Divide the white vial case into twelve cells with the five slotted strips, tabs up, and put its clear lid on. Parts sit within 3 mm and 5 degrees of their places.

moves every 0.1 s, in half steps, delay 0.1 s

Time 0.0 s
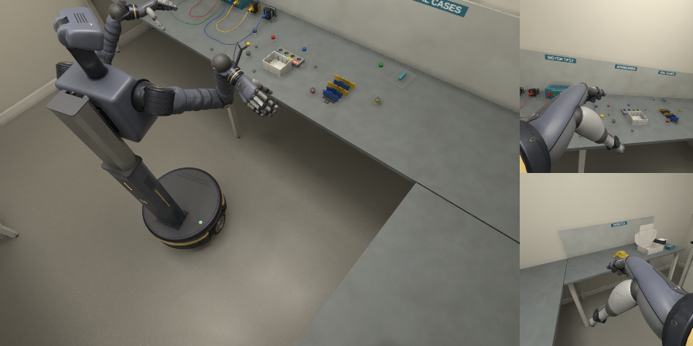C560 R492703443576564494515473405096t515488623i521606624m504606625r487607622l472604602e434753498 L374704585579557477452534419096t515512623i521394624m504394625r487393622l472396602e271746566

hold
B500500498
B500500493
B500500485
B500500476
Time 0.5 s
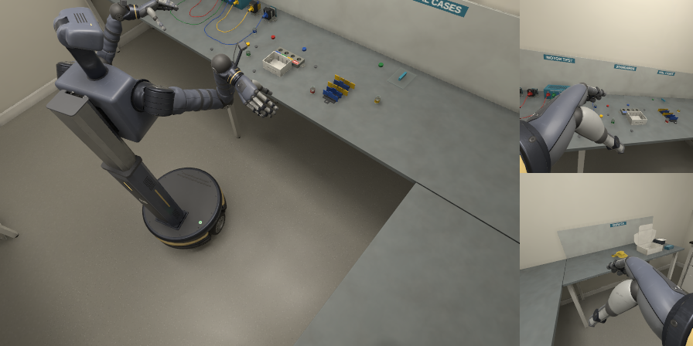C560 R492703442576564493514473405096t515488623i521606624m504606625r487607622l472604602e434753497 L375704584579557477451534420096t515512623i521394624m504394625r487393622l472396602e272746567

R501500498 B500500469
L503500497 B500500463
R499500498 B500500456
R499500498 B500500450
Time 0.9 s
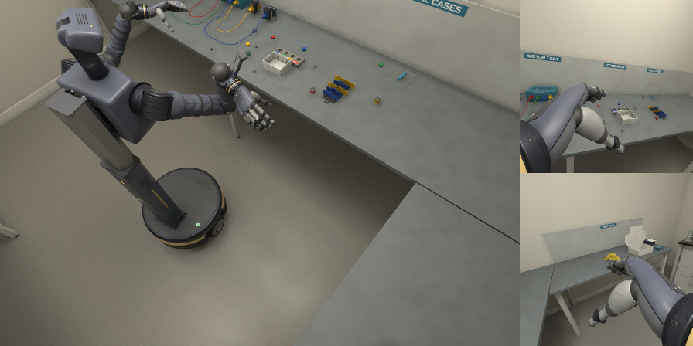C560 R489703424575564485504473404096t515488623i521606624m504606625r487607622l472604602e437753487 L388704578576557468443534425096t515512623i521394624m504394625r487393622l472396602e282746571

B500500444
B500500439
R499500498 B500500434
B500500430
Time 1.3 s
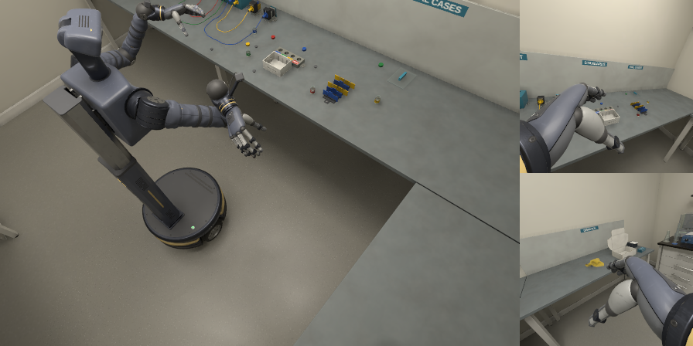C560 R481703396571564472487473405096t515488623i521606624m504606625r487607622l472604602e441753468 L409704566569557455430534437096t515512623i521394624m504394625r487393622l472396602e302746577

L502500499 B500500427
R499500498 B500500424
B500500421
R498500499 B500500419
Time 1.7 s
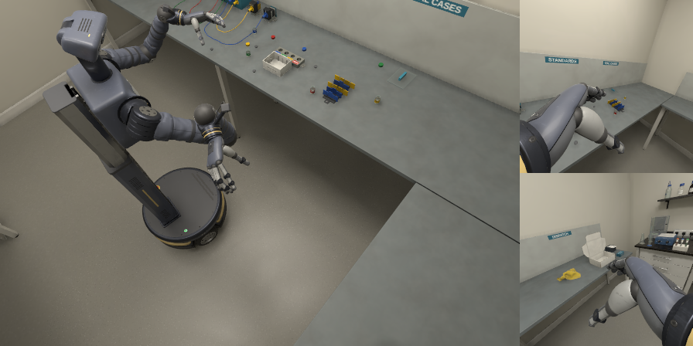C560 R462703362563564456465473410096t515488623i521606624m504606625r487607622l472604602e440752443 L431704544557557441418534454096t515512623i521394624m504394625r487393622l472396602e329746580

R498500499 B500500418
L498498499 B500500417
B500500418
B500500419
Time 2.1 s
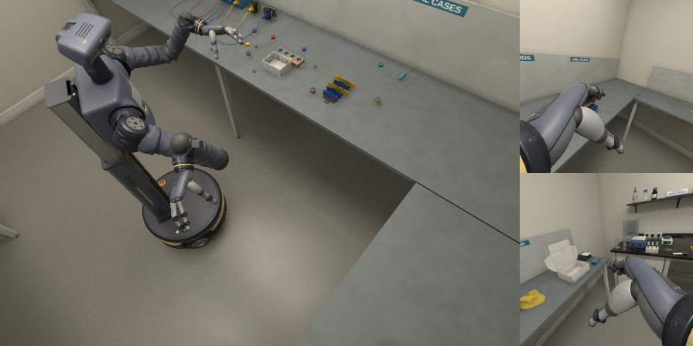C560 R438703335552564444446473420096t515488623i521606624m504606625r487607622l472604602e433752415 L448704519542557430410534474096t515512623i521394624m504394625r487393622l472396602e360746576

B500500421
B500500423
B500500426
B500500430
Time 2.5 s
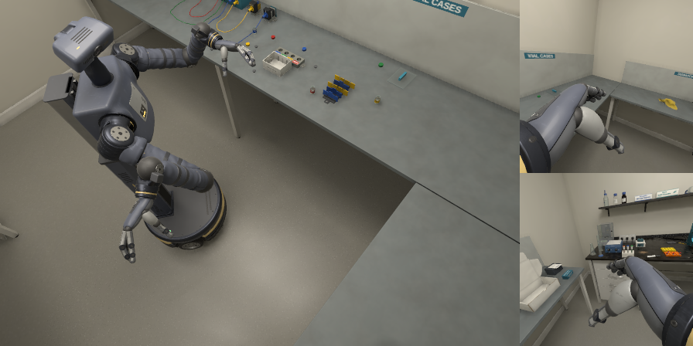C560 R404703312537564433429473435096t515488623i521606624m504606625r487607622l472604602e419752391 L459704488524557422406534496096t515512623i521394624m504394625r487393622l472396602e387746564

B500500435
R501500502 B500500440
B500500445
L501500502 B500500450
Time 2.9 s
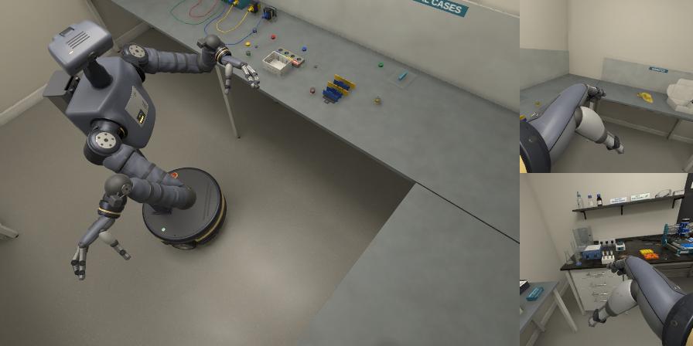C560 R370703298521564426416473453096t515488623i521606624m504606625r487607622l472604602e404752373 L462704458506557418408534517096t515512623i521394624m504394625r487393622l472396602e408746550

B500500457
L499500502 B500500464
R502498501 B500500471
R502498501 L501500504 B500500478
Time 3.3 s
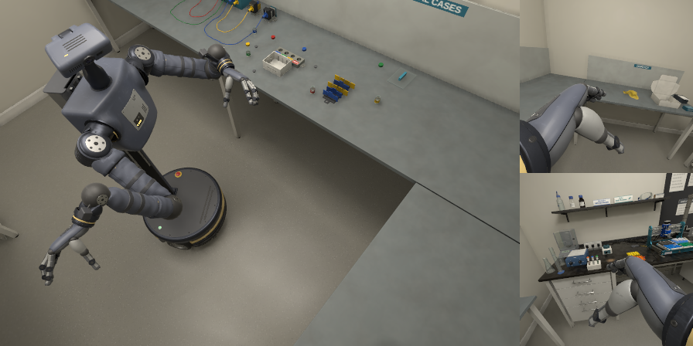C560 R349703294511564424411473464096t515488623i521606624m504606625r487607622l472604602e391753364 L461704441495557418411534529096t515512623i521394624m504394625r487393622l472396602e419746538

B500500485
R502500501 B500500492
B504500498
B513500501
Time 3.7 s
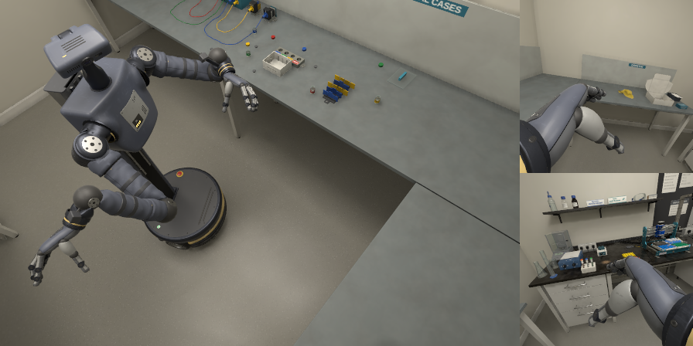C560 R343703294508564424409473468096t515488623i521606624m504606625r487607622l472604602e387753361 L460704436492557418412534533096t515512623i521394624m504394625r487393622l472396602e423746534

B526500501
L508504500 B539500500
B549500500
B555500500
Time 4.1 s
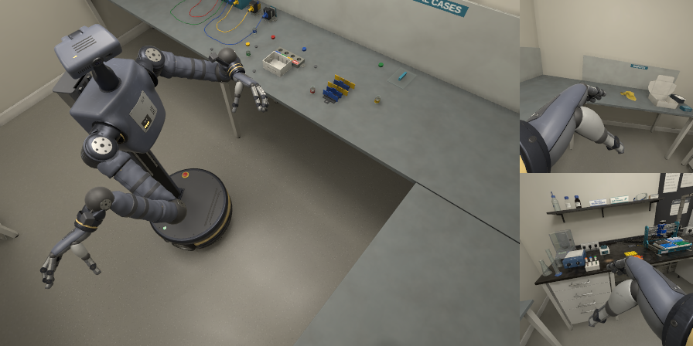C560 R356703291508564424409473468096t515488623i521606624m504606625r487607622l472604602e397753359 L473704434493557418412535532096t515512623i521394624m504394625r487393622l472396602e434746531

B560500500
B561500500
B560500500
B555500500
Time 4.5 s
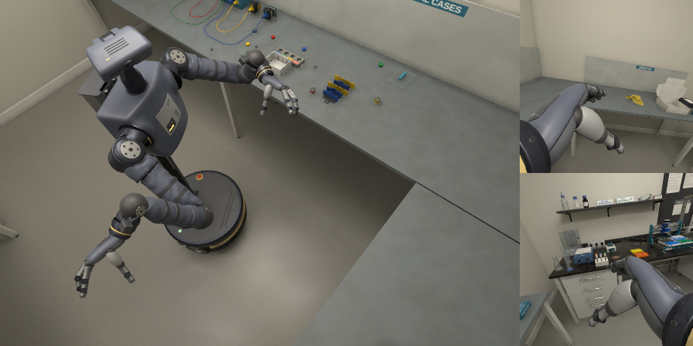C560 R382703285508564424409473468096t515488623i521606624m504606625r487607622l472604602e422753353 L499704428492557418412534532096t515512623i521394624m504394625r487393622l472396602e459746526

B548500500
B538500500
B526500500
B513500500
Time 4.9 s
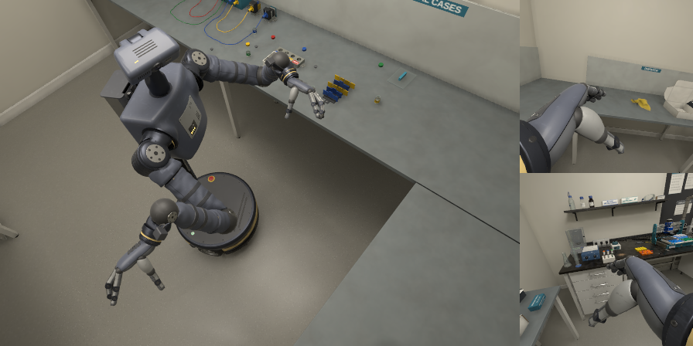C560 R401703281508564424409473468096t515488623i521606624m504606625r487607622l472604602e443753349 L518704424492557418412534533096t515512623i521394624m504394625r487393622l472396602e480746521

hold
hold
hold
hold
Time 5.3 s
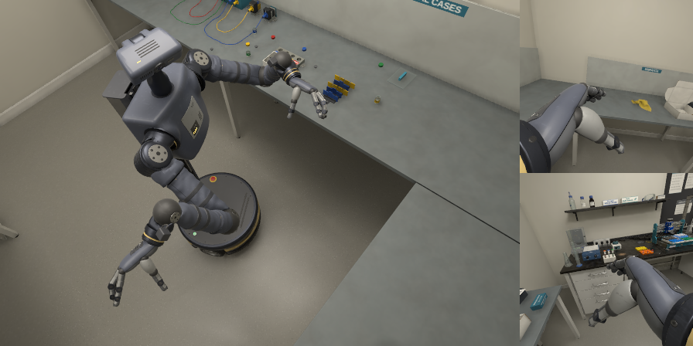C560 R403703281508564424409473468096t515488623i521606624m504606625r487607622l472604602e446753348 L520704423492557418412534532096t515512623i521394624m504394625r487393622l472396602e483746521

hold
hold
hold
hold
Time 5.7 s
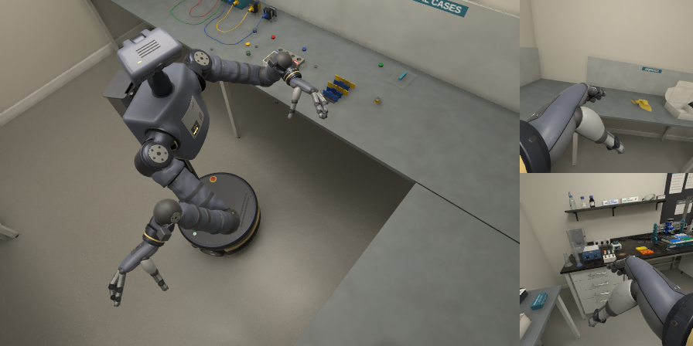C560 R403703280508564424409473468096t515488623i521606624m504606625r487607622l472604602e446753348 L520704423492557418412534532096t515512623i521394624m504394625r487393622l472396602e483746521

hold
Li501500500r500511501l500502501
Li502500500m501500500r500542494l502524507
Lm502500500r502564467l506554496
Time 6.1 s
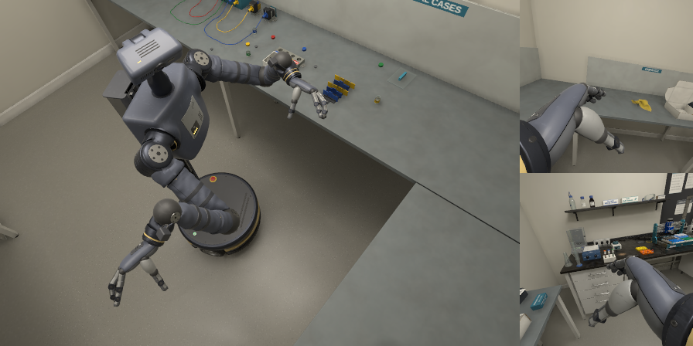C560 R403703280508564424409473468096t515488623i521606624m504606625r487607622l472604602e446753348 L520704423492557418412534532096t515512623i522395624m504394625r487400622l472398603e483746521

Li502500500r503552448l507561468
Lr502524456l504538454
Ll502512463
Lr500500495l500500483
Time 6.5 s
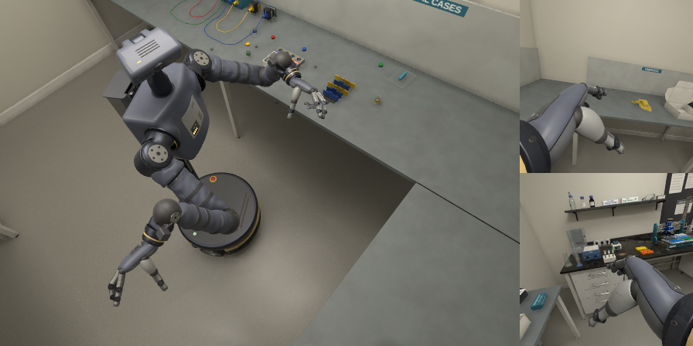C560 R403703280508564424409473468096t515488623i521606624m504606625r487607622l472604602e446753348 L520704423492557418412534532096t515512623i524395624m506394625r490461572l478462570e483746521

Lt500499500i500501500m500501500r500499495l501500494
L506504513502498501500t500491501i500512501m500509500
L516512535508494506500t500489501i500515501m500512500
L527520561513490511500t500485501i500513500m500512500
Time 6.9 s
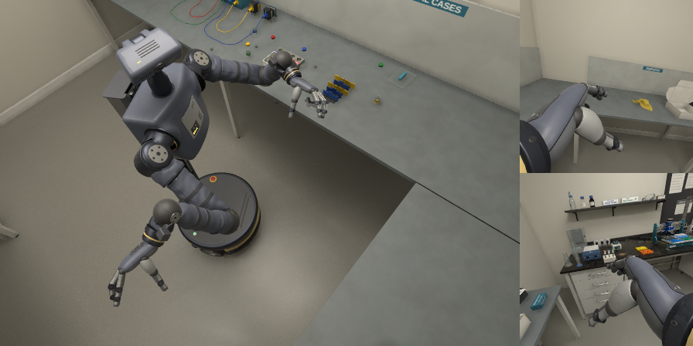C560 R403703280508564424409473468096t515488623i521606624m504606625r487607622l472604602e446753348 L521704424492558419411534532096t515510624i524398625m506396625r490460567l479461560e483746521

L534524580518488514500t500487500i500511500m500512500
L539528591520484513500t500487500i500512500m500512500
L542528592520482513500t500486500i500513500m500512500
L541532590521482515500t500487500i500512500m500512500
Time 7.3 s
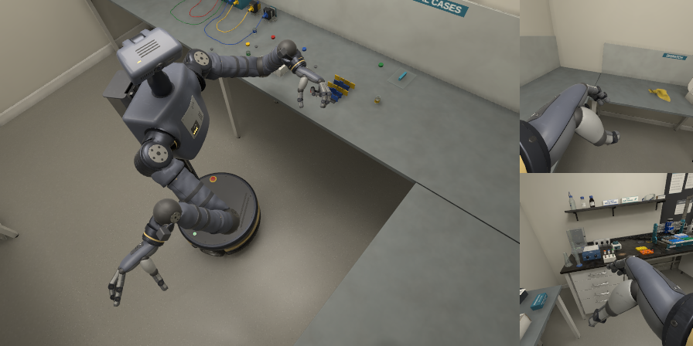C560 R403703281508564424409473468096t515488623i521606624m504606625r487607622l472604602e446753348 L529711443495568427405520525059t515491624i524418625m506415625r490460566l479461559e480742532

L541532588520482513500t500489500i500512500m501512500
L541532590522482513500t500491500i500512500m501512500
L541532590522480513500t500491500i500512500m500512500
L541532588522478511500t500491500i500506500m500512500
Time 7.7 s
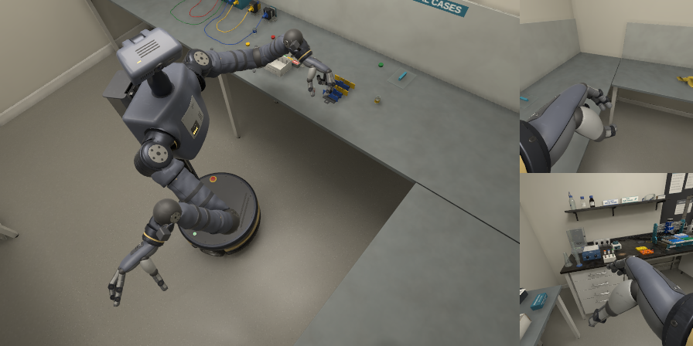C560 R403703280508564424409473468096t515488623i521606624m504606625r487607622l472604602e446753348 L538718464496578438401506514031t515477624i524433626m507429625r490460566l479461559e476737542

L539534589522478511500t500491500i500504500m500506500
L539534589522478511500t500496500m500504500
L541536588521478509500
L541536588521476507500t500495499i499504499m500504499r500500499
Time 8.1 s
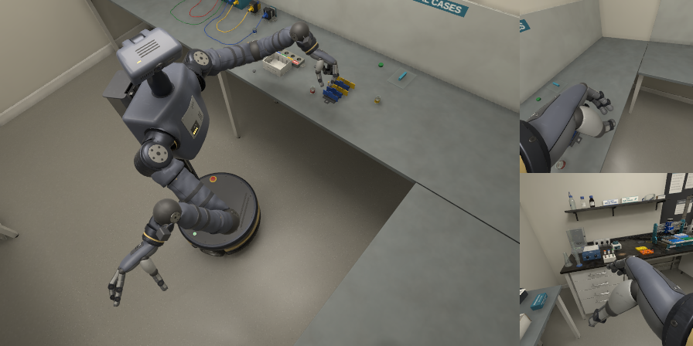C560 R403703280508564424409473468096t515488623i521606624m504606625r487607622l472604602e446753348 L547726484499587451400497497015t515469625i524439626m506438626r490460566l479461559e473732549

L540536586522474506500t500499500i500501500m500501500r500500499
L540538586522474506500t500499500r500501500
L540540585522474506500r500500501
L540542585522472504500i500499500
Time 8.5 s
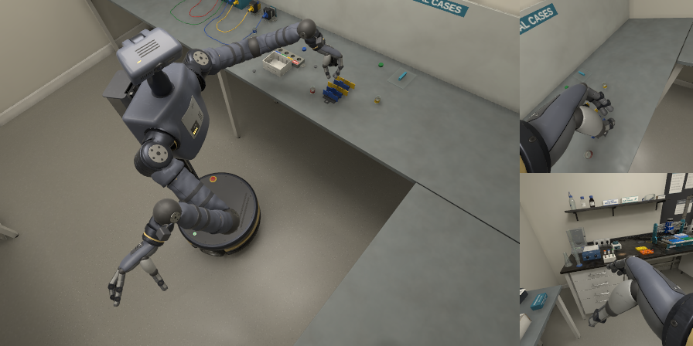C560 R403703280508564424409473468096t515488623i521606624m504606625r487607622l472604602e446753348 L556735504502594465403493477012t515467624i524440625m506440625r490460566l479461559e472730552

L538544585521470502500
L537544583523470502500
L537546581523470500500r500500499
L538548577522470498500
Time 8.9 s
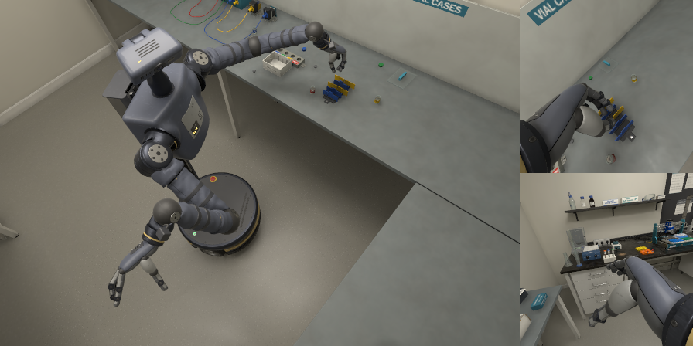C560 R403703281508564424409473468096t515488623i521606624m504606625r487607622l472604602e446753348 L565745524505598482411497455012t515467624i524440625m506440626r490460567l479461559e472729552

L535550574522470498500
L533554568522470496500
L531560562521470494500
L524562549519472495500
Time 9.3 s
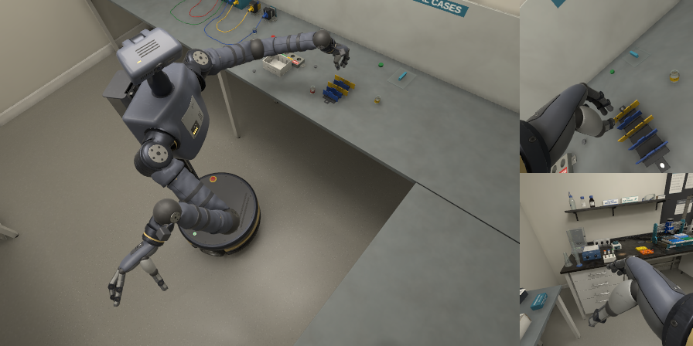C560 R403703280508564424409473468096t515488623i521606624m504606625r487607622l472604602e446753348 L572757541508600500423507436012t515467624i524440625m506440626r490460566l479461559e474730549

L517562533515478496500e509514481
L511552518511486495500
L504536507
L500524500
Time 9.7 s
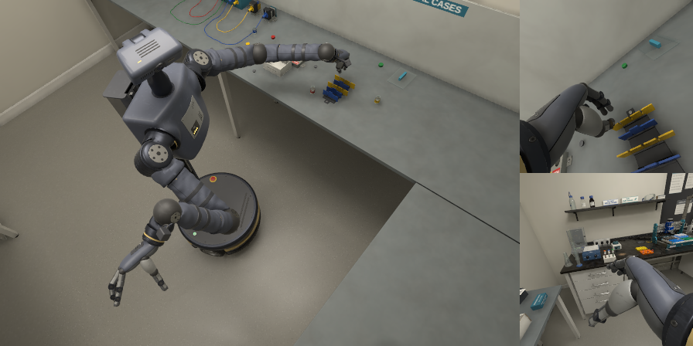C560 R403703280508564424409473468096t515488623i521606624m504606625r487607622l472604602e446753348 L576768548510599511433515427012t515467624i524440625m506440626r490460566l479461559e476734545

L498514499
L499508498
hold
L500500500
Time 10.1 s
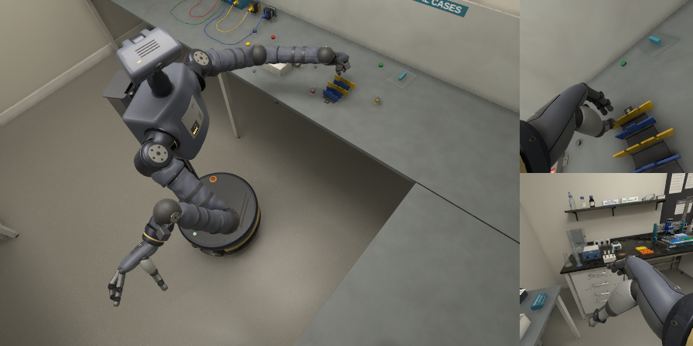C560 R403703280508564424409473468096t515488623i521606624m504606625r487607622l472604602e446753348 L576772548511599512433516427012t515467624i524440625m506440626r490460566l479461559e475735545

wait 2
L500506500
L498518501
L498528501
L498532501t500499500i500501500m500501500
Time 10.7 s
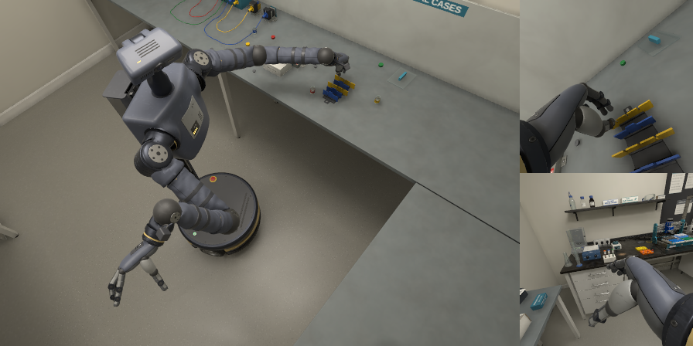C560 R403703280508564424409473468096t515488623i521606624m504606625r487607622l472604602e446753348 L576774548511599512433516427012t515467624i524440625m506440626r490460566l479461559e475736545

L498530499t500495500i500505500m500505500
L499526498m500506500
L500518500t500495500i500505500m500506500
L500508500t500495500i500506500m500506500
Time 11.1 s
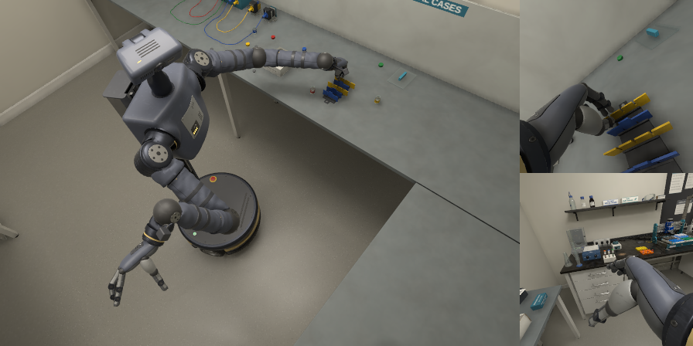C560 R403703281508564424409473468096t515488623i521606624m504606625r487607622l472604602e446753348 L575780548511599511433516427005t515464624i524443626m506444626r490460566l479461559e474738544

Lt500496500i500505500
Lt500496499i499502499m500503499
L500496500t501488495i498504497m499506496r500500498l500499498
L500486500t502480491i498508496m499509494r500500497l500500497
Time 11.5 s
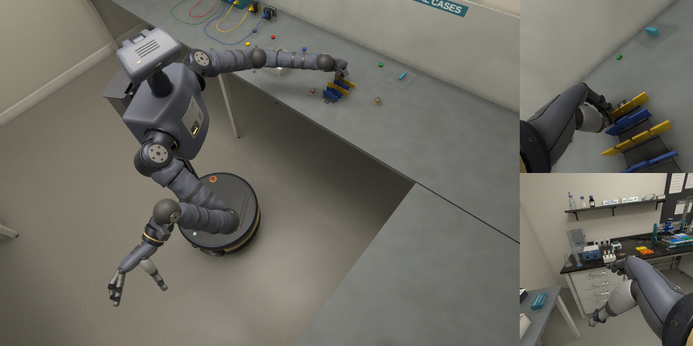C560 R403703280508564424409473468096t515488623i521606624m504606625r487607622l472604602e446753348 L575781548511599512433516427000t515462625i524447626m507447626r490460566l479461559e474738544

L501468502t503479491i498509496m499510494r500500497l501500497
L499454502r500500497l501499497
L498448501i498510496m498511494r500500497l501499498
L499448498t502481492i498510496r500500497l500500498
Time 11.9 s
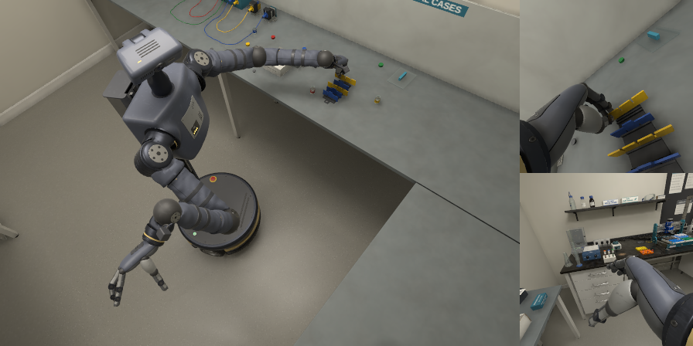C560 R403703280508564424409473468096t515488623i521606624m504606625r487607622l472604602e446753348 L575775548511599512433516427000t515459624i524447625m507448625r490460563l479461556e474737545

L501462498r500500497l500500498
L500484500
Lt502480492m501510495r500499497l500499498
hold
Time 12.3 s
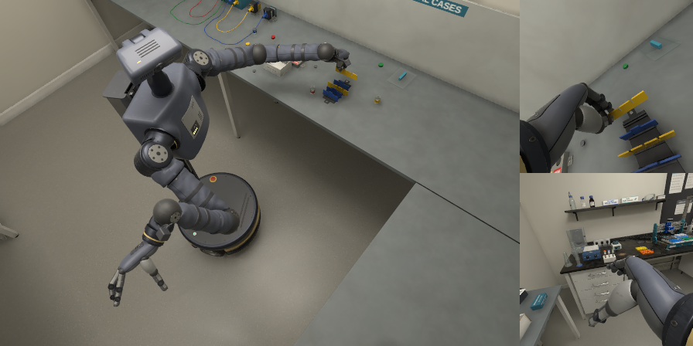C560 R403703280508564424409473468096t515488623i521606624m504606625r487607622l472604602e446753348 L575767548511599512433516427000t515460624i524447625m504448625r490460559l479460553e475734545

hold
L500500500r500499499l500499499
Le503518487
Le504530476
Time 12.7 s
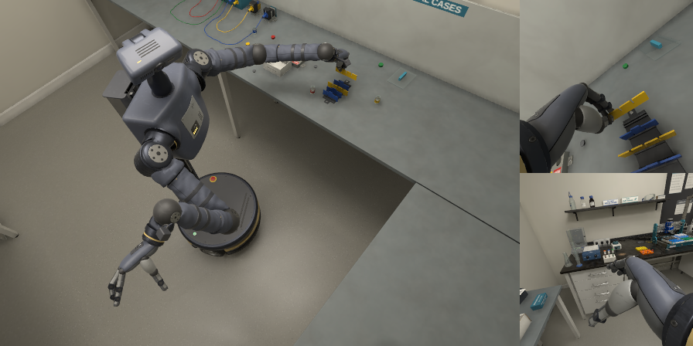C560 R403703280508564424409473468096t515488623i521606624m504606625r487607622l472604602e446753348 L575767548511599512433516427000t515460624i524448625m507448625r490459557l478459552e475734545

Lr499499499e503530474
Le503540466
Le504550455
L498504501501498502500e503532466
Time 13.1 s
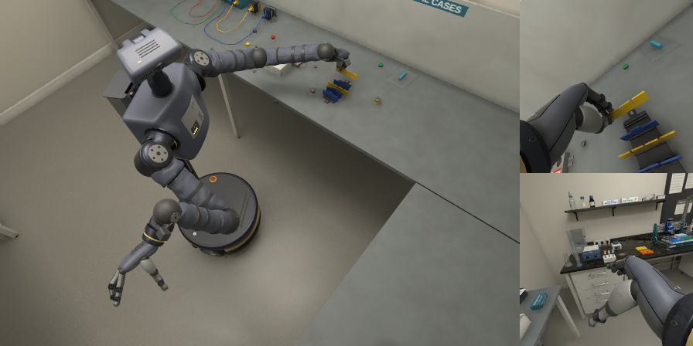C560 R403703281508564424409473468096t515488623i521606624m504606625r487607622l472604602e446753348 L576767548511599511433516427000t515460624i524448625m507448625r490458556l478459551e475740541

hold
L499502498500500500500
L500500500
hold
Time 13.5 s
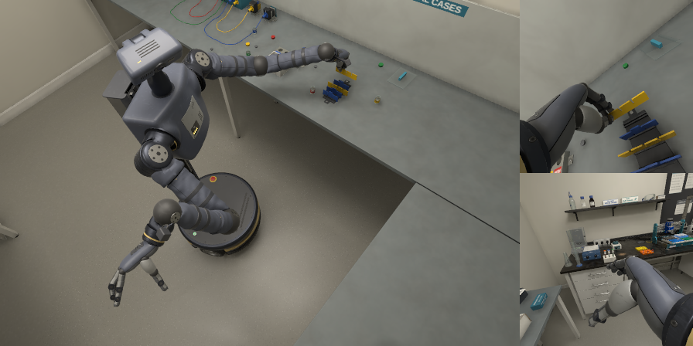C560 R403703280508564424409473468096t515488623i521606624m504606625r487607622l472604602e446753348 L575767548510599512433516427000t515460624i524448625m507448625r490458556l478458551e476744537

hold
L489478507
L473458516499500498500
L444456532501502489500
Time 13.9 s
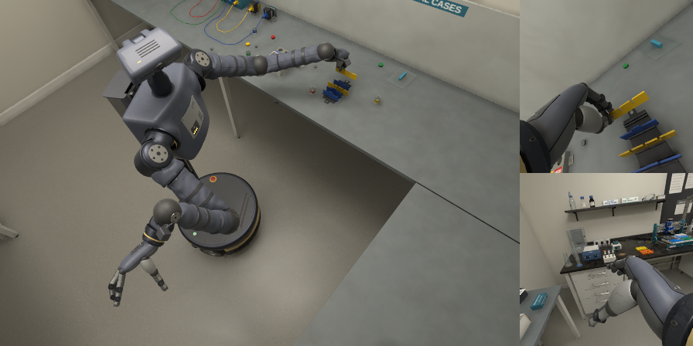C560 R403703280508564424409473468096t515488623i521606624m504606625r487607622l472604602e446753348 L575766549510599512433516427000t515460624i524448625m507448625r490458556l478458551e476744537

L419466547503502481500
L410476549507502473500
L411486547509502473500
L411492545510502476500e381508564
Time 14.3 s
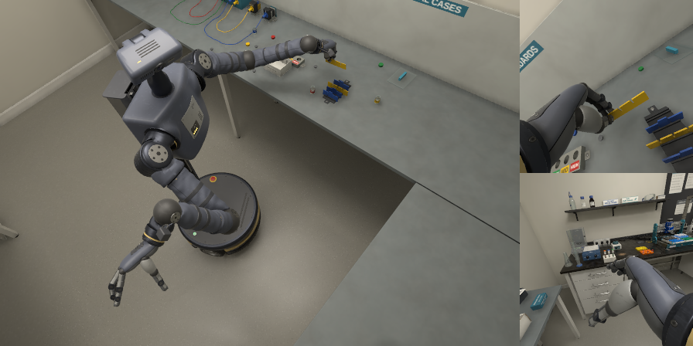C560 R403703281508564424409473468096t515488623i521606624m504606625r487607622l472604602e446753348 L560758558524596515436527428000t515460624i524448625m507448625r490458556l478458551e458747553

L407496546511502480500e381524536
L404498549511500489500
L403500553509498502500
L405500555503498512500
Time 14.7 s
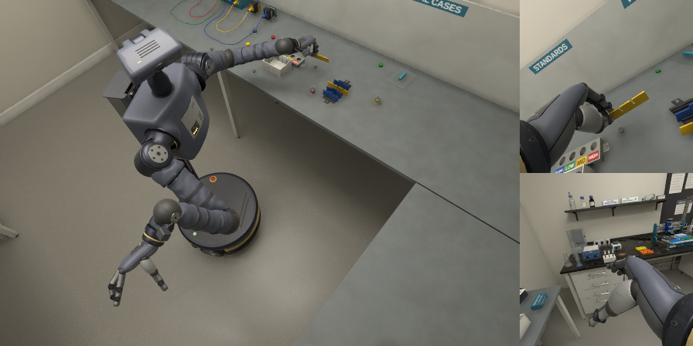C560 R403703280508564424409473468096t515488623i521606624m504606625r487607622l472604602e446753348 L540756568538590522440542432000t515460624i524448625m507448625r490458556l478458551e433750562

L407502554499498519500
L407504554494498524500t503480492i497508497m498511494r500499499
L409506554487500528500e445492505
L409510554483500528500e449492502
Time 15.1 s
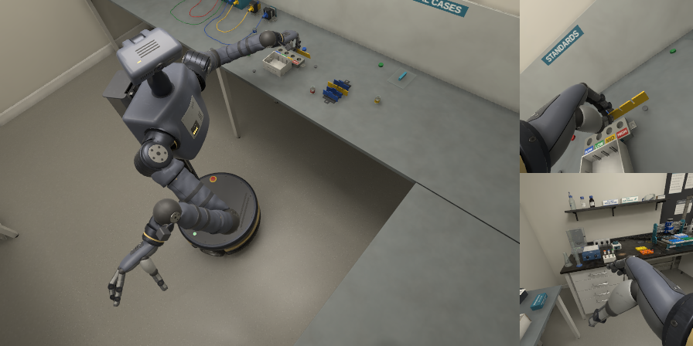C560 R403703280508564424409473468096t515488623i521606624m504606625r487607622l472604602e446753348 L521756578529593523436536432000t515460624i524447625m507448625r490458556l478458551e416751564

L408514552482500526500i498510496e451500495
L417524545486500518500e453508488
L433534535492500510500
L458536522495500505500
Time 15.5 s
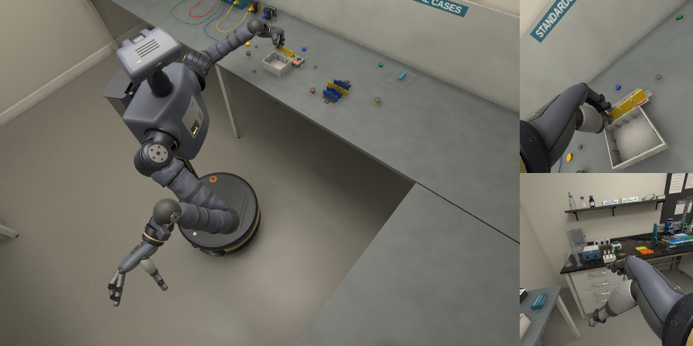C560 R403703281508564424409473468096t515488623i521606624m504606625r487607622l472604602e446753348 L498760590510599510431514429000t515459624i523447625m505448625r490457556l478458551e404751562

L484530509
L499522502
L500516500
L500508500
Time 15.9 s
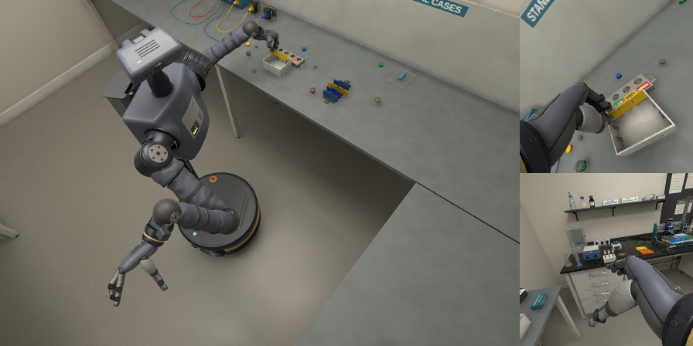C560 R403703280508564424409473468096t515488623i521606624m504606625r487607622l472604602e446753348 L493767593507599507430510429000t515459624i523447625m505448625r490457556l478458551e399754559

hold
hold
L502502499499502498500
L502506499499506496500
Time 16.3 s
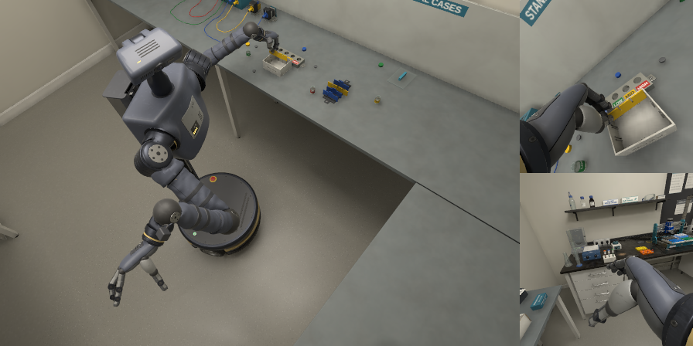C560 R403703280508564424409473468096t515488623i521606624m504606625r487607622l472604602e446753348 L493768593507599507430510429000t515459624i523447625m505448625r490457556l478458551e399754559

L502508501499508496500t502480492
L502510501499508498500
L502520499
L500528500
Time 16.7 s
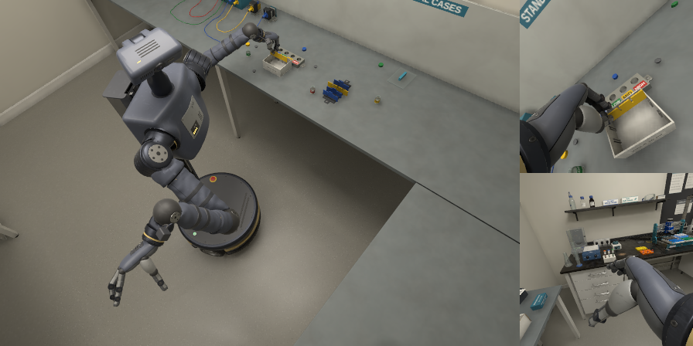C560 R403703280508564424409473468096t515488623i521606624m504606625r487607622l472604602e446753348 L493769593510599506427512433000t515459624i523447625m505448625r490457556l478458551e398755558

L500528500
L500524500
L500524500503500497500
L499524498505500495500
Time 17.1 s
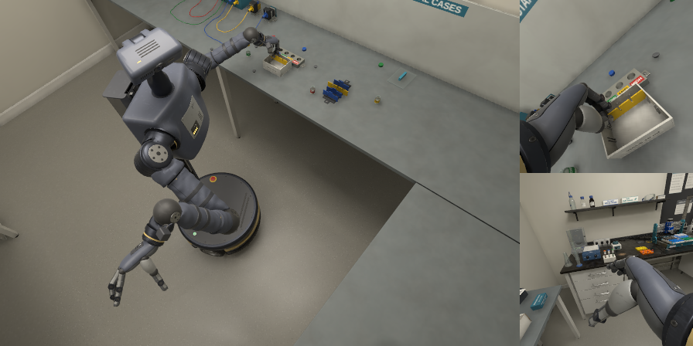C560 R403703281508564424409473468096t515488623i521606624m504606625r487607622l472604602e446753348 L494776593510599507427512433000t515459624i523447625m505448625r490457556l478458551e397757556

L499522498507500494500
L498520499509500494500
L498516499505500495500t501480492
L499512498501500498500
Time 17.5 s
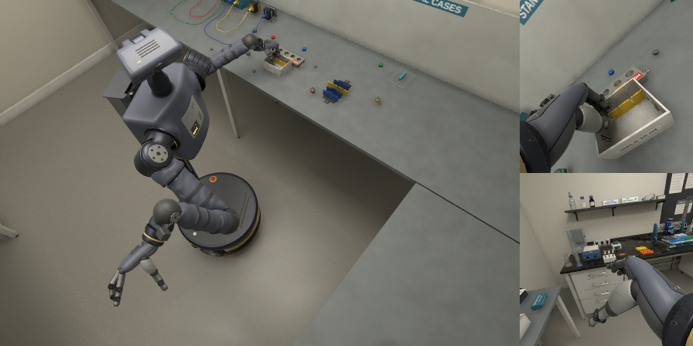C560 R403703280508564424409473468096t515488623i521606624m504606625r487607622l472604602e446753348 L493781593514598512427519434000t515459624i523447625m505448625r490457556l478458551e394760552

L500506500
L500502500
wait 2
L500504500t500490496i499505498m500505497
Lt500501500i500500501m500501500
L498502499t500502500i500498500m500498500e495496504
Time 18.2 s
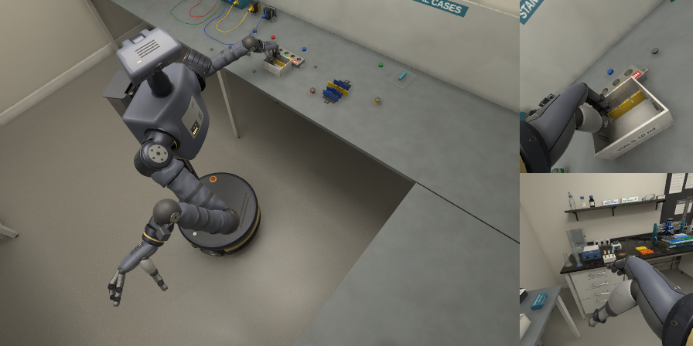C560 R403703280508564424409473468096t515488623i521606624m504606625r487607622l472604602e446753348 L494782593515598512428519434000t515459624i523446626m505448625r490457556l478458551e394761550

L498494499t500503500i500497500m500497500
L498472499t500504500i500497499m500496499
L501446498t500505500i500495499m500494499r500501502l500501502
L519426485502500499500m501494500r501503503l500501504
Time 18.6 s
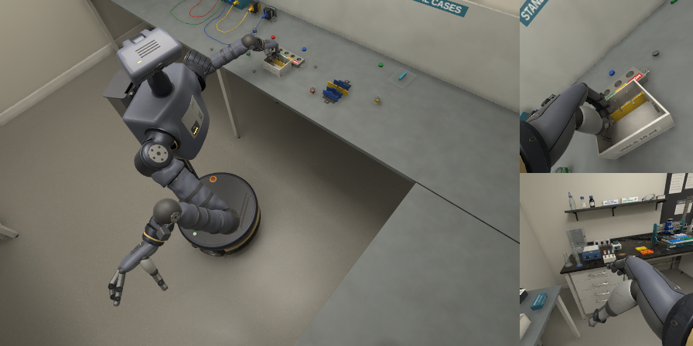C560 R403703281508564424409473468096t515488623i521606624m504606625r487607622l472604602e446753348 L493780593515598512428519434003t515462624i524443626m505445625r490457556l478458551e393760552

L538418473504498501500t500503500m501496500r500502506l500501503
L557426459509498502500i500499500r500501504l501501505e563468543
L571442448513496503500t501500500r500500507l501501505e574464542
L579456439518496499500t501494499i500502500m500502500r500500504e580466536
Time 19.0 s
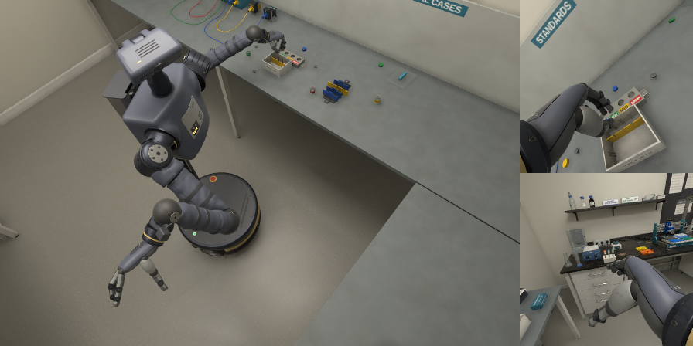C560 R403703280508564424409473468096t515488623i521606624m504606625r487607622l472604602e446753348 L503762586514597517428522434012t515467624i524439625m506439625r490460562l478460556e403755559

L582466434523496494500t500499500r500500504e581464532
L584478434520496488500t500494498i500502499m500502499r500500501e581464524
L584486434515498486500t500502500i500499500m501499500r500500501
L584494434509500487500t500502501i500500501m501500501
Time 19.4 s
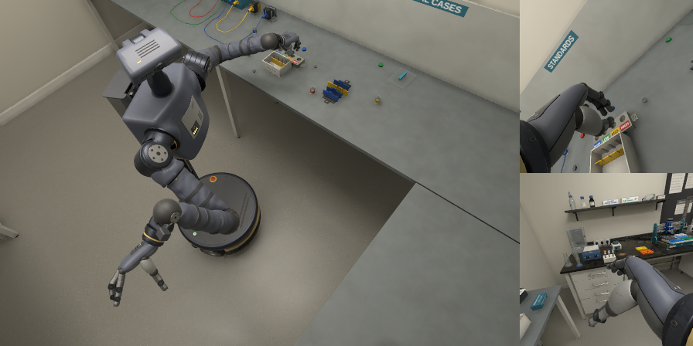C560 R403703280508564424409473468096t515488623i521606624m504606625r487607622l472604602e446753348 L521755572519593532432536436006t515462623i523441625m506441624r490460566l479461559e421747566

L584500434499500490500i500500501
L584506436488500495500
L584510436482500501500
L585518433475500509500
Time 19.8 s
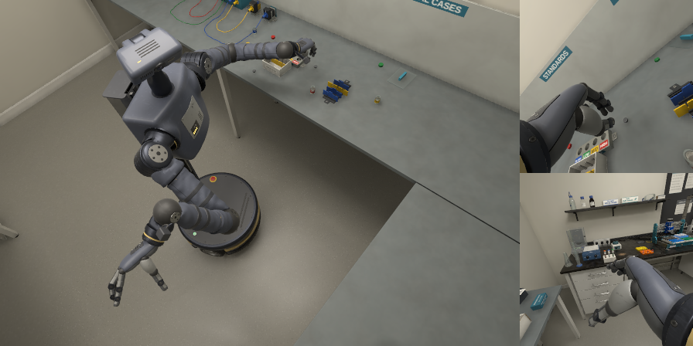C560 R403703281508564424409473468096t515488623i521606624m504606625r487607622l472604602e446753348 L538755560524592532435539435010t515465624i524441626m507441626r490460566l479461559e441744564

L584526436473498516500
L582536436474498518500
L577544440478500516500
L559550451487500512500
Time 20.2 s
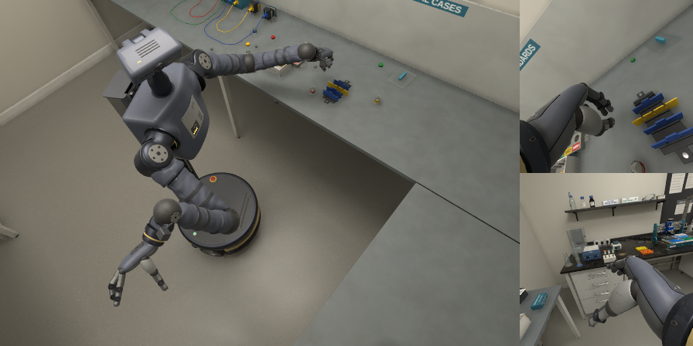C560 R403703280508564424409473468096t515488623i521606624m504606625r487607622l472604602e446753348 L558762543512599512433517427009t515465625i524441626m507441626r490460566l479461559e462748548

L539554467495500505500
L521546484498500501500
L507532496
L500520500
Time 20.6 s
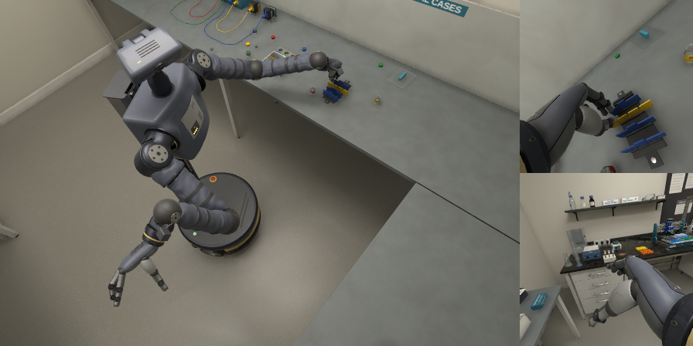C560 R403703280508564424409473468096t515488623i521606624m504606625r487607622l472604602e446753348 L565772537507599508433511427009t515465625i524441626m507441626r490460566l479461559e471750537

L498514499500500500500
hold
hold
hold
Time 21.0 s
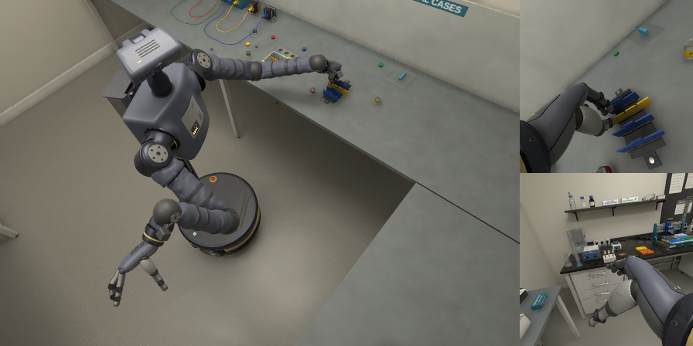C560 R403703280508564424409473468096t515488623i521606624m504606625r487607622l472604602e446753348 L565775537507599508433511427009t515465625i524441626m507441626r490460566l479461559e470751537

hold
L498512501
L498526501t500495500i500505500m500505500
L500530500t500494500m500506500
L500526500i500506500m500506500
L500516500t500495500i500505500m500505500
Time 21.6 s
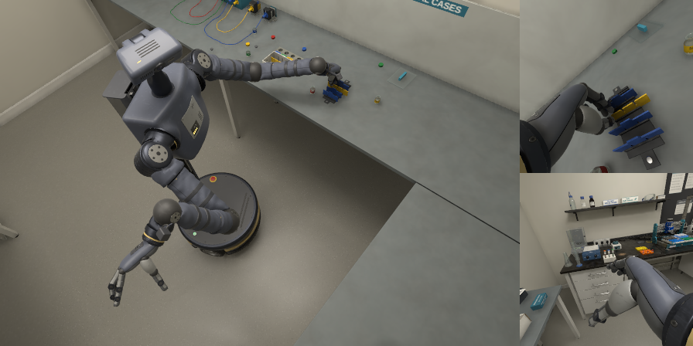C560 R403703280508564424409473468096t515488623i521606624m504606625r487607622l472604602e446753348 L565779537507599508433511427003t515462625i524444626m507445626r490460566l479461559e469753537

L500506500t501492497i499504498m499504497r500500499
Lt502484493i498507496m499507495r500500497l500500497
Lt503478490i497509495m499509494
L500490500t503480491r500500497l501500497
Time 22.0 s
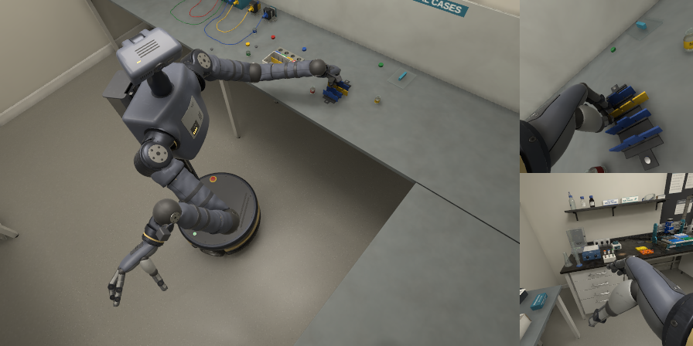C560 R403703280508564424409473468096t515488623i521606624m504606625r487607622l472604602e446753348 L565781537507599508433511427000t515460624i524447625m506447625r490460565l479461559e468753536

L498476501i498510496m499510495r500500497l501499498
L499462502l501499498
L500452500t502481492m498510495r500500497l500500498e511480509
L500448500r500500497l500500498
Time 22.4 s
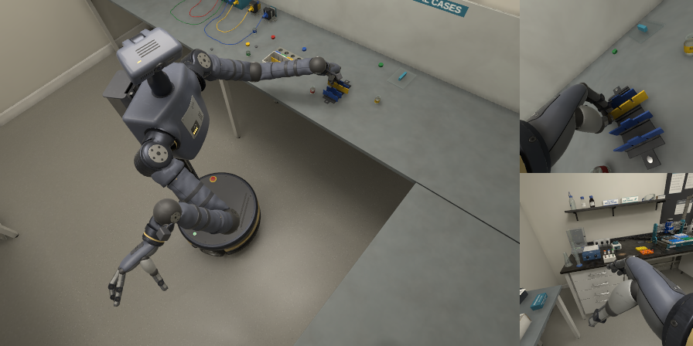C560 R403703280508564424409473468096t515488623i521606624m504606625r487607622l472604602e446753348 L565777537507599508433511427000t515459624i523447625m508447625r490460561l479460555e469752537

L500452500
L500470500r500499497l500499498
hold
hold
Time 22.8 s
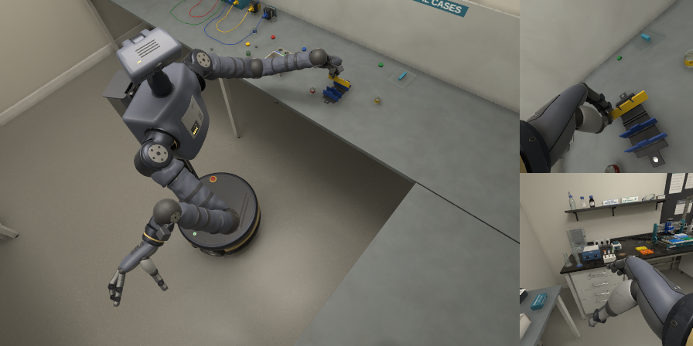C560 R403703280508564424409473468096t515488623i521606624m504606625r487607622l472604602e446753348 L565768537507599508433511427000t515459624i523447625m506447625r490460559l479460553e471749538

Lr499499499l500499499
L499498502
L491480511
L479460522499500496500r500498499
L456458543503500487500
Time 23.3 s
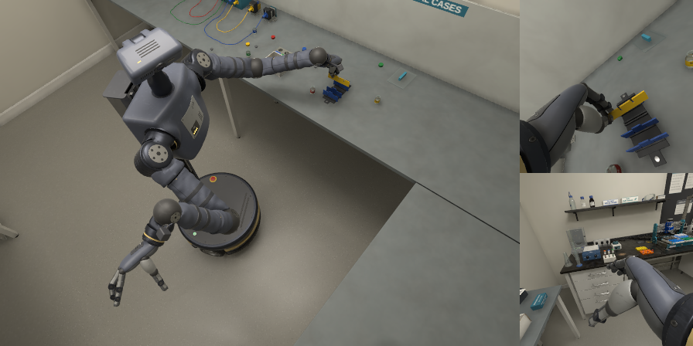C560 R403703280508564424409473468096t515488623i521606624m504606625r487607622l472604602e446753348 L565767537507599508433511427000t515459624i523447625m506447625r490458557l478458551e471748539

L434466563506502478500
L423476569509502471500
L422486565510502468500e382512568
L419494561514502474500e381524543
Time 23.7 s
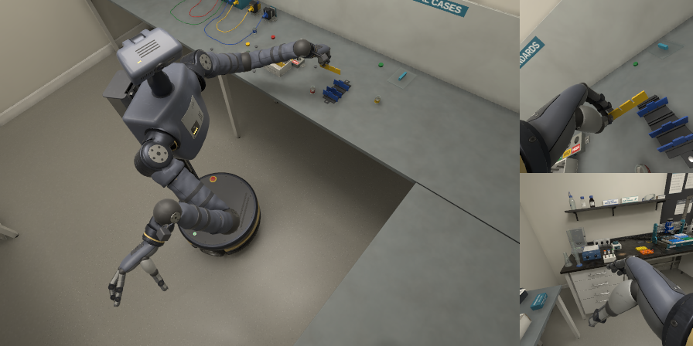C560 R403703281508564424409473468096t515488623i521606624m504606625r487607622l472604602e446753348 L552758550523597512435524428000t515459624i523447625m506447625r490457556l478458551e455749553

L413498561516500483500e382520530
L411500562513500494500
L411500562507500504500
L409504560502498516500
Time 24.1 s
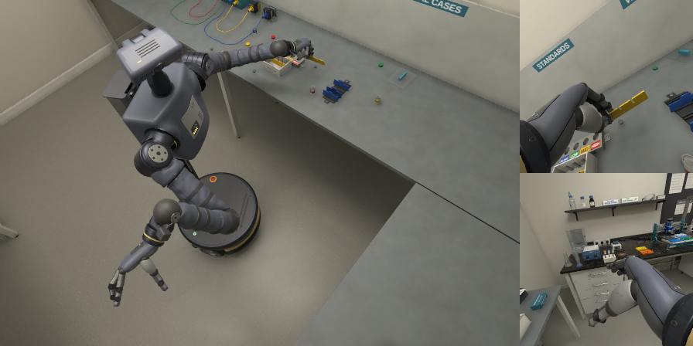C560 R403703280508564424409473468096t515488623i521606624m504606625r487607622l472604602e446753348 L534756564537591521439540432000t515459624i523447625m506447625r490457556l478458551e429752561

L410504558496498524500
L409504554489500528500e441494506
L408508552485500529500e447492504
L406512550484500525500e447500496
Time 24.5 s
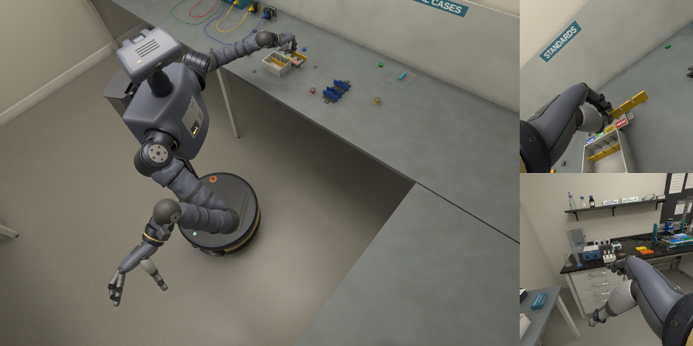C560 R403703280508564424409473468096t515488623i521606624m504606625r487607622l472604602e446753348 L513757576523596518433529431000t515459624i523447625m506447625r490457556l478458551e413752563

L407516546485500521500
L417526537488500516500
L435534528494500508500
L463534516
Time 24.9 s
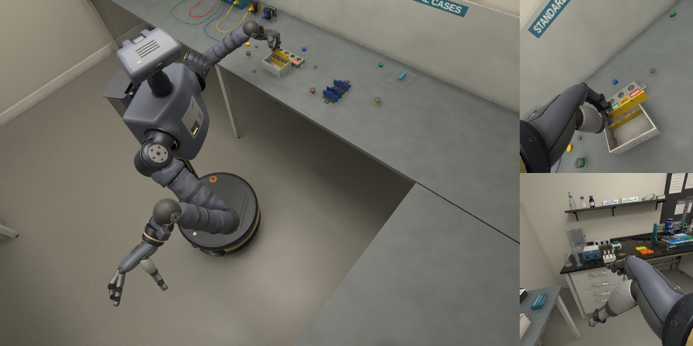C560 R403703281508564424409473468096t515488623i521606624m504606625r487607622l472604602e446753348 L493761586508599507430511429000t515459624i523447625m506447625r490457556l478458551e401754560

L487528506
L498522501501500502500
L500514500
L500506500
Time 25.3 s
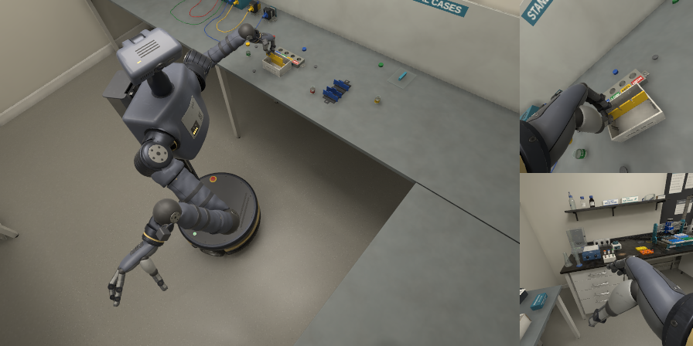C560 R403703280508564424409473468096t515488623i521606624m504606625r487607622l472604602e446753348 L488767588507600506430509429000t515459624i523447625m506447625r490457556l478458551e396756556

hold
hold
L500510500
L502522499498498501500
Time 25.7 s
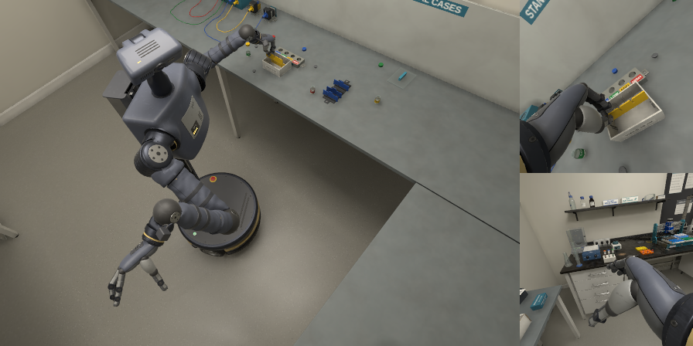C560 R403703280508564424409473468096t515488623i521606624m504606625r487607622l472604602e446753348 L488768588506600506430509429000t515459624i523447625m506447625r490457556l478458551e395757556

L502528499
L500528500
L498526501
L499524498
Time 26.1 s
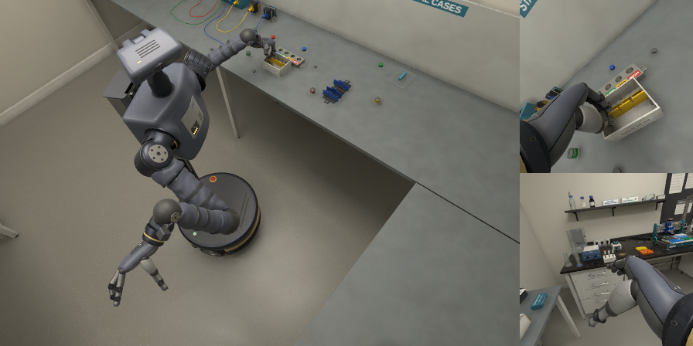C560 R403703281508564424409473468096t515488623i521606624m504606625r487607622l472604602e446753348 L488774588506600506430508429000t515459624i523447625m506447625r490457556l478458551e395758554

L500528500498500501500e493500496
L501530502497500503500
L500526500497500503500
L500516500
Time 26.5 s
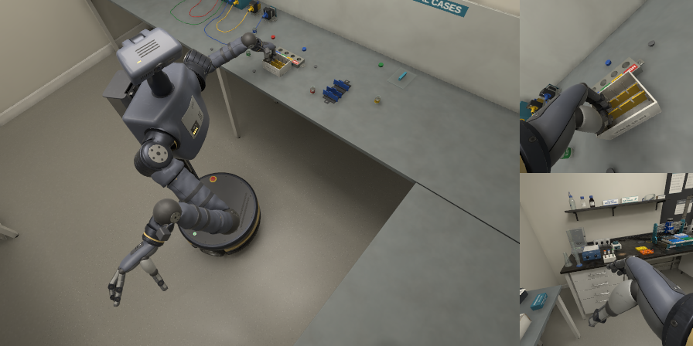C560 R403703280508564424409473468096t515488623i521606624m504606625r487607622l472604602e446753348 L488780588505600504430506429000t515459624i523447625m506447625r490457556l478458551e393759553

L500508500
hold
hold
hold
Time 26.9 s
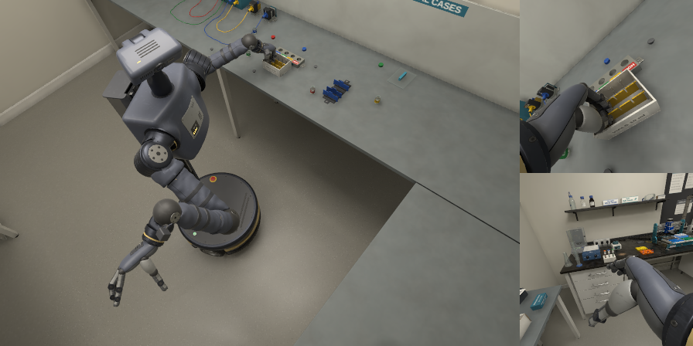C560 R403703280508564424409473468096t515488623i521606624m504606625r487607622l472604602e446753348 L488782588505600504430506429000t515459624i523447625m506447625r490457556l478458551e393759552

L500504500t502486495i498508497m500507497
Lt500495498i499503499m500502499
L500502500t500501500i500499500m500499500
L502496501t500502500i500498500m500498500
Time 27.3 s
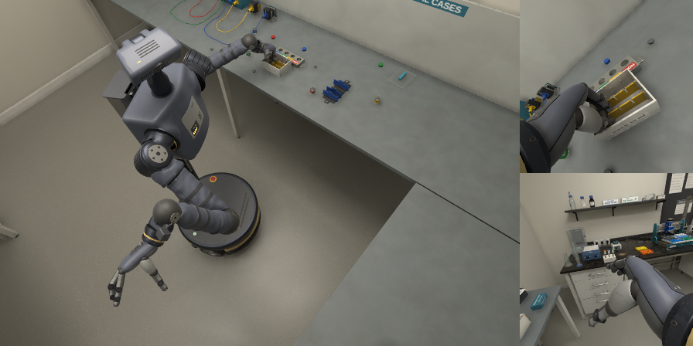C560 R403703280508564424409473468096t515488623i521606624m504606625r487607622l472604602e446753348 L488782588505600504430506429000t515459624i523446625m507447625r490457556l478458551e393760552

L502474501t500503500i500496500m500497500
L504448501t500504500i500496500m500496500
L521426492t500505500i500496500m500495500r500502504l501502502
L543418482503500497500i500497500r500501503l500501503
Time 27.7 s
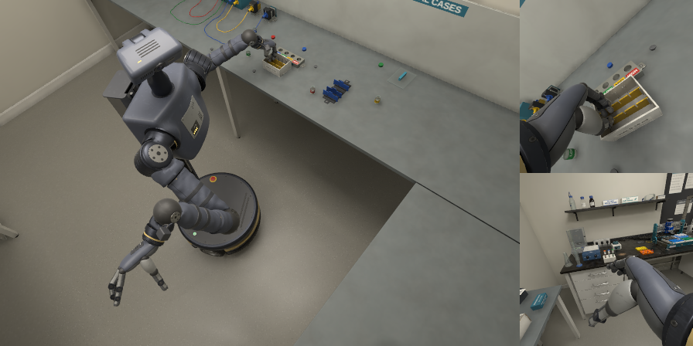C560 R403703281508564424409473468096t515488623i521606624m504606625r487607622l472604602e446753348 L489774588505600503430506429006t514464624i523442625m507443625r490457556l478458551e395758554

L566426476508500492500r500502507l501502506
L580442468513500488500r500500504l500501505e563474533
L589456461518498481500r500500504l500501502e556478524
L590466459520498474500r500500502l500500502e553488512
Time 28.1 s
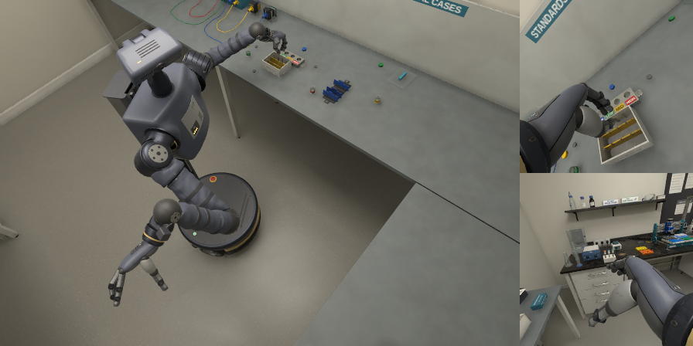C560 R403703281508564424409473468096t515488623i521606624m504606625r487607622l472604602e446753348 L505759582512599511431516429012t514466624i523440625m507440625r490459562l478461557e408753562

L591474454517500471500r500500502e551496505
L593482452512502470500e554498500
L593488452506502476500r500501501l501500501e564496499
L592494450500500484500r500501501e576492498
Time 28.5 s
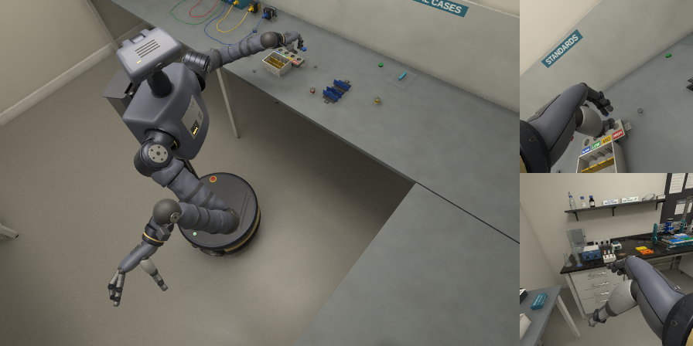C560 R403703280508564424409473468096t515488623i521606624m504606625r487607622l472604602e446753348 L523754574530593522436537432012t515467624i523440625m507440625r490459564l478461558e420751564

L594498448496500486500l500500501
L593502446494502491500r500500501
L590508442490502503500r500500501
L590514442487500512500
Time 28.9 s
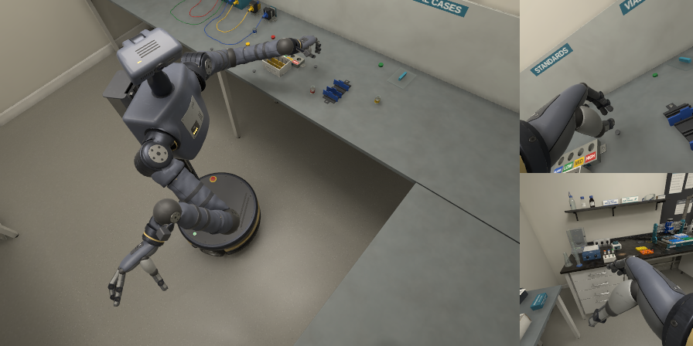C560 R403703281508564424409473468096t515488623i521606624m504606625r487607622l472604602e446753348 L544753562539590520440541431012t515467624i523440625m507440625r490460566l478461559e439749561

L588518443485500523500
L581526441488500530500
L576536438490500532500
L572544439493500529500
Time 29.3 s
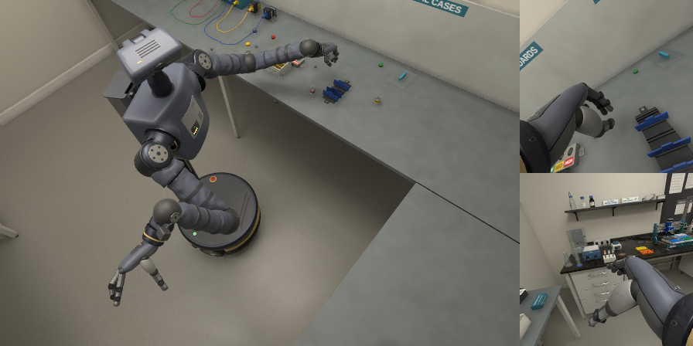C560 R403703281508564424409473468096t515488623i521606624m504606625r487607622l472604602e446753348 L565759548521597511435522427012t515467624i523440625m507440625r490460566l478461560e463748548

L557552449497500519500
L539556462498500509500
L519548480
L504534493500500500500
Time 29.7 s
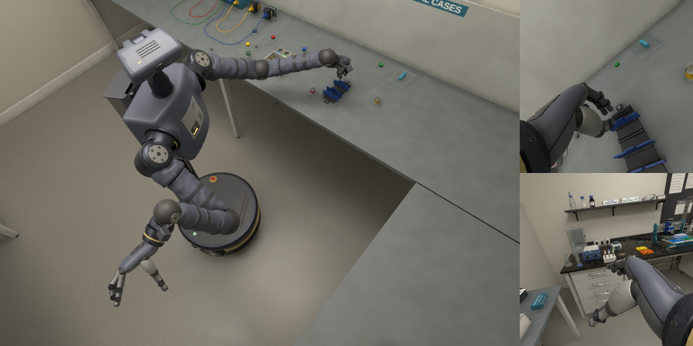C560 R403703280508564424409473468096t515488623i521606624m504606625r487607622l472604602e446753348 L576770538508599509433512427012t515467624i523440625m507440625r490460566l478461560e478746532

L498522499
L500512500
hold
L500502500
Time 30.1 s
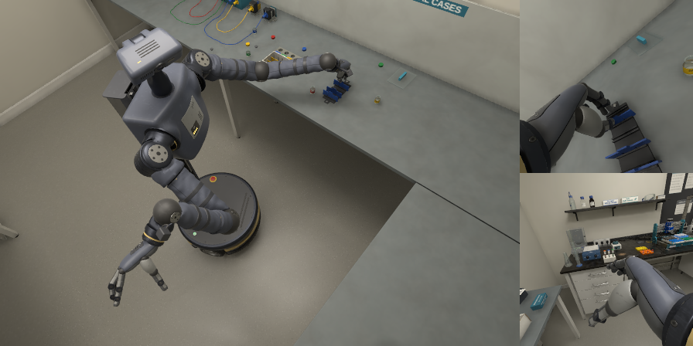C560 R403703280508564424409473468096t515488623i521606624m504606625r487607622l472604602e446753348 L576774538508599509433512427012t515467624i523440625m507440625r490460566l478461560e477747531

hold
hold
L498510501
L498520499t500497500i500503500m500504500
L498524499t500496500i500504500m500505500
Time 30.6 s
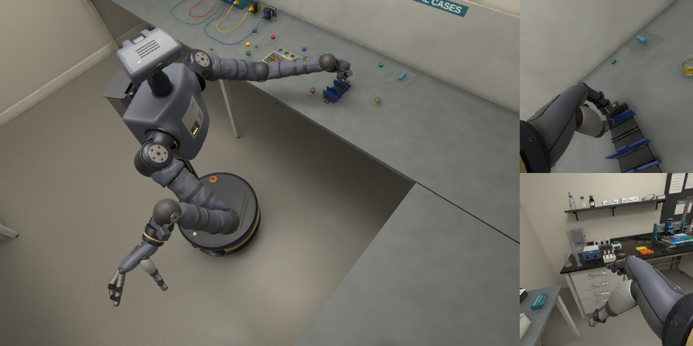C560 R403703280508564424409473468096t515488623i521606624m504606625r487607622l472604602e446753348 L576775538508599509433512427012t515467624i523440625m507440625r490460566l478461560e477748531

L500522500i500504500
L500514500t500496500i500505500m500505500
Lt500497500i500505500m500505500
Lt500497500i500505500
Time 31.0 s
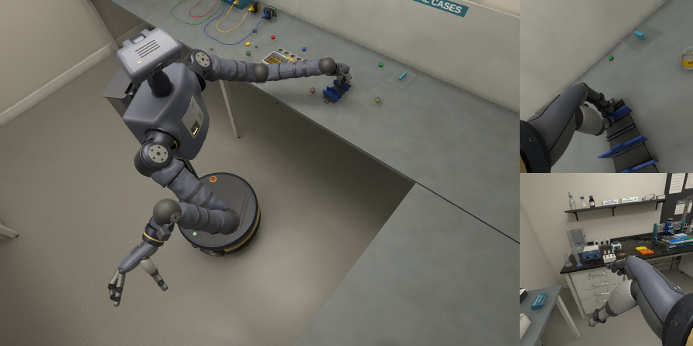C560 R403703280508564424409473468096t515488623i521606624m504606625r487607622l472604602e446753348 L576780538508599509433512427003t515463624i523444625m507445625r490460566l478461560e476749530

L501498502t501498499i500501499m499502499
L501490502t502489496i499504498m499504497r500500498l501500498
L500478500t502481492i498507496m499508495r500500497
L500462500t502480492i498509496m499509495l501500497
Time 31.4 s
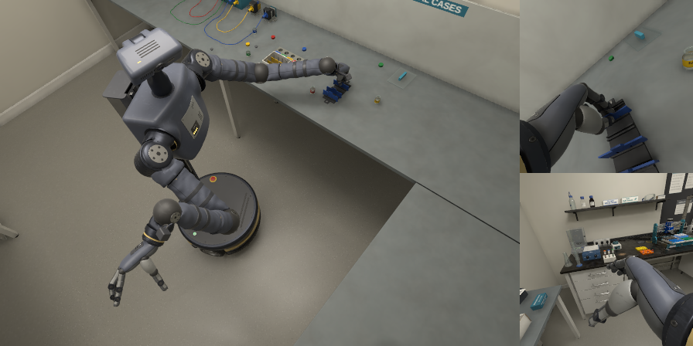C560 R403703280508564424409473468096t515488623i521606624m504606625r487607622l472604602e446753348 L576779538508599509433512427000t515461624i523447625m506447625r490460566l478461559e476749530

L500452500r500500497
L500448500r500500497l501500498
L500452500r500500497l500500498e510478508
L500470500m500509495r500500497l500500498
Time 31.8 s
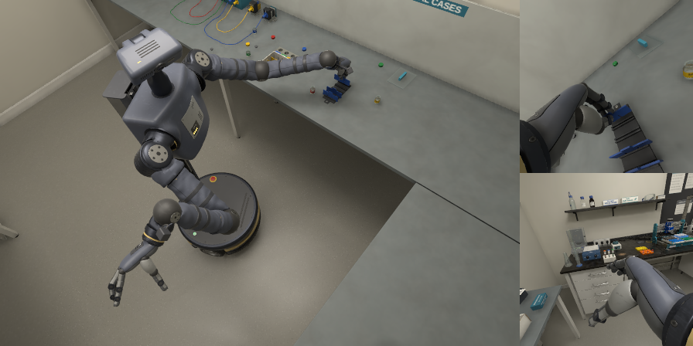C560 R403703280508564424409473468096t515488623i521606624m504606625r487607622l472604602e446753348 L576771538508599509433512427000t515460623i523448625m506448625r490460563l479461556e478746531

hold
Lr500499497l500499498
hold
L498496501
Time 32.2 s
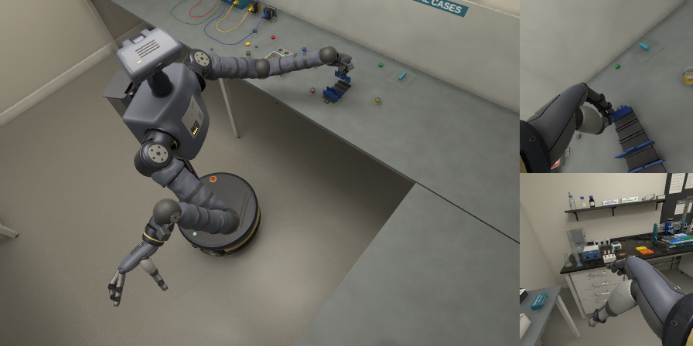C560 R403703280508564424409473468096t515488623i521606624m504606625r487607622l472604602e446753348 L576766538508599509433512427000t515460623i524448625m507448625r490459559l479460553e479744532

L488480509500506500500r499499498l500499498
L476466519502514499500
L461466531505522496500
L449476541511528493500r500498499l500499499
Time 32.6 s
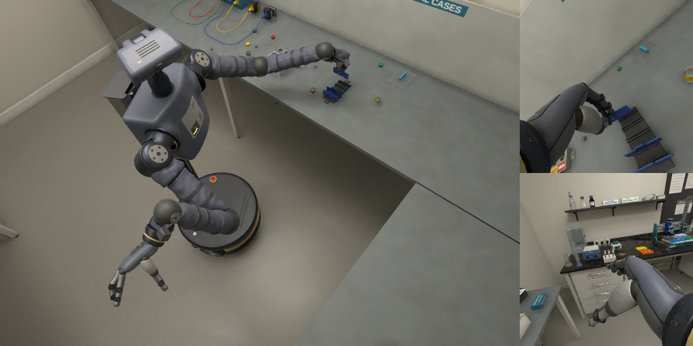C560 R403703280508564424409473468096t515488623i521606624m504606625r487607622l472604602e446753348 L573762540509599509429513430000t515460623i524448625m507448625r490458557l478459551e477744536

L447484541516532491500
L448488537518530491500
L449492533521528492500
L449492533523528494500
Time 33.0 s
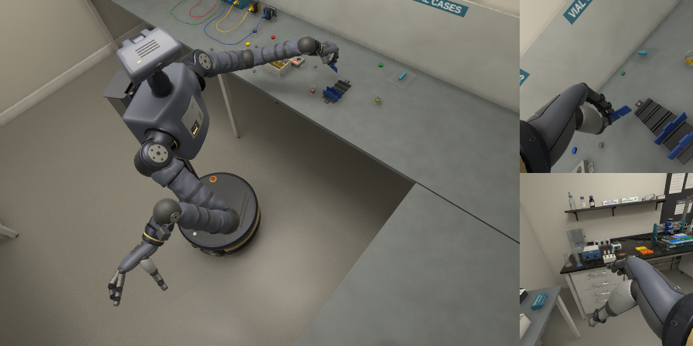C560 R403703281508564424409473468096t515488623i521606624m504606625r487607622l472604602e446753348 L561757550519596519416526453000t515460623i524448625m507448625r490457556l478458551e461745552

L447492533524526496500
L445492536524526498500e420448565
L444494536522528504500e422446556
L442494537520530511500e426460539
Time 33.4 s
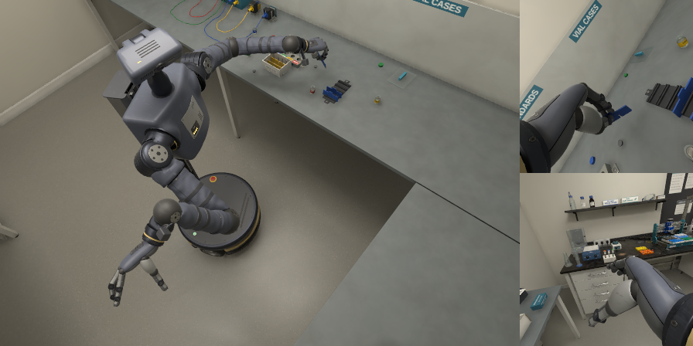C560 R403703281508564424409473468096t515488623i521606624m504606625r487607622l472604602e446753348 L549755558527591531409535477000t515460623i524448625m507448625r490457556l478458551e443738566

L440496537514530515500e428480524
L438498540511530518500
L435498543510528520500
L435496545510528520500
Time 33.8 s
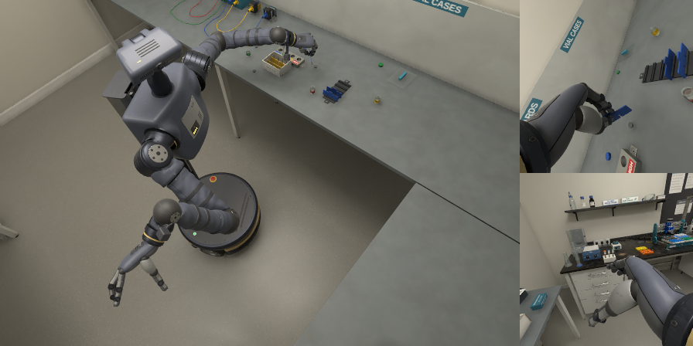C560 R403703280508564424409473468096t515488623i521606624m504606625r487607622l472604602e446753348 L536754566525590535403526503000t515460623i524448625m507448625r490457556l478458551e427733572

L437498542506530521500
L438500540499530521500
L440504537491528521500
L443506534487528520500
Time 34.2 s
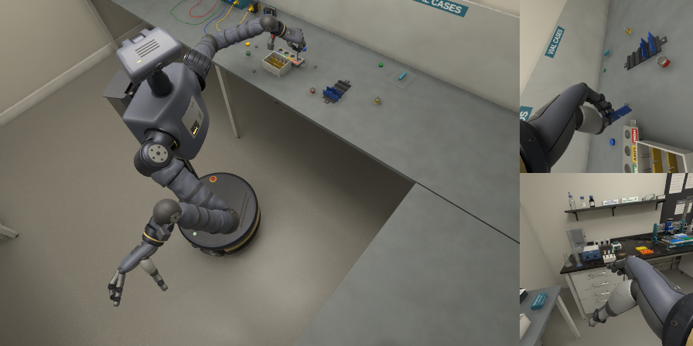C560 R403703280508564424409473468096t515488623i521606624m504606625r487607622l472604602e446753348 L522754575519593531404511525000t515460623i524448625m507448625r490457556l478458551e416736572

L445508534482528519500
L447510533479528516500
L446510531478528512500
L444512532478528510500
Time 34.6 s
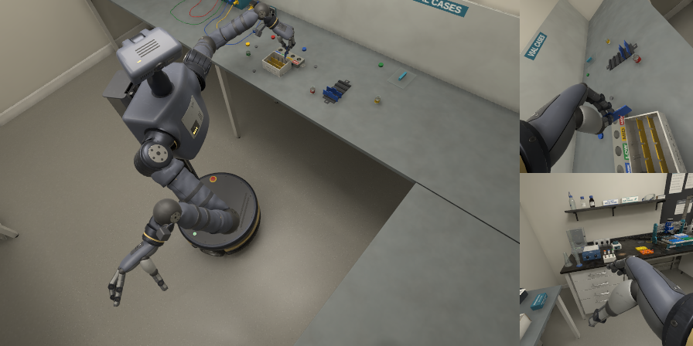C560 R403703280508564424409473468096t515488623i521606624m504606625r487607622l472604602e446753348 L509756581512598515410504544000t515460623i524448625m507448625r490457556l478458551e412737571

L441514533479530508500
L441516533481530505500
L444522530486528504500
L451526524492524502500
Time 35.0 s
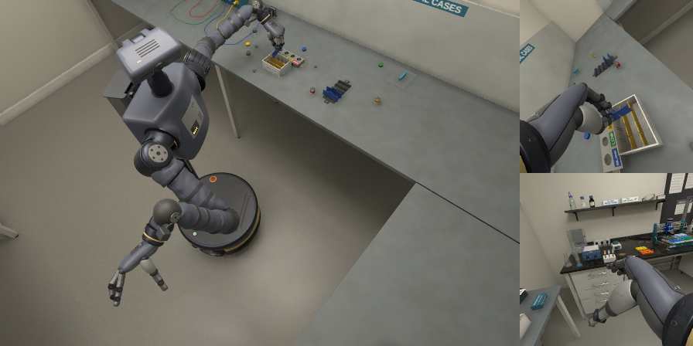C560 R403703281508564424409473468096t515488623i521606624m504606625r487607622l472604602e446753348 L496760588509600497422508562000t515460623i524448625m507448625r490457556l478458551e410738571

L469528515496514501500
L487526506500506500500
L498520501
L500512500501500502500e497496503
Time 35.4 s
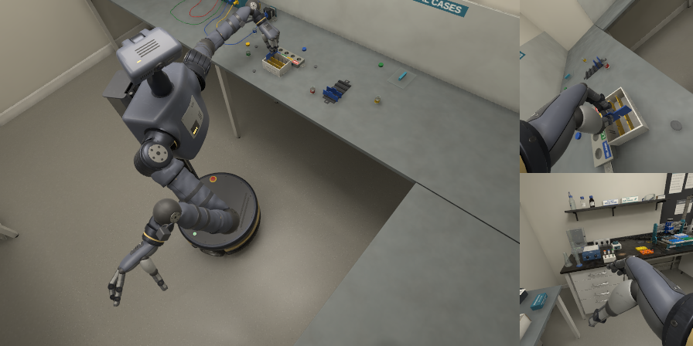C560 R403703281508564424409473468096t515488623i521606624m504606625r487607622l472604602e446753348 L490765590508599494428510569000t515460623i524448625m507448625r490457556l478458551e409740570

hold
L500500500
hold
hold
L502510499
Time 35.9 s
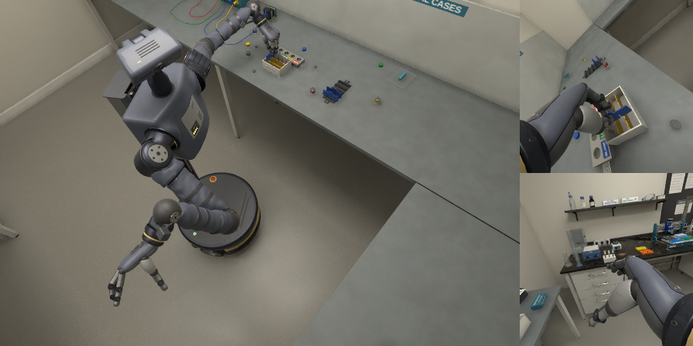C560 R403703281508564424409473468096t515488623i521606624m504606625r487607622l472604602e446753348 L490766590507600494428509569000t515460623i524448625m507448625r490457556l478458551e409739570

L502520499
L501526502
L501526502
L500524500502500499500
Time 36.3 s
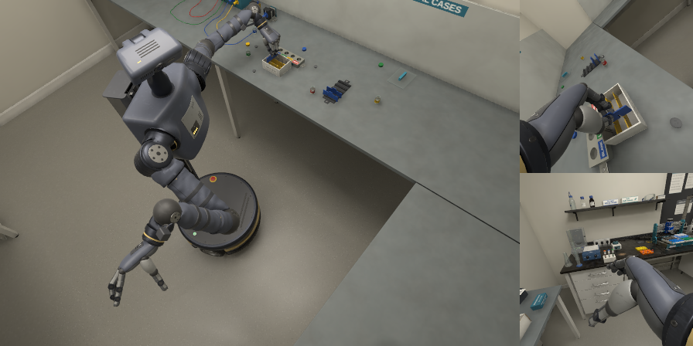C560 R403703280508564424409473468096t515488623i521606624m504606625r487607622l472604602e446753348 L490771590507600494428509569000t515460623i524448625m507448625r490457556l478458551e409740570

L500520500
L500522500
L500526500
L500522500
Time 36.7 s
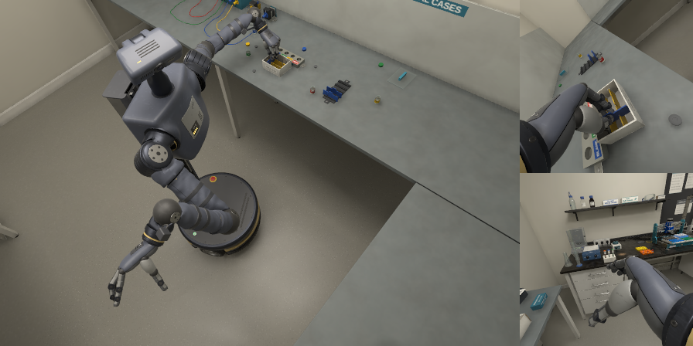C560 R403703280508564424409473468096t515488623i521606624m504606625r487607622l472604602e446753348 L490776590507600495428509569000t515460623i524448625m507448625r490457556l478458551e409742569

L500514500
hold
hold
hold
L499500498503500503500t501491497i499504499m499505498
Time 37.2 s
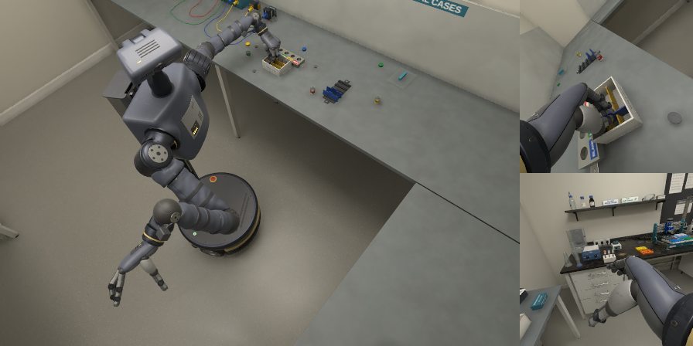C560 R403703280508564424409473468096t515488623i521606624m504606625r487607622l472604602e446753348 L490779591507600495428509569000t515460623i524448625m507448625r490457556l478458551e409743568

L501500498504500505500t500499500i500501500m500501500
L502498499503500503500t500502500i500499500m500499500
L500492500t500502500i500497500m500497500
L501472498t500503499i500496499m500496499
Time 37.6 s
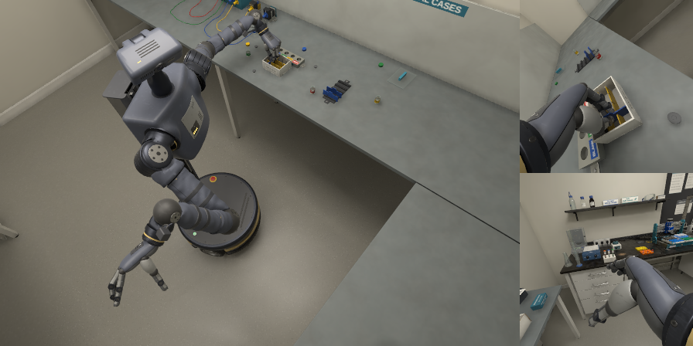C560 R403703280508564424409473468096t515488623i521606624m504606625r487607622l472604602e446753348 L490779590505600497428506569001t515462624i524446625m507446625r490457556l478458551e409742568

L507452494500498500500t500503500i500496500m500496500
L530442479501494496500i500497500m500496500
L556442462501488489500i500497500m500497500r500502502l500501502e512490505
L570454452499484482500t500501500i500498500m500497500r500501504l500501503
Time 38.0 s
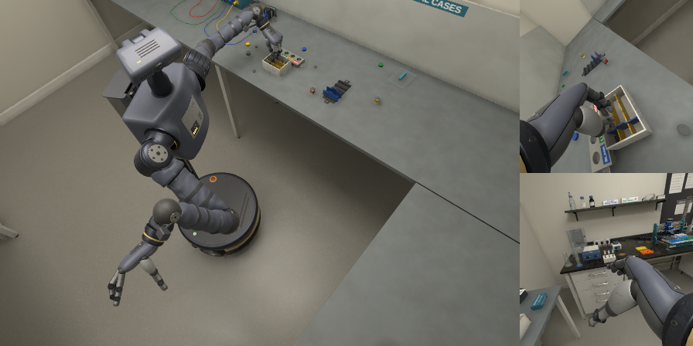C560 R403703281508564424409473468096t515488623i521606624m504606625r487607622l472604602e446753348 L495768587508600498426507567008t515465624i524442625m507442625r490457556l478458551e410741569

L571472448496480476500t500501500r500502507l501502506
L567484451491478474500i500499501l501501503
L564490452486478473500t500501501r500500504l501502504
L560496453481476476500r500500502l501501503
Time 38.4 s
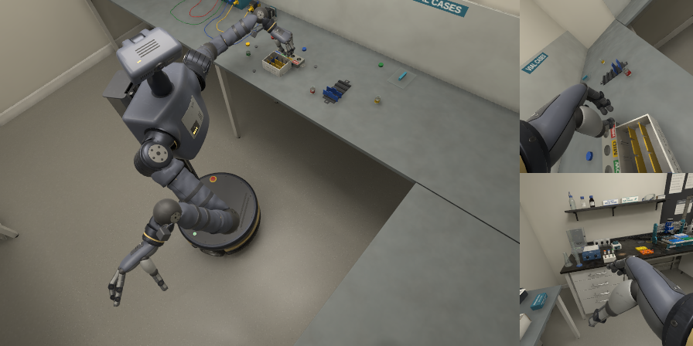C560 R403703280508564424409473468096t515488623i521606624m504606625r487607622l472604602e446753348 L511762576525597496419523554011t515466624i524440625m507439625r490459562l478460556e412744568

L560500453480474481500r500500502
L562500452480474489500l500500502e513520488
L563500450478472496500r500500502e520508497
L562500452479470499500r500501501
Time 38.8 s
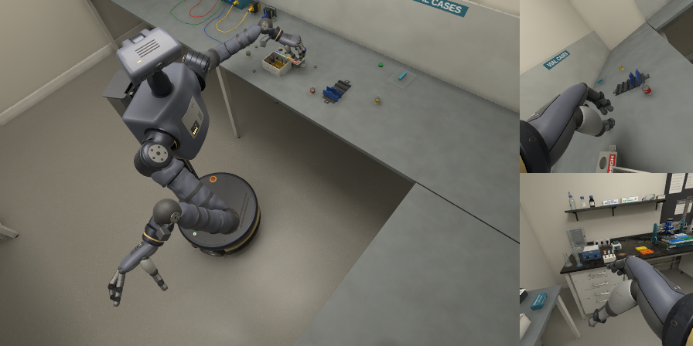C560 R403703280508564424409473468096t515488623i521606624m504606625r487607622l472604602e446753348 L525761565537592488414539533012t515467625i524440626m507439625r490459565l479461559e414751564

L558500453480470503500r500501501
L554500454481468505500
L550500455484468509500
L546500456487468514500
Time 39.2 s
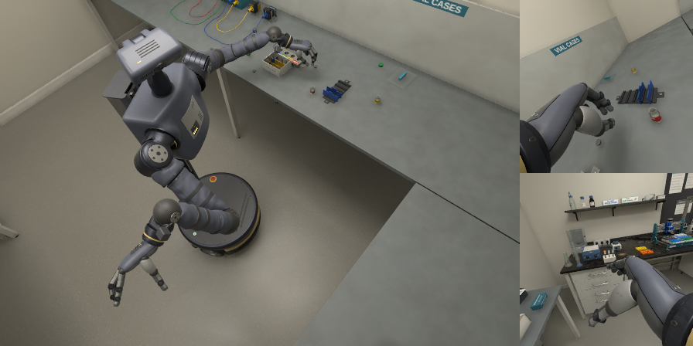C560 R403703281508564424409473468096t515488623i521606624m504606625r487607622l472604602e446753348 L538762555538591484408539506012t515467625i524440626m507439625r490460566l479461559e421751564

L545500459490468517500
L543500459496468518500
L539502462501468518500
L538502463503468518500
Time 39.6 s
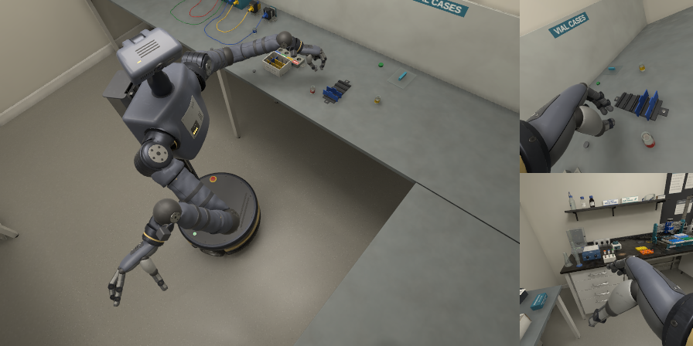C560 R403703281508564424409473468096t515488623i521606624m504606625r487607622l472604602e446753348 L548762546529595487405527482012t515467625i524440626m507439625r490460566l479461559e434748563

L536502465503468518500
L534504466505468517500
L534506464509468516500
L532506464510468514500
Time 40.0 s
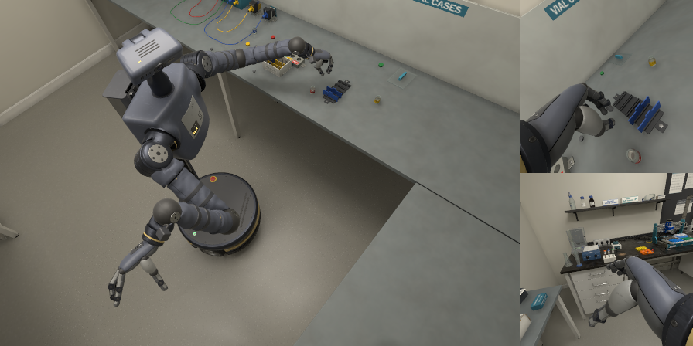C560 R403703281508564424409473468096t515488623i521606624m504606625r487607622l472604602e446753348 L555763538518598496410515459012t515467625i524440626m507439625r490460566l479461559e451748557

L532508464509466510500
L532514464508466508500
L530520465508466506500
L526526468505468503500
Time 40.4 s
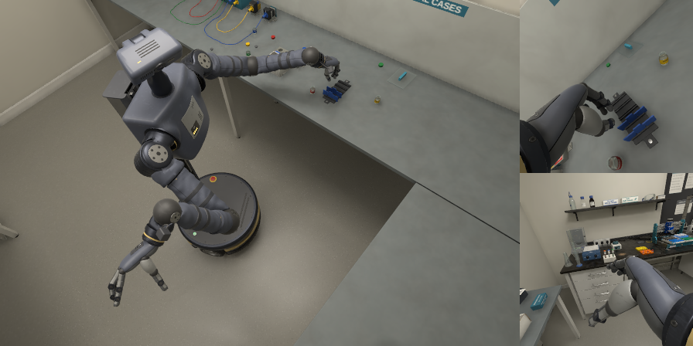C560 R403703280508564424409473468096t515488623i521606624m504606625r487607622l472604602e446753348 L562766531510599506422511438012t515467625i524440626m507439625r490460566l479461559e466749543

L520532474502474499500
L511532487499486498500
L503526495
L500518500500500500500
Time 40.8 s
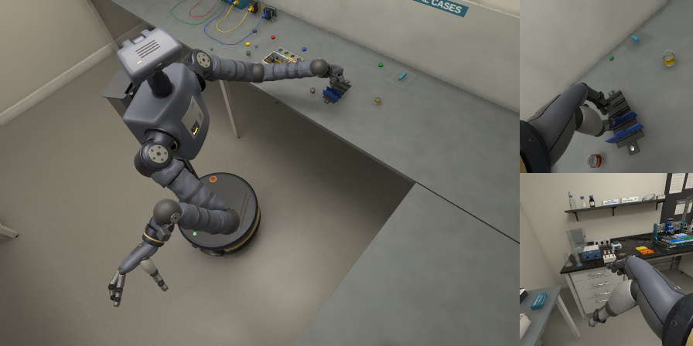C560 R403703280508564424409473468096t515488623i521606624m504606625r487607622l472604602e446753348 L566772526508599509433512427012t515467625i524440626m507439625r490460566l479461559e473751533

L501512502
L500506500
hold
L500500500
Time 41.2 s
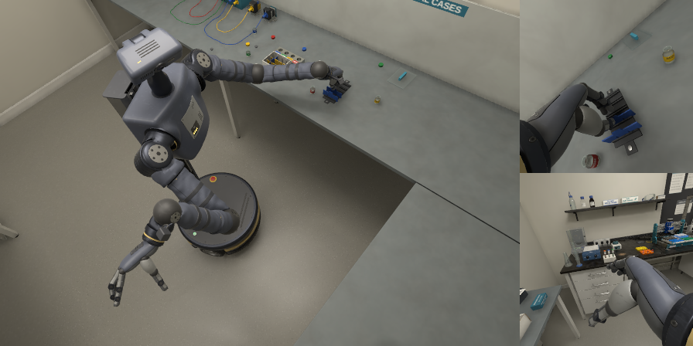C560 R403703280508564424409473468096t515488623i521606624m504606625r487607622l472604602e446753348 L566774526508599509433512427012t515467625i524440626m507439625r490460566l479461559e472752533

hold
L500502500
L499510498
L498520499t500495500i500505500m499504501
L498524501t500494500i500506500
L500522500t500494500i500506500m500505500
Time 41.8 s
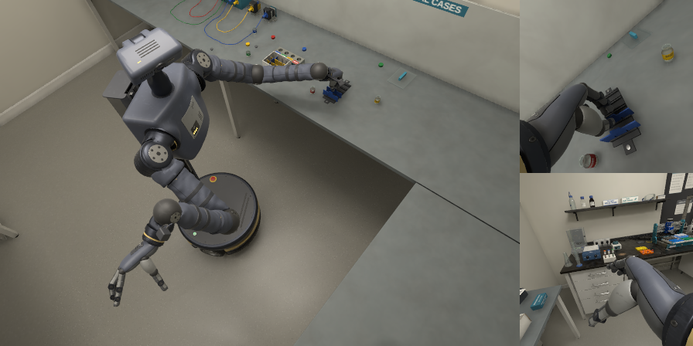C560 R403703280508564424409473468096t515488623i521606624m504606625r487607622l472604602e446753348 L566777526508599509433512427011t515466625i524441626m507440625r490460566l479461559e472753532

L500512500t500494499i500506499m500506499
L500504500m500506500
Lt500495498i499503499m500501499
L500498500t501487495i498506497m500503497r500500498l500500499
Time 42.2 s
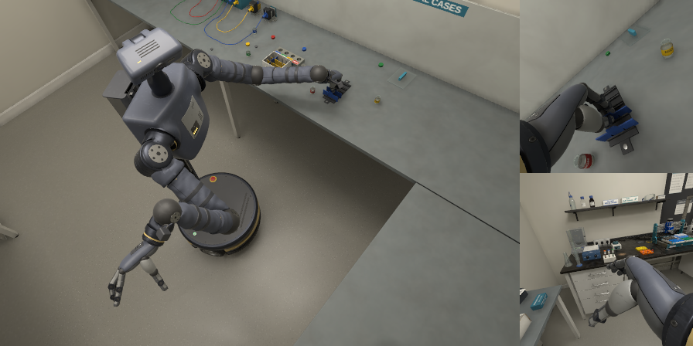C560 R403703280508564424409473468096t515488623i521606624m504606625r487607622l472604602e446753348 L566780526508599509433512427000t515461625i524447626m506446626r490460566l479461559e471754532

L500490500t502479492i497509496m499507495r500500497l501500497
L500478500t503478491i497511495m499509495
L498464501r500500497l501499497
L498452501r500500497l501499498
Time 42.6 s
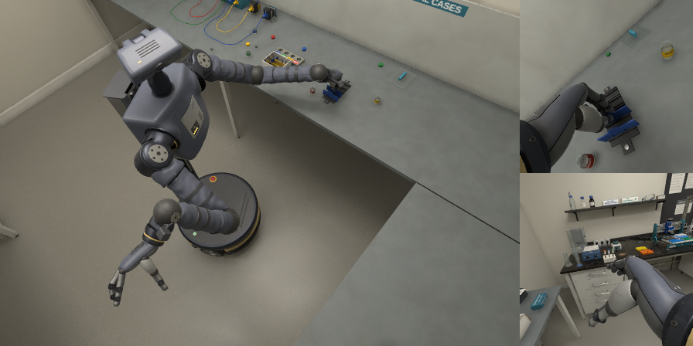C560 R403703281508564424409473468096t515488623i521606624m504606625r487607622l472604602e446753348 L566777526508599509433512427000t515458624i523447625m506446625r490460563l479461557e472753532

L500448500l500500498
L500452500r500500497l500500498
L500470500
Lr500499497l500499498
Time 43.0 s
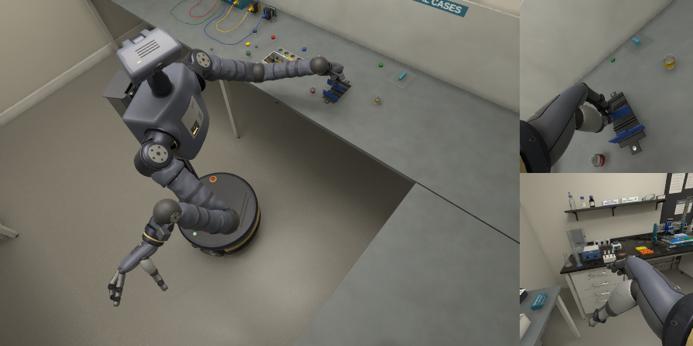C560 R403703280508564424409473468096t515488623i521606624m504606625r487607622l472604602e446753348 L565767526508599509433512427000t515458624i523447625m506446625r490460560l479460554e474750533

hold
hold
L492478510500506500500r500499498l500499498
L481456522499514498500
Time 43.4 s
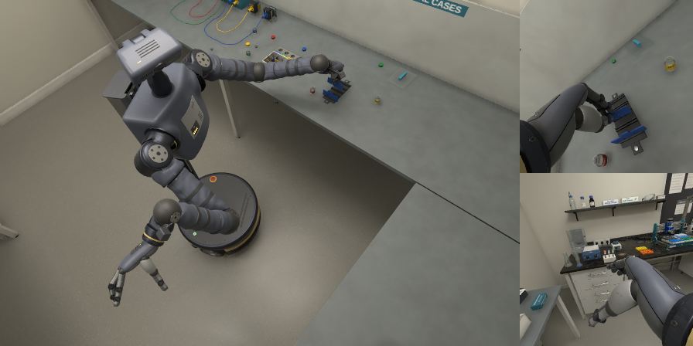C560 R403703280508564424409473468096t515488623i521606624m504606625r487607622l472604602e446753348 L566766526508599509433512427000t515458624i523447625m506446625r490459558l479459552e474750533

L467450538500524494500
L455458548504532491500r499498499
L452466551506534486500e422488588
L453474548508532483500
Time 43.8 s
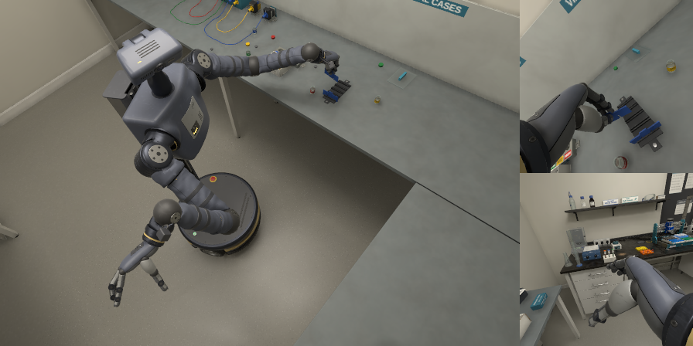C560 R403703280508564424409473468096t515488623i521606624m504606625r487607622l472604602e446753348 L559756534514599508422516439000t515458624i523447625m506446625r490458556l478459551e466748544

L452480544510530483500
L453484542514530484500
L453486542517530485500
L449490543520530488500
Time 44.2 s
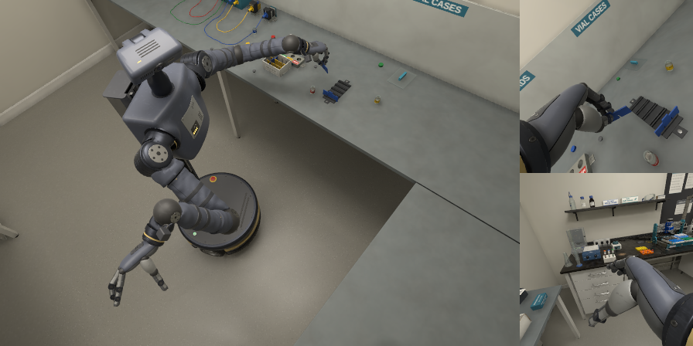C560 R403703280508564424409473468096t515488623i521606624m504606625r487607622l472604602e446753348 L549751544529595512413531462000t515458624i523447625m506446625r490457556l478459551e446744562

L448492545521530494500
L447494548521530501500
L445494548519530507500
L445494548518530512500
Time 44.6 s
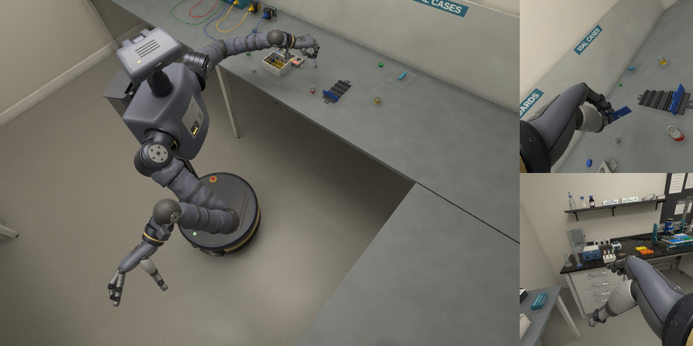C560 R403703281508564424409473468096t515488623i521606624m504606625r487607622l472604602e446753348 L540749552537591517410540485000t515458624i523447625m506446625r490457556l478459551e426741569

L445496548514532515500
L445500548511532518500
L448502545506530521500
L451508540501530525500
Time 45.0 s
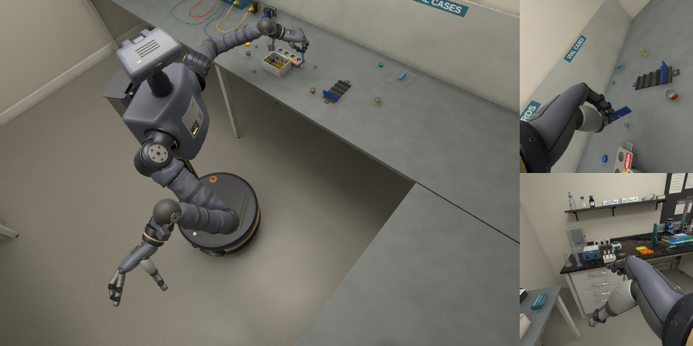C560 R403703280508564424409473468096t515488623i521606624m504606625r487607622l472604602e446753348 L526748564532593519406530515000t515458624i523447625m506446625r490457556l478459551e414740570

L451512540494530524500
L453516540490530524500
L452520538487530520500
L450522538486530518500
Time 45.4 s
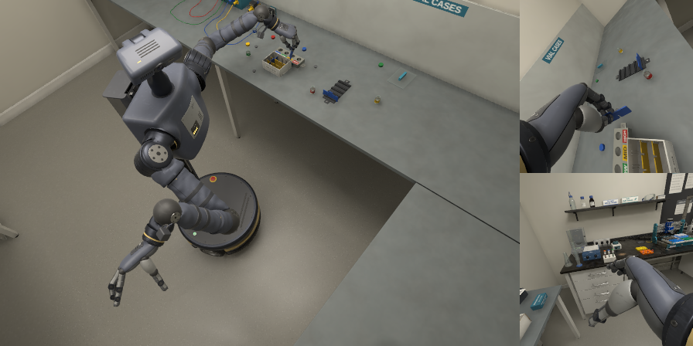C560 R403703280508564424409473468096t515488623i521606624m504606625r487607622l472604602e446753348 L514751573519598510408515536000t515458624i523447625m506446625r490457556l478459551e411737571

L446528539486532516500
L446532539485532512500
L447536535488530508500
L455540531493526504500
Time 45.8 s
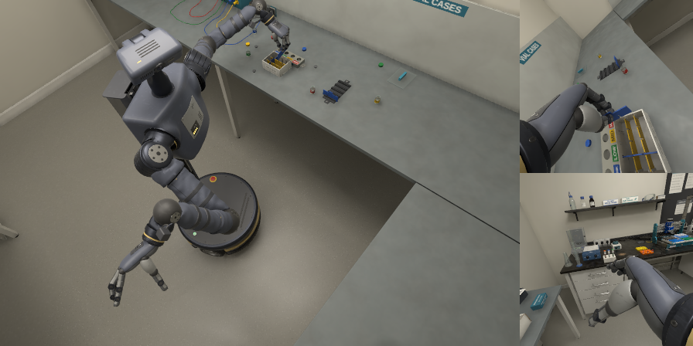C560 R403703280508564424409473468096t515488623i521606624m504606625r487607622l472604602e446753348 L502757581509600495417510555000t515458624i523447625m506446625r490457556l478459551e412737571

L472538520497516503500
L488530508
L496520501
L500512500502500499500
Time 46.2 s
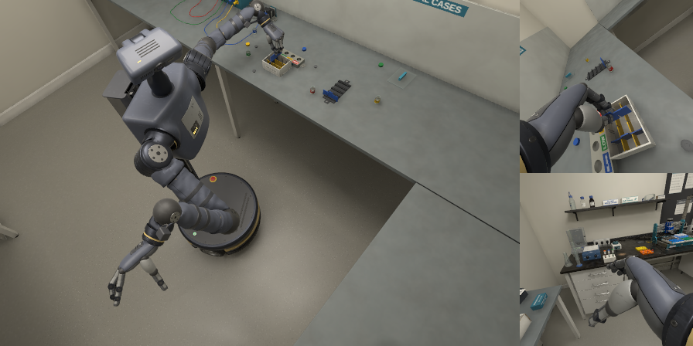C560 R403703281508564424409473468096t515488623i521606624m504606625r487607622l472604602e446753348 L495765585506599490425511565000t515458624i523447625m506446625r490457556l478459551e411738571

hold
hold
hold
L502514499
L502528499
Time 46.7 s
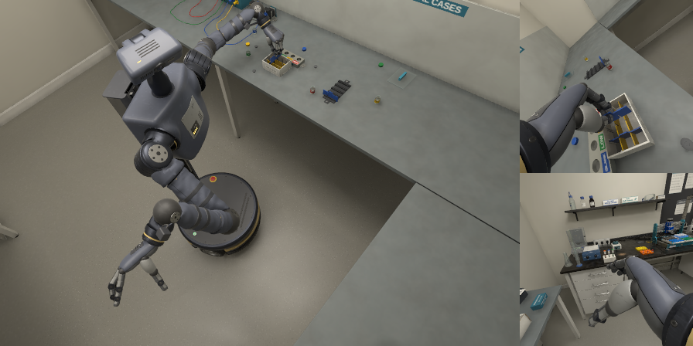C560 R403703281508564424409473468096t515488623i521606624m504606625r487607622l472604602e446753348 L495766585506599491425510565000t515458624i523447625m506446625r490457556l478459551e411739570

L500532500500502500500e498502499
L498528501
L498530501
L500530500
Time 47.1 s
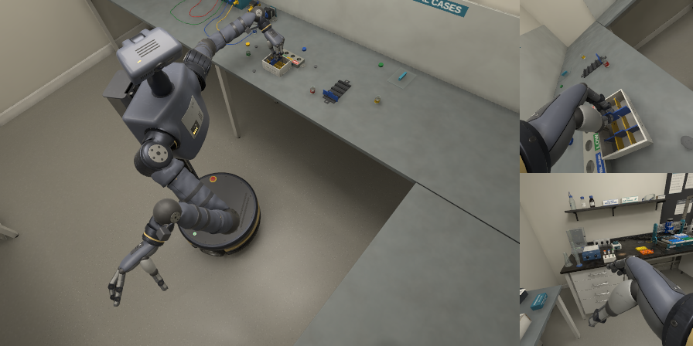C560 R403703281508564424409473468096t515488623i521606624m504606625r487607622l472604602e446753348 L495773585506599491426510566000t515458624i523447625m506446625r490457556l478459551e410740570

L500526500t502480492
L500520500
L500510500
hold
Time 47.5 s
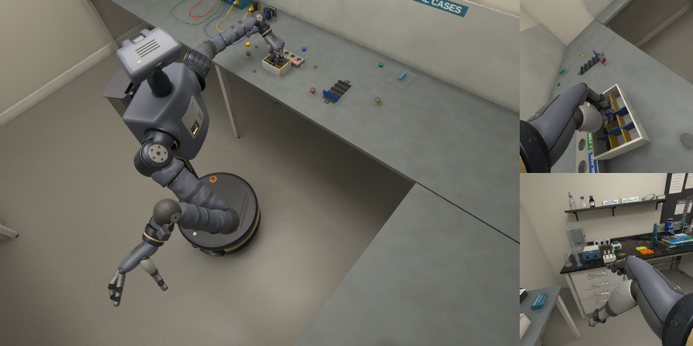C560 R403703280508564424409473468096t515488623i521606624m504606625r487607622l472604602e446753348 L495778585506599491426510566000t514458624i523447625m506446625r490457556l478459551e410742569

hold
hold
L500502500498500499500t501490496i499506498m500505498
L498502501495500495500t500499500i500500501m500501500
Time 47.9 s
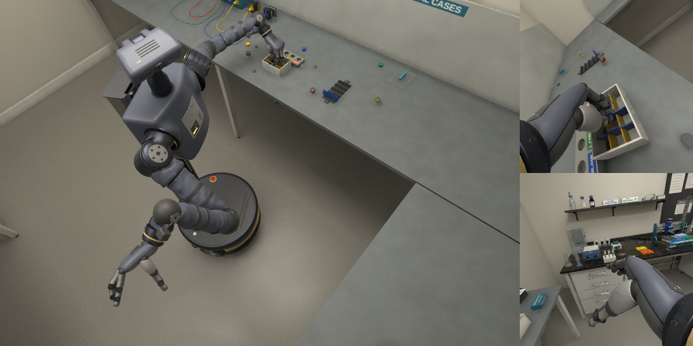C560 R403703280508564424409473468096t515488623i521606624m504606625r487607622l472604602e446753348 L495778585506599491426510566000t514458624i523447625m506446625r490457556l478459551e410742569

L498500501t500501500i500498500m500498500
L500494500t500502500i500497500m500497500
L504474499500498500500t500503499i500496499m500496499
L509452494500496500500t500506500i500495500m500495500r500501502l500501501
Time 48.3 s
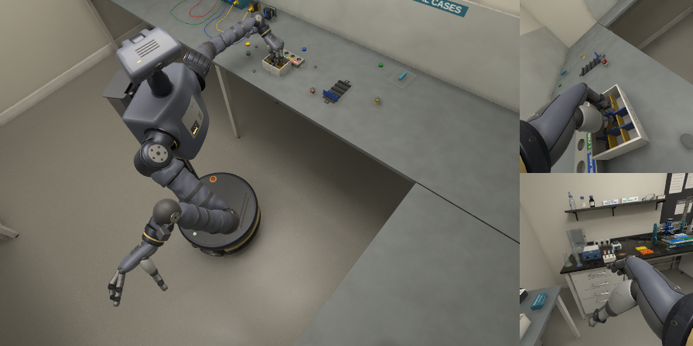C560 R403703280508564424409473468096t515488623i521606624m504606625r487607622l472604602e446753348 L495778586508599489426513566001t514460625i523445626m506444625r490457556l478459551e410743568

L525444479501486498500i500496500m500497500r501503503l501502505
L544444465501474496500t501504500r500501505l500501504
L553456459500468492500t501502500r500501503l500501503e493504498
L554472456501466487500r499499505l500501504
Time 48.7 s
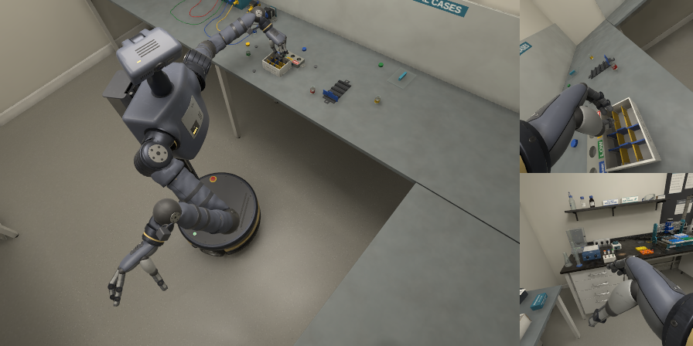C560 R403703281508564424409473468096t515488623i521606624m504606625r487607622l472604602e446753348 L501767581510599490419514557011t514466624i523440626m506440625r490459559l478460554e410742569

L551486457498466486500r500501505l501501504
L549490458493468483500r500501505l501500504
L547492458489470482500
L547496458487470483500
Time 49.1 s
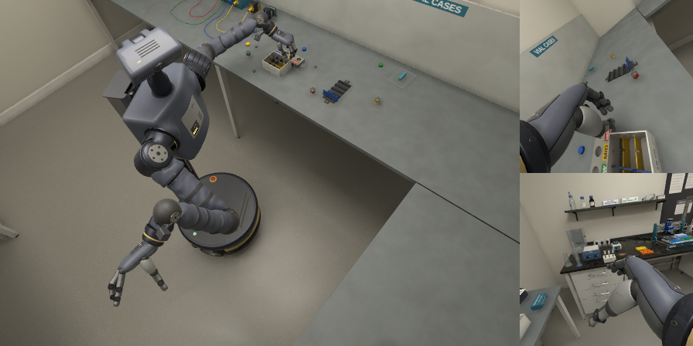C560 R403703280508564424409473468096t515488623i521606624m504606625r487607622l472604602e446753348 L513762572523597493409524535012t515467624i523440626m506440625r490460565l479461559e409745567

L546496456484470486500
L546498456482470488500
L548498456481470493500
L549500453479470499500
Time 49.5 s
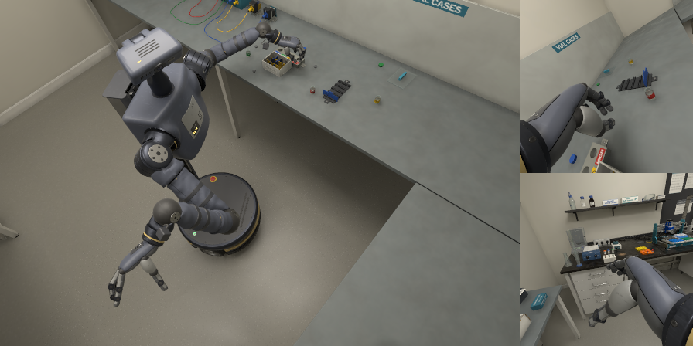C560 R403703280508564424409473468096t515488623i521606624m504606625r487607622l472604602e446753348 L524761562535593488407536510012t515467624i523440626m506440625r490460566l479461560e410751563

L549502451480470503500
L550500449481470507500
L548500449485470512500
L547500452490470515500
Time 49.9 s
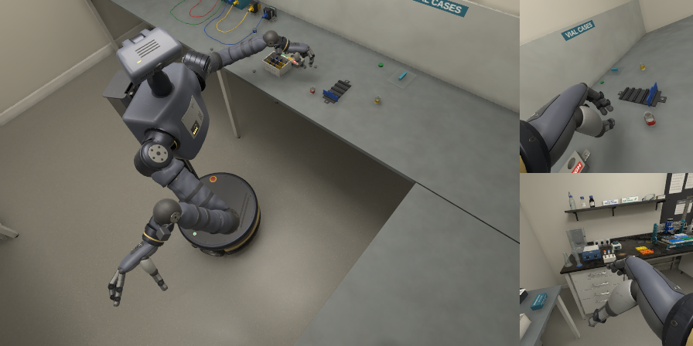C560 R403703281508564424409473468096t515488623i521606624m504606625r487607622l472604602e446753348 L535762551536592483407534483012t515467624i523440626m506440625r490460566l479461560e420753562

L545500452495468518500
L543500453499470521500
L541502454506470521500
L539506454510470520500
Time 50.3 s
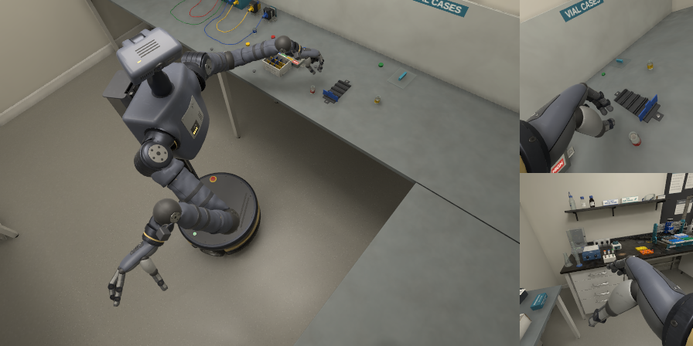C560 R403703281508564424409473468096t515488623i521606624m504606625r487607622l472604602e446753348 L545762541527595486410520461012t515467624i523440626m506440625r490460566l479461560e438751560

L539506452511472518500
L539508452511472516500
L538512450512470513500
L538518448513470511500
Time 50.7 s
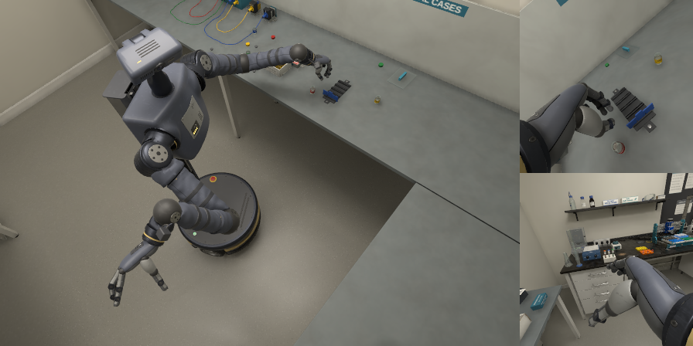C560 R403703281508564424409473468096t515488623i521606624m504606625r487607622l472604602e446753348 L552763533516599497418512445012t515467624i523440626m506440625r490460566l479461560e458751549

L533528454510474508500
L525538462507478502500
L513536480
L503528495502496499500
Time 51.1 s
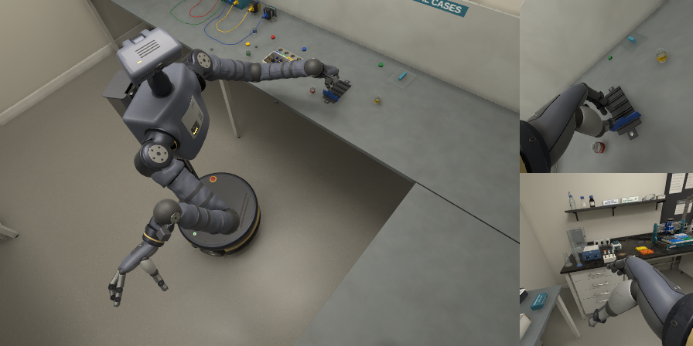C560 R403703280508564424409473468096t515488623i521606624m504606625r487607622l472604602e446753348 L560768523508599508430511429012t515467624i523440626m506440625r490460566l479461560e471752534

L498518501
L500512500
L500506500
hold
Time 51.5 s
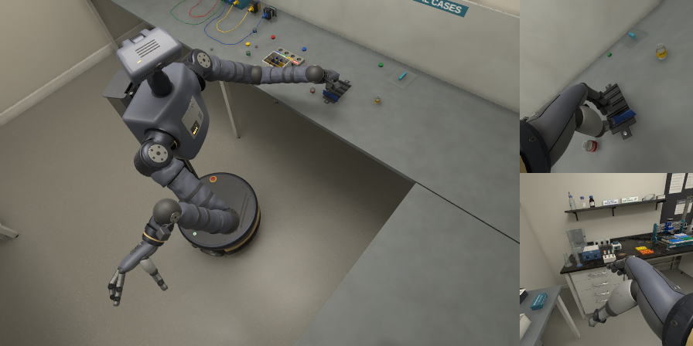C560 R403703281508564424409473468096t515488623i521606624m504606625r487607622l472604602e446753348 L561774521508599510433513427012t515467624i523440626m506440625r490460566l479461560e471754532

hold
hold
L500510500498500501500
L499520498t500496500i500505500m500503501
L498524499t500495500m500504500
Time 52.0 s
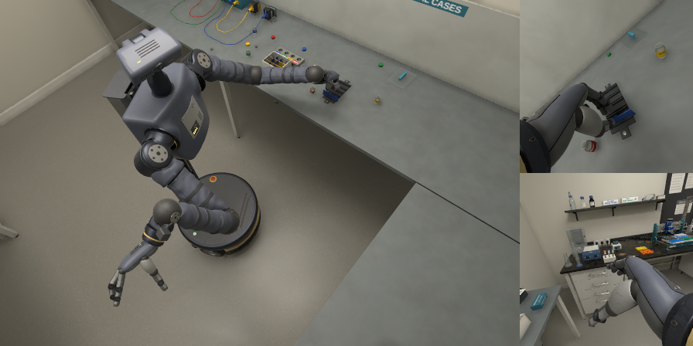C560 R403703280508564424409473468096t515488623i521606624m504606625r487607622l472604602e446753348 L561775521508599509433512427012t515467624i523440626m506440625r490460566l479461560e470754533

L498522501i500506500m500505500
L500514500t500496500i500506500m500505500
Lt500496500i500505500m500505500
Lt500496500m500505500
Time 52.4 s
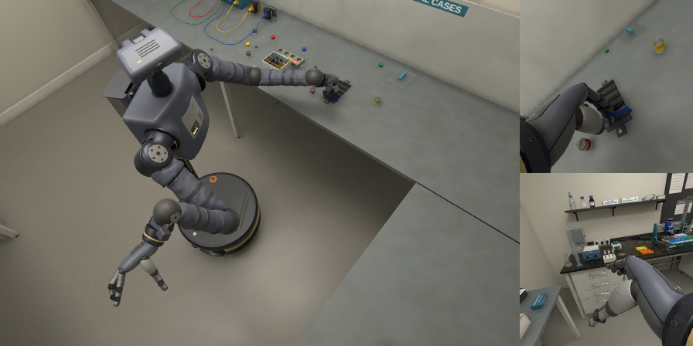C560 R403703280508564424409473468096t515488623i521606624m504606625r487607622l472604602e446753348 L560780521508599509433512426002t515462624i524446626m506445625r490460566l479461560e469756532

L500498500t501495498i499504498m500501499
L500490500t502487495i498507497m499504497r500500498l500500498
L500478500t502480491i497510495m499508495r500500497l501500497
L500464500t502480491i497511495m499509495
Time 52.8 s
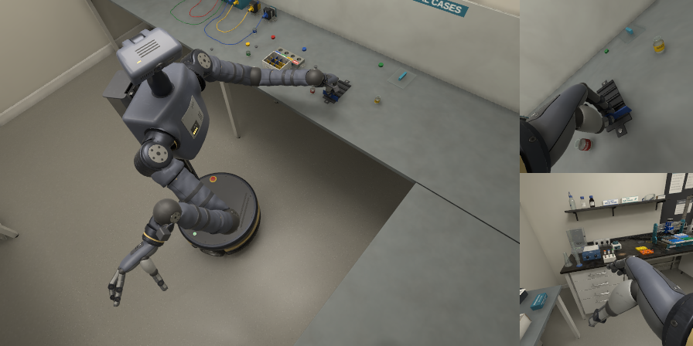C560 R403703280508564424409473468096t515488623i521606624m504606625r487607622l472604602e446753348 L560779521508599509433512427000t515461625i524448626m506447625r490460566l479461560e469756532

L500452500t502480491i497512495r500500497l501499497
L498448501t503481492r500500497
L500452500l500500498
L500472500r500500497l500500498
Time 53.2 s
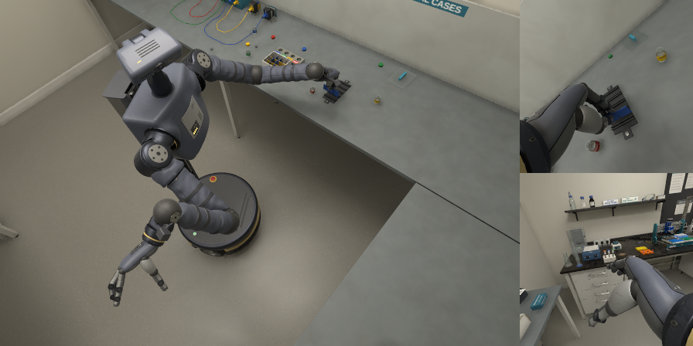C560 R403703280508564424409473468096t515488623i521606624m504606625r487607622l472604602e446753348 L561771521508599509433512427000t515459623i523448626m506447625r490460562l479460556e472753532

L500490500
Lr500499497l500499498
hold
L499498502500502500500
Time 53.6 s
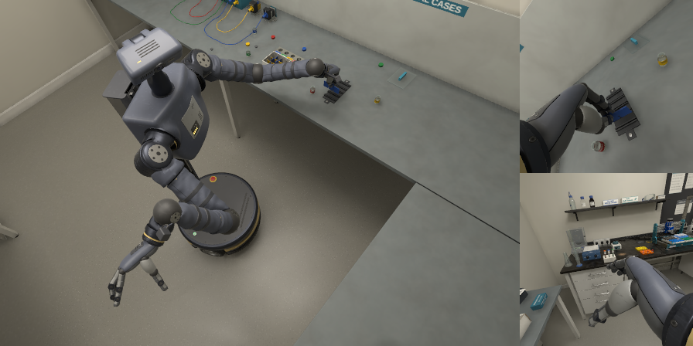C560 R403703280508564424409473468096t515488623i521606624m504606625r487607622l472604602e446753348 L560766521508599509433512427000t515460624i523448626m506447625r490460559l479460553e473752532

L492482510500508500500r500499498l500499498e494490522
L484466523500514500500
L473468538501524496500
L463476547502532491500r499498499
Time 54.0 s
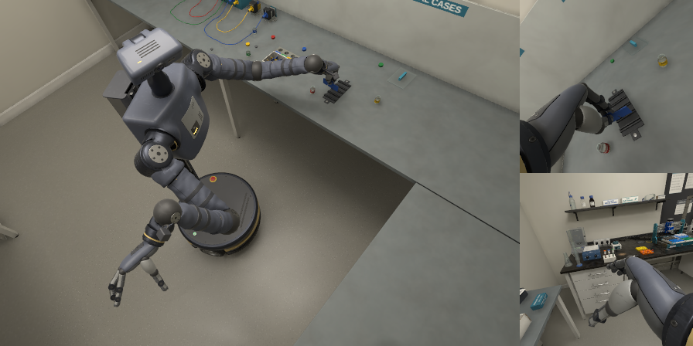C560 R403703280508564424409473468096t515488623i521606624m504606625r487607622l472604602e446753348 L560763522509599508430512429000t515460624i523448626m506447625r490459557l478459552e471750537

L460482550503534487500
L459488548506534484500
L458492545510532485500
L460494544512530484500
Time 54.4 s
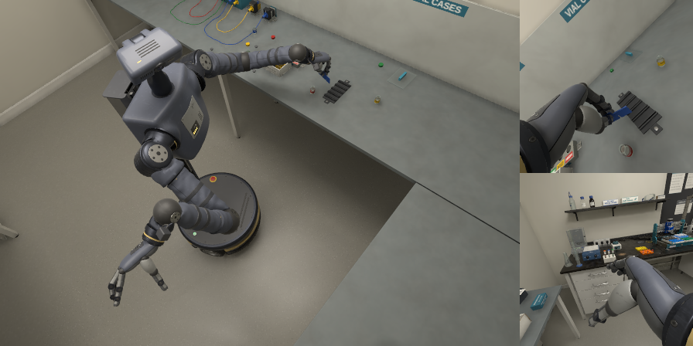C560 R403703281508564424409473468096t515488623i521606624m504606625r487607622l472604602e446753348 L551758534520598508416521451000t515460624i523448626m506447625r490457556l478458551e455748554

L460496542515530486500
L458498543517530487500
L456498543519530493500
L456498545520530497500
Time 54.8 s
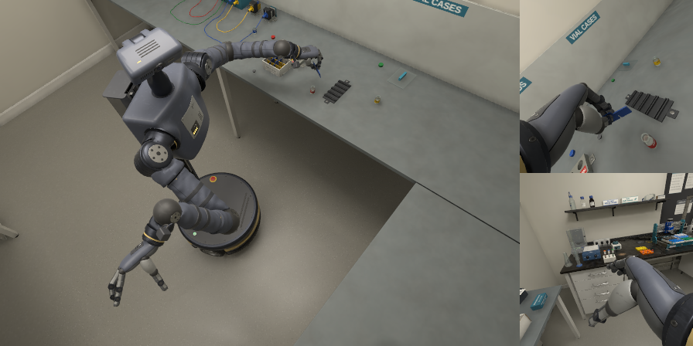C560 R403703280508564424409473468096t515488623i521606624m504606625r487607622l472604602e446753348 L542756543533593513410535475000t515460624i523448626m506447625r490457556l478458551e435742567

L454496546519530503500
L453496548517530508500
L455496548512532513500
L457496547509530518500
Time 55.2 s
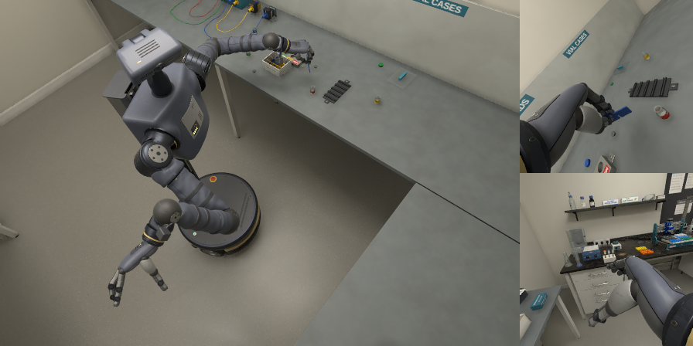C560 R403703280508564424409473468096t515488623i521606624m504606625r487607622l472604602e446753348 L532755553536592517407536502000t515460624i523448626m506447625r490457556l478458551e418739571

L458498545504530522500
L458502543500530523500
L459504540496530522500
L459508540492530523500
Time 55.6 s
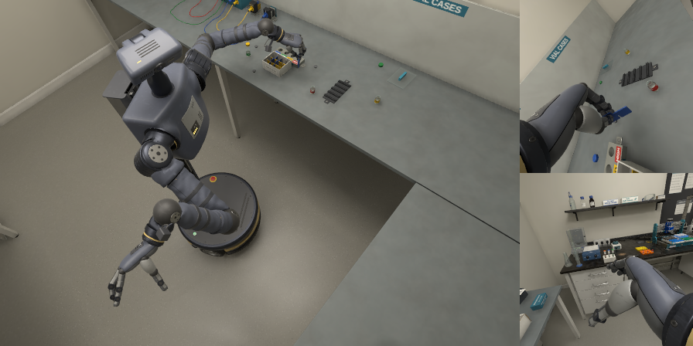C560 R403703280508564424409473468096t515488623i521606624m504606625r487607622l472604602e446753348 L524755562527595514405523522000t515460624i523448626m506447625r490457556l478458551e411734573

L459510540489532522500
L457510541488532518500
L455512539487532514500
L453516540487532512500t502481492
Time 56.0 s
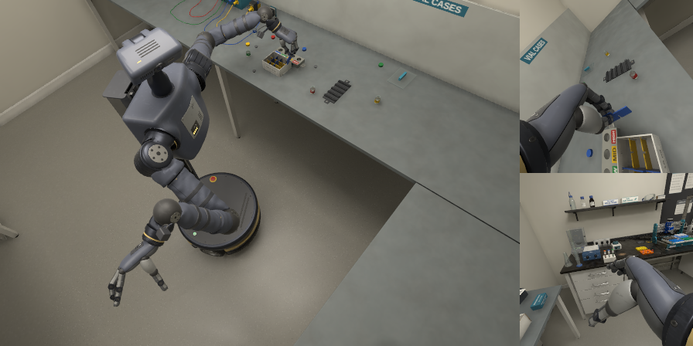C560 R403703280508564424409473468096t515488623i521606624m504606625r487607622l472604602e446753348 L513757572512599501412510546000t515460624i523448626m506447625r490457556l478458551e411732573

L456520537489530507500
L461524531494526502500
L474528519498516501500
L489526507501506502500
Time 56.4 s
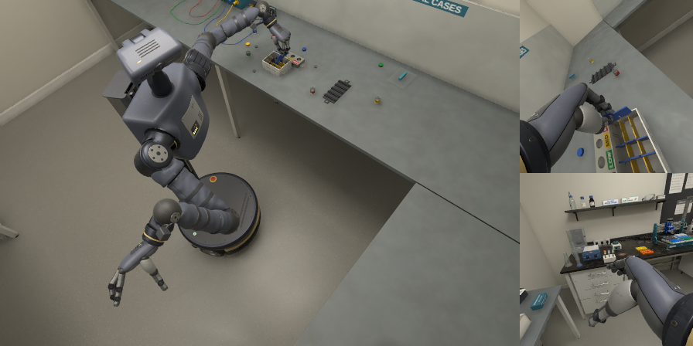C560 R403703281508564424409473468096t515488623i521606624m504606625r487607622l472604602e446753348 L503762579507599491424511564000t514460624i523448626m506447625r490457556l478458551e412733573

L498520501501502502500
L500512500
hold
hold
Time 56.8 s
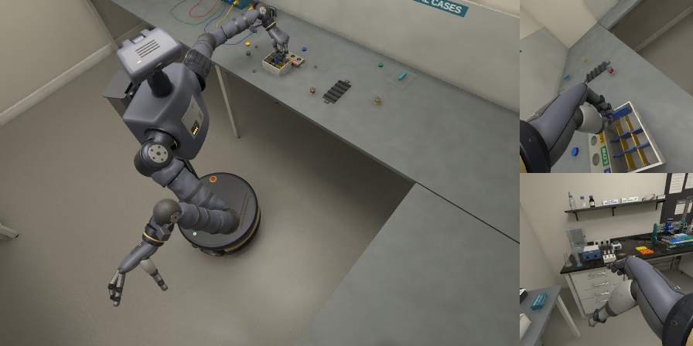C560 R403703280508564424409473468096t515488623i521606624m504606625r487607622l472604602e446753348 L501766580506599491425510566000t514460624i523448626m506447625r490457556l478458551e412734572

hold
L499514498e496498501
L499528498500498500500
L500530500
L500528500
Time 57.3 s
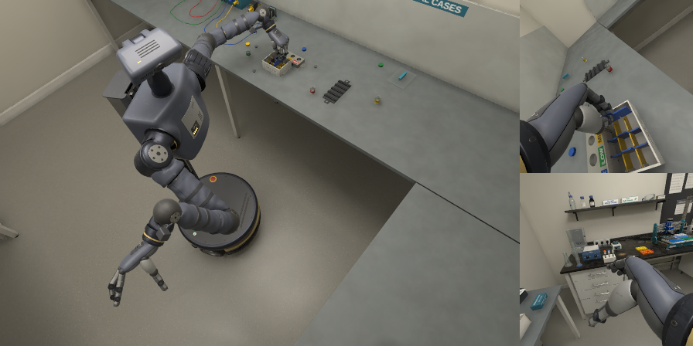C560 R403703280508564424409473468096t515488623i521606624m504606625r487607622l472604602e446753348 L501769580505599491425510565000t514460624i523448626m506447625r490457556l478458551e411734572

L500530500
L500532500
L498526501
L500518500
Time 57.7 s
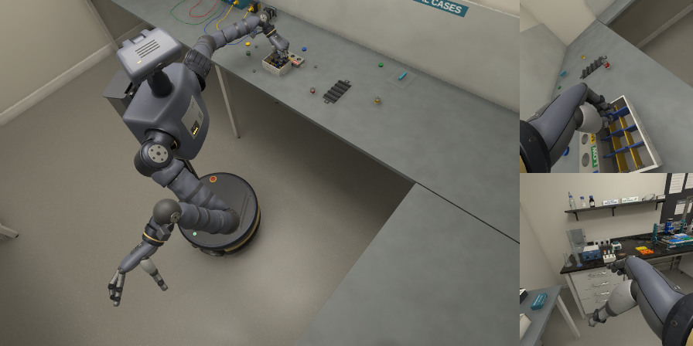C560 R403703280508564424409473468096t515488623i521606624m504606625r487607622l472604602e446753348 L501776580505599491425510565000t514460624i523448626m506447625r490457556l478458551e411736571

L500510500
hold
hold
hold
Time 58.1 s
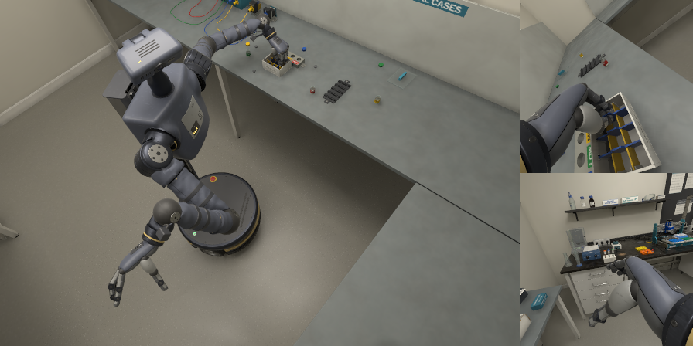C560 R403703280508564424409473468096t515488623i521606624m504606625r487607622l472604602e446753348 L501779580506599491425510565000t514460624i523448626m506447625r490457556l478458551e411737571

L500500500497500497500t501490497i499506498m500504498
L498500501494500493500t499500500i500501500m500501500
L499498502t500501500i500499500m500498500
L499492502t500502500i500497500m500497500
L498474501t500503500i500495500m500496500
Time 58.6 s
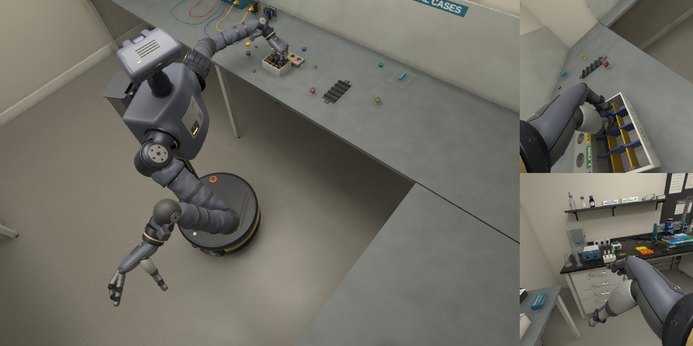C560 R403703281508564424409473468096t515488623i521606624m504606625r487607622l472604602e446753348 L501779580509599488425514565000t514462624i523447626m506446625r490457556l478458551e411739570

L499458498504500499500t500505500i500491500m500495500r500501502l500501501
L502450491513500494500t501504500i500494500r501503503l501503503e483486505
L502450483522498490500r500502506l501502505
L500460477528498488500m500499500r500501504
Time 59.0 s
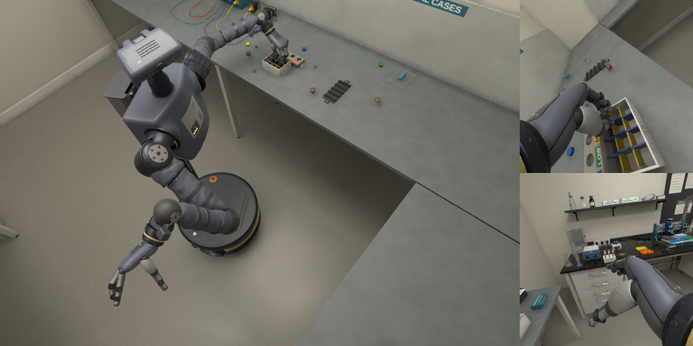C560 R403703281508564424409473468096t515488623i521606624m504606625r487607622l472604602e446753348 L501771580511599493425513565011t514466624i523439626m506441625r490458557l478460552e409737571

L503470474530498488500t500504500i501497499m500496500l500500502
L506478469527498486500t500506500i501495499m500494500r500500502l500500502
L507484465525498487500i501496500r500500502
L509490464518498491500r500500502
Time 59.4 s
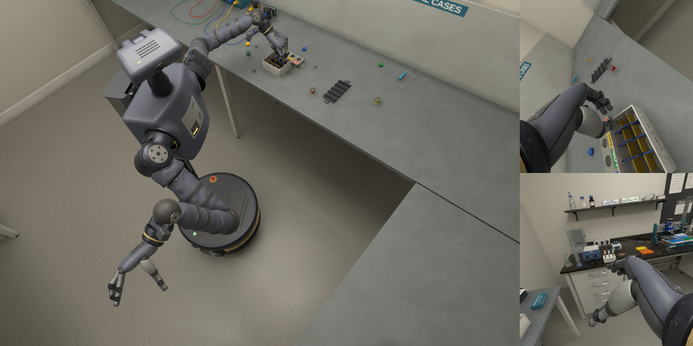C560 R403703280508564424409473468096t515488623i521606624m504606625r487607622l472604602e446753348 L502764575520597515425505566017t515469624i524437625m506437625r490459562l478461556e403737570

L509494466511500495500r500500502l501500502
L505498480r500500502
L502500493r500500502
Lr500500502l500500501
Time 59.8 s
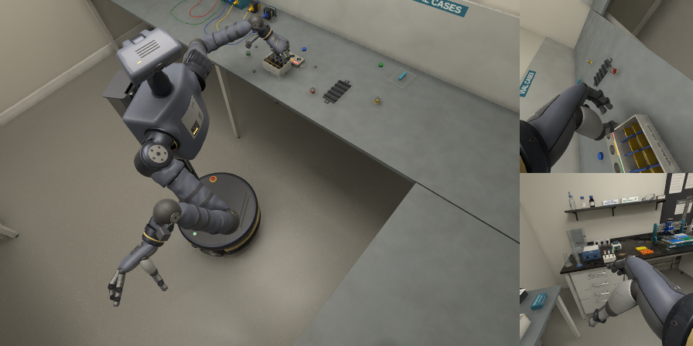C560 R403703280508564424409473468096t515488623i521606624m504606625r487607622l472604602e446753348 L504762569524594525425502566023t515472624i524435626m506434625r490459564l479461558e401738569

hold
hold
B505500501
B513500504
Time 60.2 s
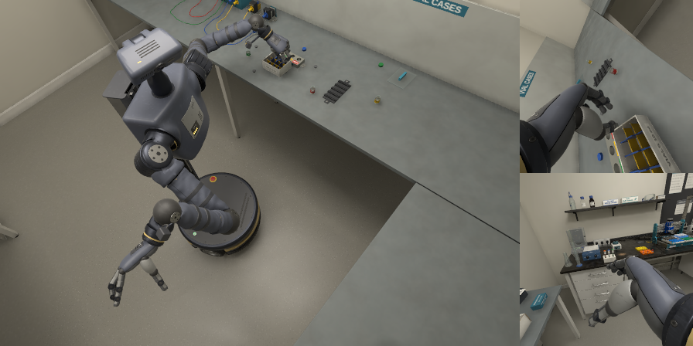C560 R403703280508564424409473468096t515488623i521606624m504606625r487607622l472604602e446753348 L504762569524594524425502566023t515472624i524435626m506434625r490460566l478461559e401738569

B523500507
B532500510
B541500512
B548501515
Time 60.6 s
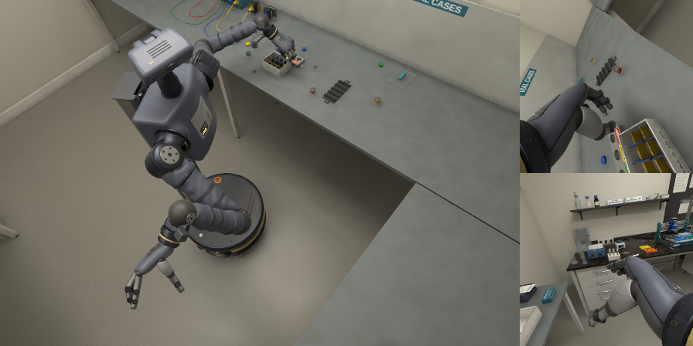C560 R418703279510564424410473465096t515488623i521606624m504606625r487607622l472604602e457753347 L512762569524594525423503564023t515472624i524435626m506434625r490460566l478461559e408738568

B554501517
B559501517
B563501517
B566501520
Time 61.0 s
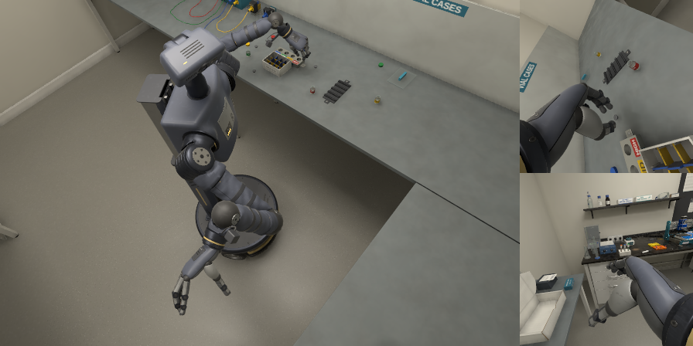C560 R446703276513564424412473461096t515488623i521606624m504606625r487607622l472604602e485753346 L527762571523594526421503561023t515472624i524435626m506434625r490460566l478461559e425738564

L500500500 B567501520
R502500501 B567501520
B566501520
B564501520
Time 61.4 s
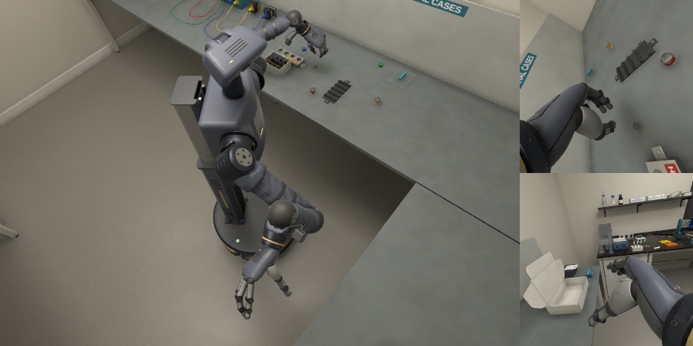C560 R491703274518564426415473456096t515488623i521606624m504606625r487607622l472604602e520753347 L551762574521594527417502555023t515472624i524435626m506434625r490460566l478461559e446738561

B560501519
R496500499 B555501517
B549501514
B541501512
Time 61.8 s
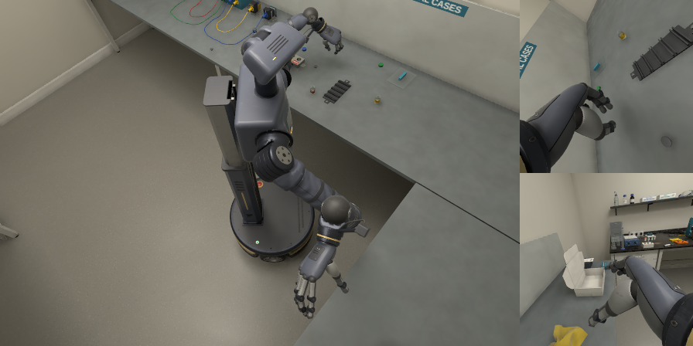C560 R526704275523564427417473451096t515488623i521606624m504606625r487607622l472604602e552753349 L569762578519594528414502550023t515472624i524435626m506434625r490460566l478461559e466738559

B533501509
B524501506
B515500503
R496498499
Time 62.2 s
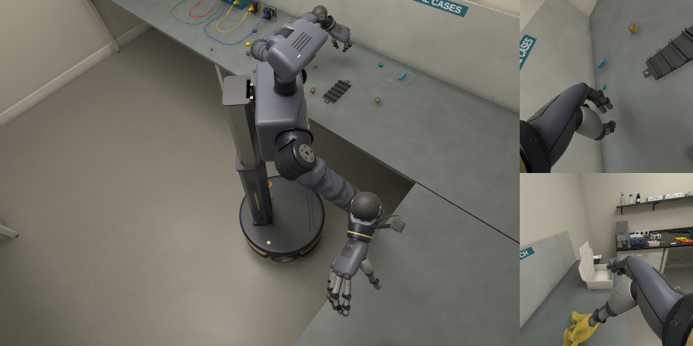C560 R544703277524564427419473449096t515488623i521606624m504606625r487607622l472604602e570753352 L579762580518594529412502548023t515472624i524435626m506434625r490460566l478461559e477738558

hold
hold
R498500501
hold
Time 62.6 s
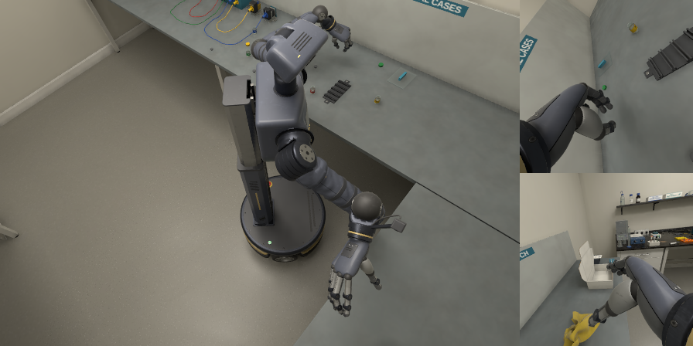C560 R543703276525564427419473449096t515488623i521606624m504606625r487607622l472604602e571753352 L579762580518594529412502548023t515472624i524435626m506434625r490460566l478461559e478738558

hold
hold
hold
hold
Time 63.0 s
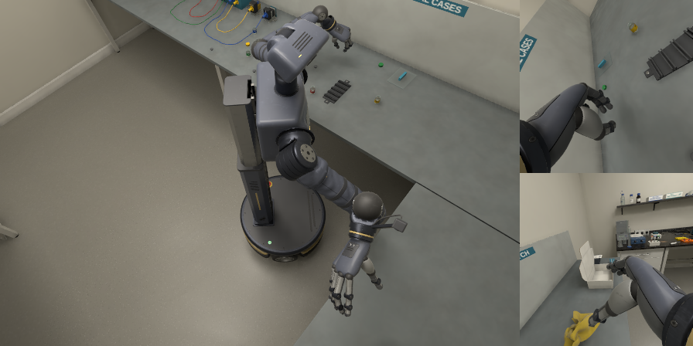C560 R544703277525564427419473448096t515488623i521606624m504606625r487607622l472604602e571753352 L579762580518594529412502548023t515472624i524435626m506434625r490460566l478461559e478738558

hold
L522498496498502499500
L545496492493504498500
L569496487486508495500
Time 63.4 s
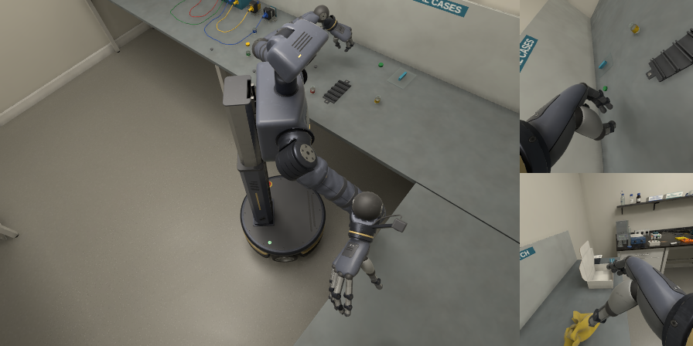C560 R544703277525564427419473448096t515488623i521606624m504606625r487607622l472604602e571753352 L582762579519594527413504549023t515472624i524435626m506434625r490460566l478461559e479738559

L585500485481512491500
L586500483475514486500
L584500479472514483500
L583500477472514481500e560486515
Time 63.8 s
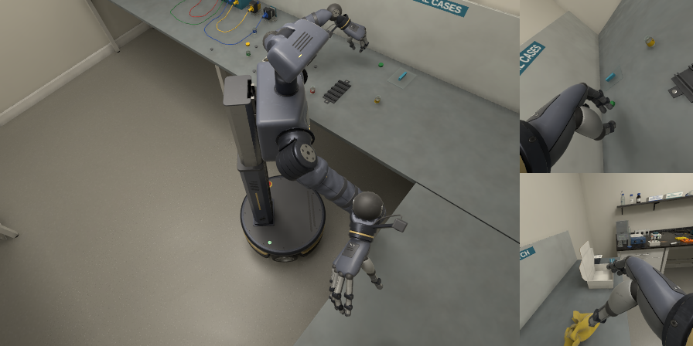C560 R544703277525564427419473448096t515488623i521606624m504606625r487607622l472604602e571753352 L600762575528596510418518555023t515472624i524435626m506434625r490460566l478461559e492734565

L582500475474512480500e561488512
L579500472481512484500
L575500471489510489500
L572500468496508495500
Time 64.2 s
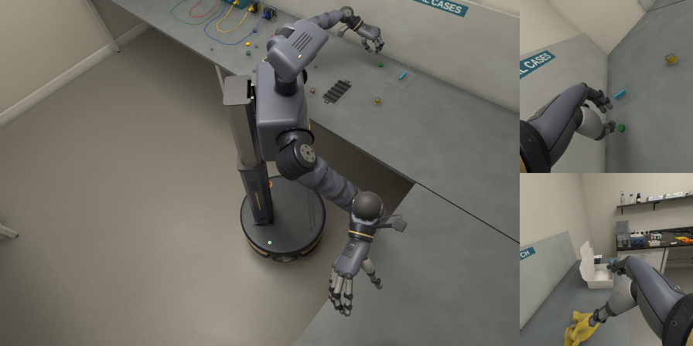C560 R544703277525564427419473448096t515488623i521606624m504606625r487607622l472604602e571753352 L616762570538592492426536557023t515472624i524435626m506434625r490460566l478461559e507731568

L569502463503508503500
L568502461508508508500e580520482
L575508455513508511500e596544464
L582516444519508516500e608538454
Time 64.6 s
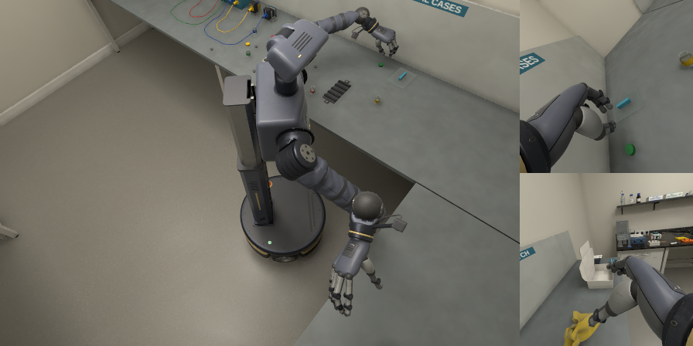C560 R544703277525564427419473448096t515488623i521606624m504606625r487607622l472604602e572753352 L633762561535593492429532563023t515472624i524435626m506434625r490460566l478461559e523732566

L581528441517508516500e603520453
L572538443511508511500
L551548457508506506500
L526552474502504501500
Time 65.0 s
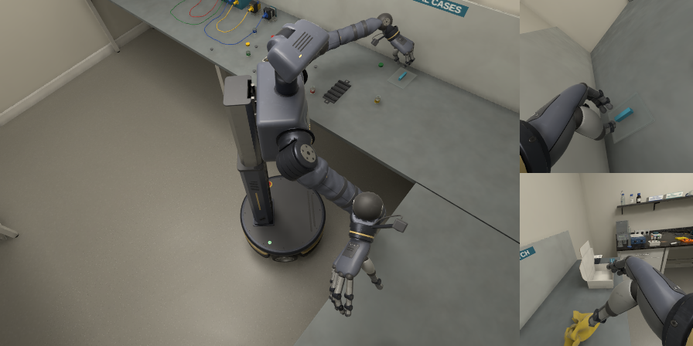C560 R544703276525564427419473448096t515488623i521606624m504606625r487607622l472604602e571753352 L650770549524597500431517570023t515472624i524435626m506434625r490460566l478461559e545738556

L509544489
L501530498
L500516500
L500510500
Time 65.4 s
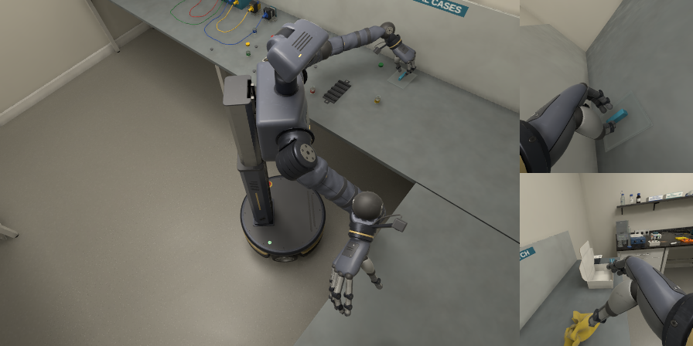C560 R544703277525564427419473448096t515488623i521606624m504606625r487607622l472604602e571753352 L652779547524597500431517571023t515472624i524435626m506434625r490460566l478461559e549741552

L500506500
hold
hold
L502510499
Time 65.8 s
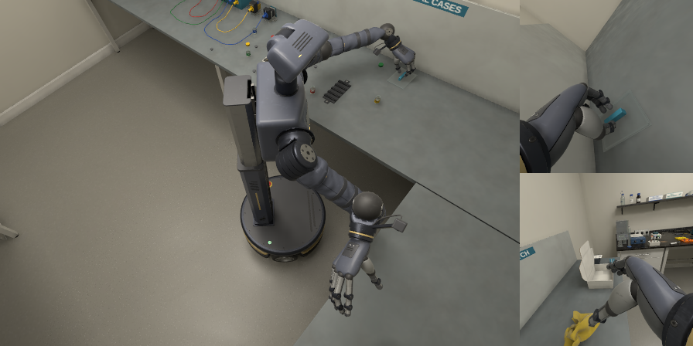C560 R544703277525564427419473448096t515488623i521606624m504606625r487607622l472604602e571753352 L652780547524597500431517571023t515472624i524435626m506434625r490460566l478461559e549742551

L504520499t500497500i500505500m500504500
L503524497t500496500i500506500
L502524499i500506499m500504500
L500514500t500496500i500506499m500504500
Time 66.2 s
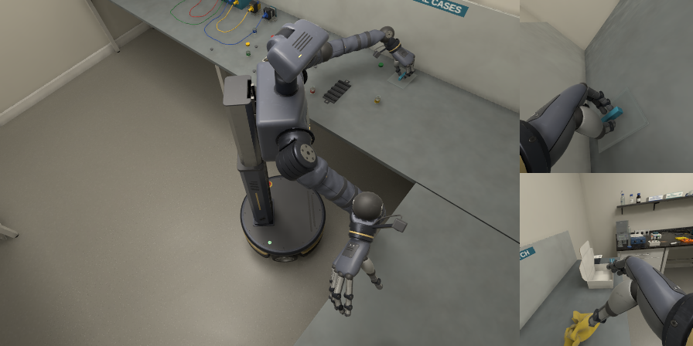C560 R544703277525564427419473448096t515488623i521606624m504606625r487607622l472604602e571753352 L653784547524597500431517571016t515469624i524439626m506438625r490460566l478461559e550743550

Li500504500m500504500
Lt501497500i499500500m500505500
Lt501497501m500499500
Lt501497501
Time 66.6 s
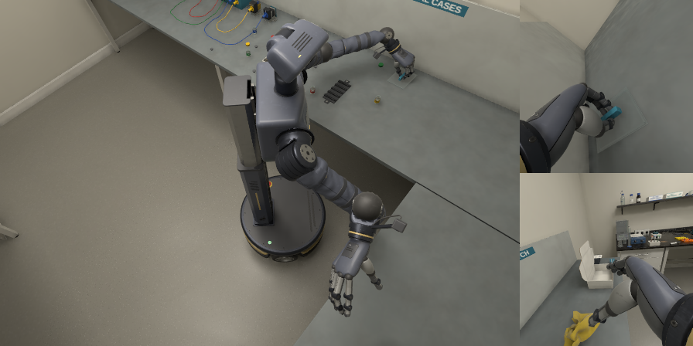C560 R544703276525564427419473448096t515488623i521606624m504606625r487607622l472604602e571753352 L653784547525597500431517571010t514466624i524441626m506441626r490460566l478461559e550743550

Lt501499499i500504499m500503499
Lt501496498i499507499m500507498r500500498l501500498
L500506500t501492497i499509498m500509497r500500497
L498498501m500507497l501500497
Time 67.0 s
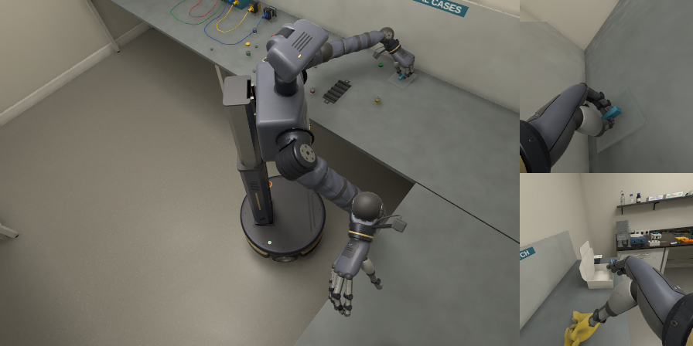C560 R544703276525564427419473448096t515488623i521606624m504606625r487607622l472604602e571753352 L653784547525597500431517571009t514465624i524442626m506441625r490460565l479461558e550743550

L499488502t502490497r500500497
L501472502i499505498r500500497l501500497
L500460500t501493498i499503499m499503499
L499456498r500500497l500500498
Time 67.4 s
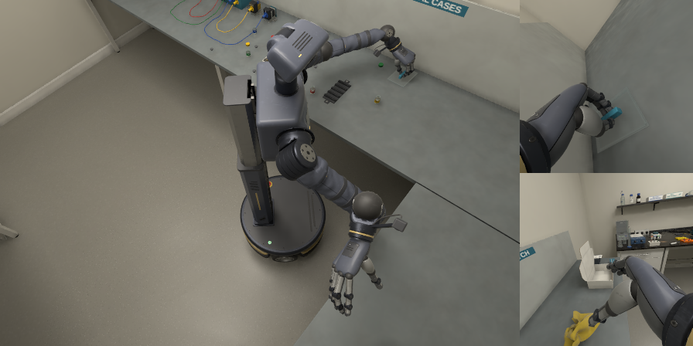C560 R544703277525564427419473448096t515488623i521606624m504606625r487607622l472604602e571753352 L653780547524597500431517571008t515466624i524443625m507443625r490460561l479461555e550742550

L499460498l500500498
L500474500t501491498i500504499r500499497
Lt501490497i500505498m500504498l500499498
Lt501489497m500505498r500499498
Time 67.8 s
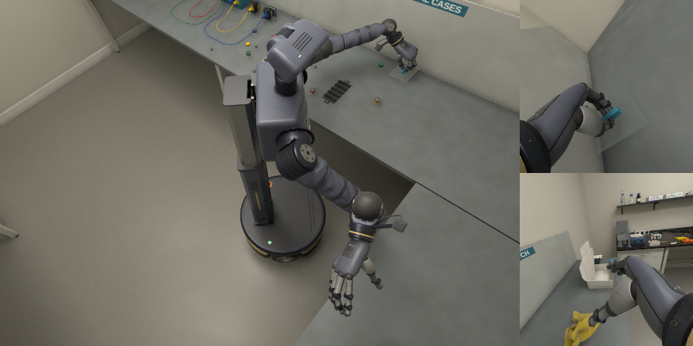C560 R544703277525564427419473448096t515488623i521606624m504606625r487607622l472604602e571753352 L653774547524597500431517571008t514466624i524443626m506442625r490459558l479461553e550740552

Li499505498
L498496501r500499499l500499499
L495474504
L488448509500498500500
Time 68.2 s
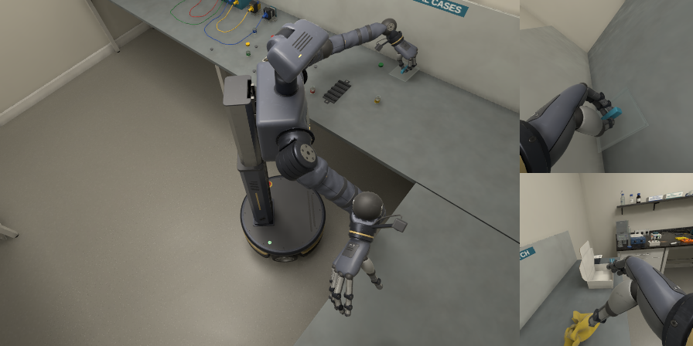C560 R544703277525564427419473448096t515488623i521606624m504606625r487607622l472604602e571753352 L652773547524597500431517571008t514465624i524443625m506442625r490458557l478459551e550740552

L466430522498496499500r499499499l500499499
L445422536493494496500
L428430547487490491500e417472552
L420442549482490486500e396468553
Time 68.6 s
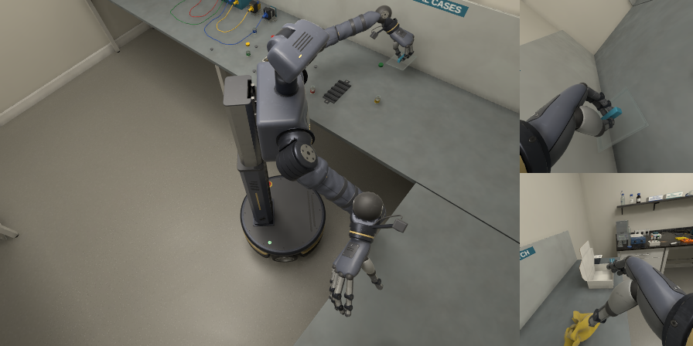C560 R544703276525564427419473448096t515488623i521606624m504606625r487607622l472604602e571753352 L644758553527596498429521567008t514465624i524443625m506442625r490457556l478458551e543735558

L426458541484490486500e398462544
L438472531489490489500e413468530
L443478528489492491500e431496513
L439482527492490494500e435526499
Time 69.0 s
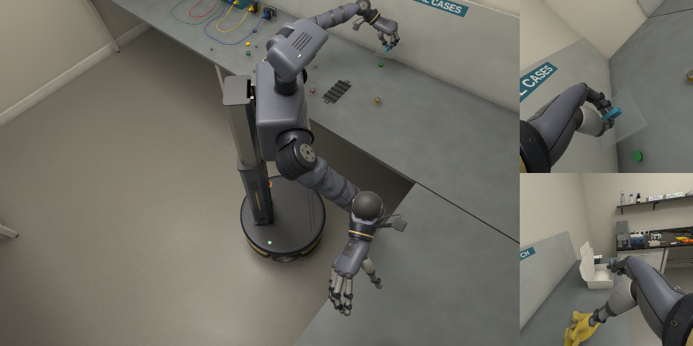C560 R544703277525564427419473448096t515488623i521606624m504606625r487607622l472604602e571753352 L629749561537592490427535559008t514465624i524443625m506442625r490457556l478458550e521728568

L430488532495486497500
L422492534496484501500
L411492537499480504500
L400494538500476506500
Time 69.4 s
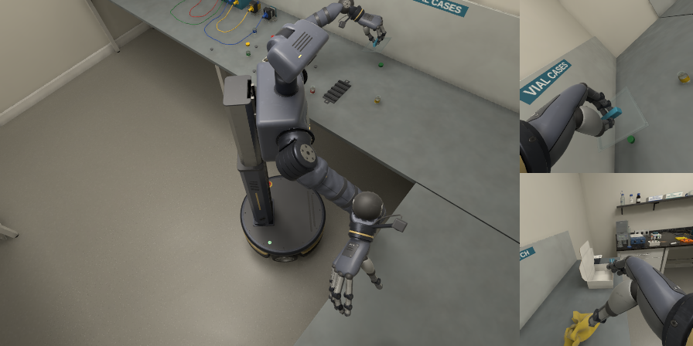C560 R544703277525564427419473448096t515488623i521606624m504606625r487607622l472604602e572753352 L616746567540591490423540551008t514465624i524443625m506442625r490457556l478458550e507735566

L394496537498474507500
L393498533498472507500
L392500531498470507500e428536457
L391502528498468507500
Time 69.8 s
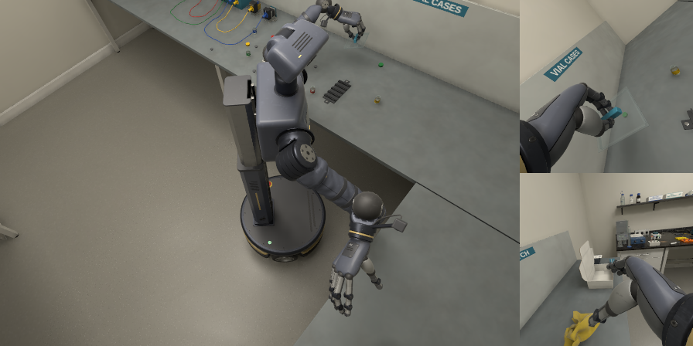C560 R544703277525564427419473448096t515488623i521606624m504606625r487607622l472604602e572753352 L590744575538592498413537532008t514465624i524443625m506442625r490457556l478458550e491745559

L390506524498468507500
L390508522496468507500
L389510520495466505500
L389512518495464505500
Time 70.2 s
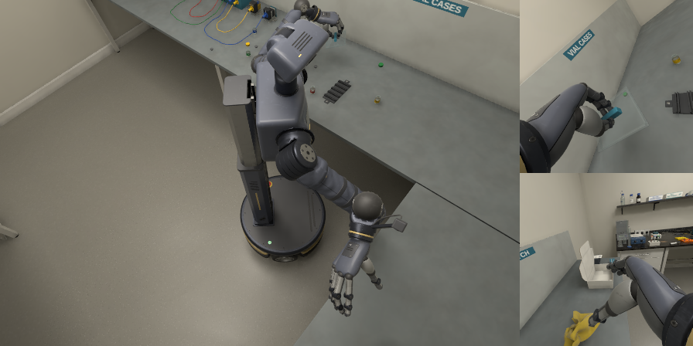C560 R544703277525564427419473448096t515488623i521606624m504606625r487607622l472604602e571753352 L569744580535594504407534512008t514465624i524443625m506442625r490457556l478458550e477752548

L388514514495462505500
L391514511495462505500
L394518508496462507500
L400522506497462511500
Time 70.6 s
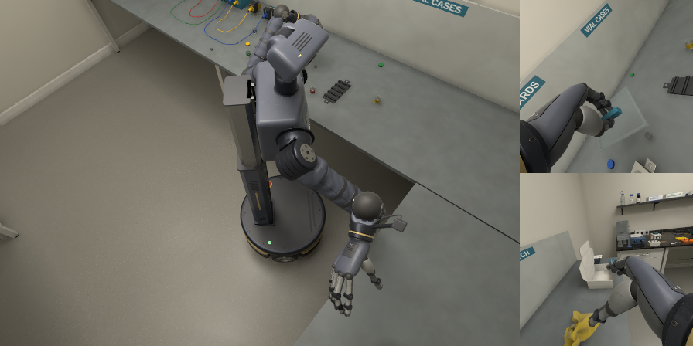C560 R544703277525564427419473448096t515488623i521606624m504606625r487607622l472604602e571753352 L542746584530595512407531482008t514465624i524443625m506442625r490457556l478458550e464757533

L408524504498464515500
L412526503498466517500
L414528503501466518500
L418530502501466518500t501490496i499503499m500504498
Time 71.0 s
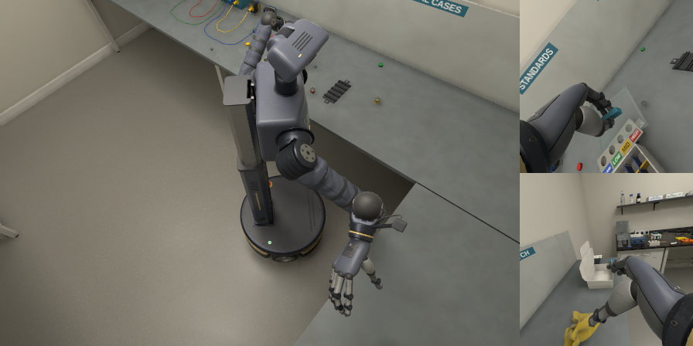C560 R544703277525564427419473448096t515488623i521606624m504606625r487607622l472604602e571753352 L521752585515597517412521457008t514465624i524443625m506442625r490457556l478458550e455758520

L415532500500466515500t501489496i499504499
L415538498499466511500t500492497i499503499m500503499
L425544498500470508500l500500501
L441548497501474504500
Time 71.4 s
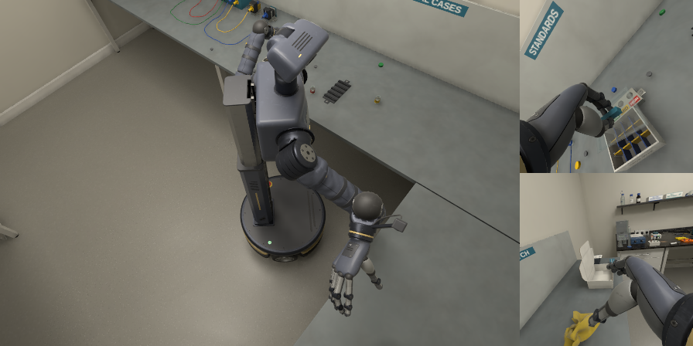C560 R544703277525564427419473448096t515488623i521606624m504606625r487607622l472604602e571753352 L504758585502598519423514437008t514465624i524442626m506442625r490457556l478458550e450758506

L466542499
L487532499500496500500
L498520501
L500512500
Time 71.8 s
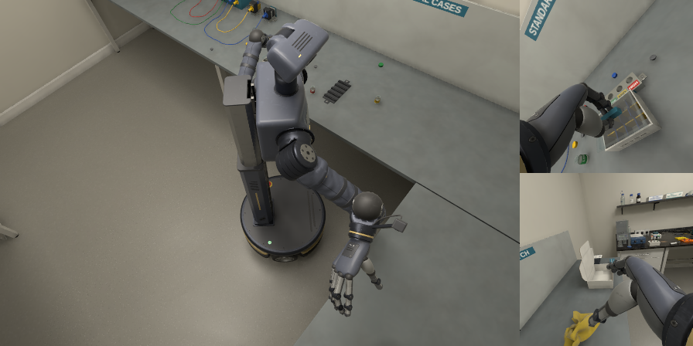C560 R544703277525564427419473448096t515488623i521606624m504606625r487607622l472604602e571753352 L495767584498598519431513429008t514465624i524442625m506442626r490457556l478458551e451762496

L500508500
hold
hold
hold
L502502501504496501500
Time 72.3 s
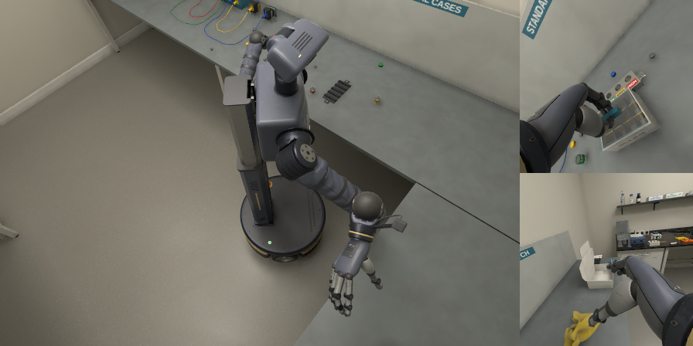C560 R544703277525564427419473448096t515488623i521606624m504606625r487607622l472604602e571753352 L495769584498598519431513429008t514465624i524442625m506442626r490457556l478458551e452762495

L503504503507494502500
L503506503506494500500
L503508503506496500500
L502512501504498501500
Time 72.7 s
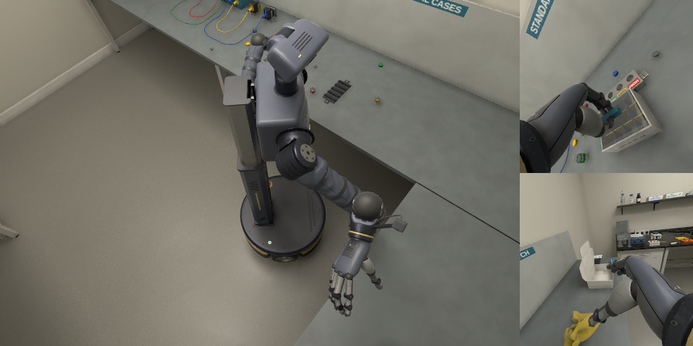C560 R544703277525564427419473448096t515488623i521606624m504606625r487607622l472604602e571753352 L496771585497597523434516427008t514465624i524442625m506442626r490457556l478458551e453764494

L502512499
L500510500e513512494
L498510501t502493498i500503499m500504498l501500500e518516497
L500506500e512512499
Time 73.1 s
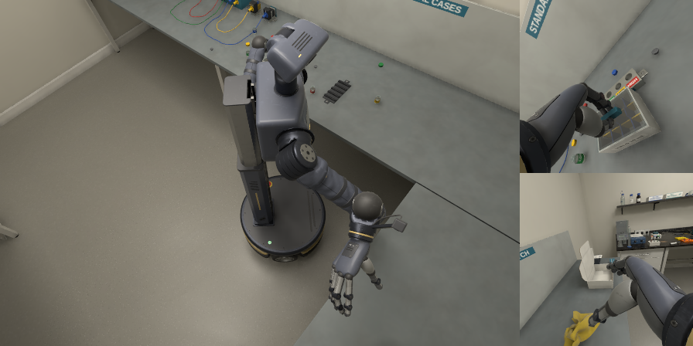C560 R544703277525564427419473448096t515488623i521606624m504606625r487607622l472604602e571753352 L496773585496597525434516427008t514465624i524442625m506442626r490457556l478458551e456766492

hold
Lt502491497m499505498
Lt502490497i499504499m499506498
Lt501492498i499503499m499505498
L500504500501500498500t500497500i500501500m500502500e511508493
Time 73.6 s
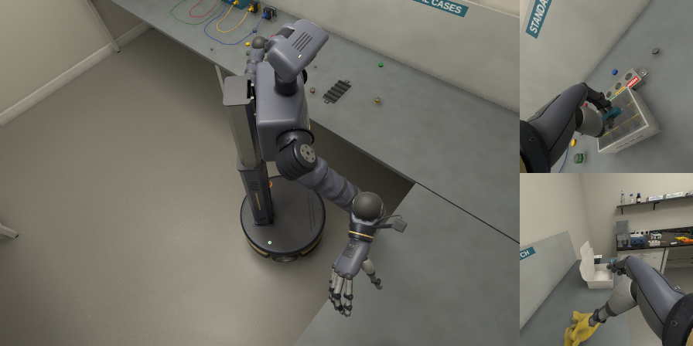C560 R544703276525564427419473448096t515488623i521606624m504606625r487607622l472604602e571753352 L496773585496597525434516427008t514465623i524442625m506442625r490457556l478458551e457768492

L498504499505502495500t500501500i500499500m501499500e520516488
Lt500502500i500498500m501498500e523518492
L500498500t500504500i500497500m500497500
L502480501t500506500i500496499m500496499e504502514
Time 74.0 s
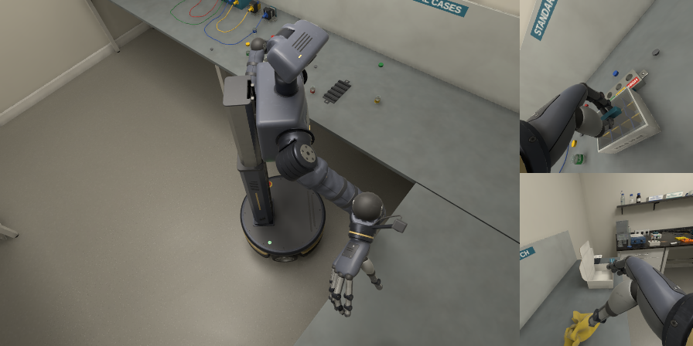C560 R544703276525564427419473448096t515488623i521606624m504606625r487607622l472604602e571753352 L496773585499596527434520428010t514465623i524441626m507440626r490457556l478458551e460770490

L499458498t501515501i500487500m500488500r500501502l501502502
L501436487505500503500t501520501i500480500m500481500r500502506l500501503
L503420474511500503500t501519500i500480500m500481500r500501504l501502506
L508422454514500505500r500501503l500500504
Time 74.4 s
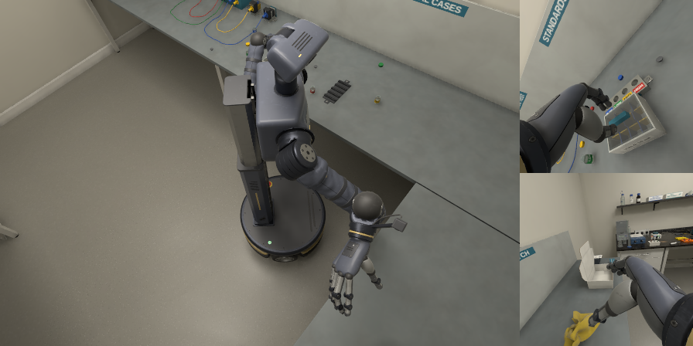C560 R544703277525564427419473448096t515488623i521606624m504606625r487607622l472604602e571753352 L496765584498596529434520428036t514479624i524428626m507428626r490459559l478460553e459769494

L509436442514500505500t500505500r500500502l500500502e500502485
L505462459l500500502e511510489
L503488487502500499500r500500502e508504498
Lr500500502
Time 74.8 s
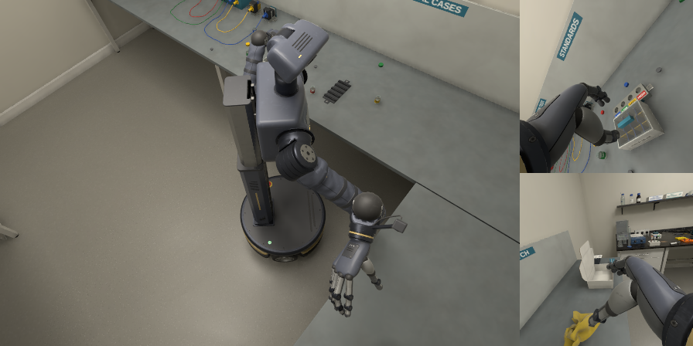C560 R544703276525564427419473448096t515488623i521606624m504606625r487607622l472604602e571753352 L497750574495593538433525430060t515491624i524416625m507416625r490459562l478460557e457768492

L499502502r500500502l501500501
Lr500500502
Ll501500501
Ll500501501
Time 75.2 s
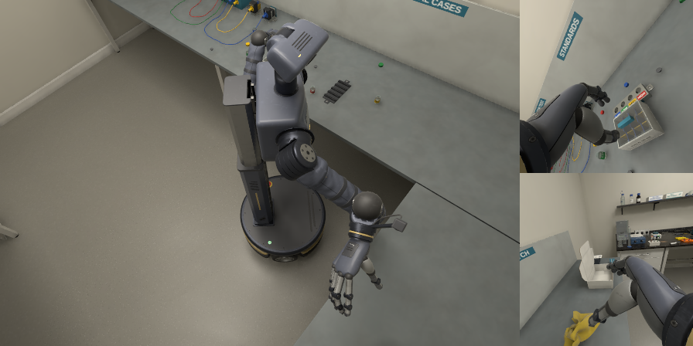C560 R544703277525564427419473448096t515488623i521606624m504606625r487607622l472604602e571753352 L497751575496593537433525430060t515491625i524416625m507416625r490459565l479460559e458768492

Lr500500501
hold
hold
hold
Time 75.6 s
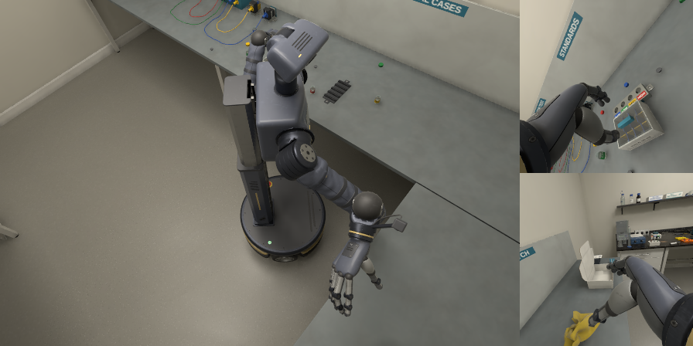C560 R544703277525564427419473448096t515488623i521606624m504606625r487607622l472604602e571753352 L497751575496593537433525430060t515491625i524416625m507416625r490459566l478461560e458768492

hold
hold
hold
hold
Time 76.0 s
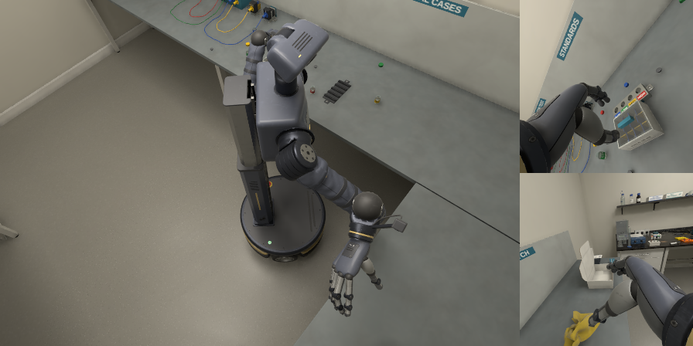C560 R544703277525564427419473448096t515488623i521606624m504606625r487607622l472604602e571753352 L497751575496593537433525430060t515491625i524416625m507416625r490459566l478461560e458768492

done
